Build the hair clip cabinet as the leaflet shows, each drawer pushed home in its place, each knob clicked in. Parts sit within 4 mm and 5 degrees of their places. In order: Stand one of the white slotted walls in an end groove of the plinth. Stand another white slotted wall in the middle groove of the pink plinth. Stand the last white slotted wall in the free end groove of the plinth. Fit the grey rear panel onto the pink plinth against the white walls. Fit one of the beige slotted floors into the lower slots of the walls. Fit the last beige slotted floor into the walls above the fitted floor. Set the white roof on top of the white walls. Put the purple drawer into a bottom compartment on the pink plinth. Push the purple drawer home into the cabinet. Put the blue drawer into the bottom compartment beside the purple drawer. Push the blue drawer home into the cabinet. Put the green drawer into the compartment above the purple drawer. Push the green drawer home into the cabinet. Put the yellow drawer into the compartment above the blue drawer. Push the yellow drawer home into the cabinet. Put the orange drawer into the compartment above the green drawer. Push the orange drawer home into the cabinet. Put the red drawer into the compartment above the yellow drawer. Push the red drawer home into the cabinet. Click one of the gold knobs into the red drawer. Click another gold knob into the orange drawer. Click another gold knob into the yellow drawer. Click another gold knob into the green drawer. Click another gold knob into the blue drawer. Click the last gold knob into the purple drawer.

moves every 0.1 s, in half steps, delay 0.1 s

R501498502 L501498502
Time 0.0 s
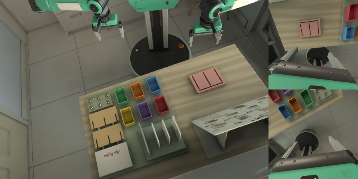C560 R434693428500600500400500501110e351652466 L546701413500600500400500500110e627661457

R501494502 L501494502
R501482502e501486497 L501482502e499486498
R499468503e501468497 L499468503e499468498
R499454503e501456497 L499454503e499456498
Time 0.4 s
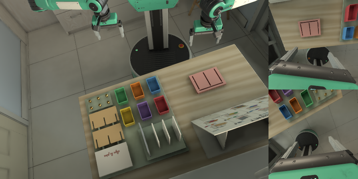C560 R434689428500600500400500501110e351648466 L546697413500600500400500500110e627657457

R500446504e501454497 L501446504e497454499
R501446502e503454497 L501444502e497454499
R501452502e503456497 L501452502e497458497
R501456502e501458497 L499456503e497458497
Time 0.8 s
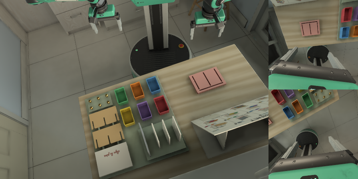C560 R434678428500600500400500501110e351638466 L546686413500600500400500500110e627647457

R501458502e501460497 L499460503e499460498
R501460502e501460497 L499460503e499462498
R499460503e501460497 L501460502e499462498
R499466503e499462498 L501466502e499462498
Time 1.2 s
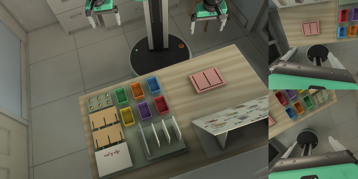C560 R434670428500600500400500501110e351631466 L546678413500600500400500500110e627640457

R501480502e499476498 L501480502e499476498
hold
hold
hold
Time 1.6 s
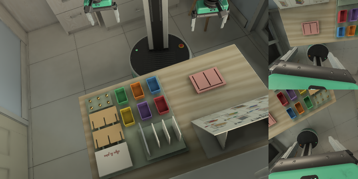C560 R434667428500600500400500501110e351626466 L546675413500600500400500500110e627635457

hold
hold
B500499503
B501495513
B503490527
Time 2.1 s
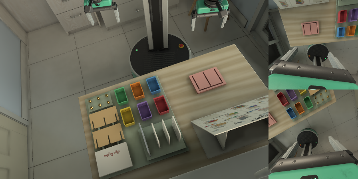C560 R435666428500600500400500500110e351626464 L547675414500600500400500499110e628635459

B504485540
B505481551
B507477561
B508475568
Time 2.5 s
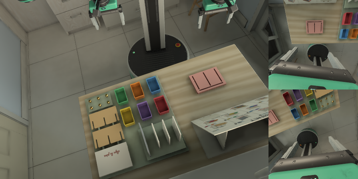C560 R442666421500600500401500489110e354626448 L555675419500600500401500488110e630635472

R499498503 B508474571
B508474571
B507474569
B507476566
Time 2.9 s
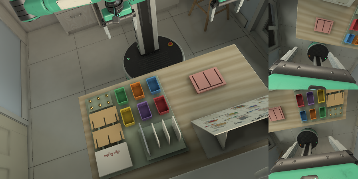C560 R457666409500600500405500468110e366626417 L568675431500600500406500467110e630635499

B506479558
B505483547
B503487535
B502492522
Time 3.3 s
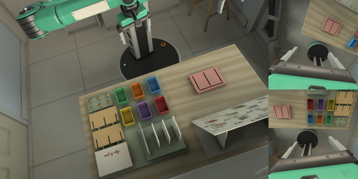C560 R472666402499600500413500452110e380626394 L577675443500600500413500451110e626635521

hold
hold
hold
hold
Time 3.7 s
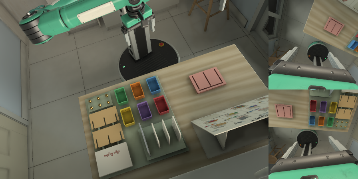C560 R475666401500600500414500448110e384626389 L579675446500600500415500447110e625635526

hold
R499500498500500500460 L498500501
R505510485500502500460 L502506499496506500500
R514520469500504500460 L506516498490512502500
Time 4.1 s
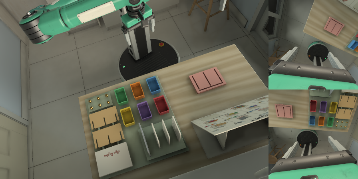C560 R475667400500600500414500448085e384626389 L579675446500600500415500448110e625635526

R523532448500504500466 L511526496486520503500
R529542433500506500500 L515534494482526503500
R533548425500506500500e528518485 L517538493480528504500
R532550423497506499500e531516486 L515540494480528504500
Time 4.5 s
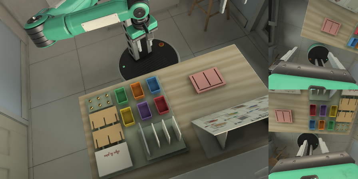C560 R481675387499600501412500452040e389630386 L581682444497599488407493463110e627641533

R533552420497508499500e535520484 L514540492479528502500
R533550419499508498500e543522483 L512538493477528502500
R533550419499508498500 L514538492478530504500
R533552420497508499500 L515538494480528504500
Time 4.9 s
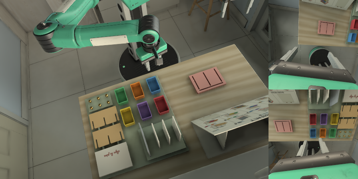C560 R488687369500600501410500457040e397635383 L585691442491596474402487486110e628649543

R533552420497506499500 L513538495480528504500
R533550420497506499500 L512538493478528504500
R533550419500508500500 L514538492477528502500
R534550418500508500500e565524490 L513538495479530502500
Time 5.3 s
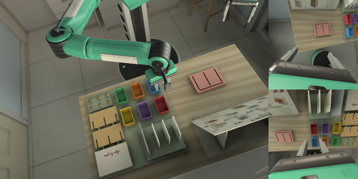C560 R496699351499600500408500462040e409641380 L588700440481591462402484511110e627655551

R533550420497508499500e572520491 L511538496480530504500
R533550420497508499500 L511538496480528504500e497520520
R531548421499506498500 L513536495480528504500e498518516
R530544428497506499500 L512536493480530504500e498520511
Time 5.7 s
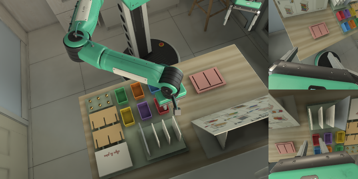C560 R504710333499600501406500467040e424646378 L591708439469583454407485535110e627659556

R523538444497506499500 L511538496478530504500e497524503
R516524459 L511536496477528502500
R507508480 L512536497479528502500
L512536497479528502500
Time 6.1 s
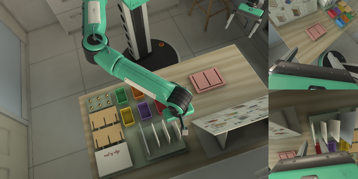C560 R508718322500600501405500470040e435650379 L594717437456575450418490556110e626664558

L509534496479528502500
L509532496482526503500
L507526497484520502500
L504518499487514501500
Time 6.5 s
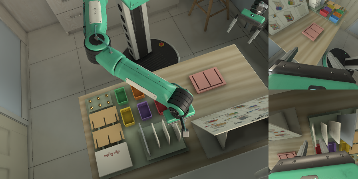C560 R508717322500600500405500470040e435650379 L597724437446567450430497571110e625669556

L501506502494508500500
L499500503
hold
hold
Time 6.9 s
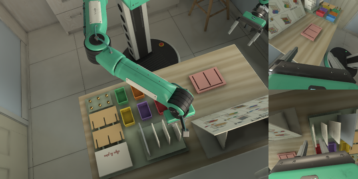C560 R508717322500600500405500470040e435650379 L598727437441564450435500576110e625672556

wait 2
R497498503 L496496501
L496496501502500499500
hold
L496498501
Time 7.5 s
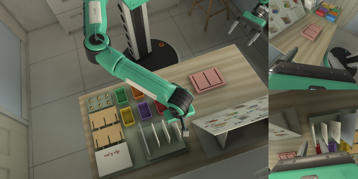C560 R508717322500600500405500470040e434650379 L597727437442564450435500576110e625672556

hold
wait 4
R494516500500502500500
R493534498
R490550497501502502500
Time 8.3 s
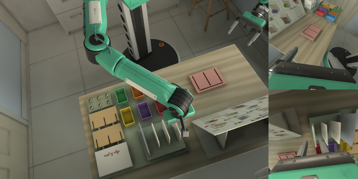C560 R508719322500600500404500470040e434651379 L597727437442564450435500576110e625672555

R492556497
R493560498
R496558500
R496550501
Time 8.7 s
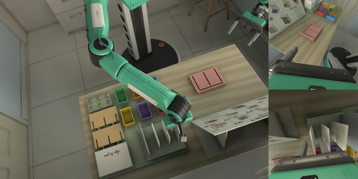C560 R507733321499600500404499471040e437659380 L597727437442564450435500576110e625672555

R499538503
R499518503
hold
R496498501
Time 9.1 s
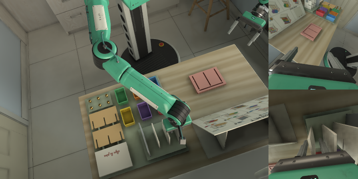C560 R507740321499600500404499471040e438662380 L597727437442564450435500576110e625672555

R498498501500502500460
R498498501
hold
hold
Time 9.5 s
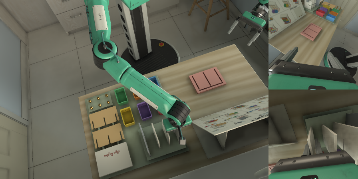C560 R507740321499600500404499472005e438662380 L597727437442564450435500576110e625672556

hold
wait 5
R494496502
hold
hold
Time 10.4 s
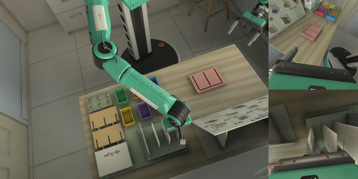C560 R507740321499600501404499472005e438662380 L597727437442564450435500576110e625672556

hold
R496478501498500501500
R496456501
R502444510
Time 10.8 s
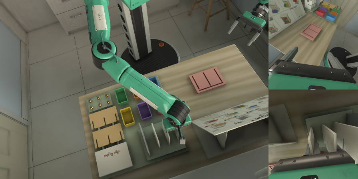C560 R507737321499600500404499471005e436660379 L597727437442564451435500576110e625672555

R513446523
R535452544
R553460565497500499500
R560472577
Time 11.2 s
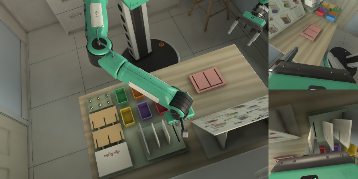C560 R511727326499600500404499472005e435655379 L597727437442564450435500576110e625672555

R562480583497500499500
R561488584497500499500
R561496584497500497500
R561500586
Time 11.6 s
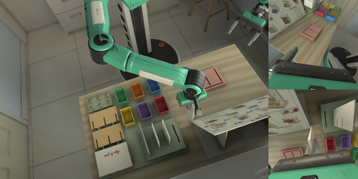C560 R525723343500600497404499472005e439652380 L597727437442564450435500576110e625672555

R561500586497500499500
R561502584497500499500
R559502584497500499500
R559502586497500497500e556498517
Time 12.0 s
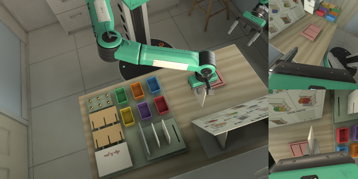C560 R541724364501600494404499472005e450651382 L597727437442564450435500576110e625672555

R561500586e557496521
R561500584497498499500
R560502582497500499500
R556502577497500499500
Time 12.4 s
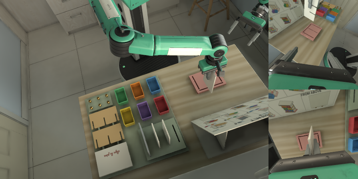C560 R553724381502600492404499471005e460651386 L597727437442564450435500576110e625672555

R550502568
R547504555499500498500
R543506543
R537508535499500498500
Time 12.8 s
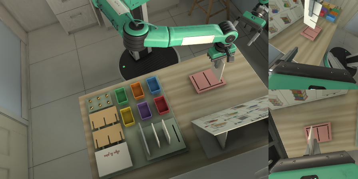C560 R566726397502600491404500472005e475652393 L597727437442564450435500576110e625672555

R530508527
R517504515
hold
hold
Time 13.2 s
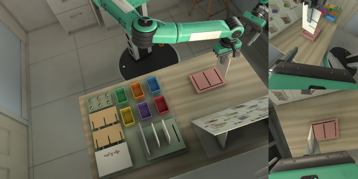C560 R572728402503599490404500472005e479654397 L597727437442564450435500576110e625672555

hold
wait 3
R496498501
hold
hold
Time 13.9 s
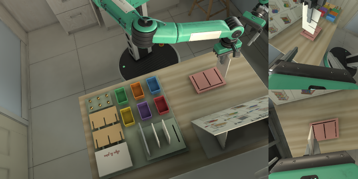C560 R572728402503599490404500472005e479654396 L597727437442564450435500576110e625672555

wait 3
R496514500
R494532500498500501500
R492538501
R494534500
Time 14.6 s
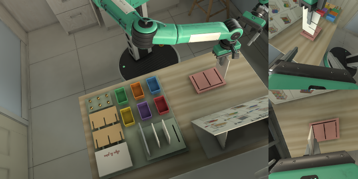C560 R572732402502599490404499472005e479657397 L597727437442564450435500576110e625672555

R494524500500500500500
R496512501
R498504505
R498500507
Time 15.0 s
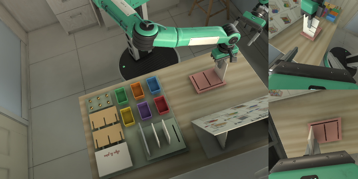C560 R571737401502599490404499472005e480659397 L597727437442564450435500576110e625672555

R499500509
R500498506
R496498506500500500500
R493500505
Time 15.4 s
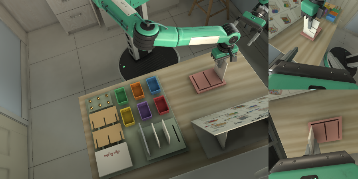C560 R571738403502599489404499472005e480659398 L597727437442564450435500576110e625672555

R494506500506500500500
R498510494511500502500
R500510494513500506500
R502508493513498506500
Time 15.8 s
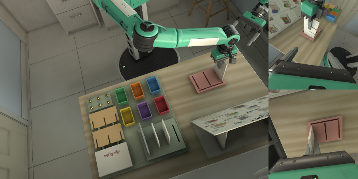C560 R571740402501600495404499471005e480662398 L597727437442564450435500576110e625672555

R500504496
R497500499
hold
hold
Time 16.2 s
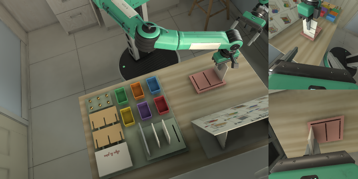C560 R572741401499600499404499471005e481663399 L597727437442564450435500576110e625672555

hold
hold
hold
R497498499
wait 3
R498498501500500500510
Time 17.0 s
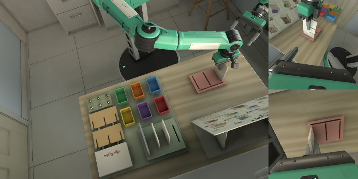C560 R572741401499600500404499471005e481663399 L597727437442564450435500576110e625672555

R498498501500500500507
hold
hold
hold
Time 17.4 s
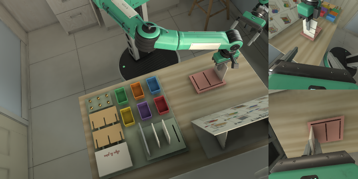C560 R572741401499600500404499471012e481663399 L597727437442564450435500576110e625672555

hold
R496474500
R496444501500500500514
R498416501
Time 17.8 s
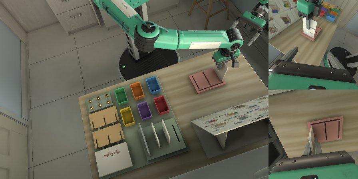C560 R572737401499600500404499471012e481662398 L597727437442564450435500576110e625672555

R496402500500500500525
R482410486
R466432468
R447464446
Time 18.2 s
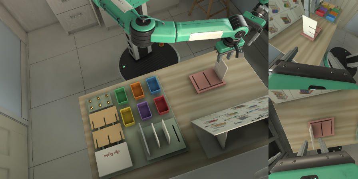C560 R568717398499600499404498471040e476650394 L597727437442564450435500576110e625672555

R434488429
R427502423
R427502423
R428502425e443496475
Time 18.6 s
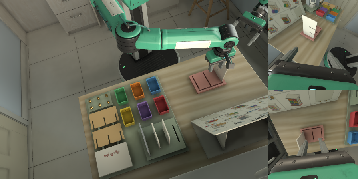C560 R554716381499600500404499471040e461649386 L597727437442564450435500576110e625672555

R428502425
R429500427
R428502425
R427502423
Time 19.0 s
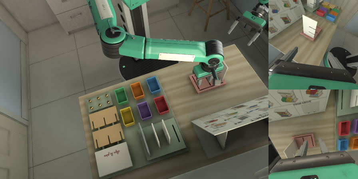C560 R538716364499600500404499471040e447648382 L597727437442564450435500576110e625671555

R427502423
R428500425
R427500423
R428502425499502498500
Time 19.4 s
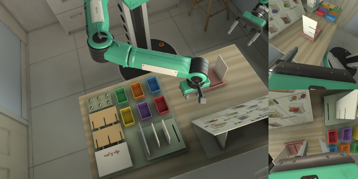C560 R523717347498600500404498471040e436649379 L597727437442564450435500576110e625671555

R428502425
R427502423
R430502424
R433500427
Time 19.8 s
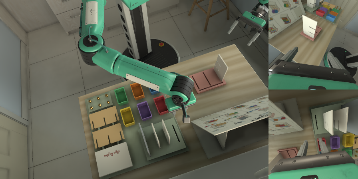C560 R507718330499600500404499471040e428651378 L597727437442564450435500576110e625672555

R437500432
R447500448
R463500465
R483500483
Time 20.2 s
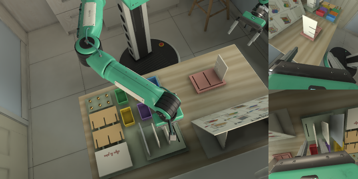C560 R496718318499600500404499471040e425652378 L597727437442564450435500576110e625671555

R494498496
hold
hold
hold
hold
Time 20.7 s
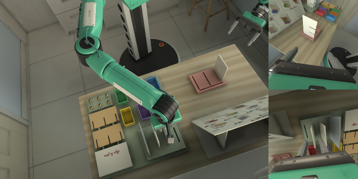C560 R495718317499600500404499471040e425652378 L597727437442564450435500576110e625671555

R499498503
R500498504
hold
hold
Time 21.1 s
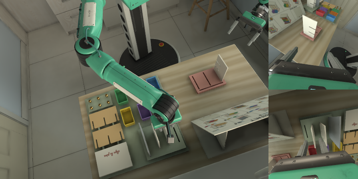C560 R496718317499600500404499471040e425652378 L597727437442564450435500576110e625671555

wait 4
R496516501
R496534501
R496548501
R496554501
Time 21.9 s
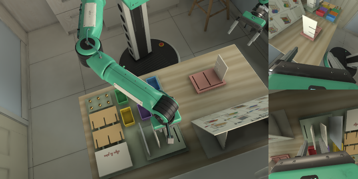C560 R495722317499600500404499471040e425654378 L597727437442564450435500576110e625672555

R496560501e520528501
R496556501
R496548501
R498536501
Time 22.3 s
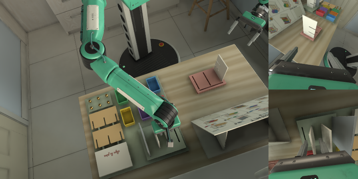C560 R495735317499600500404499471040e427660379 L597727437442564450435500576110e625672555

R499520503
hold
hold
R498496501500500500460
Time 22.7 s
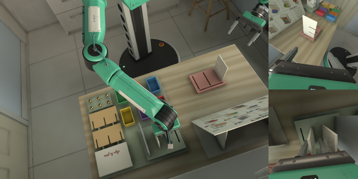C560 R495740317499600500404499471040e428663379 L597727437442564450435500576110e625672555

hold
hold
hold
hold
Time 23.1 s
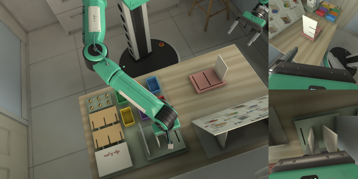C560 R495740317499600500404499471005e428662379 L597727437442564450435500576110e625672555

hold
R496478501
R497458503
R504446509
R512448521
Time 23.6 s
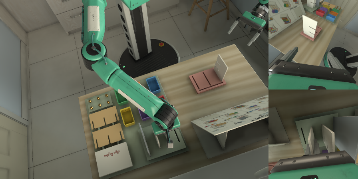C560 R495735317499600500404499471005e427659378 L597727437442564450435500576110e625672555

R531452540497500499500
R547460561
R558470576497498499500
R560480582497498499500
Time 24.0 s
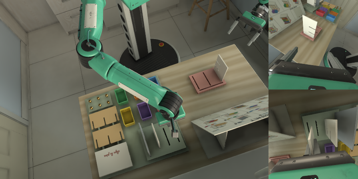C560 R503725327499600498404499471005e426654378 L597727437442564450435500576110e625672555

R559490584497500499500
R556496583497500499500e526490501
R557502585497500499500
R558502587497500499500
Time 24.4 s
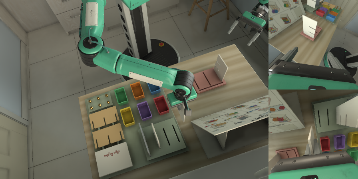C560 R517724346500600495404499471005e430651378 L597727437442564450435500576110e625672555

R555504586497500499500
R554504584497500499500
R554504584497500499500
R556504583497500499500
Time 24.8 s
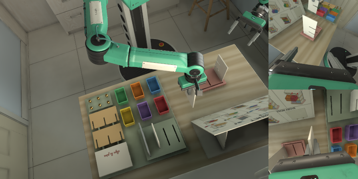C560 R530725365500600493404498471005e439652380 L597727437442564450435500576110e625672555

R557504585497500497500
R554502584
R551504577497500499500
R547506565e559500518
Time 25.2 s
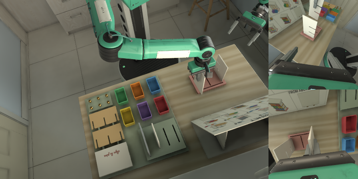C560 R541726381502600491404499471005e448652382 L597727437442564450435500576110e625672555

R544506552
R540506542499500498500
R535508534
R527508526
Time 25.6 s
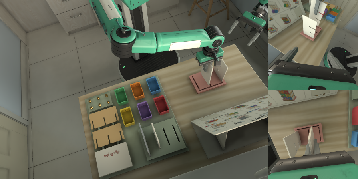C560 R553728394502599490404499471005e462653387 L597727437442564450435500576110e625672555

R515504516
hold
hold
hold
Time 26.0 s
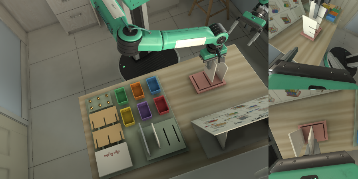C560 R556729397502599490404499471005e464654388 L597727437442564450435500576110e625672555

hold
hold
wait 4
R499512503
R497526503
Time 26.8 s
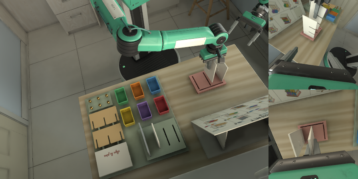C560 R556729396502599490404499471005e464654388 L597727437442564450435500576110e625672555

R497530503
R497528503
R498520505
R495510504
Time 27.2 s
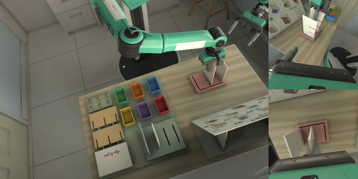C560 R556737397502599490404499471005e465658388 L597727437442564450435500576110e625672555

R495506504
R496506506
R499506503504500500500
R499508496511500502500
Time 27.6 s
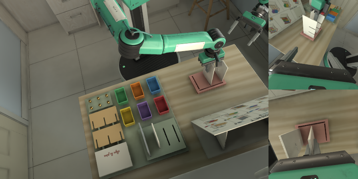C560 R556739398502599490404499471005e465659389 L597727437442564450435500576110e625672555

R499510492514500503500
R500510494512500504500
R499502496507500502500
R497498499
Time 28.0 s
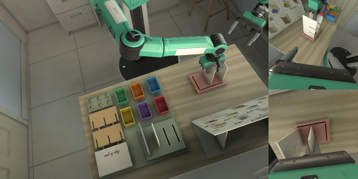C560 R556741396499600500404499471005e466662389 L597727437442564450435500576110e625672555

hold
hold
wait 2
R498498501500500500510
R498498501500500500507
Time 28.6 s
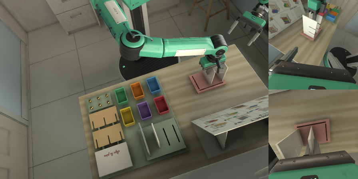C560 R556741396500600500404500471005e466662389 L597727437442564450435500576110e625672555

hold
hold
hold
hold
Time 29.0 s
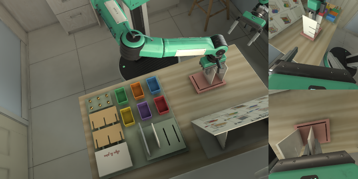C560 R556741396499600500404499471012e466662389 L597727437442564450435500576110e625672555

R496472501
R496444501500500500514
R498416501
R495402498500500500523
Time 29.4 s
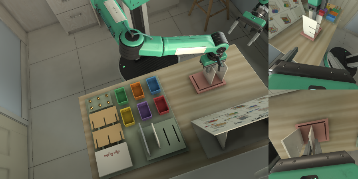C560 R556735396500600500404500471017e465659388 L597727437442564450435500576110e625672555

R483410485
R469430469
R451462446
R436490430
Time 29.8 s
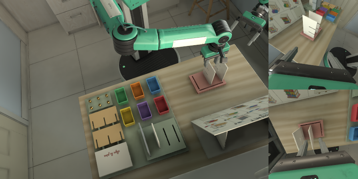C560 R553717393500600500404500471040e460649386 L597727437442564450435500576110e625672555

R430502424
R430502426
R430502426e443498486
R432502426
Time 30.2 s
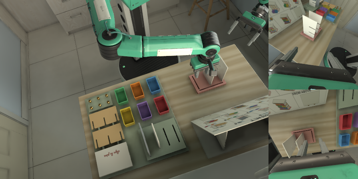C560 R539716376500600500404500471040e446649381 L597727437442564450435500576110e625672555

R432502426
R430502426
R430500424
R430500424
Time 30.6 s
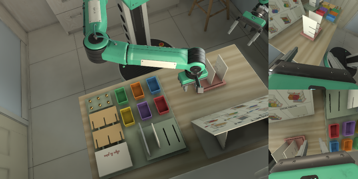C560 R524716360499600500404500471040e433649379 L597727437442564450435500576110e625672555

R432502426
R432502426
R432502426
R432502426
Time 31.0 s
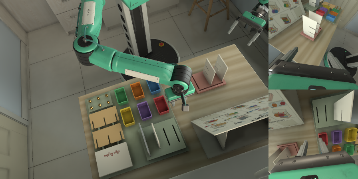C560 R507717341499600500404499471040e421651378 L597727437442564450435500576110e625672555

R432500426
R430500426e487500501 Le500502496
R434502429498500501500
R440500433
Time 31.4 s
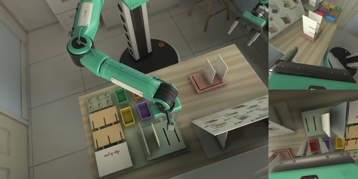C560 R493718324499600500404499471040e417651378 L597727437442564450435500576110e625672555

R452500448
R465500466
R483500483
R494498496
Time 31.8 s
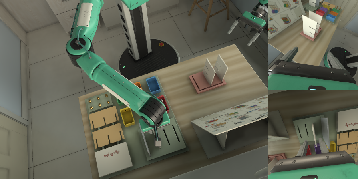C560 R484718314499600500404499471040e417652378 L597727437442564450435500576110e625672555

hold
hold
hold
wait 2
R499516503
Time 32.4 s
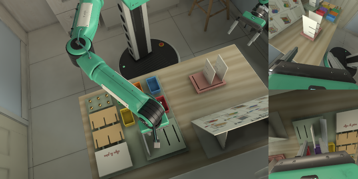C560 R483718313499600500404499471040e417652378 L597727437442564450435500576110e625672555

R497534503
R497548503
R496554501500502500500
R496558501
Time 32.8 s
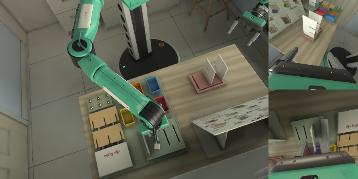C560 R483727313499600500404499471040e418657378 L597727437442564450435500576110e625672555

R497556503500500500500
R499548503
R499536503
R499520503
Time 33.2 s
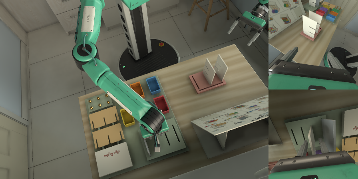C560 R483737314499600500404499472040e419661379 L597727437442564450435500576110e625672555

hold
hold
R498496501500500500460
hold
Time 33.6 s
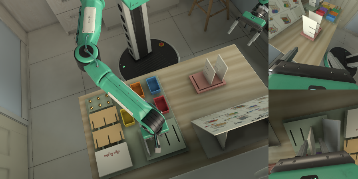C560 R483740314499600500404499471040e420663379 L597727437442564450435500576110e625672555

R499498503
hold
hold
hold
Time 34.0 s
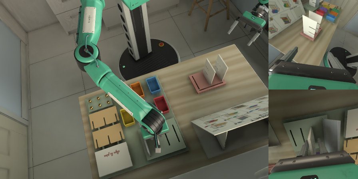C560 R483740314499600500404499471011e420663379 L597727437442564450435500576110e625672555

hold
hold
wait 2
R496476501
R499454503
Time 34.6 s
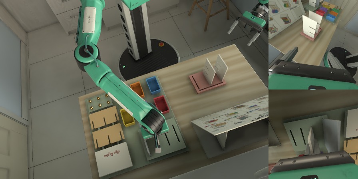C560 R483739314499600500404499471005e419662379 L597727437442564451435500576110e625672555

R507444512
R519446527
R539450549497500499500
R556458571e499472498 Le500504494
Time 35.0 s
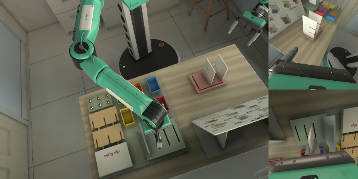C560 R486728317499600500404499472005e417658378 L597727437442564450435500576110e625672555

R561472584497500499500
R563484589497498499500
R561494590497498499500
R559500591497500497500
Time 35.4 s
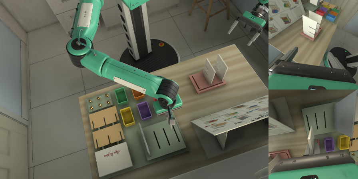C560 R502724338500600496404499471005e418652378 L597727437442564450435500576110e625672555

R560502593497500497500
R558504593497500499500
R558504593497500499500
R557504591497500499500e548496501
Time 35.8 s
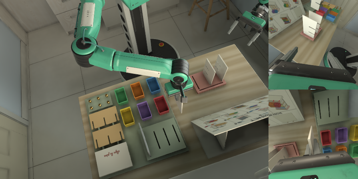C560 R515725359501600493404499471005e424652378 L597727437442564450435500576110e625672555

R557504591497498499500
R560504593497498499500
R555504586497500499500
R551504577497500497500
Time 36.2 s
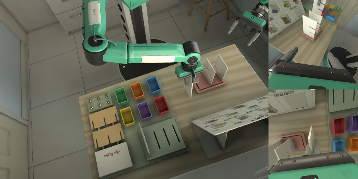C560 R527726376501600491405499470005e433652379 L597727437442564450435500576110e625672555

R548508563
R542508548
R538508537500500500500
R532508528
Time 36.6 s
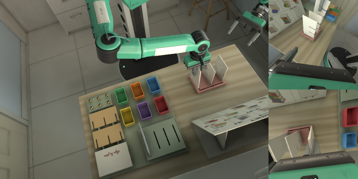C560 R539728390502599490404499470005e447654381 L597727437442564450435500576110e625672555

R517504517
hold
hold
hold
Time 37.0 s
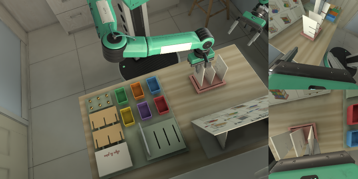C560 R541729392502599490404499470005e450654382 L597727437442564450435500576110e625672555

R498498501
hold
hold
hold
hold
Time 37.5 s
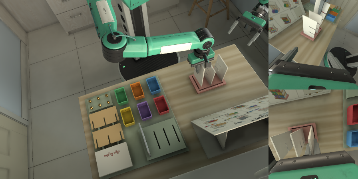C560 R541729392502599490405499470005e450654382 L597727437442564450435500576110e625672555

hold
hold
hold
R497498499
hold
hold
R496498501
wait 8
R496512501
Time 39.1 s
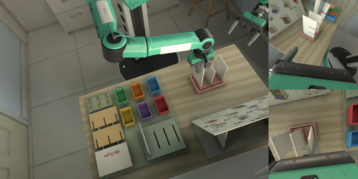C560 R541729392502599490405499470005e449654382 L597727437442564450435500576110e625672555

R496526501
R496532501
R497530503
R497520503499500498500
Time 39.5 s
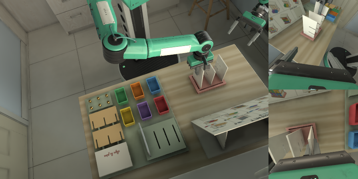C560 R541734392502599490404499470005e450657382 L597727437442564450435500576110e625672555

R497510503
R493504505
R491502506
R490502506
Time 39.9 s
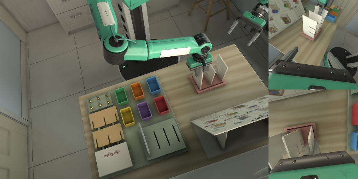C560 R541737392503599490404500470005e450659382 L597727437442564450435500576110e625672555

R490502506
R495500504
R500502504
R501504502505500502500
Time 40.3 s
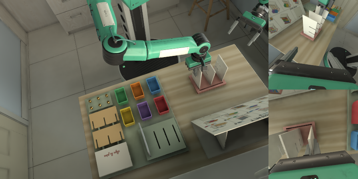C560 R540738393503599490404500470005e449659382 L597727437442564450435500576110e625672555

R500508496510500503500
R500510494514500503500
R500508494514502503500
R499504496
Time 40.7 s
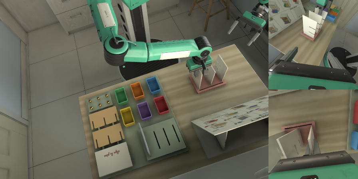C560 R540740392501600497404500470005e450661383 L597727437442564450435500576110e625672555

hold
hold
R498498501500500500510
R498498501500500500507
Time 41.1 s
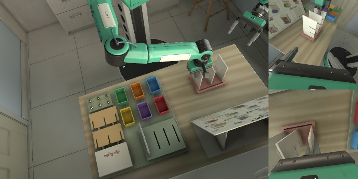C560 R540741392500600500404500471005e450662383 L597727437442564450435500576110e625672555

hold
hold
hold
hold
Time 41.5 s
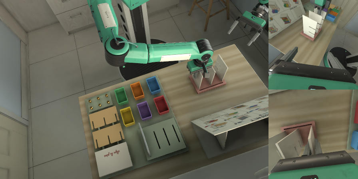C560 R540741392500600500404499471012e450662383 L597727437442564450435500576110e625672555

R497472499
R497444499500500500514
R496416501
R494402500500500500527e496446495
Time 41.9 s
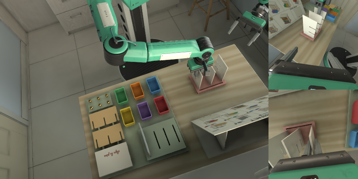C560 R540735391500600500404499471013e449659382 L597727437442564450435500576110e625672555

R481412484
R463432467
R445464446
R430490431
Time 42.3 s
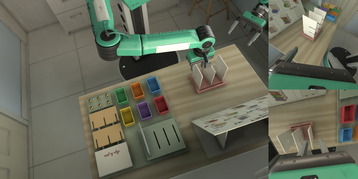C560 R537717388500600499404499471040e444649381 L597727437442564450435500576110e625672555

R425502424
R425502424
R423502425
R423502425e439502498
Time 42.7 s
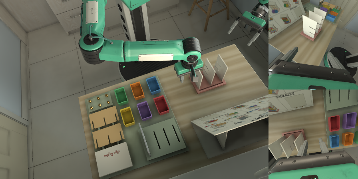C560 R519716369500600500404500471040e425650378 L597727437442564450435500576110e625672556

R423502425e444498500
R425504424
R426504426
R426502426
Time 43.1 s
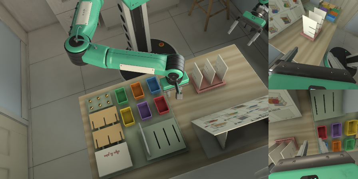C560 R503717352500600500404500471040e412650379 L597727437442564450435500576110e625672555

R425502424
R423502425
R424502427
R426502426
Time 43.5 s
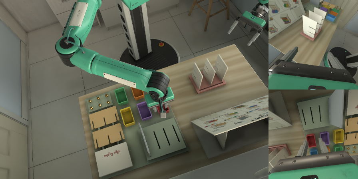C560 R486718336499600500404500471040e404651380 L597727437442564450435500576110e625672555

R429502427e489502500
R433502434e496500500
R445500446
R463500465
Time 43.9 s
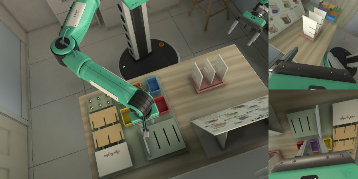C560 R471719320499600500404499471040e401651380 L597727437442564450435500576110e625671555

R483498483
R494498496
hold
hold
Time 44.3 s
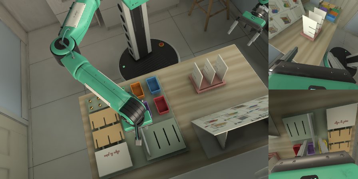C560 R468719316499600500404499471040e401652380 L597727437442564450435500576110e625671555

hold
hold
R501498504
hold
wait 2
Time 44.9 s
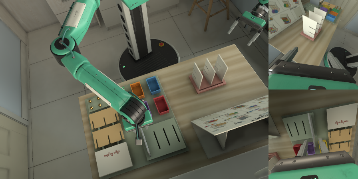C560 R468719316499600500404499471040e401652380 L597727437442564450435500576110e625671555

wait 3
R498516501
R496534501
R496548501
R498554501500500500500
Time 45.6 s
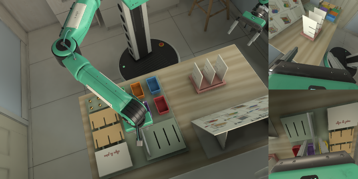C560 R468725316499600500404499471040e401655380 L597727437442564450435500576110e625671555

R498558501
R498554501
R497546503
R499536503
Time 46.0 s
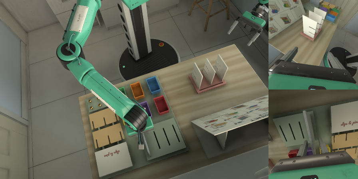C560 R468738316499600500404499471040e403660380 L597727437442564451435500576110e625671555

R498518501
hold
R499498503
R499498503500500500460
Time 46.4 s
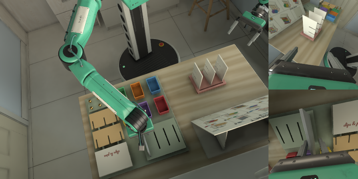C560 R468740316499600500404499471040e404662380 L597727437442564450435500576110e625671555

hold
hold
hold
hold
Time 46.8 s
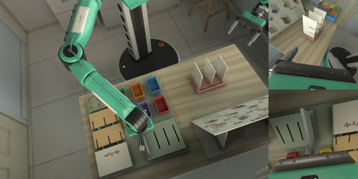C560 R468740316499600500404499471005e404662380 L597727437442564450435500576110e625671555

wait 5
R496476501
R499456503
R507444508500506500500
R520444518498512501500
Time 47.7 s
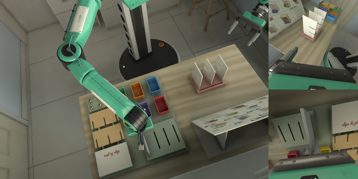C560 R468735316499600501404499472005e402658380 L597727436442564451435500576110e625671555

R539452534498522501500e513476495
R556462549498530501500e521476494
R567472555498534501500
R572478558498536501500
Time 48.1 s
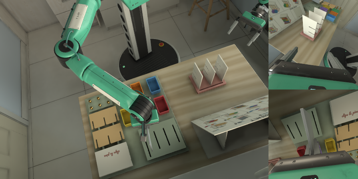C560 R476726323498600499401498487005e403654380 L597727437442564451435500576110e625672555

R571486556500536500500
R573494555500536500500
R575500554498538501500
R577500554498538501500
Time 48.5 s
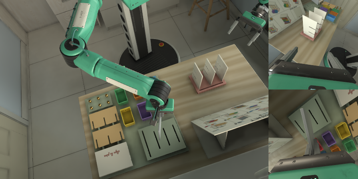C560 R494723337497600499402498518005e414653378 L597727437442564451435500576110e625672555

R577500554498536501500
R575500554498536501500
R575502554498536501500e569498501
R577502554497538499500 Le502498493
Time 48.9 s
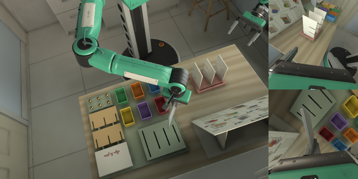C560 R512724348496600498411497545005e428653378 L597727437442564451435500576110e625672555

R575500550497538499500
R575502550498536501500
R577504549498536501500
R578504547498536501500
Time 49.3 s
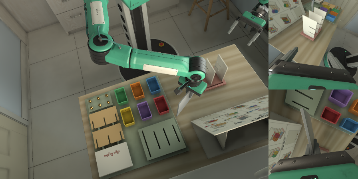C560 R527725358495600498425498566005e440653380 L597727437442564451435500576110e625671555

R580504544498536501500
R580506544498536501500
R581506543497536499500
R578506540497536499500
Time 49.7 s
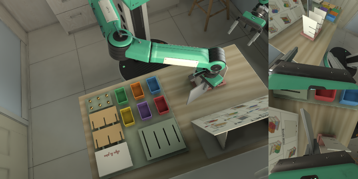C560 R548727369493600498449498586005e462655387 L597727437442564450435500576110e625671555

R569504540498532501500
R556504538498524501500
R536504537497514499500
R521506537497508499500
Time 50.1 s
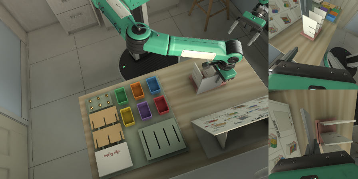C560 R561728377492600498468499595005e474657393 L597727437442564450435500576110e625671555

R512504536
R509504535
R504502522
hold
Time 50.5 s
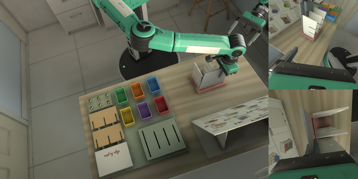C560 R566730385493600497471500596005e478658396 L597727437442564450435500576110e625671555

hold
hold
hold
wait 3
R499510503
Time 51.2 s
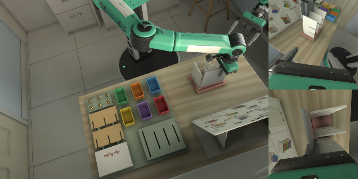C560 R566730386493600498471500596005e478658396 L597727437442564450435500576110e625671555

R501524504
R501530504
R501526502
R499518503
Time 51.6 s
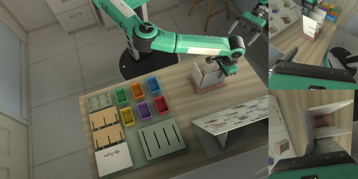C560 R567736386493600498471500596005e479662397 L597727437442564450435500576110e625671555

R499512503
R501506502
R501504502
R499504503502500495500
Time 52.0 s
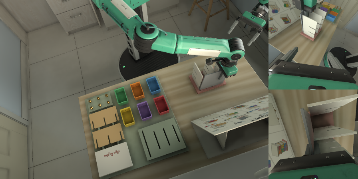C560 R567739386493600498471500596005e480663398 L597727437442564450435500576110e625671555

R496506501503500492500
R491506499503500490500
R491506499503500490500
hold
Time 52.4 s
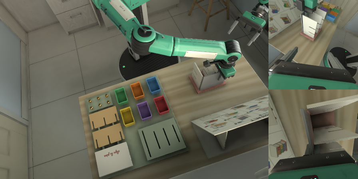C560 R567740386498600499471500596005e477664396 L597727437442564450435500576110e625671555

hold
hold
R496498501500500500510
R496498501500500500507
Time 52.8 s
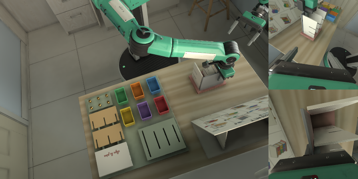C560 R567741386500600500471500596006e475665395 L597727437442564450435500576110e625671555

hold
hold
hold
hold
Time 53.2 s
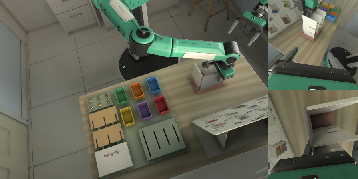C560 R567741386500600500471500596012e476665395 L597727437442564450435500576110e625671555

hold
hold
R498472501
R497444499500500500514
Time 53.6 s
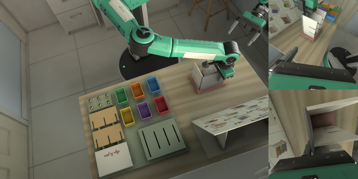C560 R566740386499600500471500596012e476665395 L597727437442564450435500576110e625671555

R496416500
R492402501500500500540
R474410495501500497540
R451434491500500496540
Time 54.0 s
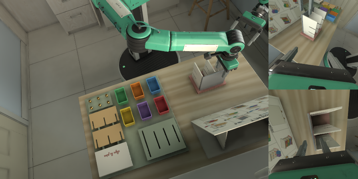C560 R565720386500600500471500596066e471653391 L597727437442564450435500576110e625671555

R424466482502500495529
R406494479503500492500
R397506478503500492500
R398508480503500492500
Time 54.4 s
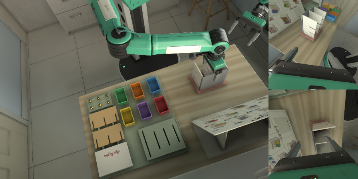C560 R549717382505600501471500596095e456651384 L597727437442564450435500576110e625671555

R398508480503502492500
R400512479503502492500e393504484
R399514477503500492500
R398514475503500492500
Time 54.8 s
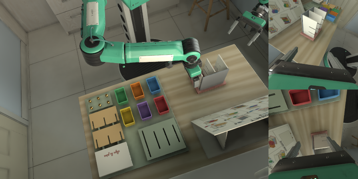C560 R524719376512599503472500596095e424652378 L597727437442564450435500576110e625671555

R400518475503500492500
R402518474503500492500
R400518475502500493500
R403518476502500493500
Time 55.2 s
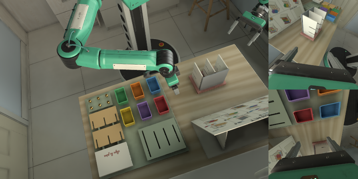C560 R505723371518598505472500596095e406655379 L597727437442564450435500576110e625671555

R402520474503500492500
R400520475503500492500e409504531
R403518476502500493500
R403518476502500493500
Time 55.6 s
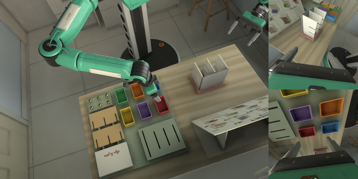C560 R483728365523597507471500596095e384657385 L597727437442564450435500576110e625671555

R402520474503500492500
R402520474503500492500
R402518474503500492500
R403518476503500492500e443494542
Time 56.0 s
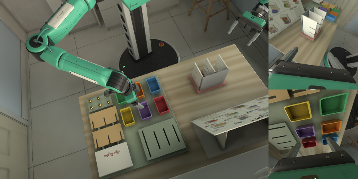C560 R459733358530595510471499596095e362659398 L597727437442564450435500576110e625672555

R403518476502500493500
R402520474502500493500
R404520475502500493500
R403518476501500491500
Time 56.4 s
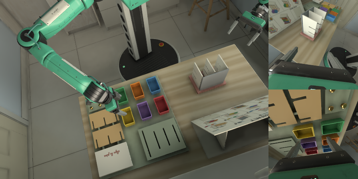C560 R437737353536593511471499596095e352658407 L597727437442564451435500576110e625671555

R403518476503500490500
R403518476503500492500
R404518475502500493500
R404518475502502493500
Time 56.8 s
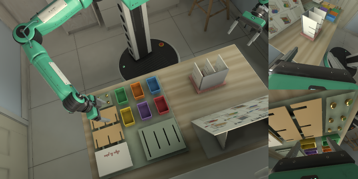C560 R418741348541590513471499596095e347657412 L597727437442564451435500576110e625671555

R407516476502500493500
R412516479502500493500
R431512484502500495500
R453508488501500497500
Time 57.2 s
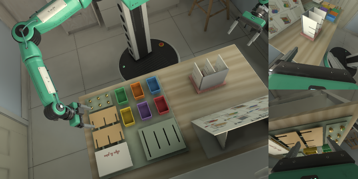C560 R397746342547587515472499596095e344658414 L597727436442564451435500576110e625671555

R476504494
hold
hold
hold
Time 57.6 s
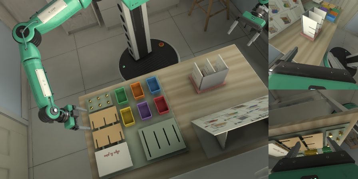C560 R394746341547587515471499596095e345658414 L597727436442564451435500576110e625671555

hold
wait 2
R503496503
hold
R501498502
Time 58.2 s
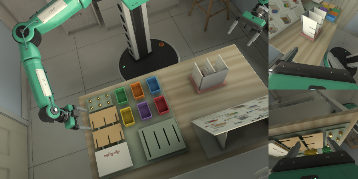C560 R394746341547587515471499596095e345658414 L597727436442564451435500576110e625671555

hold
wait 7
R498514501
R498530501499500498500
R500536500
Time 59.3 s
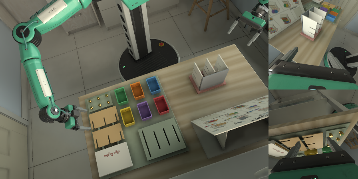C560 R394749341547587515472499596095e346659413 L597727437442564451435500576110e625671555

R500530500
R501526502e513508484
R499522503e512506487
R501510502e508502493
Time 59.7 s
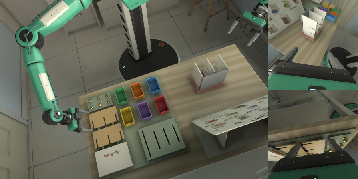C560 R394756340548587515471499596095e348661411 L597727436442564451435500576110e625671555

hold
R501498502
R501498502500498500460
R501496502500498500460
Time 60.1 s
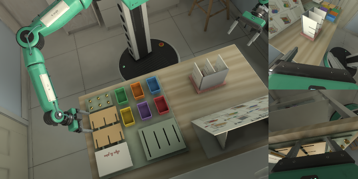C560 R394757341548587515471499596095e348661410 L597727437442564451435500576110e625671555

R501496502500500500460
R501496502500502500490
R499498503500500500490
R499498503499500498490
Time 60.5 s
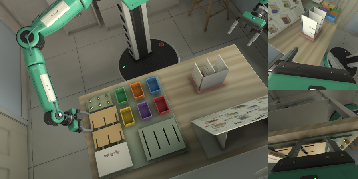C560 R394757341548587515471499596089e348661410 L597727436442564451435500576110e625671555

hold
hold
hold
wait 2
R501476502
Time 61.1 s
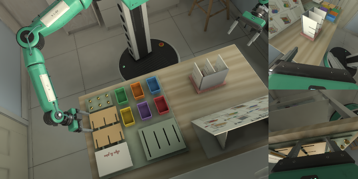C560 R394757341548586515471500596089e348661411 L597727436442564451435500576110e625671555

R504454505
R518446519
R535448536
R559456552
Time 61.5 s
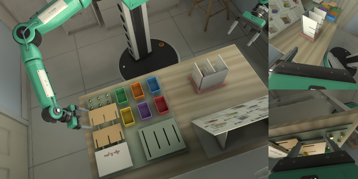C560 R398747344548587515471500596089e344657415 L597727436442564451435500576110e625671555

R574470563
R582482567
R586490565
R588496566
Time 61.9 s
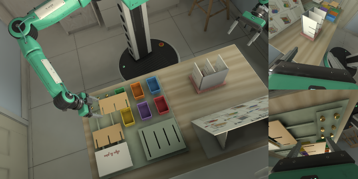C560 R415743358548587514471500596089e340655419 L597727437442564451435500576110e625671555

R588498566501500497500
R586498567
R586496565
R586496565
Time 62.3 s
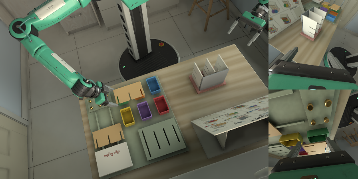C560 R435743372549586514472500596089e342656418 L597727437442564451435500576110e625671555

R586496565501498497500
R586498565e527512466
R588498565e534512461
R587496563499500498500e540516459
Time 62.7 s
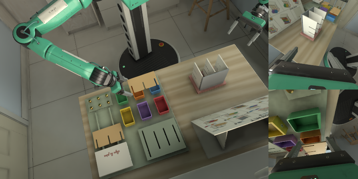C560 R452743385549586515471500596089e346658413 L597727437442564451435500576110e625671555

R586498565e543520457
R587498563e552520452
R589498562501500497500
R591498557
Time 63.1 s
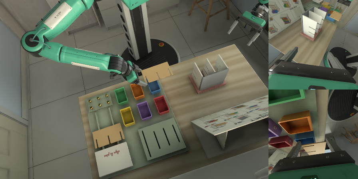C560 R474743400550585515471500596089e359664401 L597727437442564451435500576110e625671555

R591502552
R594504549
R597504544e601534452
R598506537e605532457
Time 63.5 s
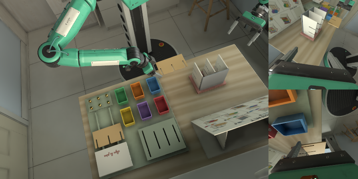C560 R495744411550585515471500596089e379671390 L597727437442564451435500576110e625671555

R601506533e610532463
R599508532e608532473
R595506529e604530481
R582506522e590524488
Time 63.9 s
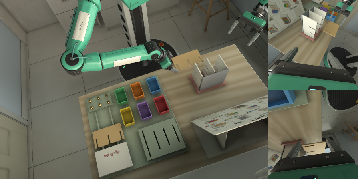C560 R518746417550585515471500596089e403678383 L597727437442564450435500576110e625671555

R566504509
R546500491
R528500478
R512498482
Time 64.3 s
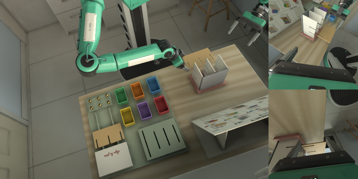C560 R529747416550585515471500596089e414680382 L597727437442564450435500576110e625671555

hold
hold
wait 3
R496500501
R494500502
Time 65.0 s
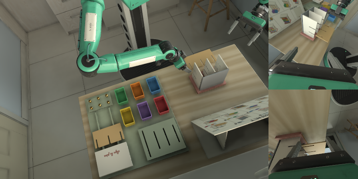C560 R530747415550585515471500596089e414680382 L597727437442564450435500576110e625671555

hold
hold
hold
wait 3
R500500494501500502500
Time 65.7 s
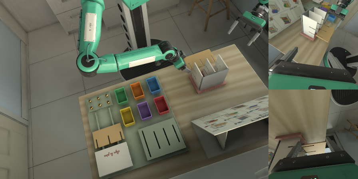C560 R529747416550585515471500596089e414680382 L597727437442564450435500576110e625671555

R502504489
R503506486501500502500
R503504481499500503500
R507500474
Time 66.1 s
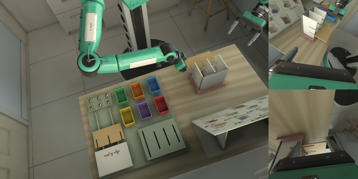C560 R530748413549586515471499596089e415680382 L597727437442564450435500576110e625671555

R508498465
R509498462
R510498464
R505498479e507492497
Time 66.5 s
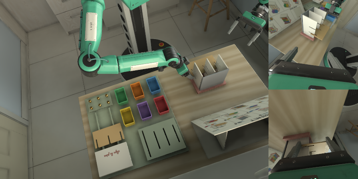C560 R533749404548586515471500596089e416679382 L597727437442564450435500576110e625671555

hold
hold
hold
hold
R498498501
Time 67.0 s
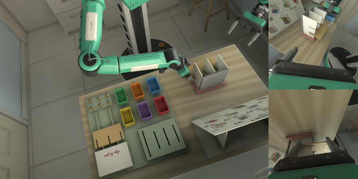C560 R533749403548586515471500596089e417678382 L597727437442564450435500576110e625671555

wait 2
R500498494500498500500
R502498489
R505498485
R503498481
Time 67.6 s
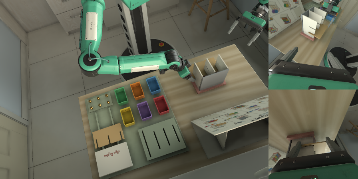C560 R534749401548586515470500595089e418678382 L597727437442564450435500576110e625671555

R505498474
R508498467
R508498465
R507498467
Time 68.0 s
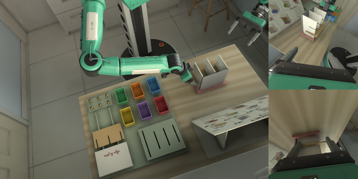C560 R536749395548587516470499595089e419678381 L597727437442564450435500576110e625671555

R506498476
R503498486
R501498491
hold
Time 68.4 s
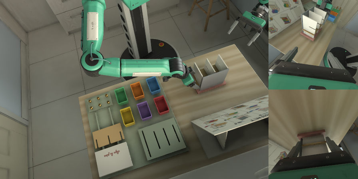C560 R537749390548586516470500595089e420678381 L597727437442564450435500576110e625671555

R498498501
hold
R498498501500500500510
R498498501500500500509
hold
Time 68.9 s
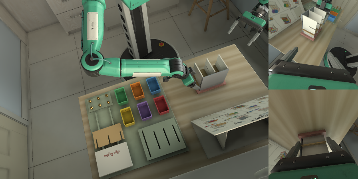C560 R537749390548587516470499595099e420678381 L597727437442564450435500576110e625671555

hold
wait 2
R481484497
R464470490
R443462479
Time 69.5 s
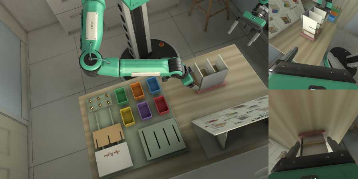C560 R535747390548587515470500595098e418677381 L597727437442564450435500576110e625671555

R424464472
R414478461e423478506
R411494453e427486511
R411502449e427492516
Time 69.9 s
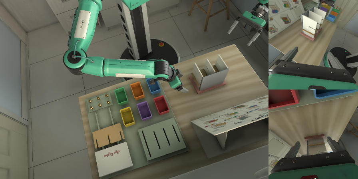C560 R518741382548586515470500595098e403672382 L597727437442564450435500576110e625671555

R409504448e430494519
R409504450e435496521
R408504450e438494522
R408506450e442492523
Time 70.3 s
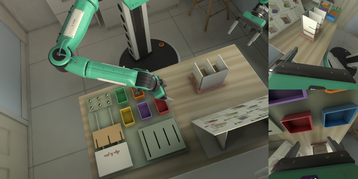C560 R496742369548586516470499595098e383670387 L597727437442564450435500576110e625671555

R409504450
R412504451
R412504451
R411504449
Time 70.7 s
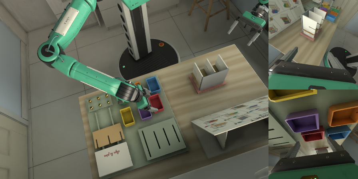C560 R476743358548586516470499595098e372669393 L597727437442564450435500576110e625671555

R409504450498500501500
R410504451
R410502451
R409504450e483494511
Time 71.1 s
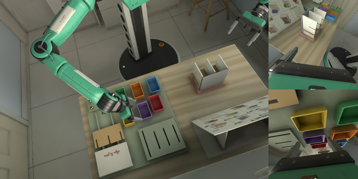C560 R459744348548587515470500595098e365668397 L597727437442564450435500576110e625671555

R412504451e490494506
R411504449e490496508
R409504450500502500500
R410504451
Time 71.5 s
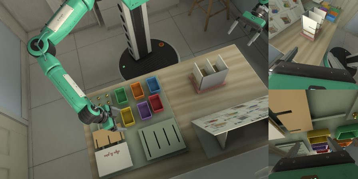C560 R436746335548586515470499595098e361666400 L597727437442564451435500576110e625671555

R412504451
R411504449
R412504451
R415502454
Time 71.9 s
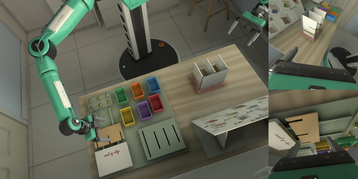C560 R417747323548586516470499596098e363668399 L597727436442564451435500576110e625671555

R419502457
R437502466
R459502477
R479500489
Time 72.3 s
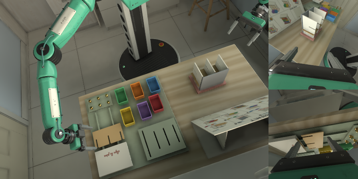C560 R402748315548586516470499596098e368671396 L597727436442564451435500576110e625671555

hold
hold
hold
hold
hold
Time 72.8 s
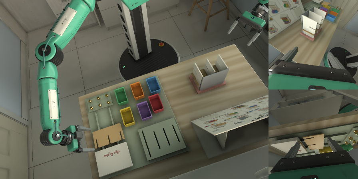C560 R401748315548586515471499596098e369672395 L597727436442564451435500576110e625671555

R503496501
R505496502
R503496503
hold
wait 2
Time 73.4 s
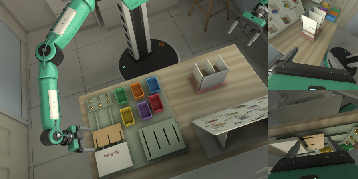C560 R402748315548586515471499596098e369671395 L597727436442564451435500576110e625671555

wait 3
R500512504
R498526507498500501500
R498530507
R498526505501502502500
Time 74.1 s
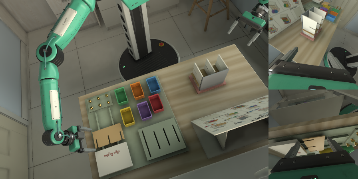C560 R402752315548587515470500596098e369673395 L597727436442564451435500576110e625671555

R499522503
R501518502
R501510504
hold
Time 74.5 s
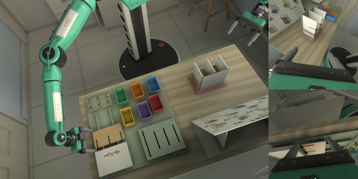C560 R402757315547587515471499596098e371676395 L597727436442564451435500576110e625671555

hold
R499498503498500501460
R501498502500500500460
R501498502500500500460
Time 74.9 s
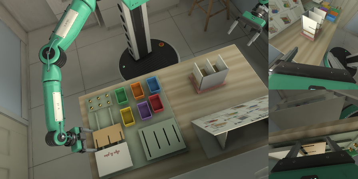C560 R402757316547587515471499596089e371676395 L597727437442564451435500576110e625671555

R501496502500500500490
R499496503500500500490
R499498503500500500490
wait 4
R501476504e496484500
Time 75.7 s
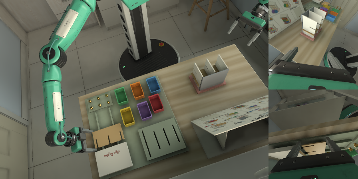C560 R402757315547587515471499596089e371676395 L597727436442564451435500576110e625671555

R505456507e483472505
R518444519e467468515
R534446536e456468524
R552454555e450468530
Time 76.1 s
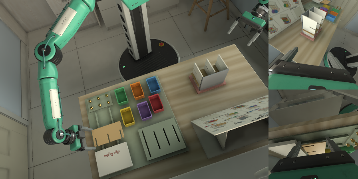C560 R404748318547587515471499596089e363668398 L597727436442564451435500576110e625671555

R564468571e451472534
R572478579e462478528
R571486584501500497500
R571492584
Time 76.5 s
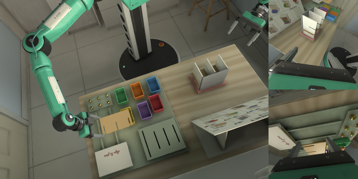C560 R419743333547587514471500596089e353663406 L597727437442564450435500576110e625671555

R571494582
R571492582501498497500
R569492583
R571494582
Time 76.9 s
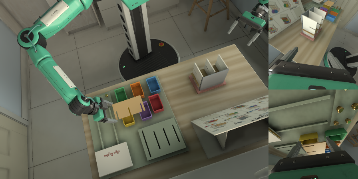C560 R434741351548587515471500596089e349661409 L597727436442564451435500576110e625671555

R571494582
R569492583499500498500
R569492583
R569492583501500497500e512500487
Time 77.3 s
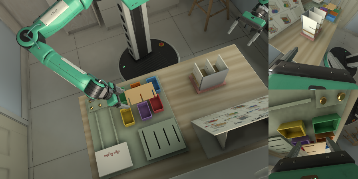C560 R450740369548587514471500596089e349662409 L597727436442564451435500576110e625671555

R569494583
R571494582
R569494583
R570494580
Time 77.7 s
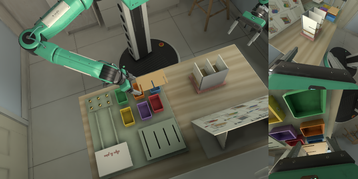C560 R465739387549586514471500596089e354664405 L597727437442564451435500576110e625671555

R573494577
R579494570
R585494563e572528453
R591496557e584530450
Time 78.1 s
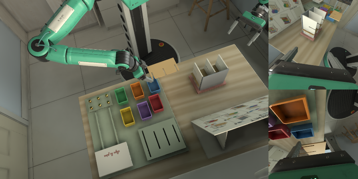C560 R482739403549586514471500596089e367670396 L597727437442564451435500576110e625671555

R592496550e593532453
R596496542e602534458
R599496534e608534464
R600498532e609530470
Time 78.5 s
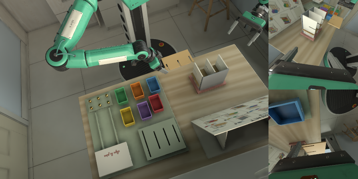C560 R504738413549586515471500596089e390677387 L597727437442564451435500576110e625671555

R595498529e605526478
R583496521e591520486
R566496509e570512492
R544498491e543506496
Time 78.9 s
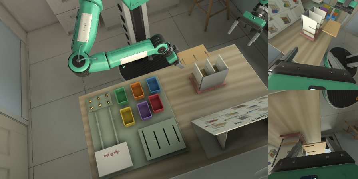C560 R524738418548586514471500596089e410681383 L597727437442564451435500576110e625671555

R526498479e523502498
R512498482e510498498
Re502500499
R498498501499500498500
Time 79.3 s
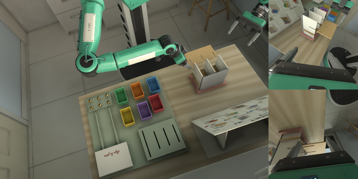C560 R530738415549586514471500596089e413681383 L597727437442564450435500576110e625671555

hold
hold
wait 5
R494498500
hold
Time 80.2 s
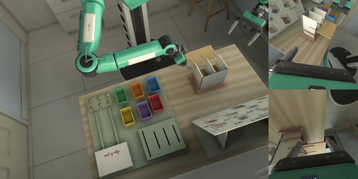C560 R530738415549586514471501596089e413681383 L597727437442564450435500576110e625671555

hold
hold
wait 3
R500498496
R502498489501500502500
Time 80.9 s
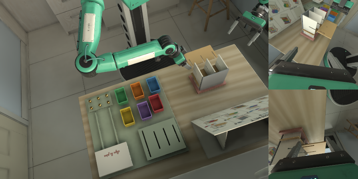C560 R529738415549586514471501596089e413681383 L597727437442564450435500576110e625671555

R504498483
R505498481501500502500
R507498474
R508498467
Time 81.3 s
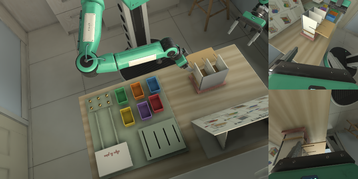C560 R531738410547587515471500596089e414680382 L597727437442564450435500576110e625671555

R508498465
R507498467
R503498480
hold
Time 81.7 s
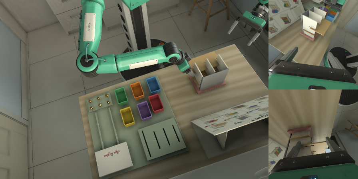C560 R533738404547587515471499596089e415680382 L597727437442564450435500576110e625671555

R498498501
hold
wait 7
R500496496e506492498
R502496489498498501500
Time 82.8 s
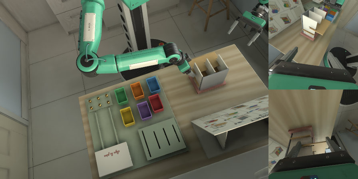C560 R533738403547587515471500596089e415680382 L597727437442564450435500576110e625671555

R502498484
R503498481
R507496474
R508498467
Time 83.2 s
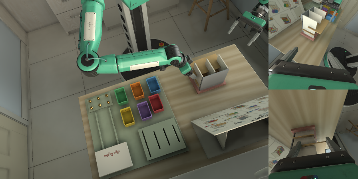C560 R535738398547587514470500595089e416678382 L597727437442564450435500576110e625671555

R508498467
R507498469
R505498474
R502498484
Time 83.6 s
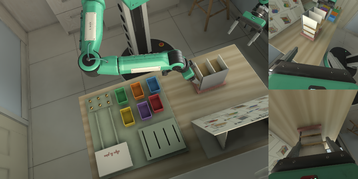C560 R536738392547587515470500595089e418678382 L597727437442564450435500576110e625671555

R502498493
R499498498
hold
hold
R498498501500500500510
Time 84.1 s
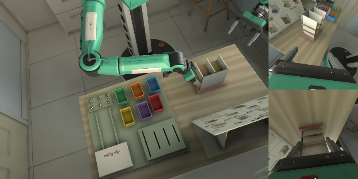C560 R537738390547587514470500595089e418678382 L597727437442564450435500576110e625671555

R498498501500500500509
hold
hold
R496498501
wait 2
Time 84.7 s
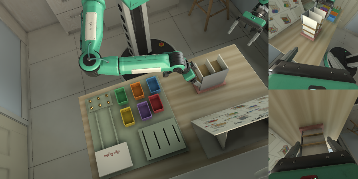C560 R537738390547587514470500595098e418678382 L597727437442564450435500576110e625671555

hold
R483484496
R464468490500500500494
R443452486
R429446483
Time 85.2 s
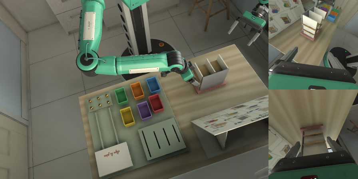C560 R532734389547587514470500595092e411675381 L597727437442564450435500576110e625671555

R420444482501500497500
R421450486
R435460489
R456472491
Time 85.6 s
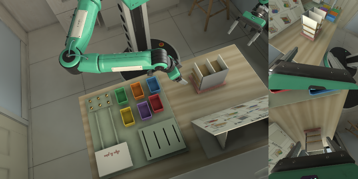C560 R517723385548587515471500596092e398671383 L597727437442564450435500576110e625671555

R479486495
hold
hold
hold
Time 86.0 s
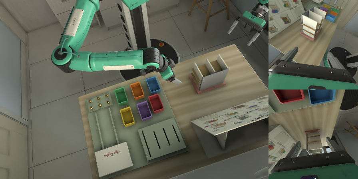C560 R512720384548587515470500596092e392669384 L597727437442564450435500576110e625671555

hold
Re501492497
R498500501504506499500
R501502497510514494500
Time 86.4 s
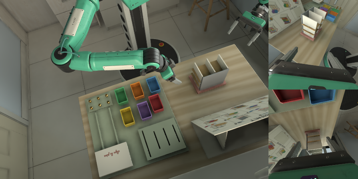C560 R512720384548587515471500596092e392668384 L597727437442564451435500576110e625671555

R502504493518522486500
R501506487525530482500e477514511
R500506478532540477500e469512514
R497504465539550474500e460512518
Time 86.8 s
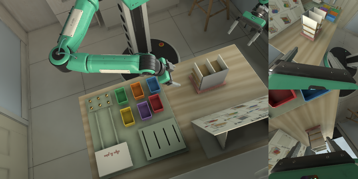C560 R513721381562576517493483598092e386670386 L597727437442564450435500576110e625671555

R489504451543558472500e455516522
R481502434546564469500e452516525
R465504417549572466500e447514529
R445506399548578464500e443514535
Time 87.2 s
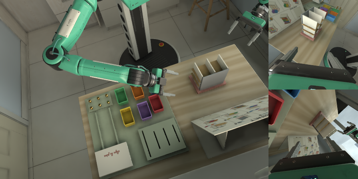C560 R508723366584555504531447579092e375673392 L597727437442564450435500576110e625671555

R425508385546582463500e445506534
R402512375543584462500
R377516372541586462500
R355520376536584465500
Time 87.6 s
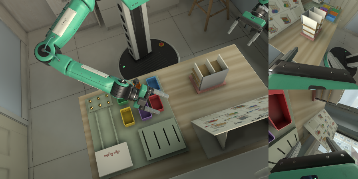C560 R487726339586535463546416528092e362674400 L597727437442564451435500576110e625671555

R340520388527582466500e456492535
R331520403520578469500e460484531
R331516420514572471500e466486528
R339512439509564475500e471484524
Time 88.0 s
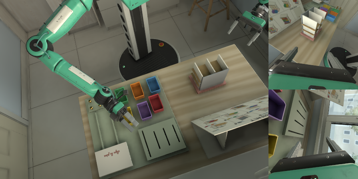C560 R451730317560526424528405489092e353671408 L597727437442564450435500576110e625671555

R351508455505556479500
R379504470502546484500
R407502481500534489500
R438498490500522494500
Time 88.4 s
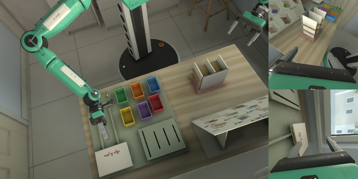C560 R423732309533523408510403480092e348668412 L597727437442564451435500576110e625671555

R469498497499512496500
R492498501
hold
hold
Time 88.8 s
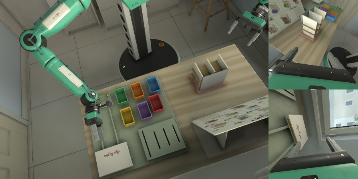C560 R419732308528522406507402480092e347667413 L597727436442564451435500576110e625671555

hold
hold
hold
R503496503
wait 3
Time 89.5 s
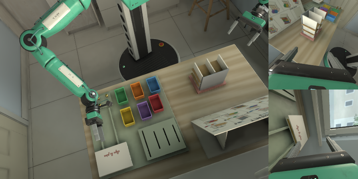C560 R419732308528521406507402480092e347667413 L597727436442564451435500576110e625671555

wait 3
R502516499
R503534497497500499500
R504542494495500498500
R502542493494500496500
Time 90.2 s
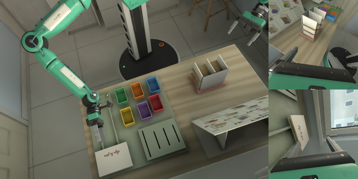C560 R420737308528520406506402481092e350672411 L597727437442564451435500576110e625671555

R503536492495500498500
R505524490
R503514486
R505510485
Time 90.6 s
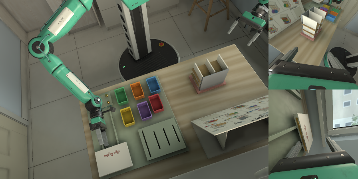C560 R421744305529517406505401484092e353677409 L597727436442564451435500576110e625671555

R504504483
R504500483
R507500480
R506500483
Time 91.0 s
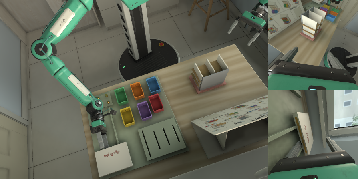C560 R422745302529517406505401484091e355679408 L597727437442564450435500576110e625671555

R502500489
R500500496499500498471
R499502498500500500500
R499502503503500501460
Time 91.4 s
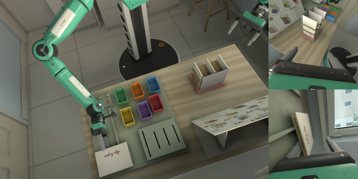C560 R423746299529518406505402483069e357680407 L597727437442564451435500576110e625671555

R499498503510502503476
R501498502515500505479
R501498502517500504500
R499500503517500504500
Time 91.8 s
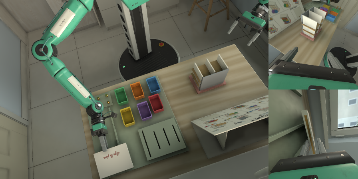C560 R423746299528525407507403476021e356678407 L597727437442564451435500576110e625671555

R500500500510500505500
R501498502
hold
R499498503500500500479
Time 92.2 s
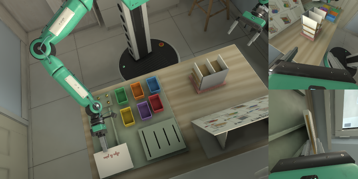C560 R423747299527533410510406469021e356676407 L597727436442564451435500576110e625671555

hold
hold
hold
hold
hold
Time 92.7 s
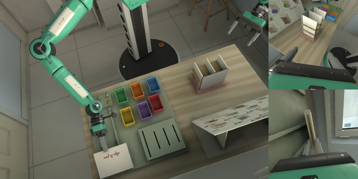C560 R423747299527533410510406469016e356676407 L597727437442564451435500576110e625671555

hold
hold
R498498501
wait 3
R499480503
R499462503
R499454503
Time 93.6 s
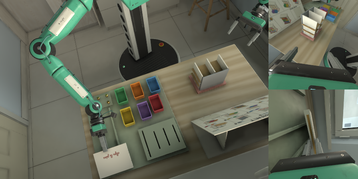C560 R422744299527533410510406468016e354674407 L597727436442564451435500576110e625671555

R499458503
R501472502
hold
hold
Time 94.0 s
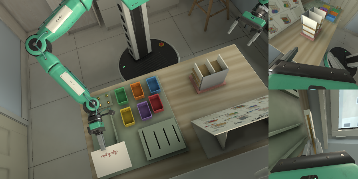C560 R422738299527534410510406468016e353671408 L597727437442564451435500576110e625671555

hold
R509490518497500497500e501494497
R520482535
R532472554495500498500
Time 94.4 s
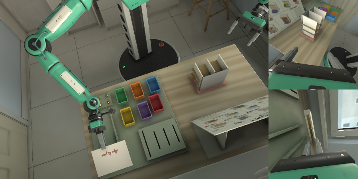C560 R424736303527532409509405469016e352669408 L597727436442564451435500576110e625671555

R541466568493500498500
R550462579493500498500
R555462586492500497500
R558468587492500497500
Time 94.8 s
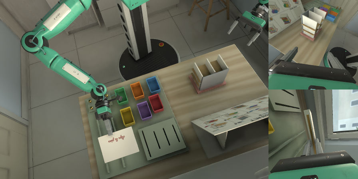C560 R433730317527528408508404473016e350668410 L597727437442564451435500576110e625671555

R559472586492498497500
R564478587492498497500
R566482586492500497500e527526481
R568484587492500497500e534532476
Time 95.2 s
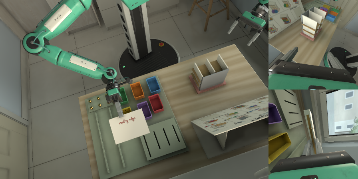C560 R447725336528523407506403478016e350670410 L597727437442564451435500576110e625671555

R568486587492500497500e538542477
R568490587492500497500e544550476
R568488585492500497500e553554475
R567486583492500497500e557556476
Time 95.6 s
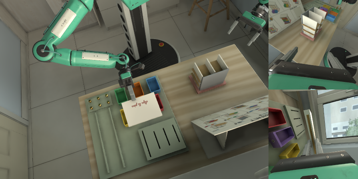C560 R462722355528517406504401483016e358678405 L597727437442564451435500576110e625671555

R568488585492500497500e564562477
R567488588492500497500e572566481
R566488586492498497500e580568486
R568488585492500497500e588570489
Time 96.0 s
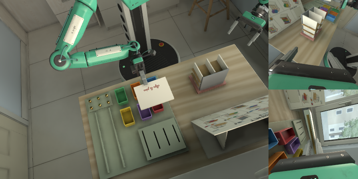C560 R477720374528512405501401488016e372691400 L597727437442564451435500576110e625671555

R571490582493500498500e598570494
R576490578490500497500e599580511
R580490574490500497500e592598537
R585492568492498497500e588604560
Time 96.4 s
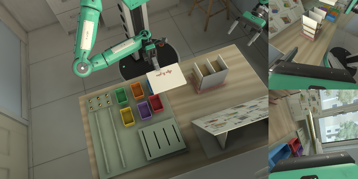C560 R494718392528505404500400494016e393708400 L597727437442564451435500576110e625671555

R588496560492498497500e587600573
R591498552492500497500e587590584
R595498546492500497500e592570576
R597498544492500497500e593552569
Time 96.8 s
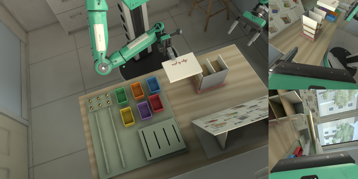C560 R517717406528499404498400500016e418733420 L597727437442564450435500576110e625671555

R596500542492498497500e591538563
R583500536494498496500
R570500526495498498500
R556504512
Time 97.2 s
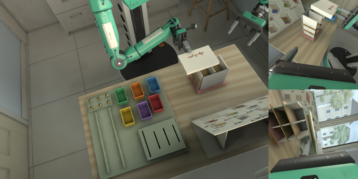C560 R536718414528494404496400505016e436739431 L597727437442564450435500576110e625671555

R544506502497500499500
R536508492
R527508487
R513506490
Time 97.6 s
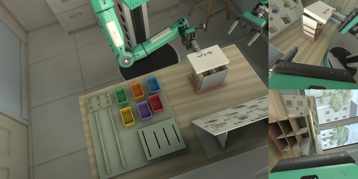C560 R545720413528493404496400506016e443738433 L597727437442564450435500576110e625671555

hold
hold
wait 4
R496496500
hold
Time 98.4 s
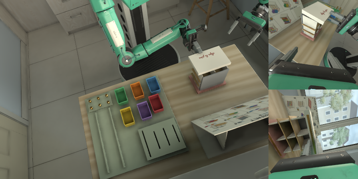C560 R545720412528494404496400505016e444738433 L597727437442564450435500576110e625671555

hold
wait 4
R501502502499498498500
R503506501499498496500
R501506497
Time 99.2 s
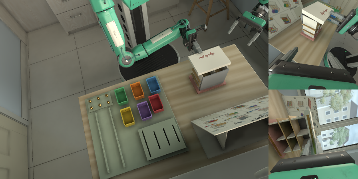C560 R546721412529493404495400505016e443738433 L597727437442564450435500576110e625671555

R502504493
R502502489e505494490
R504500488
R504498488
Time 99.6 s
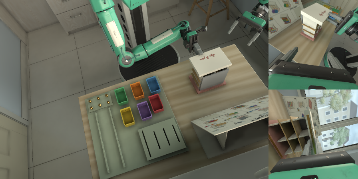C560 R547722410529493405494400506016e444738431 L597727437442564450435500576110e625671555

R505496491
R503498492499500503500
R502500493498500505500
R499500492
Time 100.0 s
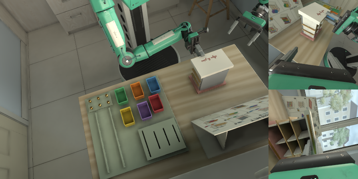C560 R548722408529493405496400506016e445737431 L597727437442564450435500576110e625671555

R497500493
R496498495498500501500
hold
R498496501
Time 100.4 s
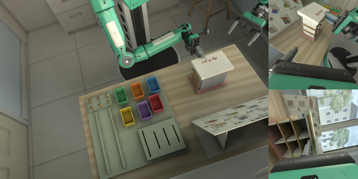C560 R548723407529493405498400507016e444737430 L597727437442564450435500576110e625671555

hold
hold
R496498500501500497500
R495500498
R495500498501500497500
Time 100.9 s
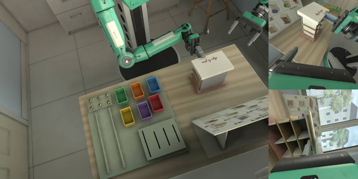C560 R548723407529494405497400506016e444737430 L597727437442564450435500576110e625671555

R496500500502500499500
R500498500503500501500
R503500501503500503500
R501502502506500504500
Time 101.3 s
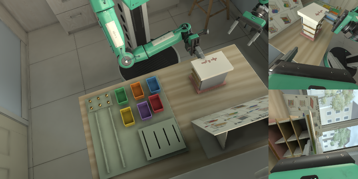C560 R548723406529496404498400504016e444737431 L597727437442564450435500576110e625671555

R496504500508500503500
R496500500
hold
hold
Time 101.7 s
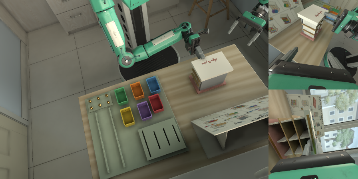C560 R548724406529500404500400500016e444737431 L597727437442564450435500576110e625671555

R498498501502500499518
hold
hold
hold
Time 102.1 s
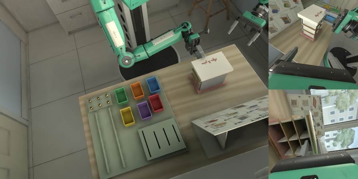C560 R548724406529501404500400499034e444737431 L597727437442564450435500576110e625671555

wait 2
R490498523
R478498543502500499540
R455500543508504493500e482514520
R433502533513510484500e469516521
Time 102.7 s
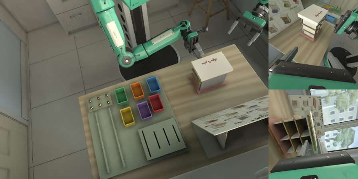C560 R546724411529502404500400498036e443739433 L597727437442564450435500576110e625671555

R423502511520514479500e457524532
R419504491523516476500e447530551
R418504483524518473500e445526547
R418504483523518476500
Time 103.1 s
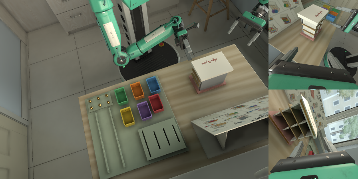C560 R529725413520514403482403483074e430745443 L597727437442564450435500576110e625671555

R422506481523516476500e452516532
R425506478523516476500e454520552
R427508473525516475500e457514549
R432510469524518473500e462506528
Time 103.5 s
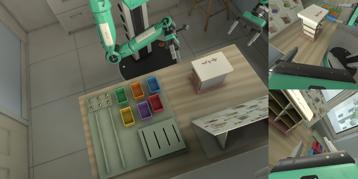C560 R512727408512529405462413469074e419749452 L597727437442564450435500576110e625671555

R437514460522518474500
R441516454523516476500
R444518451523516476500
R448520449523516476500
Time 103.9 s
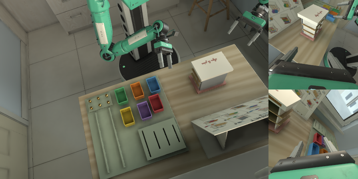C560 R500730400508542410444427461074e413749455 L597727437442564450435500576110e625671555

R451520446525516475500
R451520446525516475500e482498498
R451520446523516476500e481498497
R451520446523516476500e487498499
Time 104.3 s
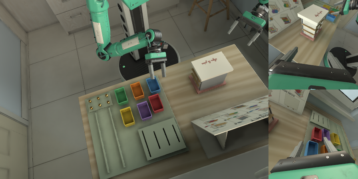C560 R488735387507559420425450457074e407749456 L597727437442564450435500576110e625671555

R452520448523516476500
R452520448523516476500
R451520446525516475500
R454518447525516475500
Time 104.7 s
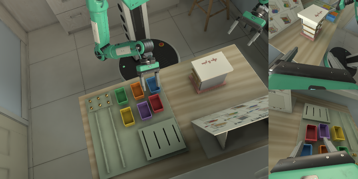C560 R479739376509570429414470459074e405748456 L597727437442564450435500576110e625671555

R454518449523516476500
R455518451521514477500
R466512462517512483500
R475508473510508487500
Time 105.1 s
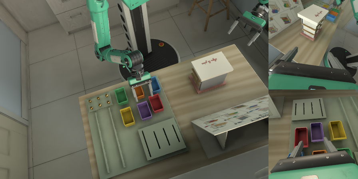C560 R470744364515580441406493467074e406748454 L597727437442564450435500576110e625671555

R486504486506504493500
hold
hold
hold
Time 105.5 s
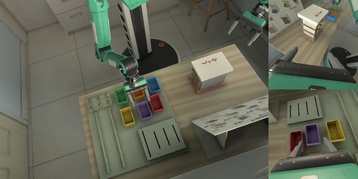C560 R466745360518582446405501470074e407748453 L597727437442564450435500576110e625671555

hold
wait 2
R500500500
hold
hold
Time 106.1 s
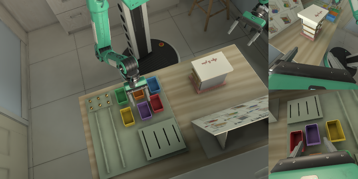C560 R467745360518582446405501470074e407748453 L597727437442564450435500576110e625671555

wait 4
R497512503
R497524503500502500500
R497530503
R500534504
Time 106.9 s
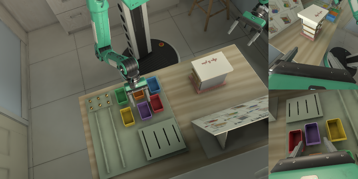C560 R467748361517582445404501471074e407748455 L597727437442564450435500576110e625671555

R498538505
R498546505504500505479
R498532501
hold
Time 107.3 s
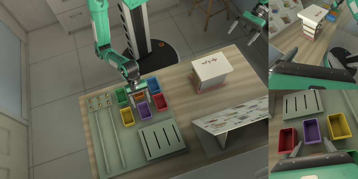C560 R467755362517582446404501471068e406749458 L597727437442564451435500576110e625671555

hold
hold
R498498501500500500494
hold
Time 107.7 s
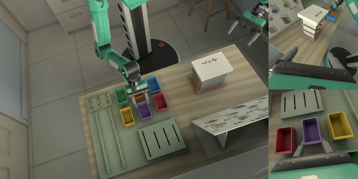C560 R466756362516582446404500471057e406749459 L597727437442564450435500576110e625671555

hold
Re494498491
R500498500e469488476
Re446478461
R497498499e437472454
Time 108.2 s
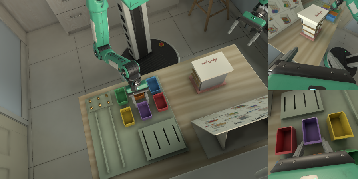C560 R467756362516582446404500471057e399746454 L597727437442564450435500576110e625671555

Re438470451
Re442466450
Re446462450
Re451458451
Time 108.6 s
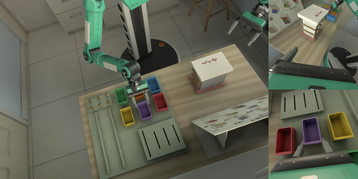C560 R467756361516582445404500471057e386739443 L597727437442564450435500576110e625671555

R499498503e452456450
R499490503e463460454
R499470503e485474467
R502452506e502488478
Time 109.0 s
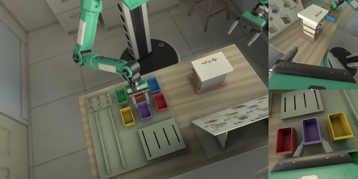C560 R466754361516582445404500471057e378731434 L597727437442564451435500576110e625671555

R509444518
R520452540
R536472565
R550490584
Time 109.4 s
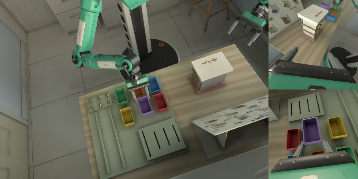C560 R469745366516582446404500471057e380731432 L597727437442564451435500576110e625671555

R555498592
R554500595
R553500593
R555500592e557528521
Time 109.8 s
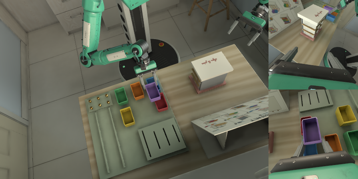C560 R481743385516582445404500471057e390738437 L597727437442564451435500576110e625671555

R557500591
R560502588
R566506581
R574512574500498500500
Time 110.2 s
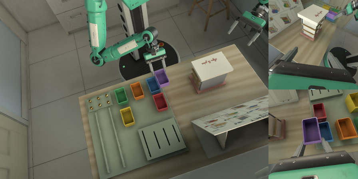C560 R496744408516582445404500471057e408746445 L597727437442564450435500576110e625671555

R580516563e578514523
R586520556e581510520
R589524553e580506524
R591524550e579504527
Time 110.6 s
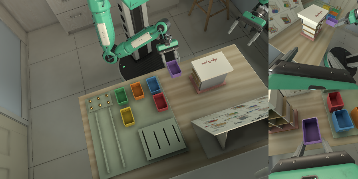C560 R514748421516582445404499471057e426748451 L597727437442564450435500576110e625671555

R590522549e579500527
R585518542e576496524
R577512532e569492518
R571508522
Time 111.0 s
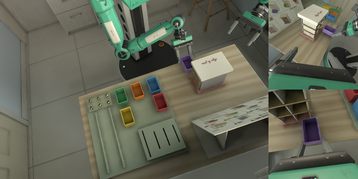C560 R534753432516582445404499471057e443747456 L597727437442564450435500576110e625671555

R569502512
R563500508e558482499
R554498507e550478480
R541498506e537480475
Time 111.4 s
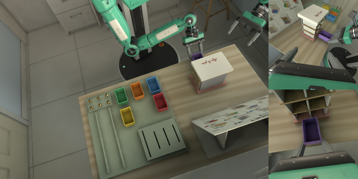C560 R549754434516582445404499471057e456743456 L597727437442564450435500576110e625671555

R518496502e519488484
hold
hold
hold
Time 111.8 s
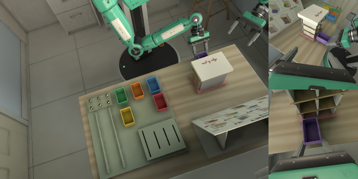C560 R554754435517582445404500470057e458742454 L597727437442564450435500576110e625671555

hold
R497498499
hold
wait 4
R498496490
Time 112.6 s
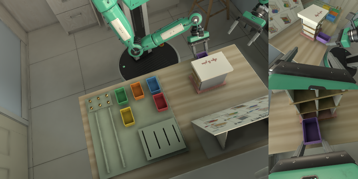C560 R553754434517582445405500470057e458742454 L597727437442564450435500576110e625671555

R498492479501500497500
R502494471
R505496468
R510498464
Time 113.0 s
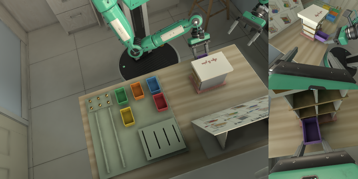C560 R554753428518582446404501470057e458741451 L597727437442564450435500576110e625671555

R511498457
R512498448
R513498446
R512498453
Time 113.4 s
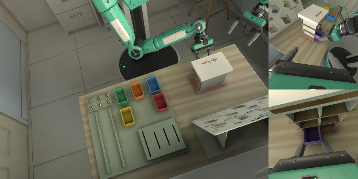C560 R558753418518582446405501470057e460739447 L597727437442564450435500576110e625671555

R509498462e510486477
R503498480
hold
hold
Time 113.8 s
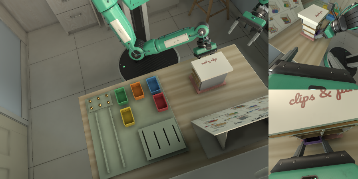C560 R559753412518582446405501470057e461737444 L597727437442564450435500576110e625671555

R496498500500500500510
hold
hold
hold
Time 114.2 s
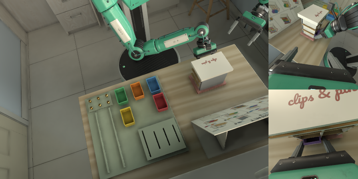C560 R559753412518582446405501470067e461737444 L597727437442564450435500576110e625671555

R498498505
R494498522
R488498535
R489498526
hold
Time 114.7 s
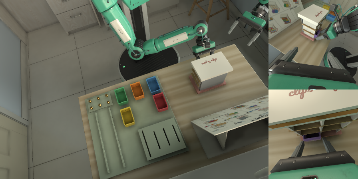C560 R558753417518582446405501470067e460739446 L597727437442564450435500576110e625671555

hold
hold
R498498501500500500473
hold
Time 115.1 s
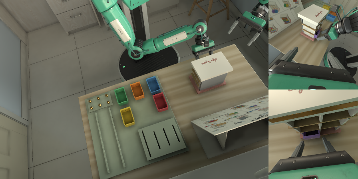C560 R558753417518582446405501470067e460739446 L597727437442564450435500576110e625671555

hold
hold
R499498498
R503498486
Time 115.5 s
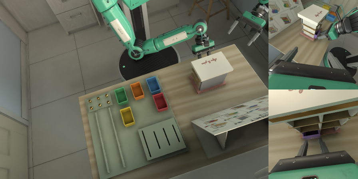C560 R558753417517582446405501470040e460739446 L597727437442564450435500576110e625671555

R507498474
R506498472
R503498480
R500498489
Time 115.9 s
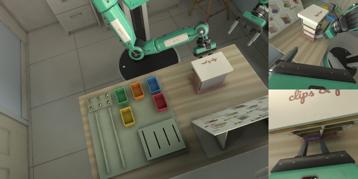C560 R559753412517582446405501470040e461737444 L597727437442564450435500576110e625671555

hold
hold
hold
R492498518
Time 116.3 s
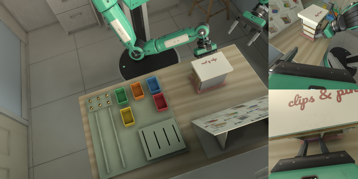C560 R559753412517582446405501470040e461737444 L597727437442564450435500576110e625671555

R479496534497500499534
R450486530e462516502
R422476513496500500500
R406472496495500498500
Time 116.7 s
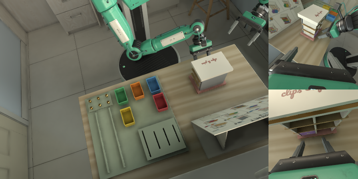C560 R552751417518581445405501470072e457740445 L597727437442564450435500576110e625671555

R401470487495500498500
R399468484494500500500
R399468484494502500500e420508477
R401470483493502498500e418504478
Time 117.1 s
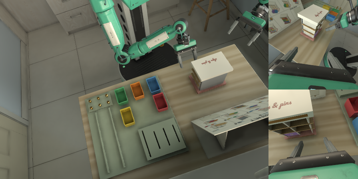C560 R528744414519578441405501470074e435744441 L597727437442564450435500576110e625671555

R398474480e412500483
R397482478496500500500e406496485
R397488474493502498500e397492489
R401498472493502498500e392488493
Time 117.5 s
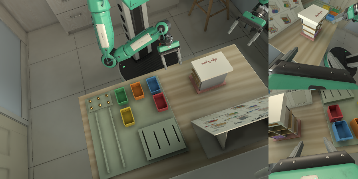C560 R509740410520576438405501470074e419744438 L597727437442564450435500576110e625671555

R402506470493500498500e385480496
R408514467493500498500e384472500
R414518467e393466501
R432514475496502500500e415468501
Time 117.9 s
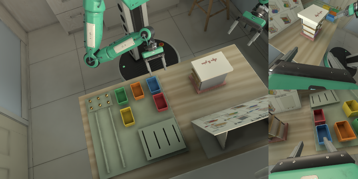C560 R486743402521573434404501470074e388737438 L597727437442564450435500576110e625671555

R455510483
R477504490
R490500497
hold
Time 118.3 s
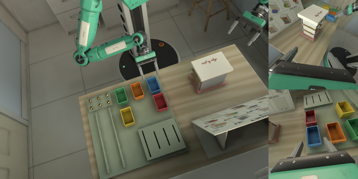C560 R480745399520572433404500471074e380734438 L597727437442564450435500576110e625671555

hold
hold
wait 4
R498512501
R498526501
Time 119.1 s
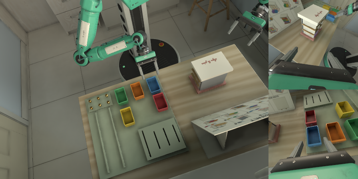C560 R480746399520572433404500471074e380734439 L597727437442564450435500576110e625671555

R496534501497500499500
R496536501
R496534500
R496528501
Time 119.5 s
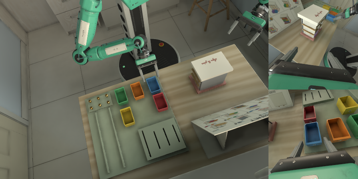C560 R480754399520571432404500471074e377734442 L597727437442564450435500576110e625671555

R498514501
R498504501
hold
R498498501500500500478
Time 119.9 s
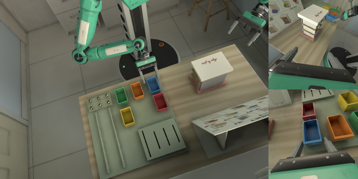C560 R480756399521571432404500471074e377734442 L597727437442564450435500576110e625671555

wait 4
R498498501500500500494
hold
hold
R498480501
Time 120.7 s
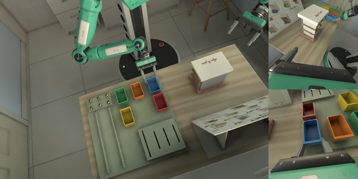C560 R480756399520571433404500471057e377734442 L597727437442564450435500576110e625671555

R499460503e509498484
R506448509e518502480
R514446518
R534462538
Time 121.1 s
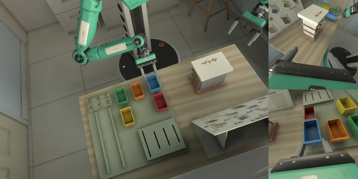C560 R481747400520571433404500471057e381735439 L597727437442564450435500576110e625671555

R554484556
R567498566
R570504565499498498500e586534522
R577508560e587528520
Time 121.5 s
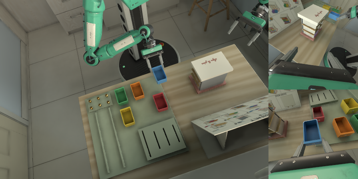C560 R493744413520571432404500471057e399744445 L597727437442564450435500576110e625671555

R581514552e589524523
R584520544e587518526
R586524537e584514523
R586526533e580508523
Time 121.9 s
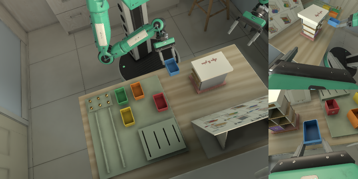C560 R512748423521570432404500471057e419748450 L597727437442564450435500576110e625671555

R584524527e576504520
R574518520e568500514
R565512511e559496509
R552504501
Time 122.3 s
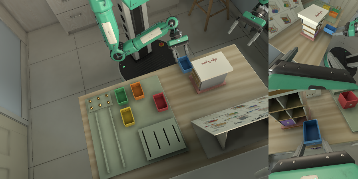C560 R530753429521570432404500470057e434748454 L597727437442564450435500576110e625671555

R539500495
R520498496
hold
hold
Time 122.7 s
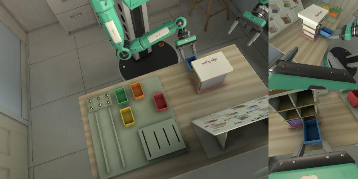C560 R537753428521571432405500470057e439747454 L597727437442564450435500576110e625671555

hold
hold
hold
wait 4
R503496492
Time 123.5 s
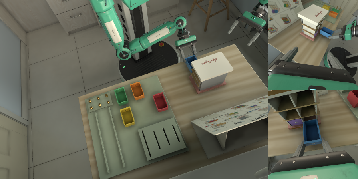C560 R537753428522571432405501470057e439747454 L597727437442564450435500576110e625671555

R508496482500498500500
R509498473
R507498469
R510498464
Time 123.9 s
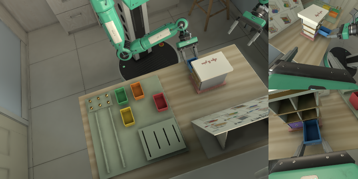C560 R540753423522571433405500469057e440746451 L597727437442564450435500576110e625671555

R511498457
R513498450e512488471
R514498447e514486469
R510498455e514488475
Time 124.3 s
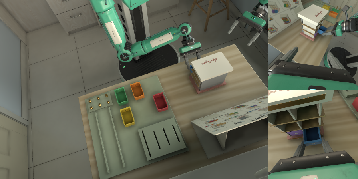C560 R543753414522571433405500469057e442745448 L597727437442564450435500576110e625671555

R508496467
R504498483
R500498496
hold
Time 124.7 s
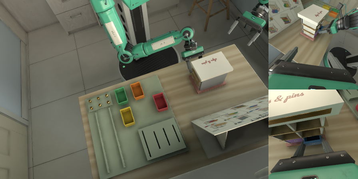C560 R544753408522571433405500469057e444743444 L597727437442564450435500576110e625671555

hold
R496498501500500500510
hold
R498498501
hold
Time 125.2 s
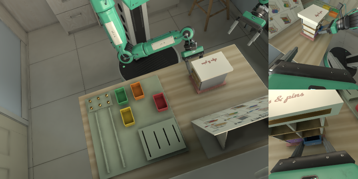C560 R544753408522571433405500469067e444743444 L597727437442564450435500576110e625671555

R497498503
R491498521
R486498536
R489498528500502500500
hold
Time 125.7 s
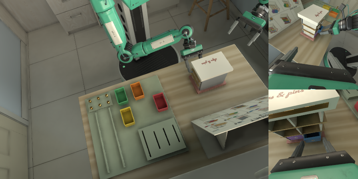C560 R543753413522571433405500469067e443745447 L597727437442564450435500576110e625671555

R498500501
hold
R498498501500500500473
hold
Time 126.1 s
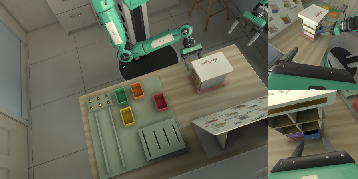C560 R543753413521571433405500470067e443745447 L597727437442564450435500576110e625671555

hold
hold
R499498496
R502498484
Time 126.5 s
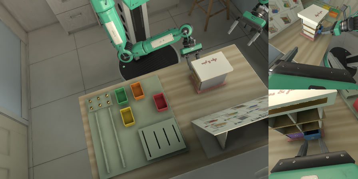C560 R543753413521571433405500470040e443744447 L597727437442564450435500576110e625671555

R506498472
R506498472
R503500480
R501498491
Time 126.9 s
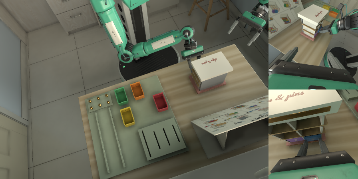C560 R544753408521571433405500470040e444744445 L597727437442564450435500576110e625671555

hold
hold
hold
R490498519e496502500
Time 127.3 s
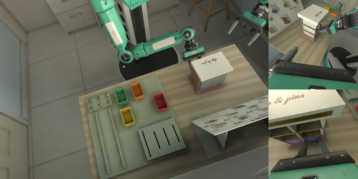C560 R545753407521571433405500470040e444743444 L597727437442564450435500576110e625671555

R480496536500500500534
R452484532
R426470518
R409462503
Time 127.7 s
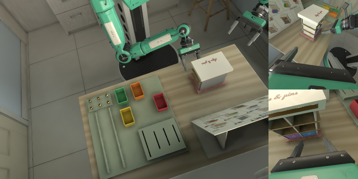C560 R535750413521571433405500470074e437745446 L597727437442564450435500576110e625671555

R405462494e430502485
R405464488e426498480
R402466485e421496484
R401474483e416494488
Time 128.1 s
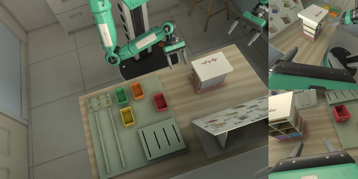C560 R514742411521571433405500470074e420745442 L597727437442564450435500576110e625671555

R400482479e408488489
R398490475e400482492
R399496473e395476494
R400502470e389468496
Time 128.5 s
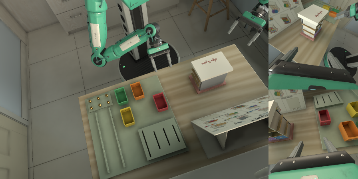C560 R492740405521571433405500470074e397742441 L597727437442564450435500576110e625671555

R404506469e386458499
R404506469e384448500
R402506470e382436501
R402508470e383424503
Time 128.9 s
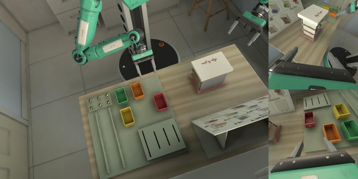C560 R474741399521571433405500470074e378734441 L597727437442564450435500576110e625671555

R404508469e387412503
R402508470e391398502
R404510469498502501500e399384499
R407508470
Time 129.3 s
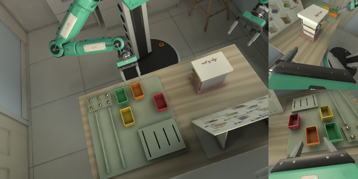C560 R452743392521571433404500470074e352714441 L597727437442564450435500576110e625671555

R414506473
R434506481
R454504486500500500500
R476500492
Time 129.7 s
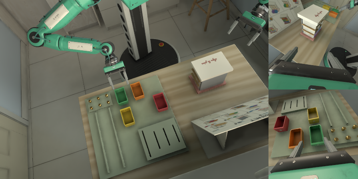C560 R435745386521571433404500471074e335684439 L597727437442564450435500576110e625671555

hold
hold
hold
hold
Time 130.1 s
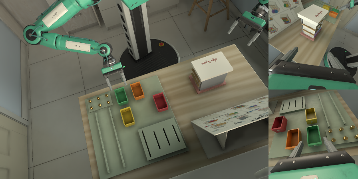C560 R434745385521571433404500471074e334682439 L597727437442564451435500576110e625671555

hold
R499500503
hold
R499498503
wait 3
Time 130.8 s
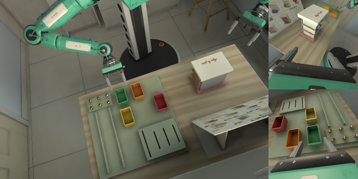C560 R434745386521571433404500471074e334683439 L597727437442564451435500576110e625671555

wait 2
R498512501
R497524499
R497530499
R496534500e506524509
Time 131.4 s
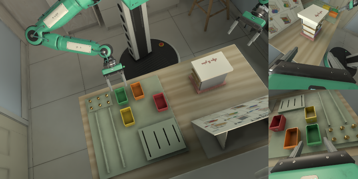C560 R434750385520571433404500471074e335687442 L597727437442564451435500576110e625671555

R496532500
R497526499
R498514501
hold
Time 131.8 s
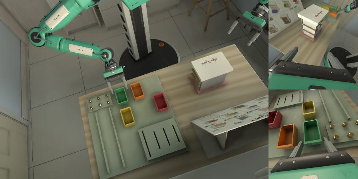C560 R434756385521571432404500471074e336690443 L597727437442564450435500576110e625671555

hold
R499498503502500499476
hold
hold
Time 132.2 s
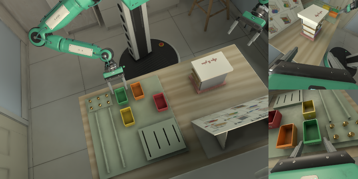C560 R433756385521571433404501471060e335690443 L597727437442564450435500576110e625671555

hold
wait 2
R500498500498500501490e504494488
Re504478471
Re505466457
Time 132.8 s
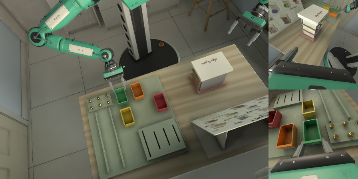C560 R434756385521571433404500471056e336687440 L597727437442564450435500576110e625671555

Re507464457
Re508466460
Re508472467
Re508476471
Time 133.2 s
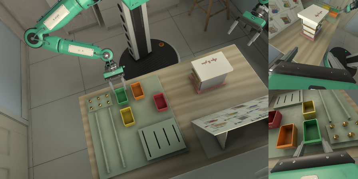C560 R434756385520571432404500471056e337680431 L597727437442564451435500576110e625671555

Re509478473
Re508480476
Re509484479
R499500503e508486482
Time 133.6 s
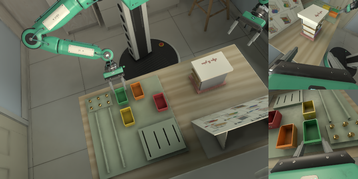C560 R434756385521571433404500471056e339676427 L597727437442564451435500576110e625671555

R499492503e506482483
R499474503
R501454504
R513444510
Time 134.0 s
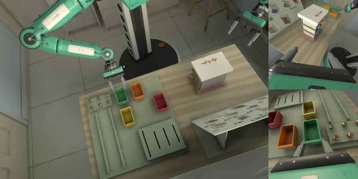C560 R434752385521571433404500471056e339669423 L597727436442564451435500576110e625671555

R531448520
R559470535500500500500
R580490546
R590496549
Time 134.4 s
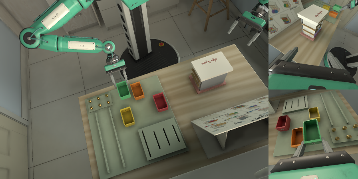C560 R441744390521571433404500471056e341676423 L597727437442564450435500576110e625671555

R593498552
R594498553e596636503
R591498552e607620503
R591498550e612608508
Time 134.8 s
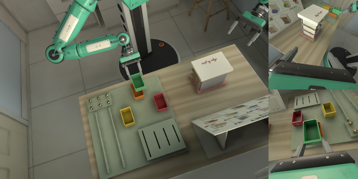C560 R464743402520571433404500471056e364714425 L597727437442564451435500576110e625671555

R593498552e620596509
R593498552e621580513
R592498550e622566515
R594498547501498497500e620554515
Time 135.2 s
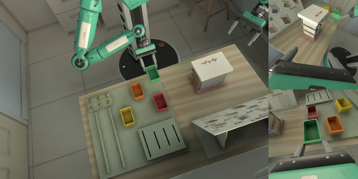C560 R483743412520571433404500471056e385730427 L597727437442564451435500576110e625671555

R594498543e618542516
R594498538e616530517
R598496537e617522519
R598496537e613514520
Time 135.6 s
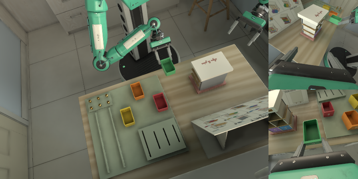C560 R507743423521571433405501470056e418741432 L597727437442564450435500576110e625671555

R597498533e608508522
R596498531e602502525
R593498530e596496525
R582496522e581490520
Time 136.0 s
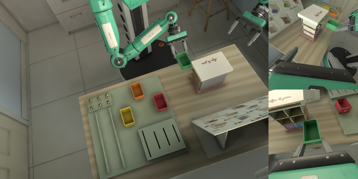C560 R529743430521571433404501470056e440741437 L597727437442564450435500576110e625671555

R572498515e569490516
R568498510e562488515
R564498509e557486514
R554498507500498500500
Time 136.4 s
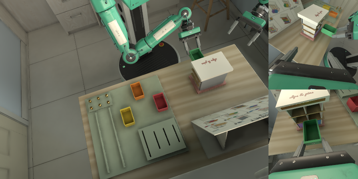C560 R544743433521571433405501470056e452739440 L597727437442564451435500576110e625671555

R540498504
R518496502
R503496501
hold
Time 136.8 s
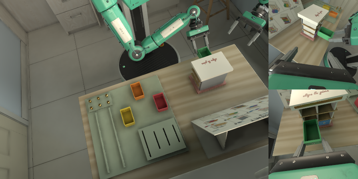C560 R553742434522571433405500470056e459737442 L597727437442564450435500576110e625671555

hold
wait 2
R496498500
hold
hold
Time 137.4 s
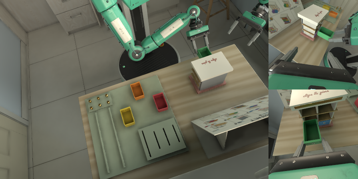C560 R553742434522571433405501469056e459737442 L597727437442564450435500576110e625671555

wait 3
R501500487499502498500
R506500472
R509498462
R510496455
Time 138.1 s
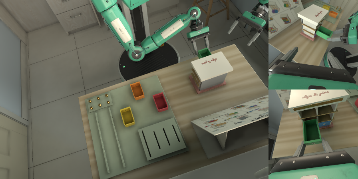C560 R554743430522571433405501470056e459736440 L597727437442564450435500576110e625671555

R513498446
R517498440e508482471
R515498445e508482471
R510498455
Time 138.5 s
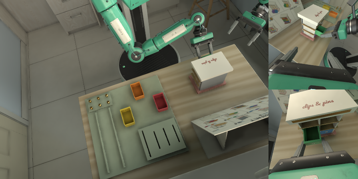C560 R558743417521571433404501470056e460733435 L597727437442564450435500576110e625671555

R505496474
hold
hold
hold
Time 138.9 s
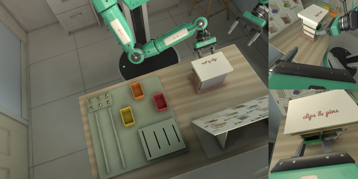C560 R560743413522571433405501470056e460733433 L597727437442564450435500576110e625671555

R498500501500502500510
hold
hold
hold
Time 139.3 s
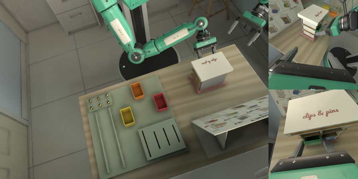C560 R560743413521571433404501471066e461733434 L597727437442564450435500576110e625671555

R495496504
R490498519
R487500533498500501500
R491500525
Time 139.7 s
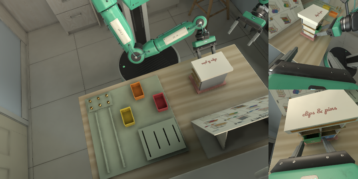C560 R558743416521571432404501471066e460734435 L597727437442564450435500576110e625671555

hold
R498498501
hold
R498498501500500500474
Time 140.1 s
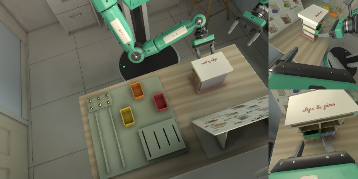C560 R558743417521570432404500471066e460734436 L597727437442564450435500576110e625671555

hold
hold
hold
R499496498
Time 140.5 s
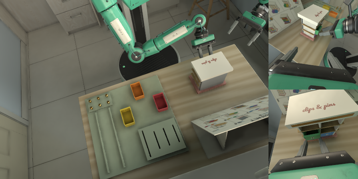C560 R558743417521570432404500471040e460734436 L597727437442564450435500576110e625671555

R503496486
R505498474
R505498474
R503498480
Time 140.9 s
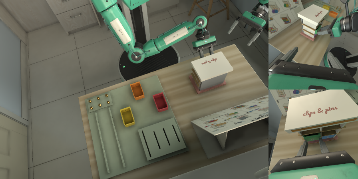C560 R559743414521570432404500471040e461733435 L597727437442564450435500576110e625671555

R500498489
hold
hold
R489498521e496502501
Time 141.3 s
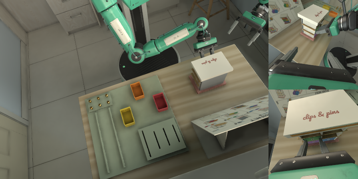C560 R560743412521571432404500471040e461733434 L597727437442564450435500576110e625671555

R476498537500500500534e488508507
R444494526e461516498
R413492504
R397490484
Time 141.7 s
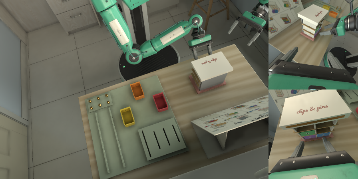C560 R549742417521570432404500471074e452736433 L597727437442564450435500576110e625671555

R394488475
R394490475e406508473
R393490473e403500471
R393490469e401496477
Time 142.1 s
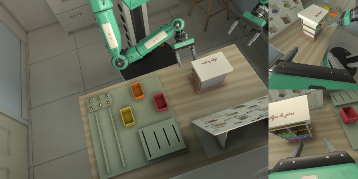C560 R529740412521571432404501471074e436738429 L597727437442564450435500576110e625671555

R396492465e398492480
R400496459e397486482
R402498452e393478484
R406502447e391470485
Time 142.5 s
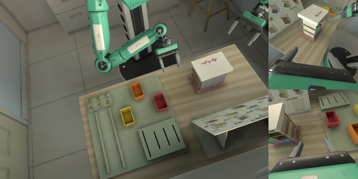C560 R504739402521571432404500471074e407735424 L597727437442564450435500576110e625671555

R410504441e392462487
R411506436e392454488
R412508435e396448491
R414508435e401442494
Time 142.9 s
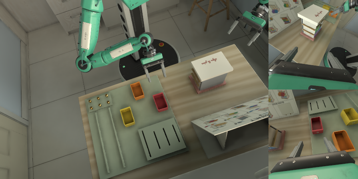C560 R484741388521571433404500471074e383725421 L597727437442564450435500576110e625671555

R416506434e406434496
R416508434e409428499
R415508437e416424500
R415508437
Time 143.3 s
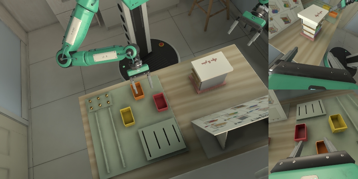C560 R466743373520571433404500471074e362709421 L597727437442564450435500576110e625671555

R416508434
R417508436
R424506442
R439504455
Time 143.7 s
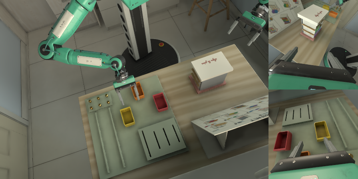C560 R448745359521571433404500471074e349692422 L597727437442564450435500576110e625671555

R458502469
R479500485
hold
hold
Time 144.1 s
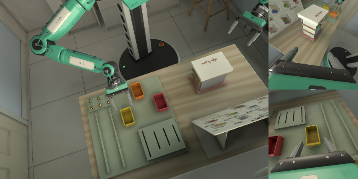C560 R443746354521571433404500471074e346686422 L597727437442564451435500576110e625671555

hold
hold
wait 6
R501512502
R503524501
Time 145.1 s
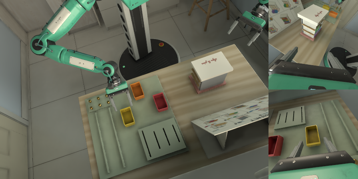C560 R443747354520571432404500471074e346687423 L597727437442564450435500576110e625671555

R503532501
R501534502
R501530502502500499500
R501524502e507512497
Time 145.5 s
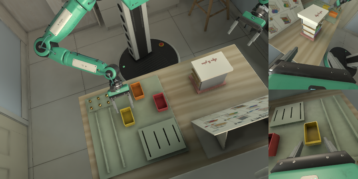C560 R443754354520571433404501471074e348692424 L597727437442564451435500576110e625671555

R501514502
hold
hold
R499498503500498500476
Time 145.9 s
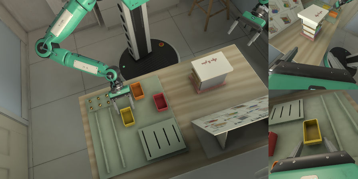C560 R444756354521571433404501471074e348693424 L597727437442564451435500576110e625671555

hold
R498498501
hold
hold
hold
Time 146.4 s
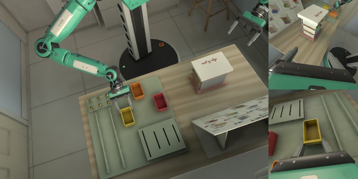C560 R443756354521572433404501471057e348693423 L597727437442564450435500576110e625671555

R499476503500500500490
R501454504
R509444512
R520446524
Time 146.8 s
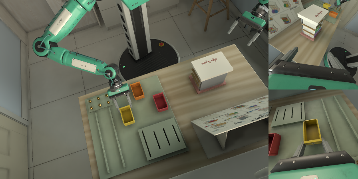C560 R444748355521572434404501471056e347689422 L597727437442564451435500576110e625671555

R542464548
R563486568
R571496577
R572498579e559582503
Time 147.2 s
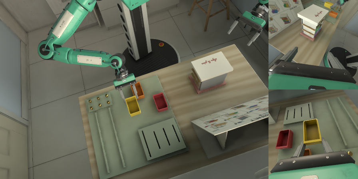C560 R455744366521572433404501471056e351696422 L597727437442564451435500576110e625671555

R573498581e568582504
R572496579e575580505
R572498579e580580507
R571498577e586576511
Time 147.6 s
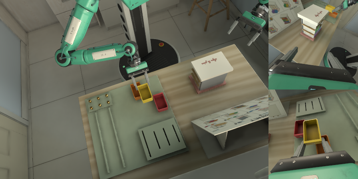C560 R473743386521572433404501471056e369718424 L597727437442564451435500576110e625671555

R572498579e590572516
R572498579e595564517
R571500577e598558520
R574500574e601552523
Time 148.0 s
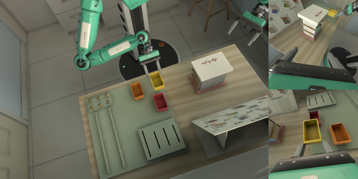C560 R487743401521571433404501471056e384729426 L597727437442564450435500576110e625671555

R579498570e606546523
R582498567e608538524
R586498561e608530524
R589498558e609522526
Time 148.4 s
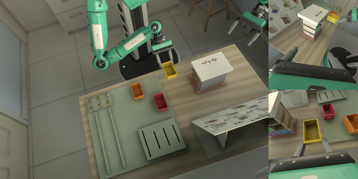C560 R508743418521571433404500471056e414741433 L597727437442564450435500576110e625671555

R589498553e605514528
R586498550e599508528
R582496539e587502524
R571498524e572496519
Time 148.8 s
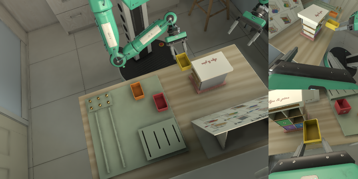C560 R528743429521571433404500471056e436743440 L597727437442564450435500576110e625671555

R557498508e555492509
R543498500
R523498498
R506498498
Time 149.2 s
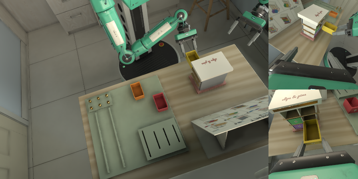C560 R538743430521571433404500470056e445742441 L597727437442564450435500576110e625671555

hold
hold
hold
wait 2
R496498500
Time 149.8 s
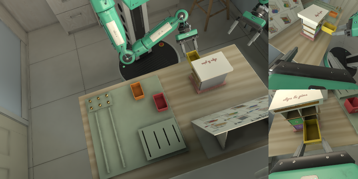C560 R538743429521571433405500470056e445742441 L597727437442564450435500576110e625671555

hold
hold
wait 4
R498498490500496500500
R500498478
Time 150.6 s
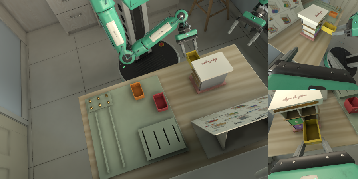C560 R538743429521571433405500470056e444742440 L597727437442564450435500576110e625671555

R504498471499496498500
R507498469
R510498464
R513498456
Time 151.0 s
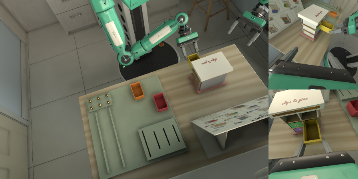C560 R539743423523571434405501467056e443741438 L597727437442564450435500576110e625671555

R515498449e509486473
R515498445e508484471
R513498452e506486478
R510496464
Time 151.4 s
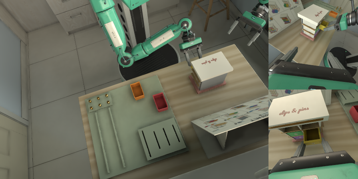C560 R543743412523571434405501468056e445738433 L597727437442564450435500576110e625671555

R503498481
R500498494
hold
hold
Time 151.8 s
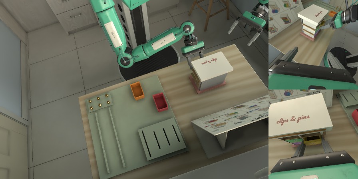C560 R544743407523571434405501467056e445737431 L597727437442564450435500576110e625671555

R496498501500500500510
hold
R498498501
hold
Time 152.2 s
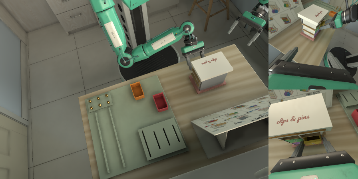C560 R544743407523571434405501467066e445737431 L597727437442564450435500576110e625671555

R497498503
R491498521498502501500
R487498533
R491498525
hold
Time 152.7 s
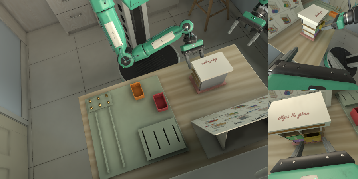C560 R543743411523571433405500468066e445738433 L597727437442564450435500576110e625671555

hold
hold
R498498501499502498474
hold
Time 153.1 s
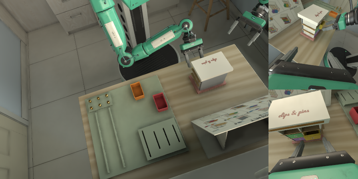C560 R543743412522571433405500468063e445738434 L597727437442564450435500576110e625671555

R496500501500500500500
hold
R499498492
R505498479
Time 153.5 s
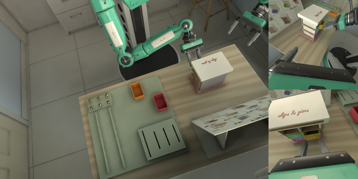C560 R543743412522571433405500469040e445738434 L597727437442564450435500576110e625671555

R509498473
R506498476
R503498486
R500496494
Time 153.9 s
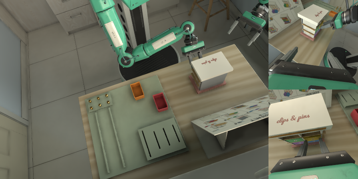C560 R544743407522571433405500469040e446737432 L597727437442564450435500576110e625671555

hold
R497498499
hold
R493498509e499498496
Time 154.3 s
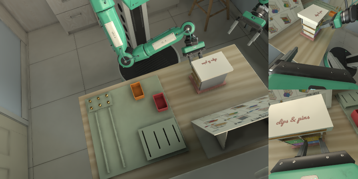C560 R544743407522571433405500469040e446737432 L597727437442564450435500576110e625671555

R484498530e493504505
R460494535500500500534e475512508
R425488523e444514500
R402486506e419510491
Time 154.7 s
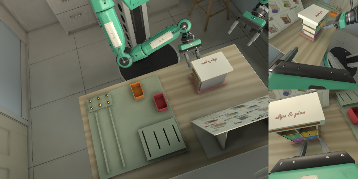C560 R536742412522571433405500469067e439739432 L597727437442564450435500576110e625671555

R392484493e409504486
R387486486e402500487
R388492484e397496489
R392496478500502500500e391488491
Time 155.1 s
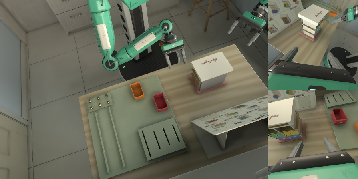C560 R512739410522571433405501469074e417740430 L597727437442564450435500576110e625671555

R391500474e386478493
R392506471e380470495
R395510468e376460497
R394510466500502500500e375448499
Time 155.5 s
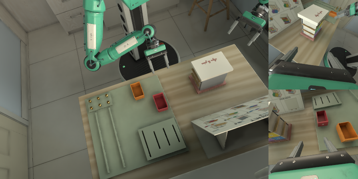C560 R491740404522571433405501469074e397735429 L597727437442564450435500576110e625671555

R396512465e376436501
R398514465e379424502
R401512466e387412503
R414510473e406414502
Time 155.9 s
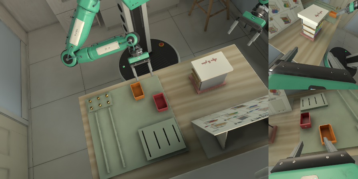C560 R466744395521571433405501470074e362716429 L597727437442564450435500576110e625671555

R436508480e435428499
R463504487
R483500494
hold
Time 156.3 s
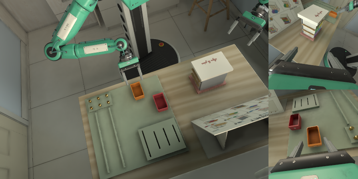C560 R457745392522571433405501470074e352705429 L597727437442564450435500576110e625671555

hold
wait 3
R501500502
hold
hold
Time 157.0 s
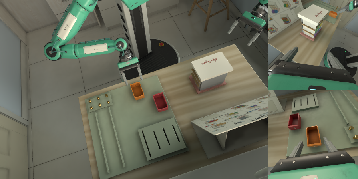C560 R457745392521571433404501470074e352705429 L597727437442564451435500576110e625671555

hold
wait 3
R498512501500502500500
R496526501
R496532501
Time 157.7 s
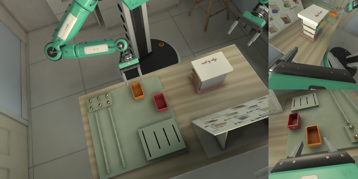C560 R457747392521571433404501471074e352706429 L597727437442564450435500576110e625671555

R498534501
R498532501
R497526503501500502500
R497514503
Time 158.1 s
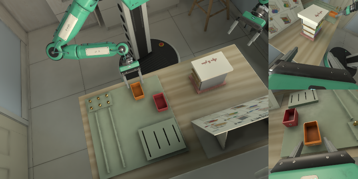C560 R457754392520571433404500471074e352708432 L597727437442564450435500576110e625671555

R499504503
hold
R498498501500500500476
R498498501
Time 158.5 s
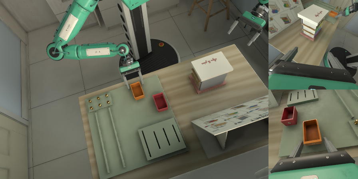C560 R456756392520572433404500471065e353709433 L597727437442564450435500576110e625671555

hold
hold
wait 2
R498478501499500498490
R501456502
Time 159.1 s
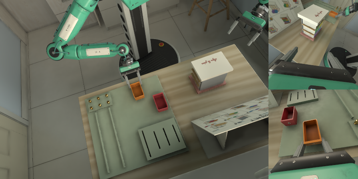C560 R456754392520571433404500471056e352708432 L597727437442564451435500576110e625671555

R510442509
R524442518e530520484
R549458537e561558491
R574476551e593590502
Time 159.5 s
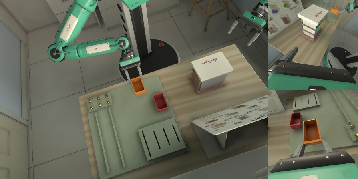C560 R460744395520571433404500471056e355709430 L597727437442564450435500576110e625671555

R585484559498500501500e612598508
R586486561e620586509
R586486561
R585486559500498500500
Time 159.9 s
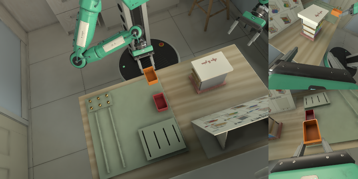C560 R479740408520571432404500471056e378729431 L597727437442564451435500576110e625671555

R588486556e625550513
R591486550e627538511
R595486545e627528511
R596486538502498499500e622526532
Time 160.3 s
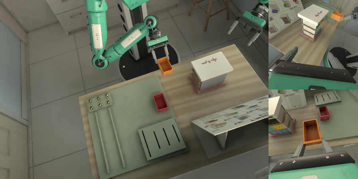C560 R500737420520571432404499471056e406741435 L597727437442564450435500576110e625671555

R597486535e617530568
R597484533e611526587
R597484533e605510566
R593486530e597492535
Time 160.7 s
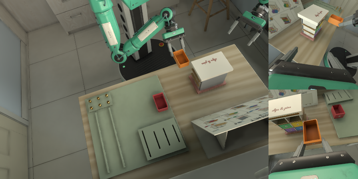C560 R522734427521572433405499470056e432747448 L597727437442564450435500576110e625671555

R583490521e582486517
R574494514e569484512
R569496512e561482508
R566498509e557476493
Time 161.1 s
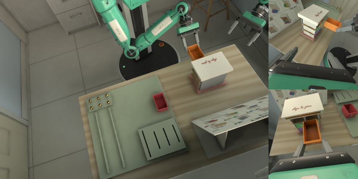C560 R541732432520571433405499470056e451744453 L597727437442564451435500576110e625671555

R556498506e548474475
R545498504e538478483
R522498502
R505498502
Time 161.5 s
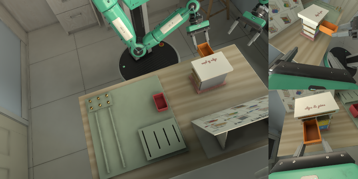C560 R553732433521571433405499470056e462739451 L597727437442564450435500576110e625671555

hold
hold
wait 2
R496496500
hold
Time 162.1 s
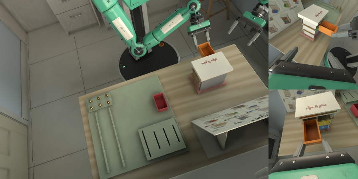C560 R553732433521571433405500470056e462739451 L597727437442564450435500576110e625671555

hold
hold
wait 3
R502498489
R507496474
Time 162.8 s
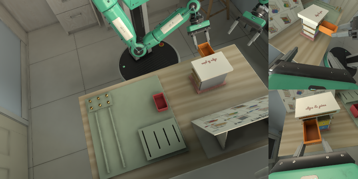C560 R553732432521571433405500470056e462739450 L597727437442564450435500576110e625671555

R510496464
R511498457499500498500
R514498447
R515498440
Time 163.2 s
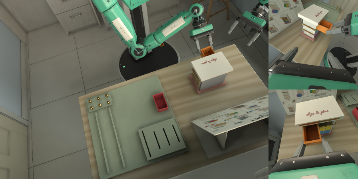C560 R556732422521571433405500470056e463737447 L597727437442564450435500576110e625671555

R515496445e510484470
R511498457e509486473
R505496474
hold
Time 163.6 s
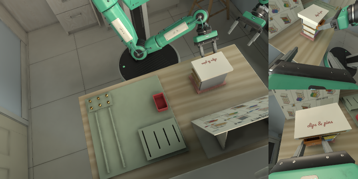C560 R559732413521571433405500470056e465735442 L597727437442564450435500576110e625671555

hold
hold
R496498501500500500510
hold
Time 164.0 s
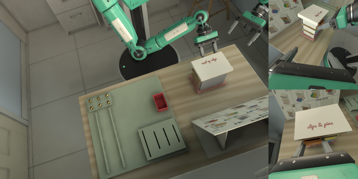C560 R559732413521571433405500470064e464735442 L597727437442564450435500576110e625671555

R498498501
hold
R498498505
R491500521
R486500536497500499500
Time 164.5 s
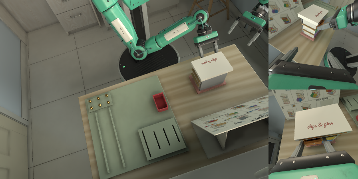C560 R559732413521571433405500470066e464735443 L597727437442564450435500576110e625671555

R489500528
hold
hold
hold
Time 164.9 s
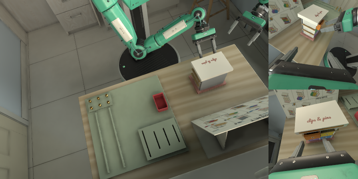C560 R558732418522570432405500470066e464736444 L597727437442564450435500576110e625671555

R496498501500500500474
hold
hold
hold
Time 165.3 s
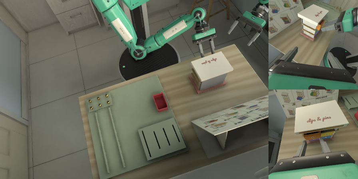C560 R558732418522570432405500470040e463736444 L597727437442564450435500576110e625671555

R499498498
R502498489
R503496481
R505498479
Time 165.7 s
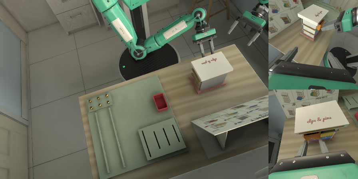C560 R558732416521570432405500470040e464736443 L597727437442564450435500576110e625671555

R503498480
R502498484
R502498489
hold
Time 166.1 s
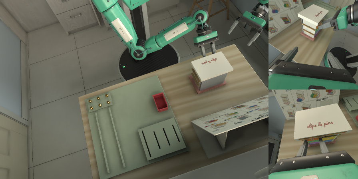C560 R560732412521570432405500470040e464735442 L597727437442564450435500576110e625671555

hold
hold
R490498519
R477498535500500500534
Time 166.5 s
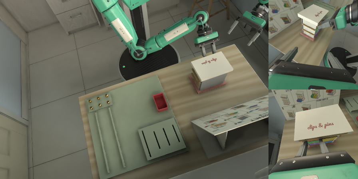C560 R559732412521570432405500470040e464735443 L597727437442564450435500576110e625671555

R448498527e464518501
R419498506e437522488
R403500488e423524485
R399498477e416520483
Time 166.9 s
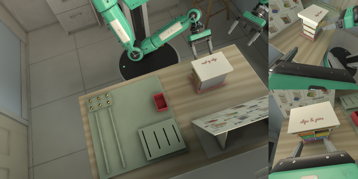C560 R547732416522570432405500469074e452740442 L597727437442564450435500576110e625671555

R396498476e414516482
R397500474e412514483
R401502468e410508484
R406504462500502500500e408502484
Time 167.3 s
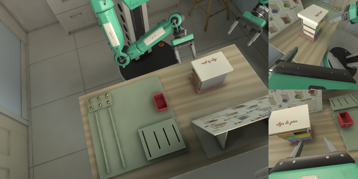C560 R525733410522570432405500469074e431743438 L597727437442564450435500576110e625671555

R410508451e405496483
R417514440e407490483
R427518430e414486482
R439522421e424482480
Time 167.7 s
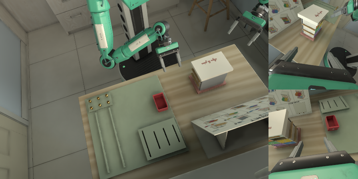C560 R508735400521571433405500470074e415742435 L597727437442564450435500576110e625671555

R446524416e434478479
R452526416e441476480
R455526419500502500500e450476483
R459524424
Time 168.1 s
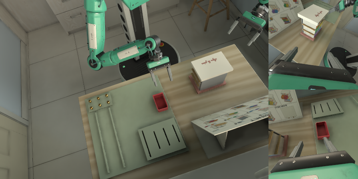C560 R496740382521571433404500470074e399738431 L597727437442564450435500576110e625671555

R467518438
R475510458
R486504480
hold
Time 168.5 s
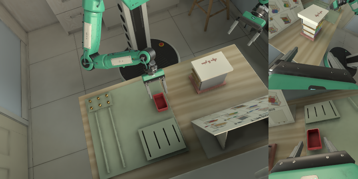C560 R489745368520571433404500471074e392734429 L597727437442564450435500576110e625671555

hold
hold
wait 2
R501498502
hold
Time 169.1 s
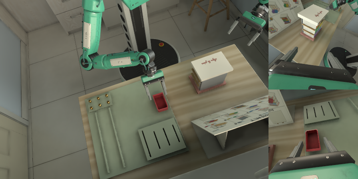C560 R489745367520571432404500471074e392734429 L597727437442564450435500576110e625671555

hold
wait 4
R498512507
R497526514500502500500
R497532519
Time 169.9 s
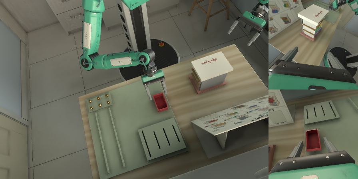C560 R489746368520571432404500471074e392734429 L597727437442564450435500576110e625671555

R497534519500504500500
R496532517
R495526515
R497514508
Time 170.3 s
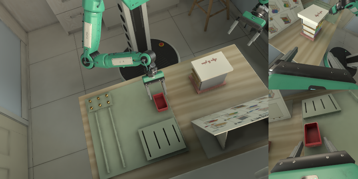C560 R489754372519571432404500473074e391736434 L597727437442564450435500576110e625671555

hold
hold
R499498503500500500476
hold
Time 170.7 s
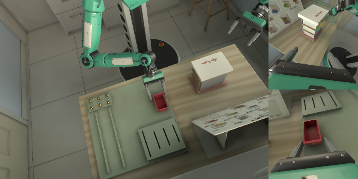C560 R488756373519571432404500473074e390737435 L597727437442564450435500576110e625671555

hold
hold
hold
hold
R498478501500500500490e503494486
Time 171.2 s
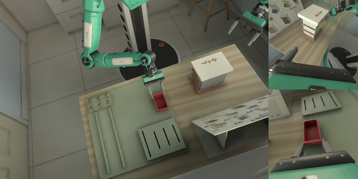C560 R488756373519571432404500473057e391737435 L597727437442564450435500576110e625671555

R499458503e507492480
R502446510e514494482
R504442522
R513456551
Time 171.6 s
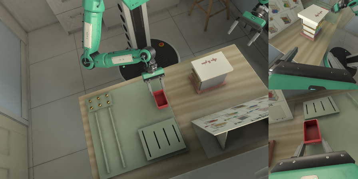C560 R489745375519571432404500473056e393736432 L597727437442564450435500576110e625671555

R524474579
R529482592500498500500
R531484595e540522525
R533486595500498500500e546522525
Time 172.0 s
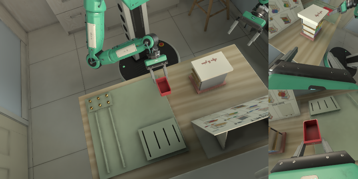C560 R495741392519571432404500472056e398740436 L597727437442564450435500576110e625671555

R536486593e554524528
R545484588499498498500e567524529
R557482581e579520527
R567482573500498500500e591516529
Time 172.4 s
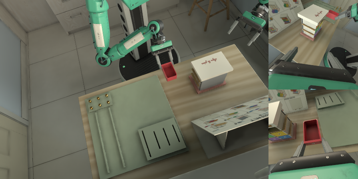C560 R506737414521570432404500471056e415746443 L597727437442564450435500576110e625671555

R574482563500496500500e599520560
R580482557e600522596
R578484551e596514608
R573486538e584504598
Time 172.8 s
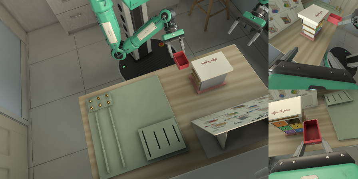C560 R523733427521571433405500470056e437749462 L597727437442564450435500576110e625671555

R564490522499498498500e568496564
R554494507e551490521
R542496498e537488485
R523496498e522492479
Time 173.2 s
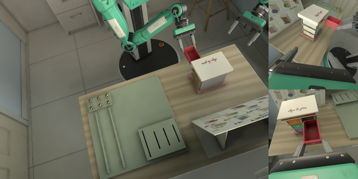C560 R535732429522570433405500469056e447749470 L597727437442564450435500576110e625671555

R504498499
hold
hold
hold
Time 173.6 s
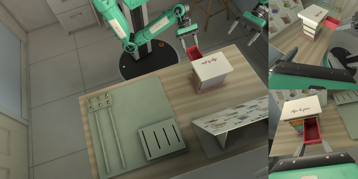C560 R537732429522570433405500469056e449748467 L597727437442564450435500576110e625671555

hold
hold
R496500500
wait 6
R503496490
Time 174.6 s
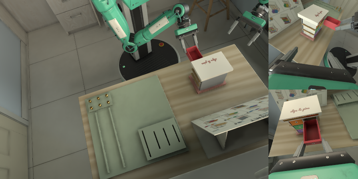C560 R537732429522570433405500469056e449748467 L597727437442564450435500576110e625671555

R507496480
R507498474
R508498471
R509498462
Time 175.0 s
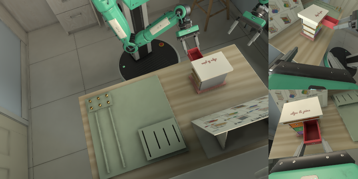C560 R539732424522571433405500469056e451747465 L597727437442564450435500576110e625671555

R511498457
R513498450
R514498447e515488466
R512496454
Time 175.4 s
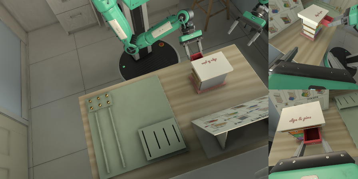C560 R542732414522571433405500469056e453745459 L597727437442564450435500576110e625671555

R510496464
R503498481
hold
hold
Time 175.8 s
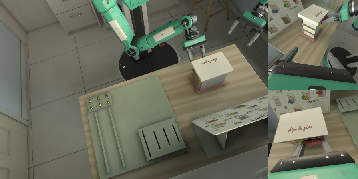C560 R544732408522571433405500469056e454744456 L597727437442564450435500576110e625671555

hold
R498498501500500500510
hold
hold
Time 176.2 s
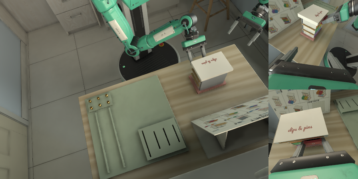C560 R544732408522571433405500469066e455744456 L597727437442564450435500576110e625671555

hold
R497498503
R491498521500502500500
R486500536
R489500526
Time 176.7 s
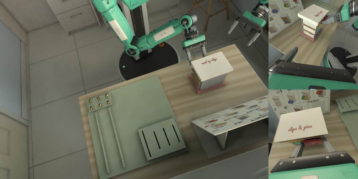C560 R544732409522571433405500469066e454744458 L597727437442564450435500576110e625671555

R495500509
hold
hold
R498498501500500500474
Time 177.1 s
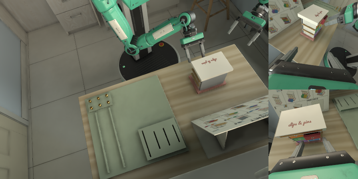C560 R543732413522571432405500470066e454745459 L597727437442564450435500576110e625671555

hold
hold
hold
R499498498
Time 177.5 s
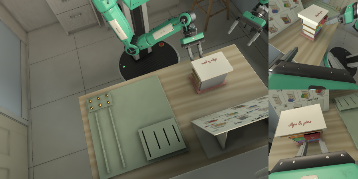C560 R543732413521571433405500470040e454745459 L597727437442564450435500576110e625671555

R503498486
R504498473
R504498473
R503498481
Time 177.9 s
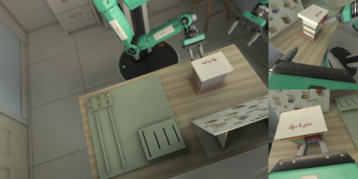C560 R544732409521571433405500470040e455744457 L597727437442564450435500576110e625671555

R501498491
R499498498
hold
hold
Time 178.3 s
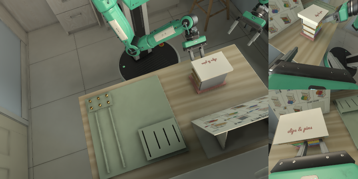C560 R544732407521571433405500470040e455744457 L597727437442564450435500576110e625671555

R488498520 L487484490501502497460
R482498537502500499500e488506507 L477472481502504495460
R486498529e484496465 L482478486502504495467
Re482484421
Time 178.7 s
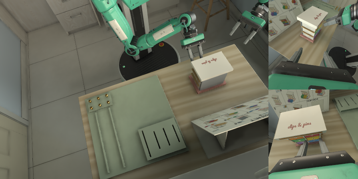C560 R542732412522571433405500470040e453744455 L595723434442567453437501578065e626670552

Re486474403
Re488466404
R498498501e492460409
Re495456412
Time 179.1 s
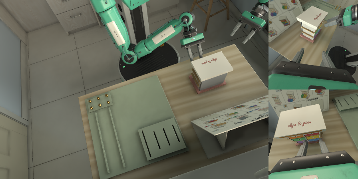C560 R542732412521571433405500470040e450740439 L595723434442567453437500578065e626670552

R498498501e497450415 L496498501
Re499446421
R498498501e503442426
Re505438429
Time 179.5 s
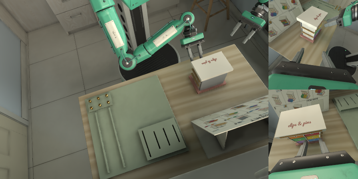C560 R542732412521571433405500470040e449726416 L595723434442567453437501578065e626670552

Re509434434
Re510432438
Re512428444
R499496503e515424449
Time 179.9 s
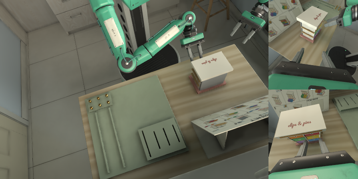C560 R542732412521571433405500470040e451715406 L595723434442567453437501578065e626670552

Re519420454
Re520418458
Re522416463
R477500501506502500488e500434468 L487484490501502497500
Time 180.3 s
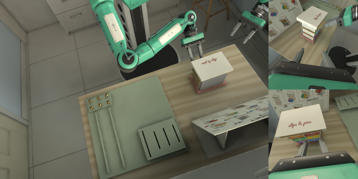C560 R542732412521571432405500470040e456692393 L595723434442567453437501578065e626670552

R438502501518504502500e452474471 L467460470504506494500
R404502497529506502500e410502473 L445446453508508488500
R391504489533508502500e390508476 L432448443509510486500
R391504485533508502500e381502480 L430462437509510486500
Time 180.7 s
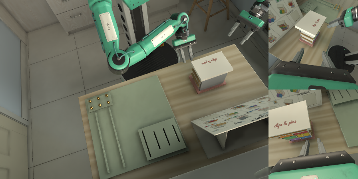C560 R525733411518582446403504475028e439690387 L585714425445573459441501581065e627667539

R394504481531508503500 L431482433509510486500
R396504481531508503500 L428494431508510486500
R396508481534510504500 L428500431508510486500
R394510477534510504500e368478509 L428502431508510486500e466486386
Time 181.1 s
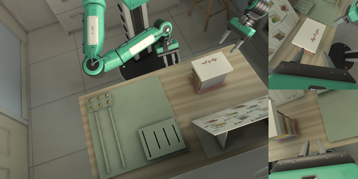C560 R502735406513593467402507483028e410689386 L570712409450581469448501585065e623665516

R395512474531508503500e369472517 L430504435508510486500e460482391
R398510475531508503500e374480530 L440504444506508489500
R400512475533508502500 L456508459505506491500
R403514471531508503500 L474516478
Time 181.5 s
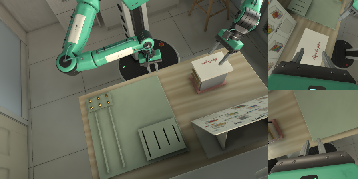C560 R479738400510599490401509491028e382683392 L557714397456587477454500589065e615662497

R401514472532508505500 L491524493
R402512474532508505500 L500522500500500500500
R404512473531510503500 L501510502
R401512472531510503500
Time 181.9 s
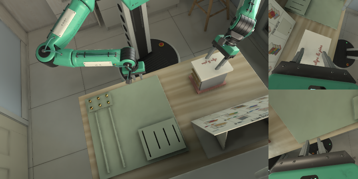C560 R457741394507599514400507500028e362674401 L555718395456587477454500589065e614664494

R401510472533508502500
R403510471533508502500
R403512471532508505500
R406510473532508505500
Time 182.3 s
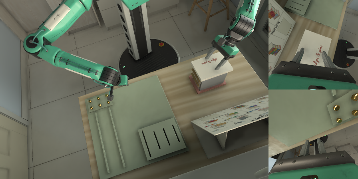C560 R435744387507592538400505508028e351668408 L555718395456587477454500589065e614664494

R408508474529508504500
R418506478525506503500
R440504483520504503500
R462502491513504501500
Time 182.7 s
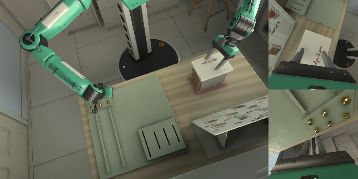C560 R417746381508583555401501514028e349667411 L555718395456587477454500589065e614664495

R484500498
hold
hold
hold
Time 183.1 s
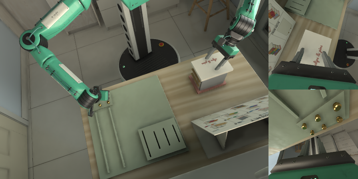C560 R415746381509582557401500515028e349667411 L555718395456587477454500589065e614664495

hold
R503498503 L501498504
R505496502 L504500505
R503496503
hold
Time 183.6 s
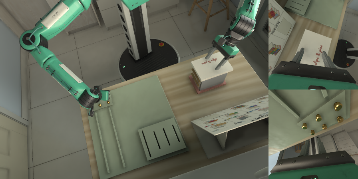C560 R416746381509582557401500515028e349667411 L556718395456587477454500589065e614664495

hold
hold
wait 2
R499512503
R496526501
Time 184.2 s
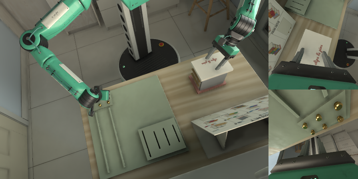C560 R415747381509582557401500515028e349667411 L556718395456587477454500589065e614664495

R496530501
R496530501e510508492
R499526503
R499518503
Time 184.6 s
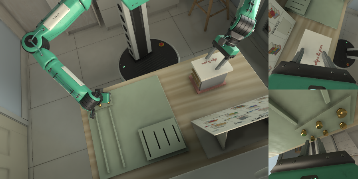C560 R415754381509582557401500515028e350669410 L556718395456587477454500589065e614664495

R499510503
hold
hold
R501498504498500501472
hold
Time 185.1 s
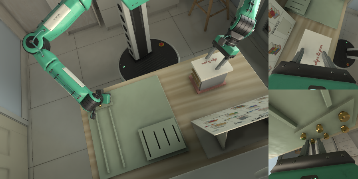C560 R414755381508582557401500515028e351669410 L556718395456587477454500589065e614664495

R501498502
hold
hold
hold
R503478503
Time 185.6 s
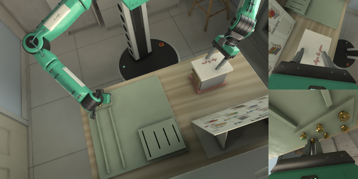C560 R415755381508582557401500515015e351669410 L556718395456587477454500589065e614664495

R511462506496498500500
R536462516485500495500
R561470525476500492500
R576474528470500490500
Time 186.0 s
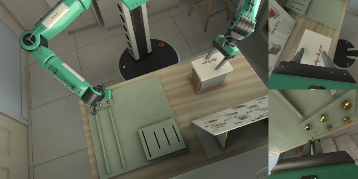C560 R420749383510586550401503514015e349667411 L556718395456587477454500589065e614664495

R583476530468500489500
R584480529466500490500
R586482529465500488500
R586482529465500488500
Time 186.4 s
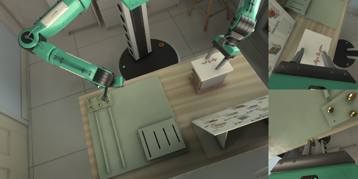C560 R441744389518595524402516511015e348666411 L556718395456587477454500589065e614664495

R588482528465500488500
R588482528466500490500e532526472
R586482529466500490500e541528467
R587480526465500488500e547538467
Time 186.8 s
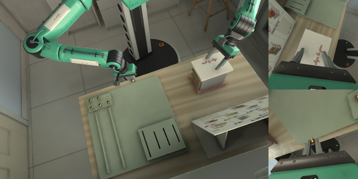C560 R460741395526597499404526505015e355671406 L556718395456587477454500589065e614664495

R588480528465500488500
R586480529466500490500
R586480529466500490500
R587480526466500490500
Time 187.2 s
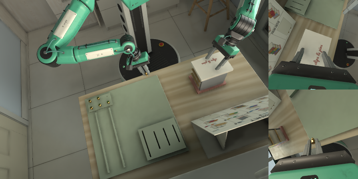C560 R480736401534591474406534497015e370683398 L556718395456587477454500589065e614664495

R587478526463500489500
R586478529463500489500e607564477
R584478529466500490500e612556484
R586476529466500490500e617554491
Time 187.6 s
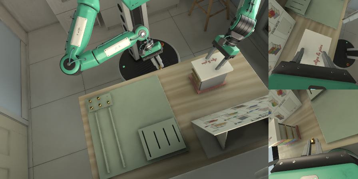C560 R499732407541577452409540487015e393698394 L556718395456587477454500589065e614664495

R586476527466500490500e617548497
R588478528466500490500e617540504
R589480525468500489500e615530509
R585484520476500492500e601520510
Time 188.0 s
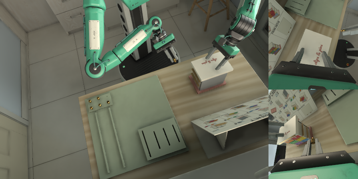C560 R519727413546559434412542477015e419707394 L556718395456587477454500589065e614664495

R582492511483500494500e585512510
R576500502490498497500e570504509
R572504498e559502509
R558504495499500498500e546500508
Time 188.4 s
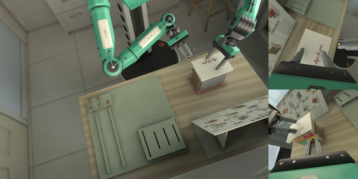C560 R536727414548553430414542473015e436708397 L556718396456587477454500589065e614664495

R543504496
R523502499
hold
hold
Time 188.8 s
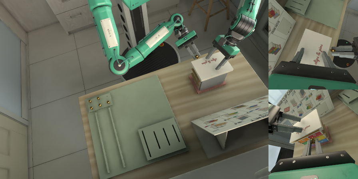C560 R543728413548552429414543473015e441709398 L556718396456587477454500589065e614664495

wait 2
L498498501
hold
R496498500
hold
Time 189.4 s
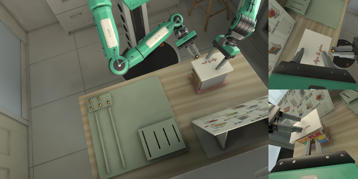C560 R543728413548552429414543473015e441709398 L556718395456587477454500589065e614664495

hold
hold
L498500501
L498506501
L499512503
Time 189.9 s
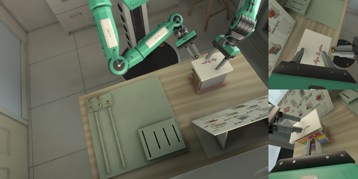C560 R542728413548552429414543473015e441709398 L556719395456587477454500589065e614664495

L499512503
L499512503
R498500501 L498516501
L498518501
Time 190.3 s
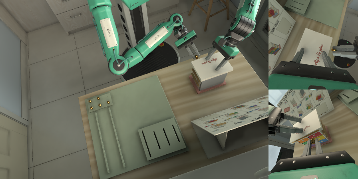C560 R542728413548552429414543473015e440709398 L556720395456587477454500589065e614665495

hold
hold
L497520503
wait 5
R503512497
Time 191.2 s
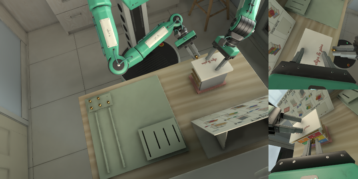C560 R542728413548552429414543473015e440709398 L556720395455586476454500589065e614666495

R506524493498500501500
R506520489
R506510487499500498500
R503504492
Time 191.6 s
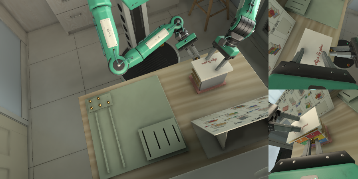C560 R543732411548551429414542473015e440710399 L556720395455586476454500589065e614666495

hold
R498500501
hold
hold
R500498496
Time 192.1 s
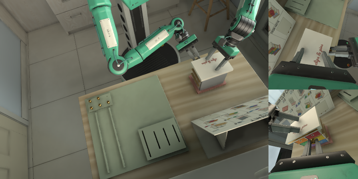C560 R544733411548551429414543472015e440710399 L556720395455586476454500589065e614666495

R503498490
R502500489e500490494
R503500490
R503498490
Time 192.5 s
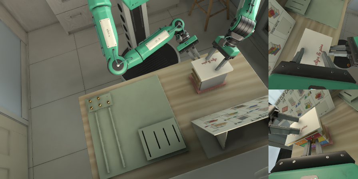C560 R544733409548551429414543472015e439709398 L556720395455586476454500589065e614665495

R503498490
R502498489
R502500489
R500500500500500500500
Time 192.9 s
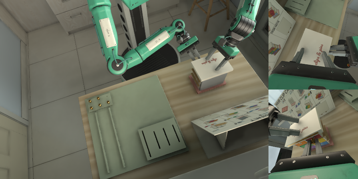C560 R545732408549552429414543472015e439709398 L556720395455586476454501589065e614666495

hold
hold
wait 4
R499498496498500501500
R500498494
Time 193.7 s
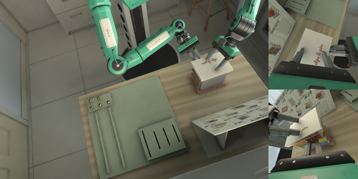C560 R545732408548551429414543472015e439709398 L556720395455586476454500589065e614665495

R500498489497500499500
R501498487
R500500485
L497520503
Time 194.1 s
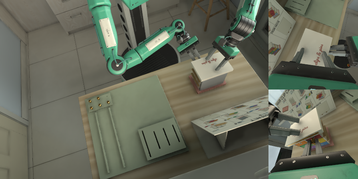C560 R545732408549551429414543471015e439709398 L556720395455586476454501589065e614666495

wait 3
R502500484
R502500482
R503500481
R503500481
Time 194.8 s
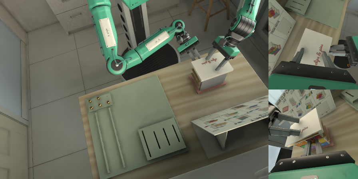C560 R545732407549551429414543471015e439709397 L556720395455586476454500589065e614666495

R502500482
hold
hold
R499500496
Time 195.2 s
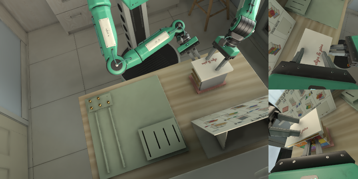C560 R545732407549551430414543471015e438708397 L556720395455586476454500589065e614666495

R494500507
R491494516
R489486521e504496499
R487480516 L497518503
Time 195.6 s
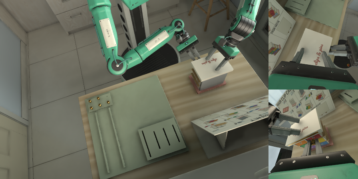C560 R544731409549550429414543472015e439709398 L556720395455586476454500589065e614665495

R489478511
R491488506
hold
hold
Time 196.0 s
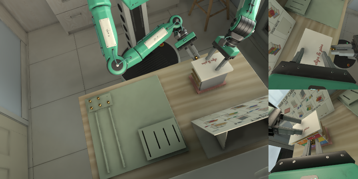C560 R542728411549550429414543472015e439708398 L556720395455586477454500589065e614665495

R500498500
hold
hold
R500500500
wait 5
R503508497497502499500
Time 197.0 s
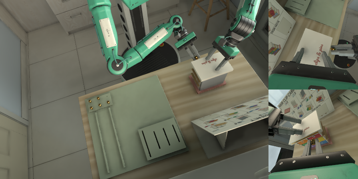C560 R542728411549550429414543472015e439708398 L556720395455586476454500589065e614665495

R506516493495504498500
R507518491495504498500
R507516491495502498500
R506512489
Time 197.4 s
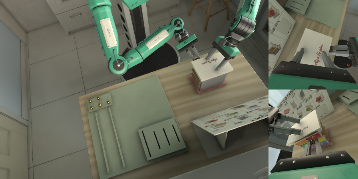C560 R544731409548547426414543472015e440710399 L556720395455586476454500589065e614665495

R505506490
Re502494495
R499500498
hold
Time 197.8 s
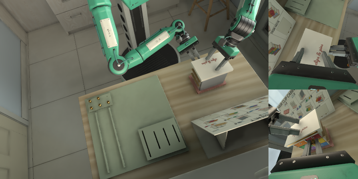C560 R544733408548546425414543472015e440710398 L556720395455586476454500589065e614665495

hold
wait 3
R499498498
R500498496
R502500493
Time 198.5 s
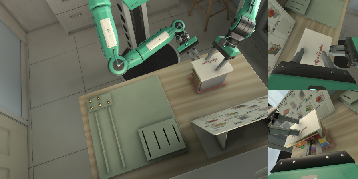C560 R545733407548546425414543472015e440709398 L556720395455586476454500589065e614665495

R503500490
R503498490
R502498493
R502500489
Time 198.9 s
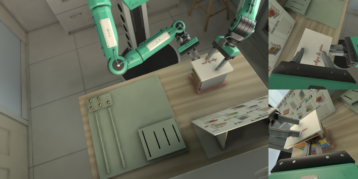C560 R545733406548547426414543472015e440709398 L556720395455586476454501589065e614666495

R503500486 L497520503
R500500500
hold
hold
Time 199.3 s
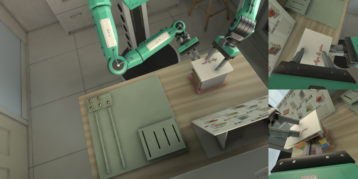C560 R545733406548547426414543472015e440709398 L556720395455586476454500589065e614666495

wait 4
R499500496
R498500494
R499500492499502498500
R500500489
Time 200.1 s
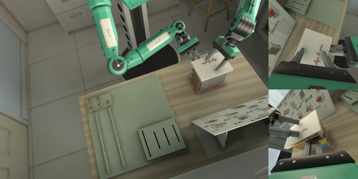C560 R545733406548546425415544472015e439710398 L556720395455586476454500589065e614666495

hold
R499500487
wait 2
R497500493
R496500500
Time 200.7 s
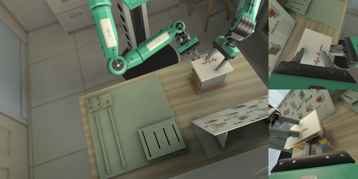C560 R545733406548546425415544472015e439710398 L556720395455586476454500589065e614666495

R494500507
R494500511
hold
R497500503
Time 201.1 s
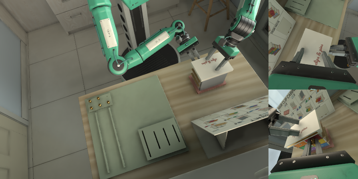C560 R544733407548546425414544472015e439711399 L556720395455586476454500589065e614666495

hold
hold
hold
R498500501
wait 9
R497500499
hold
hold
R499500503
R500500506
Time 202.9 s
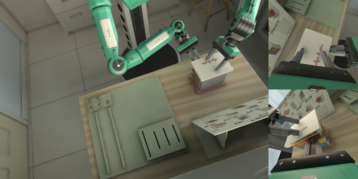C560 R544733408548546425414544472015e439711399 L556720395455586476454500589065e614666495

hold
hold
R500500500
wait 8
R495498510e504496499
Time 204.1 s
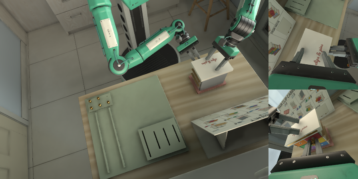C560 R544733408548546425414544472015e440711400 L556720395455586476454500589065e614666495

R489498521
R478496532
R463496536503500501500
R434498517515500505500e451502491
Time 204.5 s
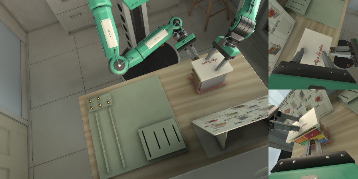C560 R541732414548546425414544472015e440712400 L556720395455586476454500589065e614665495

R408502495527500509500e414490478
R395506479532500511500e390480476
R393508473534500510500e379472481
R394510471537500511500e374462485
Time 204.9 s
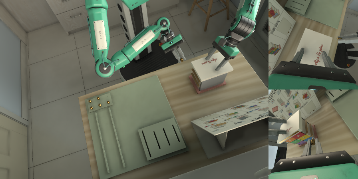C560 R518733411544566439411543482015e416709396 L556720395455586476454500589065e614666495

R394510471537500511500e372454492
R394510471537502511500e371444499
R396514470535500512500e374436506
R399514467535500512500e376428512
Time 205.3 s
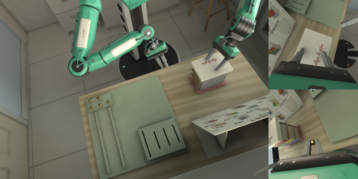C560 R497736405538582457408539493015e394701395 L556720395455586476454500589065e614666495

R398516465537500511500
R400516464537500511500
R399514467537500511500
R401514466537500511500
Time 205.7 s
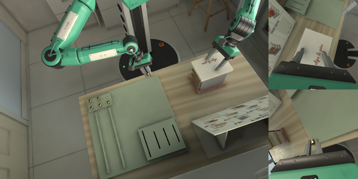C560 R472740396529594484405530503015e363681402 L556720395456586477454500589065e614666495

R400514464537500511500
R398514465535500512500
R399512467535500512500
R399512467537500513500
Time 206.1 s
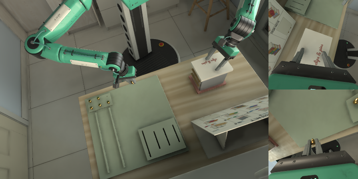C560 R449743388521597510403520510015e351669409 L556720395456586477454500589065e614666495

R401512466537500513500
R401510466537500511500
R401510466535500512500
R410512468532500511500
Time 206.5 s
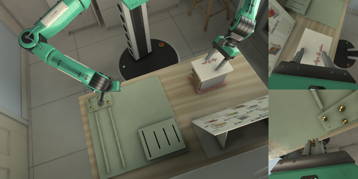C560 R429745381514593534401509514015e348666412 L556720395456587477454500589065e614666495

R423514472528500511500
R450524483518498508500e513510489
R476532492508498503500
R493522498
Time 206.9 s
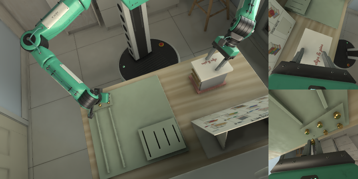C560 R414751376508586551401501515015e350668410 L556720395456587477454500589065e614666495

hold
hold
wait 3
R503498501
R504498500
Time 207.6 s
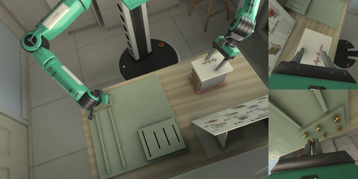C560 R414752376508586550401501515015e350668410 L556720395456587477454500589065e614666495

hold
hold
R501498502
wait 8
R501500514501500502500
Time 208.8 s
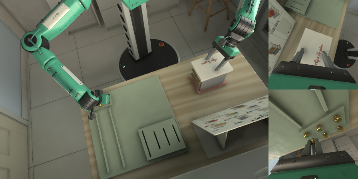C560 R415752376508586550401501515015e350669410 L556720395456586477454500589065e614666495

R502500527
R503504525
R501510514503500501500
hold
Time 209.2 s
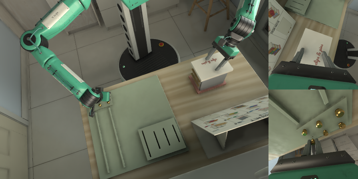C560 R415753380507586551401499515015e349668411 L556720395456586477454500589065e614666495

hold
R501498502
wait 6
R503500501
R503504501
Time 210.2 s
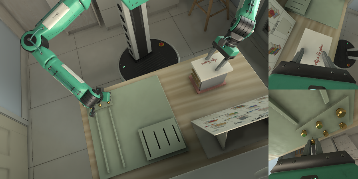C560 R415753380507585552401499515015e349668411 L556720395456586477454500589065e614666495

R501508502
R501508502
R501508502
R500506500498500501500
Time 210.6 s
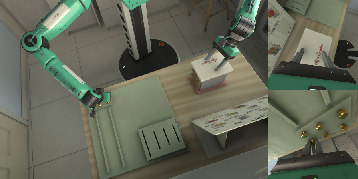C560 R415755380507585552401499515015e350669411 L556720395456586477454500589065e614666495

R502504499
R501498502500500500500
hold
hold
L500520504
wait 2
R502498499500500500510
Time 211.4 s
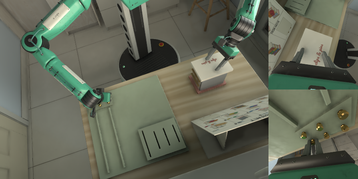C560 R415755381507586551401499515015e349669411 L556720395456586477454500589065e614666495

R502498499500500500508
hold
hold
hold
R503494501508500499500
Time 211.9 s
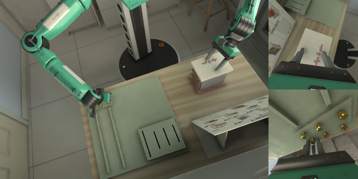C560 R415755380507585551401499515023e350669411 L556720395456586477454500589065e614666495

R502490499514500497500
R500492500
hold
hold
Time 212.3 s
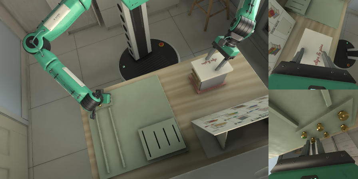C560 R415754380508582557401500515023e351670410 L556720395456586477454500589065e614666495

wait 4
R503498501500500500477
hold
hold
hold
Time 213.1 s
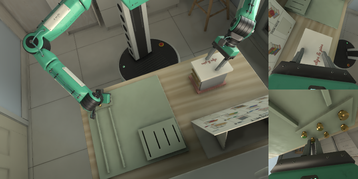C560 R415754380508582557401500515015e351670410 L556720395456586477454500589065e614666495

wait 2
R503480503
R510462505495500498500
R536462514485500495500
R563472523476500492500
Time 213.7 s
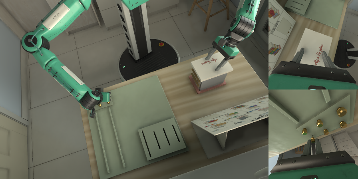C560 R416750381509583555401501515015e349668411 L556720395456586477454500589065e614666495

R577476528469500491500
R583478530468500489500
R584480529467500487500
R586484527465500488500
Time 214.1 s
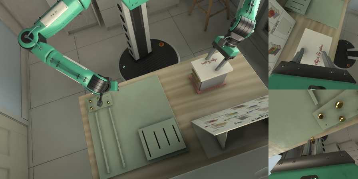C560 R434744387515593533402512513015e347666412 L556720395455586476454500589065e614666495

R586486529465500488500
R588484528466500490500
R587484526466500490500
R586484527465500488500
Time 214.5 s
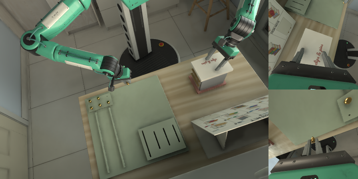C560 R453741393523597508403523508015e352671409 L556720395455586476454500589065e614666495

R586484527465500488500e546538469
R587482526466500490500
R587482526466500490500
R586482527465500488500
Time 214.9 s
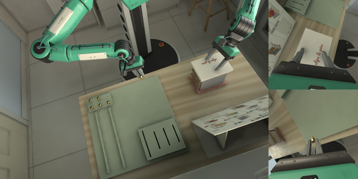C560 R472737398532593483405532500015e364681401 L556720395455586477454500589065e614666495

R586480527465500488500
R587480526466500490500
R587482526466500490500e605566478
R586480527466500490500e608560486
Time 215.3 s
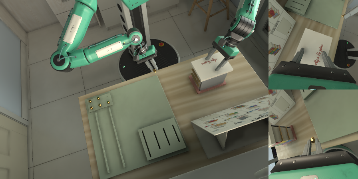C560 R489734404539584462408539492015e379693397 L556720395455586476454500589065e614666495

R586478527466500490500e611558493
R586478529465500488500e614552501
R590480527465500488500e615544504
R589480525466500490500e612534508
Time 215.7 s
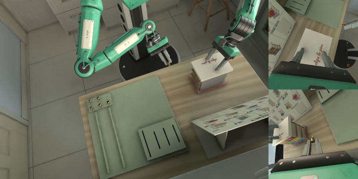C560 R510729411546566440412543480015e410708396 L556720395455586476454500589065e614666495

R587486520474498493500e602522509
R582494511483498496500e585514510
R578500502492500497500e573508510
R573504495497500497500e562502510
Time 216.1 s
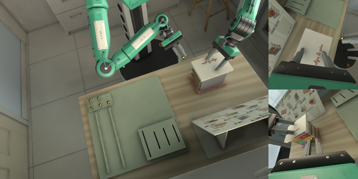C560 R527727414549553430414543472015e426711398 L556720395455586476454500589065e614666495

R562506493e548500507
R545506495
R525502497
hold
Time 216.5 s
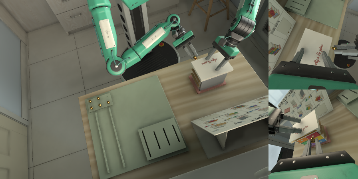C560 R542728413549551429415544472015e438712400 L556720395455586476454500589065e614666495

hold
hold
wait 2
R498500501
R496502500
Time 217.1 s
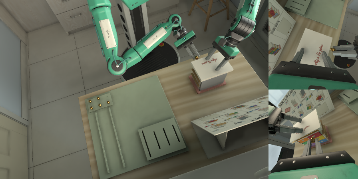C560 R542728413550551430415544472015e438712400 L556720395455586476454500589065e614666495

hold
hold
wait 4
R504512499501500502500
R509524496
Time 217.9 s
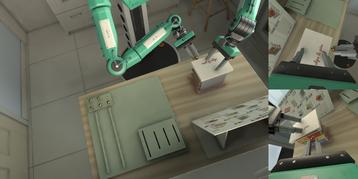C560 R541728413550551430415544472015e438712400 L556720395455586476454500589065e614666495

R510522494
R505510491500500500500
R502504493
hold
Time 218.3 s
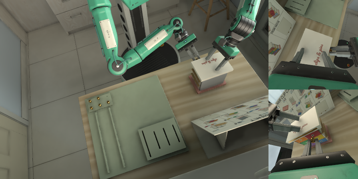C560 R543732411549552430414543472015e438713401 L556720395455586476454500589065e614666495

hold
hold
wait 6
R501500497
R502500493
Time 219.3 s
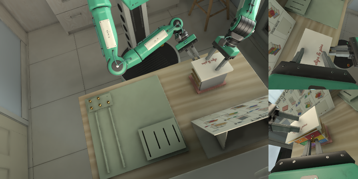C560 R543733411549552430414543472015e438713401 L556720395455586476454500589065e614666495

R503498490
R503498490e502490493
R503500490
R502500489
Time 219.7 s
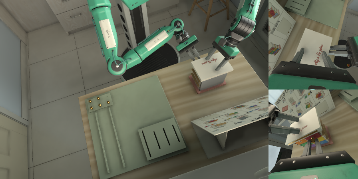C560 R544733409549552430414543472015e438712400 L556720395455586476454500589065e614666495

R502500489
R502500489
R504500488
R503498486
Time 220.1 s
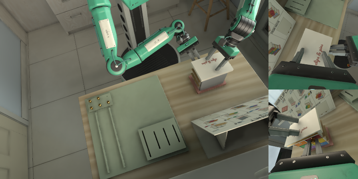C560 R545733407549552430414543472015e437712399 L556720395455586476454501589065e614666495

R500500500
hold
hold
hold
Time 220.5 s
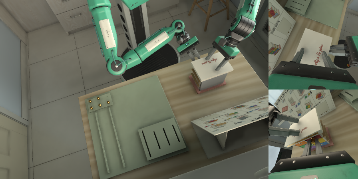C560 R545733407549552430414543472015e437712400 L556720395455586476454500589065e614666495

hold
hold
R496498501
R496498506500500500513
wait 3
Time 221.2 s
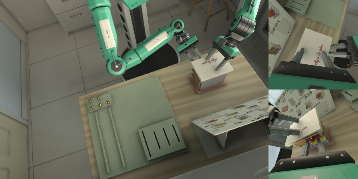C560 R544732408549552430414543472028e437712400 L556720395455586476454500589065e614666495

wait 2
R490494519
R475490535503500501500
R444492526512500504500e466502496
R415496508522502506500e430492485
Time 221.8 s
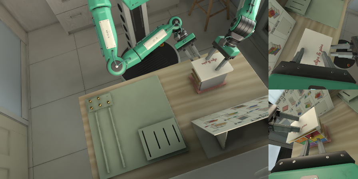C560 R540731413549554431414543473028e437713401 L556720395455586476454501589065e614666495

R398500493529502508500e405486483
R393504484532500511500e390480483
R394506481532500511500e383474488
R395508479531500509500e379464492
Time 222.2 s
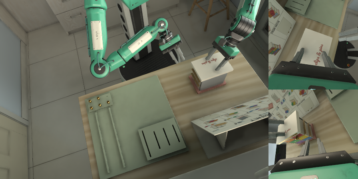C560 R515732410543573446410541484028e411709397 L556720395455586476454500589065e614666495

R397510478531500509500e376454497
R396510476532500511500e377446505
R397510474532500511500e378436511
R399514473532500511500e382430518
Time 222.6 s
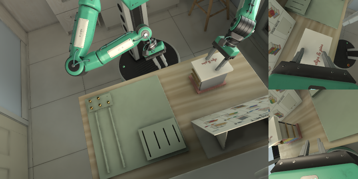C560 R492734405537586466407537493028e383697397 L556720395455586476454501589065e614666495

R398516471532500511500e390426526
R400516470532500511500e400424530
R400514470532502511500
R402514470531502509500
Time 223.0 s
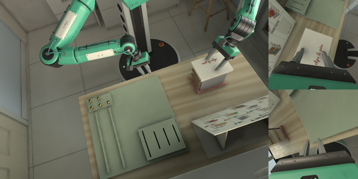C560 R472737399531594486405531501028e365685402 L556720395456586476454500589065e614666495

R403514471531500509500
R401514472532500511500
R400512470532500511500
R400512470532500511500
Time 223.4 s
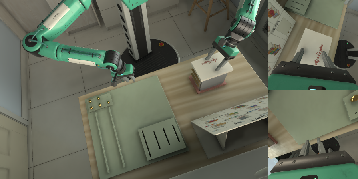C560 R450740392524597509403523508028e350670410 L556720395456586476454500589065e614665495

R401512472532500511500
R401512472532500511500
R400512470532500511500
R402510470532500511500
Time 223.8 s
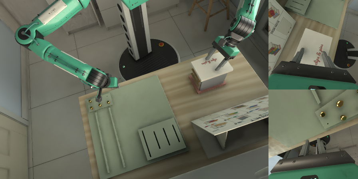C560 R425744384516592535402511514028e344663416 L556720395456586477454500589065e614665495

R405508471530500510500
R412508472528498511500
R430506480523498508500
R452504487516500507500
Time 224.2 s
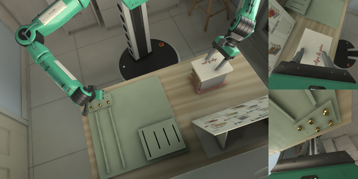C560 R406745378510584554401502515028e345664415 L556720395456586477454500589065e614665495

R476502494
hold
R501500502501500502500
hold
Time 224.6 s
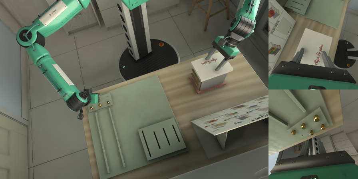C560 R402746377508582557401500515028e345665415 L556720395456586476454500589065e614665495

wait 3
R503498501
R504498500
hold
hold
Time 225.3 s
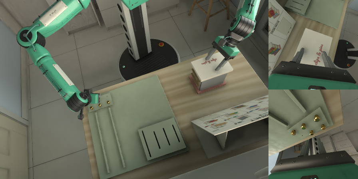C560 R403746377508582557401500515028e346666414 L556720395456586476454500589065e614666495

R501498502
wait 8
R503510501
R503522501500498500500
R503526501
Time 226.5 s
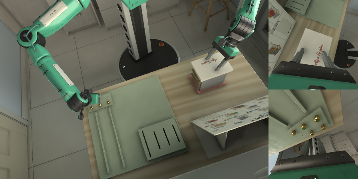C560 R403748377508582557401500515028e346667414 L556720395455586476454500589065e614666495

R503524501
R500520500
R500516500
R503510501
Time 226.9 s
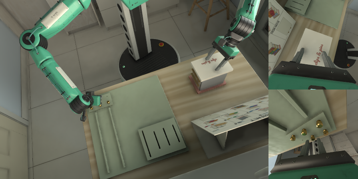C560 R403753377508582557401500514028e347669413 L556720395455586477454500589065e614665495

hold
hold
R501498502499500498472
hold
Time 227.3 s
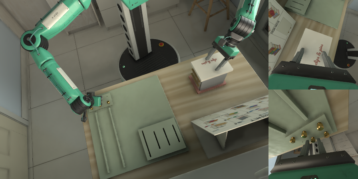C560 R403754377508582557401500514025e347669413 L556720395455586476454500589065e614666495

hold
hold
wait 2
R505478502498500501500
R513460506496500500500
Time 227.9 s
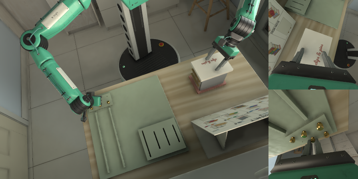C560 R403752377508582556401500514015e347668413 L556720395456586477454500589065e614665495

R541460518485500495500
R571470528476500492500
R588474534470500490500
R596476536468500489500
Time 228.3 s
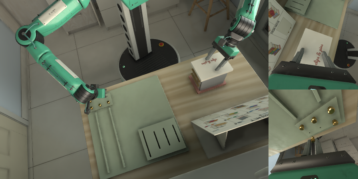C560 R417745382512590542401508513015e344663416 L556720395455586476454500589065e614666495

R599482534468500489500
R602484531468500489500
R604486530465500488500e515514483
R604486530465500488500
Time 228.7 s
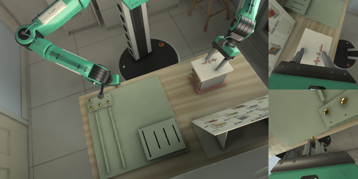C560 R439742389520596518402519509015e345664414 L556720395455586476454500589065e614666495

R602484531468500489500
R600484532468500489500
R602484531465500488500
R602484531466500490500
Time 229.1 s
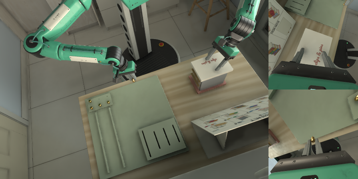C560 R459739395527596496404527504015e351671410 L556720395455586476454500589065e614666495

R602484531466500490500
R602482529466500490500
R602480531466500490500
R602480529466500490500e614578473
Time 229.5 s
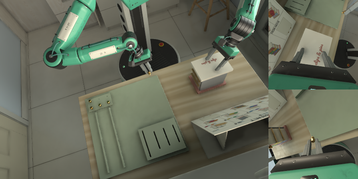C560 R481735402535590472406535496015e368688402 L556720395455586476454500589065e614666495

R602482531465498488500e619570479
R602480531465498488500e624564488
R602480531466500490500e630560497
R602480531466500490500e630548503
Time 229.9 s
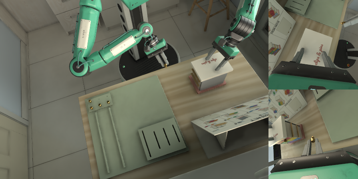C560 R507730409543574448410541484015e402707397 L556720395455586476454500589065e614666495

R600480532466500490500e625536507
R600480530468500489500e620528511
R595484523475500491500e608518513
R588490517483500494500e594508515
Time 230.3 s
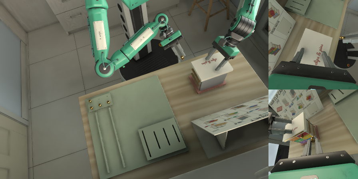C560 R529726416548557433413543474015e428714400 L556720395455586476454500589065e614666495

R584496512490500495500e581502515
R580502507495498498500e570502515
R576504502497498499500e564500516
R573506499e558496516
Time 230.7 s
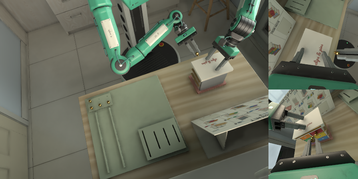C560 R547727418549552430414542471015e445714403 L556720395455586476454500589065e614666495

R563504501
R548504501
R526502501
hold
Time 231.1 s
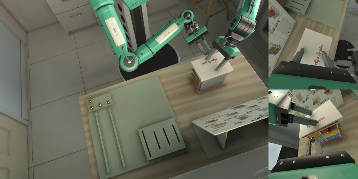C560 R558728418549552430414543471015e454714406 L556720395455586476454500589065e614666495

hold
hold
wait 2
R497500499
R496500500
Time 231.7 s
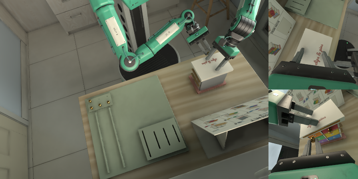C560 R558728418549552430414543471015e454714406 L556720395455586476454501589065e614666495

hold
hold
R499500498
hold
hold
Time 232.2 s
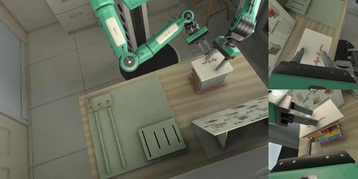C560 R557728418549552430414543471015e453714406 L556720395455586476454501589065e614666495

hold
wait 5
R503514497
R506528493498500501500
R505524491e500502500
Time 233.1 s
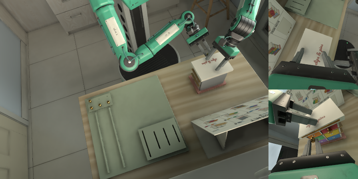C560 R558731417549551430414542471015e453715407 L556720395455586476454500589065e614666495

R505514490e501498497
Re499498498
hold
R498500501
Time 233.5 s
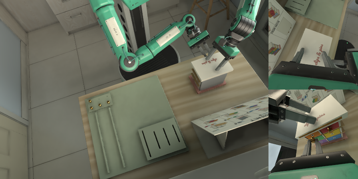C560 R559733415549551430414542471015e453715407 L556720395455586476454501589065e614666495

hold
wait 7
R501500497
R502500493
R503498490
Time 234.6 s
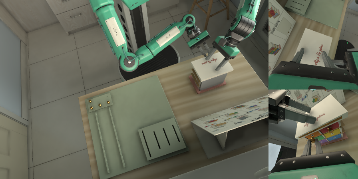C560 R559733415549551430414542471015e453715406 L556720395455586476454501589065e614666495

R502498489
R502498489
R503500490
R503500490
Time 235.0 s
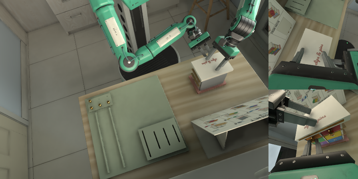C560 R560733413549552430414542471015e452714406 L556720395455586476454500589065e614666495

R502498489
hold
R500500500
hold
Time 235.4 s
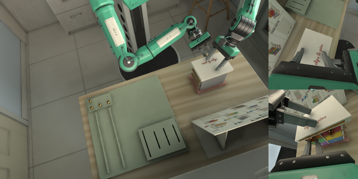C560 R560733412549552430414542471015e452714406 L556720395455586476454501589065e614666495

hold
R497500499
hold
hold
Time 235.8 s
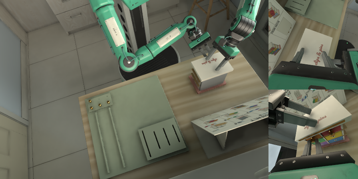C560 R560733412549552430414542471015e452714406 L556720395455586476454501589065e614666495

R496498501
R495498504500502500513
R498500505
R499500503
hold
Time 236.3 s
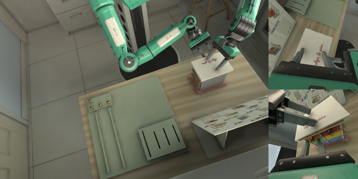C560 R560733413549552429414542471028e452715407 L556720395455586476454501589065e614666495

hold
hold
R488494520
R473488536502500499500
R442492527510500503500e465506492
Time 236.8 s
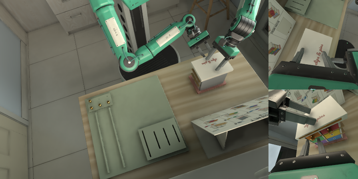C560 R557732417549552430414543472028e452716407 L556720395455586476454501589065e614666495

R412496505519500505500e431502478
R396500487524500508500e406502474
R391504480527500509500e396500476
R390506476527500509500e391494478
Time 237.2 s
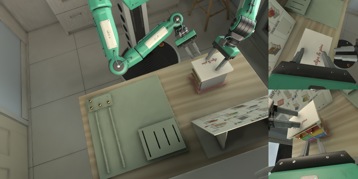C560 R536732416546566440412542479028e433716402 L556720395455586476454501589065e614666495

R390506476527502509500e386486482
R390504476527502509500e383478486
R391504478528500511500e380470489
R392508476530500510500e377462494
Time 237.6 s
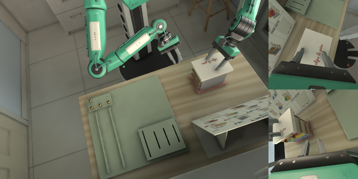C560 R512733411541580455409540487028e407712399 L556720395455586476454501589065e614666495

R394508475527502509500e376454501
R393510473527502509500e374444508
R397512472527500509500e377434514
R398514469527500509500e383426520
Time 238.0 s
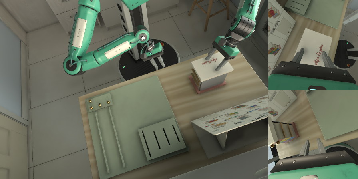C560 R491735406536589471407536495028e386703400 L556720395455586476454501589065e614666495

R399514467527500509500
R400514468527500509500
R398512469527500509500
R398512469528500511500
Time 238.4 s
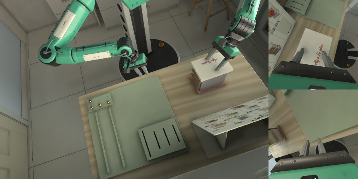C560 R468738398530595490405530502028e361686406 L556720395456586476454500589065e614666495

R398512469530500510500
R400512468527500509500
R400512468527502509500
R400512470527502509500
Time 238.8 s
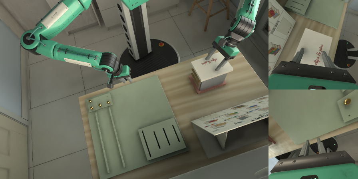C560 R443741390523597513403522509028e345667415 L556720395456586476454500589065e614666495

R398512469527500509500
R398510469528500511500
R398510469528500511500
R398510469527500509500
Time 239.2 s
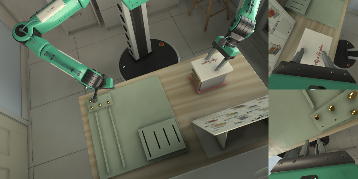C560 R419744383516593533402513513028e341660419 L556720395456586477454500589065e614666495

R400510468527500509500
R402508470527500509500
R407508472525500509500
R427506477518498508500
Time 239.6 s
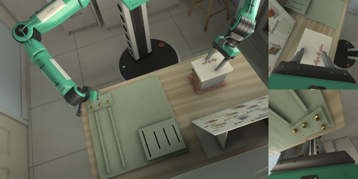C560 R400746377512586549401506515028e342661418 L556720395456586477454500589065e614666495

R449504485513498506500
R476502494
R494500500501500504500
hold
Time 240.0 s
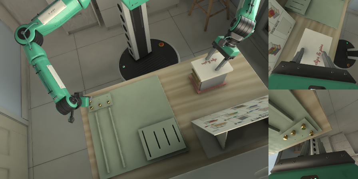C560 R390747374509582557401501515028e343664417 L556720395456586477454500589065e614666495

hold
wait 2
R504498500
hold
hold
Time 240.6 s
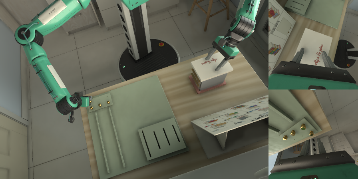C560 R390747374509582556401500515028e343664417 L556720395456586476454500589065e614666495

R503498501
hold
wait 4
R502510499
R502520499
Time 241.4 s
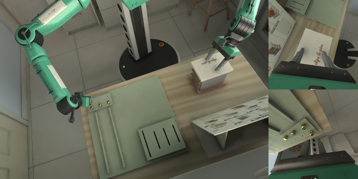C560 R391748373509582556401500515028e343665417 L556720395456586476454500589065e614666495

R502524499
R500522500501498502500
R501518502
R501514502500500500500
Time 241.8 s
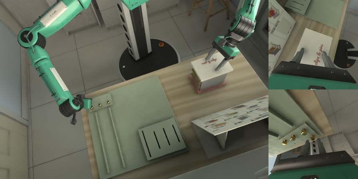C560 R391752373508582557401500514028e345668416 L556720395456586477454500589065e614666495

R501508502
hold
hold
R502498499500500500472
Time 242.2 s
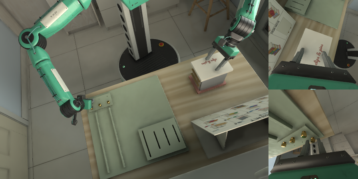C560 R391754373508582557401500514028e345669416 L556720395456586476454500589065e614666495

hold
R501498502
hold
hold
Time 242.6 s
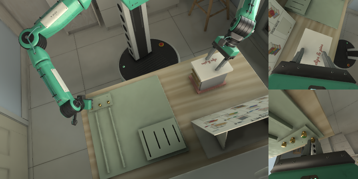C560 R391754373508582557401500514015e345669416 L556720395456586476454500589065e614666495

hold
R506478504498500501500
R516460507495500498500
R545458517485500495500
R574468529476500492500
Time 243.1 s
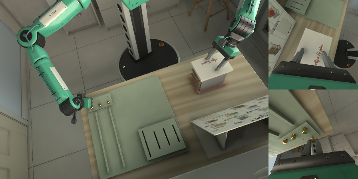C560 R392750374509583555401501514015e344666417 L556720395456586477454500589065e614666495

R593476535469500491500
R602482535467500487500
R606488534467500487500
R607492533465500488500
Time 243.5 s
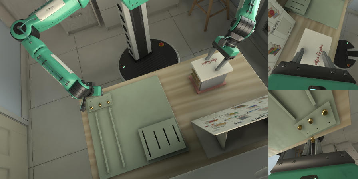C560 R411745381514592536401511512015e340658420 L556720395455586476454501589065e614666495

R607494533465500488500
R607494531465500488500
R606494529465500488500e522538479
R607494531466500490500
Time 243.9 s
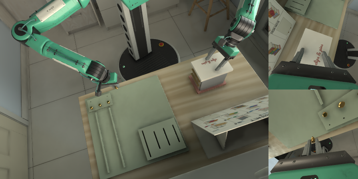C560 R437743388523597508403523507015e343664417 L556720395455586476454500589065e614666495

R607494531466500490500
R605494532466500490500
R605492532465500488500
R606492529465500488500
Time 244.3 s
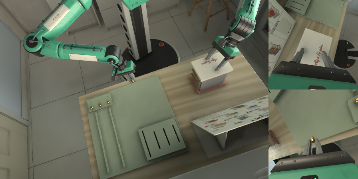C560 R461742395531593483405532500015e354681410 L556720395455586476454500589065e614666495

R606490529466500490500
R606490529466500490500e602604480
R606490529465500488500e607598488
R607488531465500488500e614594496
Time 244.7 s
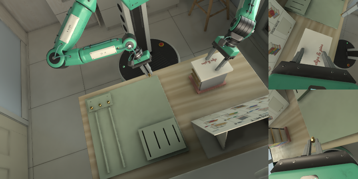C560 R481740401538585463408538492015e369699407 L556720395455586476454500589065e614666495

R605488532465500488500e619586503
R605488532463500489500e620576511
R604488530466500490500e620564515
R603488528469500491500e616548517
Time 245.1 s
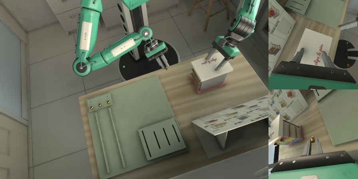C560 R505738408545568442411542481015e395718407 L556720395455586476454500589065e614666495

R597494522476500492500e603534516
R589498513483500494500e589522513
R582502502490498497500e576512509
R576506496e569504505
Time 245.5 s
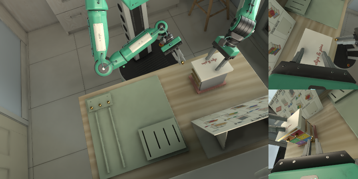C560 R529737413549552430414543472015e423727412 L556720395455586476454500589065e614666495

R565506496499500498500e556502506
R550506496e543500505
R526504496
hold
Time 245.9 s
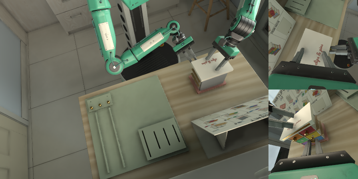C560 R541738412549551429414543472015e432727413 L556720395455586476454501589065e614666495

hold
hold
hold
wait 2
R496500500
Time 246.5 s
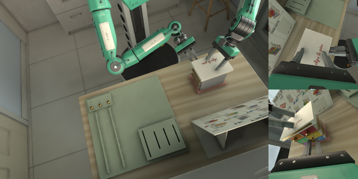C560 R542738412549551430414543472015e432727413 L556720395455586476454501589065e614666495

hold
hold
hold
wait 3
R506514498
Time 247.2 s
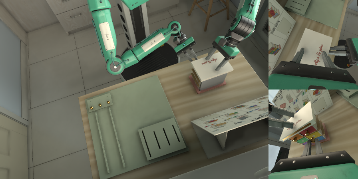C560 R542738412549551429414543472015e432727413 L556720395455586476454500589065e614666495

R510526494
R510524492
R507514491500498500500
R503506492
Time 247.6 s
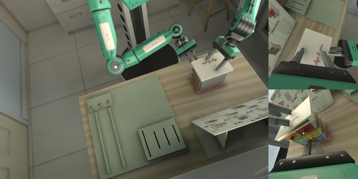C560 R544743411549551430414543471015e432728414 L556720395455586476454500589065e614666495

hold
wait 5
R499500498
R500500494
R501500491
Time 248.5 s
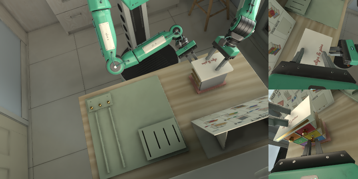C560 R544743410550551430415543471015e431728413 L556720395455586476454501589065e614666495

R503500490
R503498490
R503498490
R502500489
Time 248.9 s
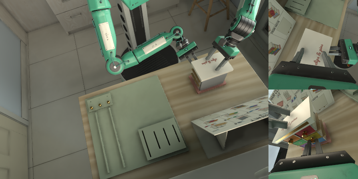C560 R545743408550551430415543471015e431727413 L556720395455586476454501589065e614666495

R503500486
R500500500
hold
R500500500
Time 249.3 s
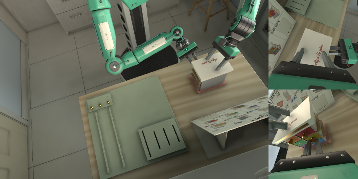C560 R545743408550551430415543471015e431727413 L556720395455586476454500589065e614666495

hold
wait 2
R497500503
R496500506500500500513
hold
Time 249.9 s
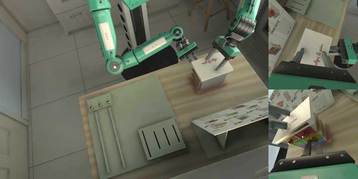C560 R544743408550551430415543471015e431728413 L556720395455586476454500589065e614666495

hold
hold
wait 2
R490492519
R475488535503500501500
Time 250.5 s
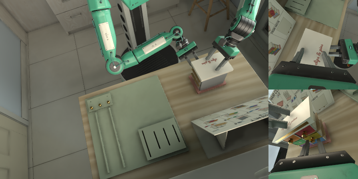C560 R544743409550551430414543471028e431728414 L556720395455586476454500589065e614666495

R444492528512500504500e465502499
R415496508524502508500e432492486
R398500493531502509500e411484481
R395502485534500510500e400476481
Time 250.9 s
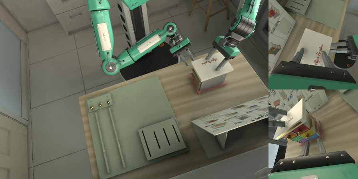C560 R530742413547562437413543477028e418727412 L556720395455586476454500589065e614666495

R393504479535500512500e394468481
R392506476535500512500e392458482
R395506472535500512500e391450485
R398504469535502512500e394440486
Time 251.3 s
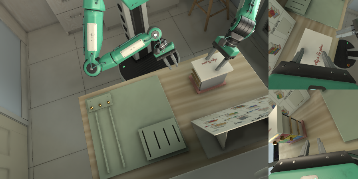C560 R507743408541580456409540488028e394718408 L556720395455586476454501589065e614666495

R399506467535502512500
R402506463535500512500
R402506459537500511500
R404504458537500511500
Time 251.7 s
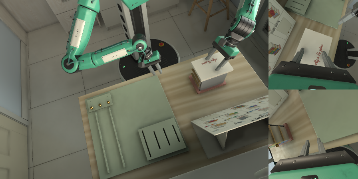C560 R484744400533592479406533498028e372703408 L556720395455586476454500589065e614666495

R406504457535500512500
R406504457534500510500
R407504459534502510500
R407502459535502512500
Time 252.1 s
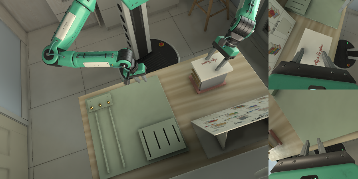C560 R463745390525597504403525506028e357688410 L556720395456586476454500589065e614666495

R406502457535500512500
R407502459535500512500
R407500459535500512500
R406500457535500512500
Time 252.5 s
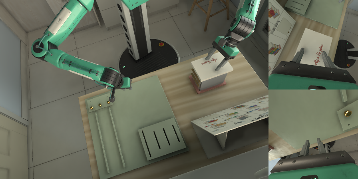C560 R442746381517594530402514512028e353681411 L556720395456586476454500589065e614666495

R409500458532500511500
R414500463530500512500
R433500471525500509500
R455500479517500506500
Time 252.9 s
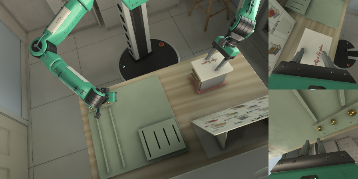C560 R424746373511586550401504515028e353680410 L556720395456586476454500589065e614666495

R477500492509500505500
hold
hold
R503498501
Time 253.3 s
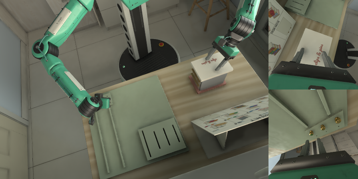C560 R418746370509582557401500515028e355682409 L556720395456586476454500589065e614666495

hold
hold
R503498501
hold
R503498501
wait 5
R503512503500498500500
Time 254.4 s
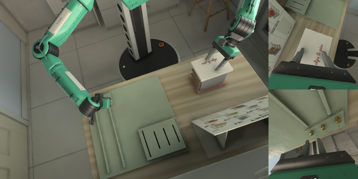C560 R418746370508582556401500515028e355682409 L556720395456586476454500589065e614666495

R503524503
R503526503
R503524501
R501522502
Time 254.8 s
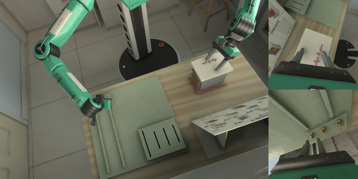C560 R418750370508582557401500514028e356684409 L556720395456586476454500589065e614666495

R501518504
R501510502
hold
hold
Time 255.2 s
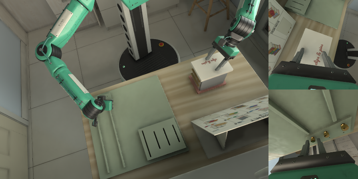C560 R418754370508582557401500514028e357685409 L556720395456586476454500589065e614666495

R503498501500500500472
hold
R501498502
hold
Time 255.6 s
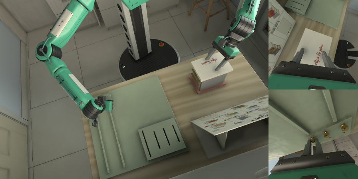C560 R418754370508582557401500514015e357686409 L556720395456586476454500589065e614666495

hold
hold
R505480502e499488496
R513462506495500498500
R538460515485500495500
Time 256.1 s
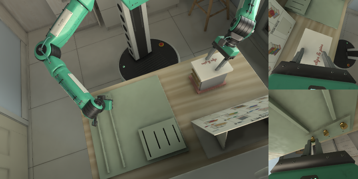C560 R420750370509583555401501514015e356683409 L556720395456586477454500589065e614666495

R563470525477500492500
R579476531470500490500
R587482535468500489500
R589488536468500489500
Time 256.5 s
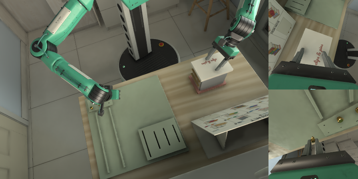C560 R433745376513591540401509513015e353680410 L556720395455586476454500589065e614666495

R590490538465500488500
R590492538465500488500
R590494538468500489500
R590496538468500489500
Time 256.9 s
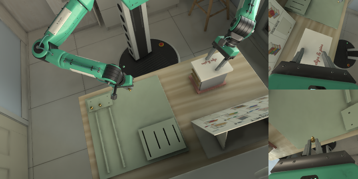C560 R453743384521597515402520509015e354682410 L556720395455586476454501589065e614666495

R590494538465500488500
R590494538465500488500
R590494538466500490500
R590492538466500490500
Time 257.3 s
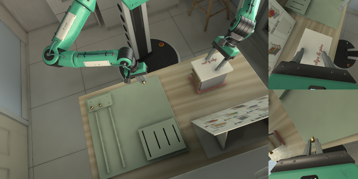C560 R473743392530595490405530502015e363693408 L556720395455586476454500589065e614666495

R590490538465500488500e575566490
R589490536465500488500e584566495
R590492538466500490500e592568500
R588492539466500490500
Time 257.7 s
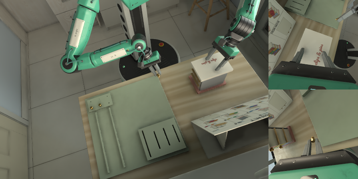C560 R493741400537586466408537493015e379708406 L556720395455586476454500589065e614666495

R590490538463500489500
R587488537466500490500
R588488539466500490500e600544515
R590488538466500490500e600536515
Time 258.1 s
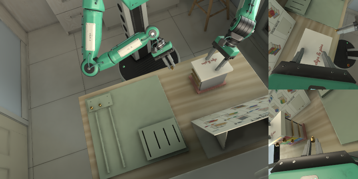C560 R515738410545569443411542481015e406724410 L556720395455586476454500589065e614666495

R591490535468500489500e600530519
R589492530475498491500e592522520
R583496521483498494500e582514517
R578500512488500496500e577506515
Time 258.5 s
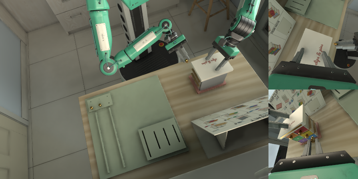C560 R532737416549555432414543473015e422728413 L556720395455586476454501589065e614666495

R574504508e570502514
R574504503e565500513
R571506500e563496512
R560506500
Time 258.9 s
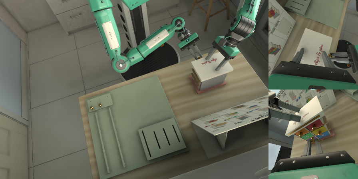C560 R551738418549551429414543472015e442729418 L556720395455586476454500589065e614666495

R546504501
R523500499
R506498500
hold
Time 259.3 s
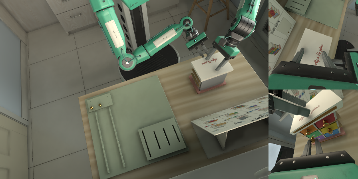C560 R558738418549551430414543472015e447729419 L556720395455586476454501589065e614666495

hold
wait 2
R496500500
hold
R497500499
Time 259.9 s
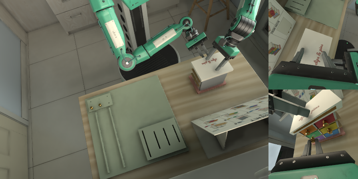C560 R557738418549551430414543471015e447729419 L556720395455586476454501589065e614666495

hold
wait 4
R505514496497500499500
R510528492
R508524488498502501500
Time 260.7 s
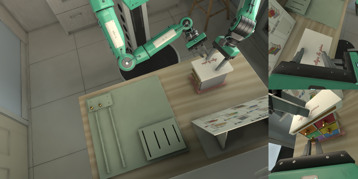C560 R558741417549550429414543471015e447729420 L556720395455586476454501589065e614666495

R506512489
R503504492
R499502498
hold
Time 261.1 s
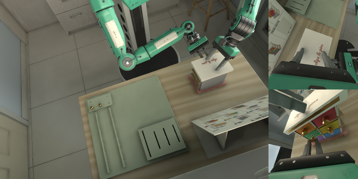C560 R559743415548550428414542472015e447730420 L556720395455586476454501589065e614666495

hold
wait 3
R499498496e502494493
R502498493
R503498490
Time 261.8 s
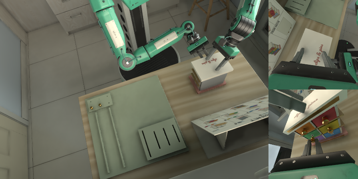C560 R559743415548550428414542472015e447729419 L556720395455586476454501589065e614666495

R503498490
R502498489
R503500490
R503500490
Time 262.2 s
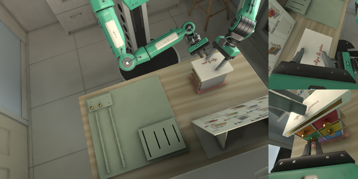C560 R560743413548550429414542472015e448728419 L556720395455586476454501589065e614666495

R502500489
R501500487
R499500498
hold
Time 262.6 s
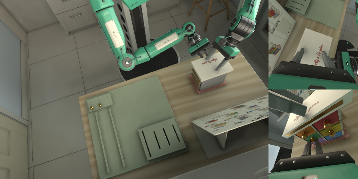C560 R560743413549551429414542471015e447728419 L556720395455586476454501589065e614666495

hold
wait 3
R496500501
R496500506500500500513
hold
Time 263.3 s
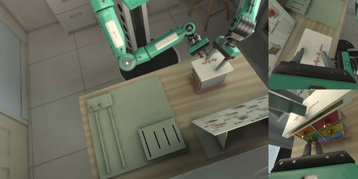C560 R560743413549550429414542471015e447729419 L556720395455586476454500589065e614666495

hold
hold
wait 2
R488492520
R473488536502500499500
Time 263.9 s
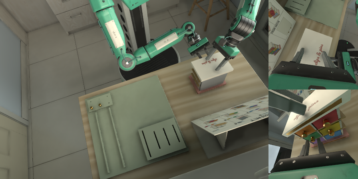C560 R560743414548551429414542472028e447729420 L556720395455586476454500589065e614666495

R441492525511500502500e462508496
R411498503522500506500e431504482
R394500488527500509500e411500477
R391502480530500510500e403496478
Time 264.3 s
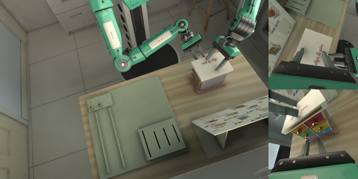C560 R545742418547560435413543476028e433731417 L556720395455586476454500589065e614666495

R391504478530500510500e398490480
R390504476530502510500e396484481
R390504476530502510500e392478482
R389504475530500510500e391470485
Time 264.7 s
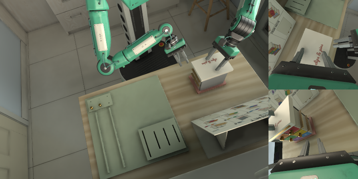C560 R524743414543574448410541485028e416729414 L556720395455586476454501589065e614666495

R390504472530500510500e389460485
R394504471530500510500e390450487
R397504467530500510500e393442490
R399504462530500510500e395434496
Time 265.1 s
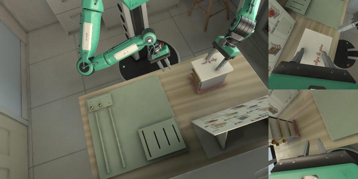C560 R497744407536588469407536495028e385717411 L556720395455586476454500589065e614666495

R400504459530500510500e401428500
R402504457530500510500e408426502
R402506457530500510500e418426504
R403504456530500510500
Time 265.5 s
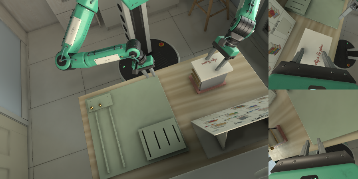C560 R475745397529595490405530502028e364700411 L556720395455586476454500589065e614666495

R403504456530500510500
R402504459530500510500
R402502457530500510500
R402502457530500510500
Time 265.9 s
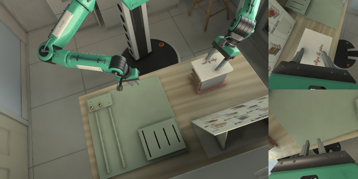C560 R456746388523597509403523508028e355689413 L556720395456586476454500589065e614666495

R402502459530502510500
R404502458530500510500
R403500456530500510500
R403500456530500510500
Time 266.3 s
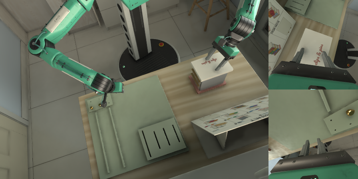C560 R434746378517594531402514512028e349680415 L556720395456586476454500589065e614666495

R404500458528500511500
R412500461525500509500
R430500469521500509500
R453500480516500507500
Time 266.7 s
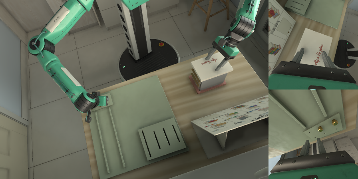C560 R410746368511585552401504515028e351681413 L556720395456586477454500589065e614666495

R477500490
hold
hold
hold
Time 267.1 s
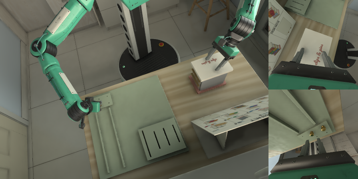C560 R406747366509582556401501515028e352682412 L556720395456586476454500589065e614666495

hold
hold
R503498501
R505498502
hold
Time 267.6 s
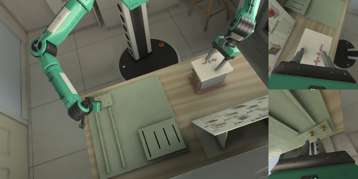C560 R406747366509582556401501515028e352682412 L556720395456586476454500589065e614666495

hold
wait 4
R501510502501498502500
R501520504
R501522504
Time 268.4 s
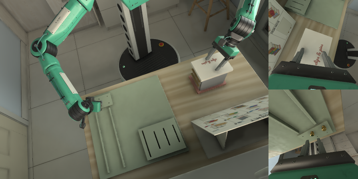C560 R406748366508582556401500514028e353682412 L556720395456586476454501589065e614666495

R501522504
R503520501
R503516501
hold
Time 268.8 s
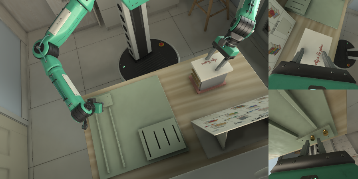C560 R406753366508582557401500514028e354685412 L556720395456586476454500589065e614666495

hold
R500498500501500502472
hold
hold
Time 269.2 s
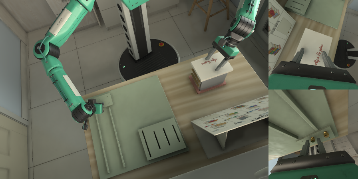C560 R406754366507582557401499514015e354685411 L556720395456586476454500589065e614666495

hold
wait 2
R506480504499500498500
R514462508495500498500
R541462516485500495500
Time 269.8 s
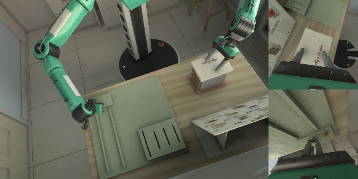C560 R407752366508582557401500514015e354685412 L556720395456586477454500589065e614666495

R567470528476500492500
R582478534470500490500
R591484535468500489500
R594492536465500488500
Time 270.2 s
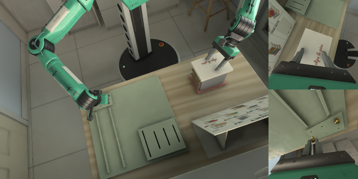C560 R422745372512591540401508513015e349679415 L556720395456586476454501589065e614666495

R595500540465500488500
R595504540465500488500
R595504540465500488500e514524497
R594504538465500488500e521534494
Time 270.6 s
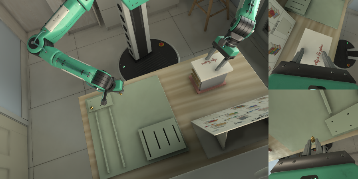C560 R442746381520597514402519509015e349681415 L556720395455586476454500589065e614666495

R594504538465500488500
R594504538466500490500
R593502539466500490500
R593502539465500488500
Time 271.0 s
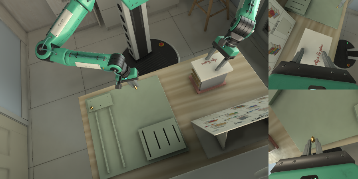C560 R463747389529595489404529502015e358695414 L556720395455586476454500589065e614666495

R593502539465500488500
R594500538466500490500
R594500538464500490500
R593498539463500489500
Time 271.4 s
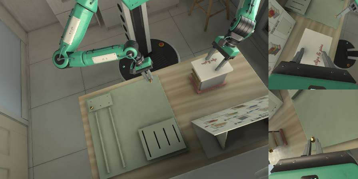C560 R484747398537586465407537493015e374715416 L556720395455586476454500589065e614666495

R593498539463500489500e590576521
R592498537466500490500e592566522
R594498538466500490500e593560528
R594498538466500490500e591552531
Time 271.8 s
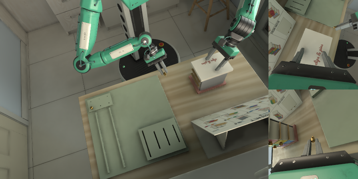C560 R505747407543571444410541483015e395730422 L556720395455586476454500589065e614666495

R594498536468500489500e591544529
R587500526476500492500e583532521
R581502515483500494500e577522515
R577506504e572512508
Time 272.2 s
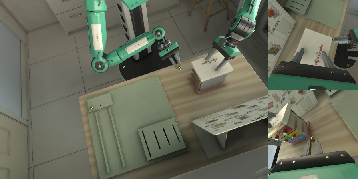C560 R525747414547554430413542474015e414738427 L556720395455586476454500589065e614666495

R572508498497498499500
R562506493
R547506494
R525502497
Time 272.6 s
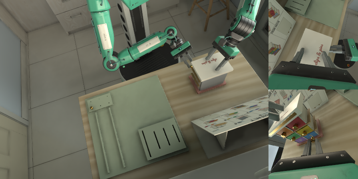C560 R539748413548552429414542472015e424739428 L556720395455586476454500589065e614666495

hold
hold
hold
hold
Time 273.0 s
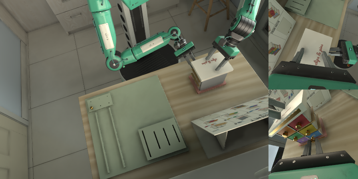C560 R542749413548552429414542472015e427739428 L556720395455586476454501589065e614666495

hold
R497500499
R496502500
hold
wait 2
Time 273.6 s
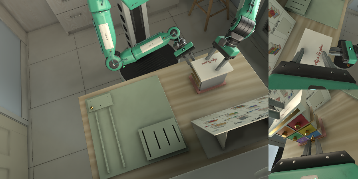C560 R541749413548552429414542472015e427739428 L556720395455586476454501589065e614666495

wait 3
R505512496
R511524489
R510522487
R508512488e505496491
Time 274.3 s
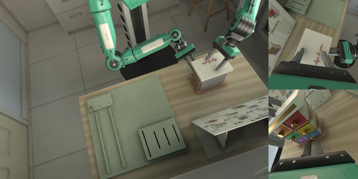C560 R543752411548552429414542472015e427739429 L556720395455586476454500589065e614666495

R503504492
hold
hold
hold
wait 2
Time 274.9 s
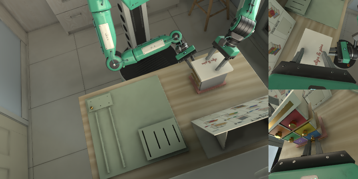C560 R544753410548552429414542472015e428738428 L556720395455586476454501589065e614666495

hold
R499500498
R502502493
R503500490
R503500490
R503500490
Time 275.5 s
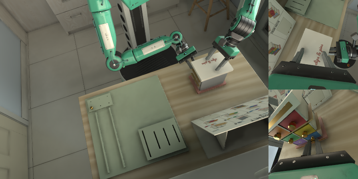C560 R544754408548552429414542472015e428738427 L556720395455586476454501589065e614666495

R503500490
R503498486
R502500484
R500500500
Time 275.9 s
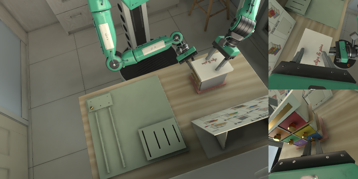C560 R545753408549552430414542472015e428738427 L556720395455586476454501589065e614666495

R498500501
R500500500500500500500
hold
hold
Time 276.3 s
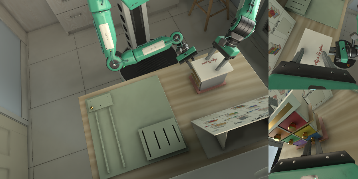C560 R545753408548552430414542472015e428738427 L556720395455586476454500589065e614666495

hold
R497500503
R496500506500500500513
R496500506
hold
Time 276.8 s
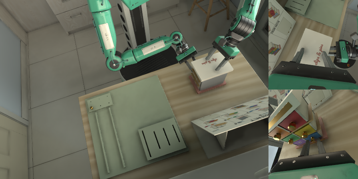C560 R544754409548552430414542472028e428739428 L556720395455586476454501589065e614666495

hold
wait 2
R490492519
R475486535503500501500
R444480528512502504500e463500499
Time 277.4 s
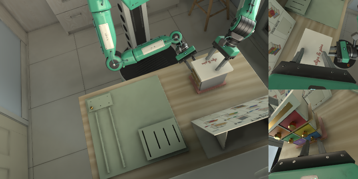C560 R543753410548552430414542472028e427739429 L556720395455586476454500589065e614666495

R417476507520502507500e438492484
R401476494526500507500e420486477
R397478484529500508500e415478475
R395478479530500510500e413470474
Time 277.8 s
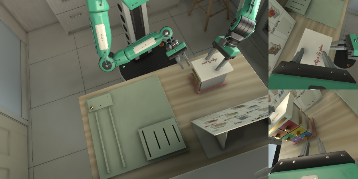C560 R524748413545565439412542479028e410736425 L556720395455586476454501589065e614666495

R395480479530500510500e411464475
R395486474530500510500e407458476
R396490470530500510500e403448478
R397494467530502510500e400440481
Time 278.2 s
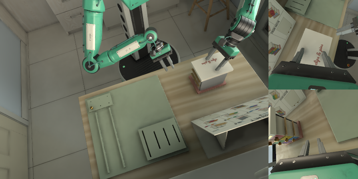C560 R501744408540580456409539488028e389727420 L556720395455586476454501589065e614666495

R397498463530502510500e401432483
R399502460530500510500
R403504461530500510500
R402504459530500510500
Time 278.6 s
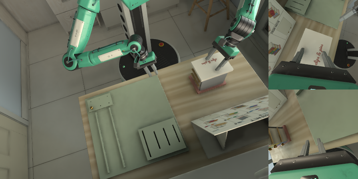C560 R479744399534591475406534497028e367711418 L556720395455586476454500589065e614666495

R403506461530500510500
R403504461530500510500
R405502460530500510500
R403502461530500510500
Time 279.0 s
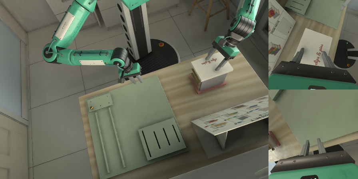C560 R457745390527596496404527504028e352692418 L556720395456586476454500589065e614666495

R403502461529500508500
R403502461529500508500
R402502459530502510500
R403502461530500510500
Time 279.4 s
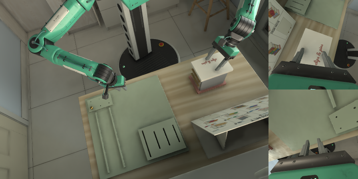C560 R435746380521596518402519510028e345679419 L556720395456586476454500589065e614666495

R403500461530500510500
R405500460530500510500
R403500461530500510500
R406500462528500511500
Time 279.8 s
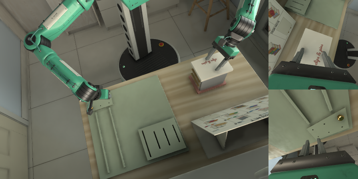C560 R416746372515592537402511513028e345678419 L556720395456586476454500589065e614666495

R411500464526500511500
R431500471521500509500
R453500480516498507500
R477500492
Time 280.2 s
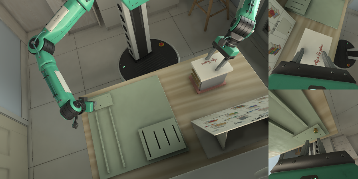C560 R395746364510583555401502515028e350683415 L556720395456586477454500589065e614666495

hold
R501498502
hold
hold
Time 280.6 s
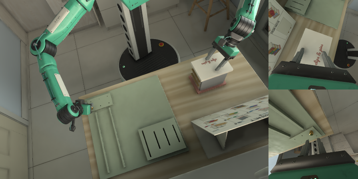C560 R394746363509582557401500514028e350683415 L556720395456586476454500589065e614666495

hold
hold
R503498501
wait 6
R503510501
R504522500
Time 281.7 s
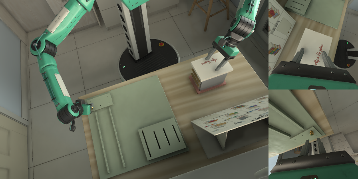C560 R394746363508582557401500514028e350683414 L556720395456586476454500589065e614666495

R504526500
R503524501
R501520504
R501516502
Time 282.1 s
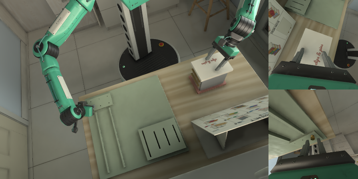C560 R394752363508582557401500514028e352686414 L556720395456586476454500589065e614666495

hold
hold
R503498501500500500472
hold
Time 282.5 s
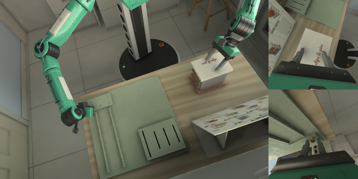C560 R394754363508582557401500514016e353687414 L556720395456586476454500589065e614666495

hold
hold
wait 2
R505480502498500501500
R514462508496500500500
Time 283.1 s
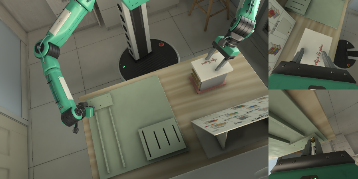C560 R395753363508582557401500514015e352686414 L556720395456586477454500589065e614666495

R541460518488500496500
R571468528478500494500
R589476536472500489500
R597484539470500488500
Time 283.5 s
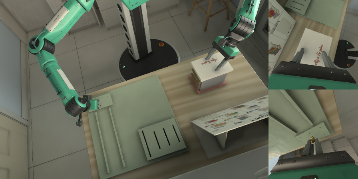C560 R408746368512589544401506513015e347680417 L556720395456586476454500589065e614666495

R600494541470500488500
R601500540470500488500
R603504539468502489500
R603504539468500489500
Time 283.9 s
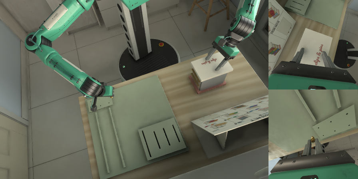C560 R427745375518595524402516511015e345679419 L556720395455586476454500589065e614666495

R601504538470500490500
R601504538470500490500
R601502540468500489500
R601502540468500489500
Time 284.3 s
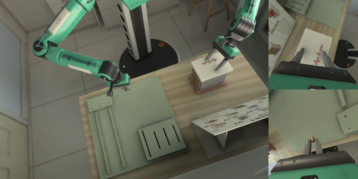C560 R452746385526597499404526505015e351691419 L556720395455586476454500589065e614666495

R601502538468500489500
R601502538469500491500
R599502539470500490500
R599500539468498489500
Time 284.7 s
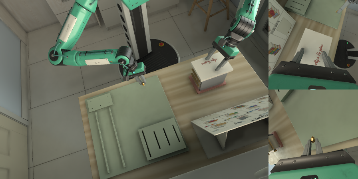C560 R472747392532592479406533499015e361705419 L556720395455586476454500589065e614666495

R599500539468498489500e583576510
R599500539469500491500e591572512
R599498539469500491500
R599498539469500491500
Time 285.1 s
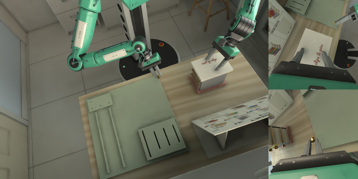C560 R496747402540580456409539488015e385727422 L556720395455586476454500589065e614666495

R599498539469500491500
R599498539468500489500e593548528
R598498537470500488500e589538525
R598498537470500490500e592532526
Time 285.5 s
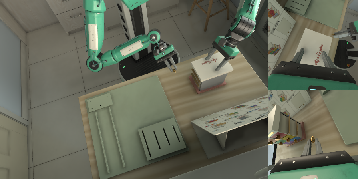C560 R518747411546564439412542478015e405738429 L556720395455586476454500589065e614666495

R593500530476500492500e589524523
R588502521483498494500e580514518
R582504513490498497500e576508513
R576506509495500498500e575502509
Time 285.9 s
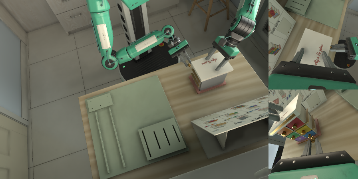C560 R536747416549553431414542472015e420741433 L556720395455586476454500589065e614666495

R576506502
R575506501
R563504501
R547504499
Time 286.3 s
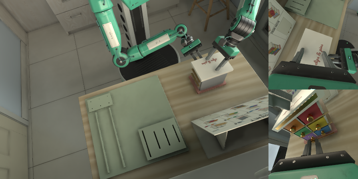C560 R553749417549552430414543472015e436742436 L556720395455586476454500589065e614666495

R525502499
hold
hold
hold
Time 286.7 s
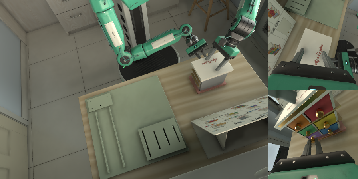C560 R558749417549552430414543472015e442741437 L556720395455586476454501589065e614666495

hold
hold
R497500499
R496500500
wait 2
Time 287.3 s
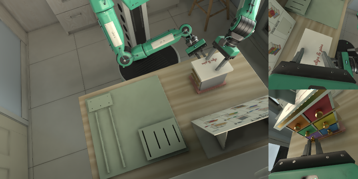C560 R558749417549552430414543472015e442741437 L556720395455586476454501589065e614666495

hold
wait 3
R502512499e502496495
R506524498
R507520495
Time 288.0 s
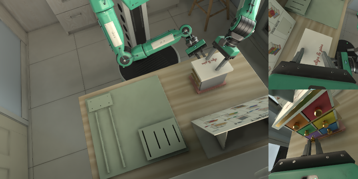C560 R558751416549552430414543472015e442741436 L556720395455586476454501589065e614666495

R504512494
R502504493
hold
hold
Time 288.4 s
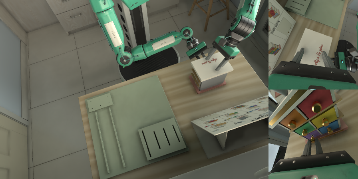C560 R559753415549552430414543472015e442741436 L556720395455586476454500589065e614666495

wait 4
R499500498
R502500495
R503500490
R503500490
R503500490
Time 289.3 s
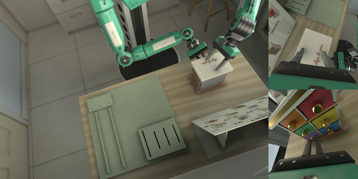C560 R560754414549552430414543472015e443740436 L556720395455586476454501589065e614666495

R503498490
R502498489
R503500486500500500500
R500500500
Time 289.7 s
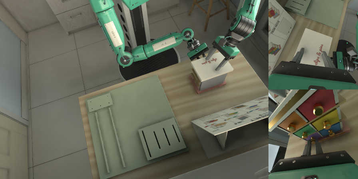C560 R560753413549552430414543472015e443740436 L556720395455586476454501589065e614666495

R498500501
hold
hold
hold
hold
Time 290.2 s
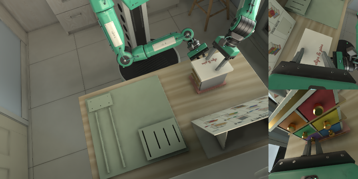C560 R560754413549552430414543472015e443740436 L556720395455586476454501589065e614666495

R497500503
R496500506500500500513
hold
hold
hold
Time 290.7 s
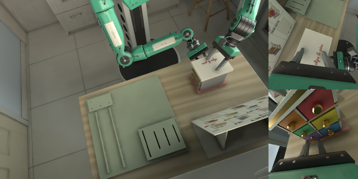C560 R560754414549552430414543471028e442741436 L556720395455586476454501589065e614666495

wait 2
R490492519
R480484536500500500522
R464468544e482508509
R449452546e475506503
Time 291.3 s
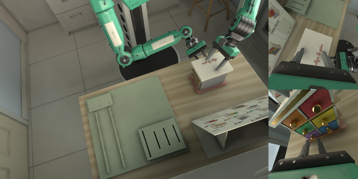C560 R558752418549552430414543471029e441742438 L556720395455586476454501589065e614666495

R441444540e473506502
R441444531e475506501 L497518503
R454454525e481504501 L497506503
R468468517 L498490505
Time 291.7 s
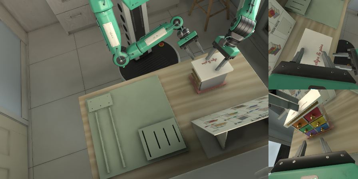C560 R545739427549552430414543471050e434743439 L556720395455586476454500589065e614666495

R482482509 L506476510
L517466517
L535466529
L550468541
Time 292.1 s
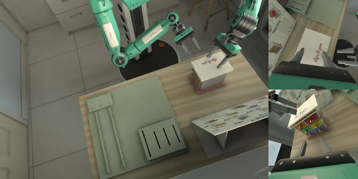C560 R542736429549552430414543472050e434744439 L558716397456587477454500589065e615664497

L559468546e526480550
R498498501 L557470546
L544476536
L531482524
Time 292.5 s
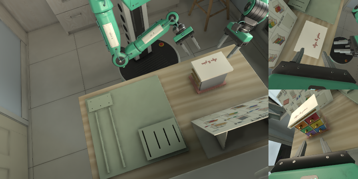C560 R542736429549552430414543472050e434744439 L572708407456587477454500589065e622660511

L513492512
L501498504
hold
hold
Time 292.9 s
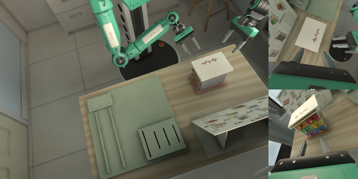C560 R542736429549552430414543472050e434744439 L575707410456587477454500589065e622659513

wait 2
L496498500
L493498498
R497498503
hold
R498498501
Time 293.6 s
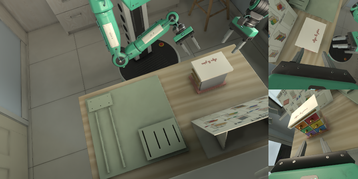C560 R542736429549552430414543472050e434744439 L574707409456587477454500589065e622659512

hold
hold
hold
hold
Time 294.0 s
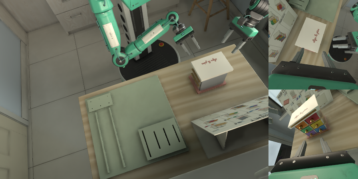C560 R542736429549552430414543472050e434744439 L574707409456587477454500589065e622659512

hold
hold
hold
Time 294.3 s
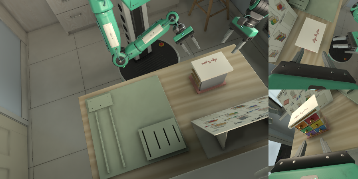C560 R542736429549552430414543472050e434744439 L574707409456587477454500589065e622659512

hold
hold
hold
hold
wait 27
done
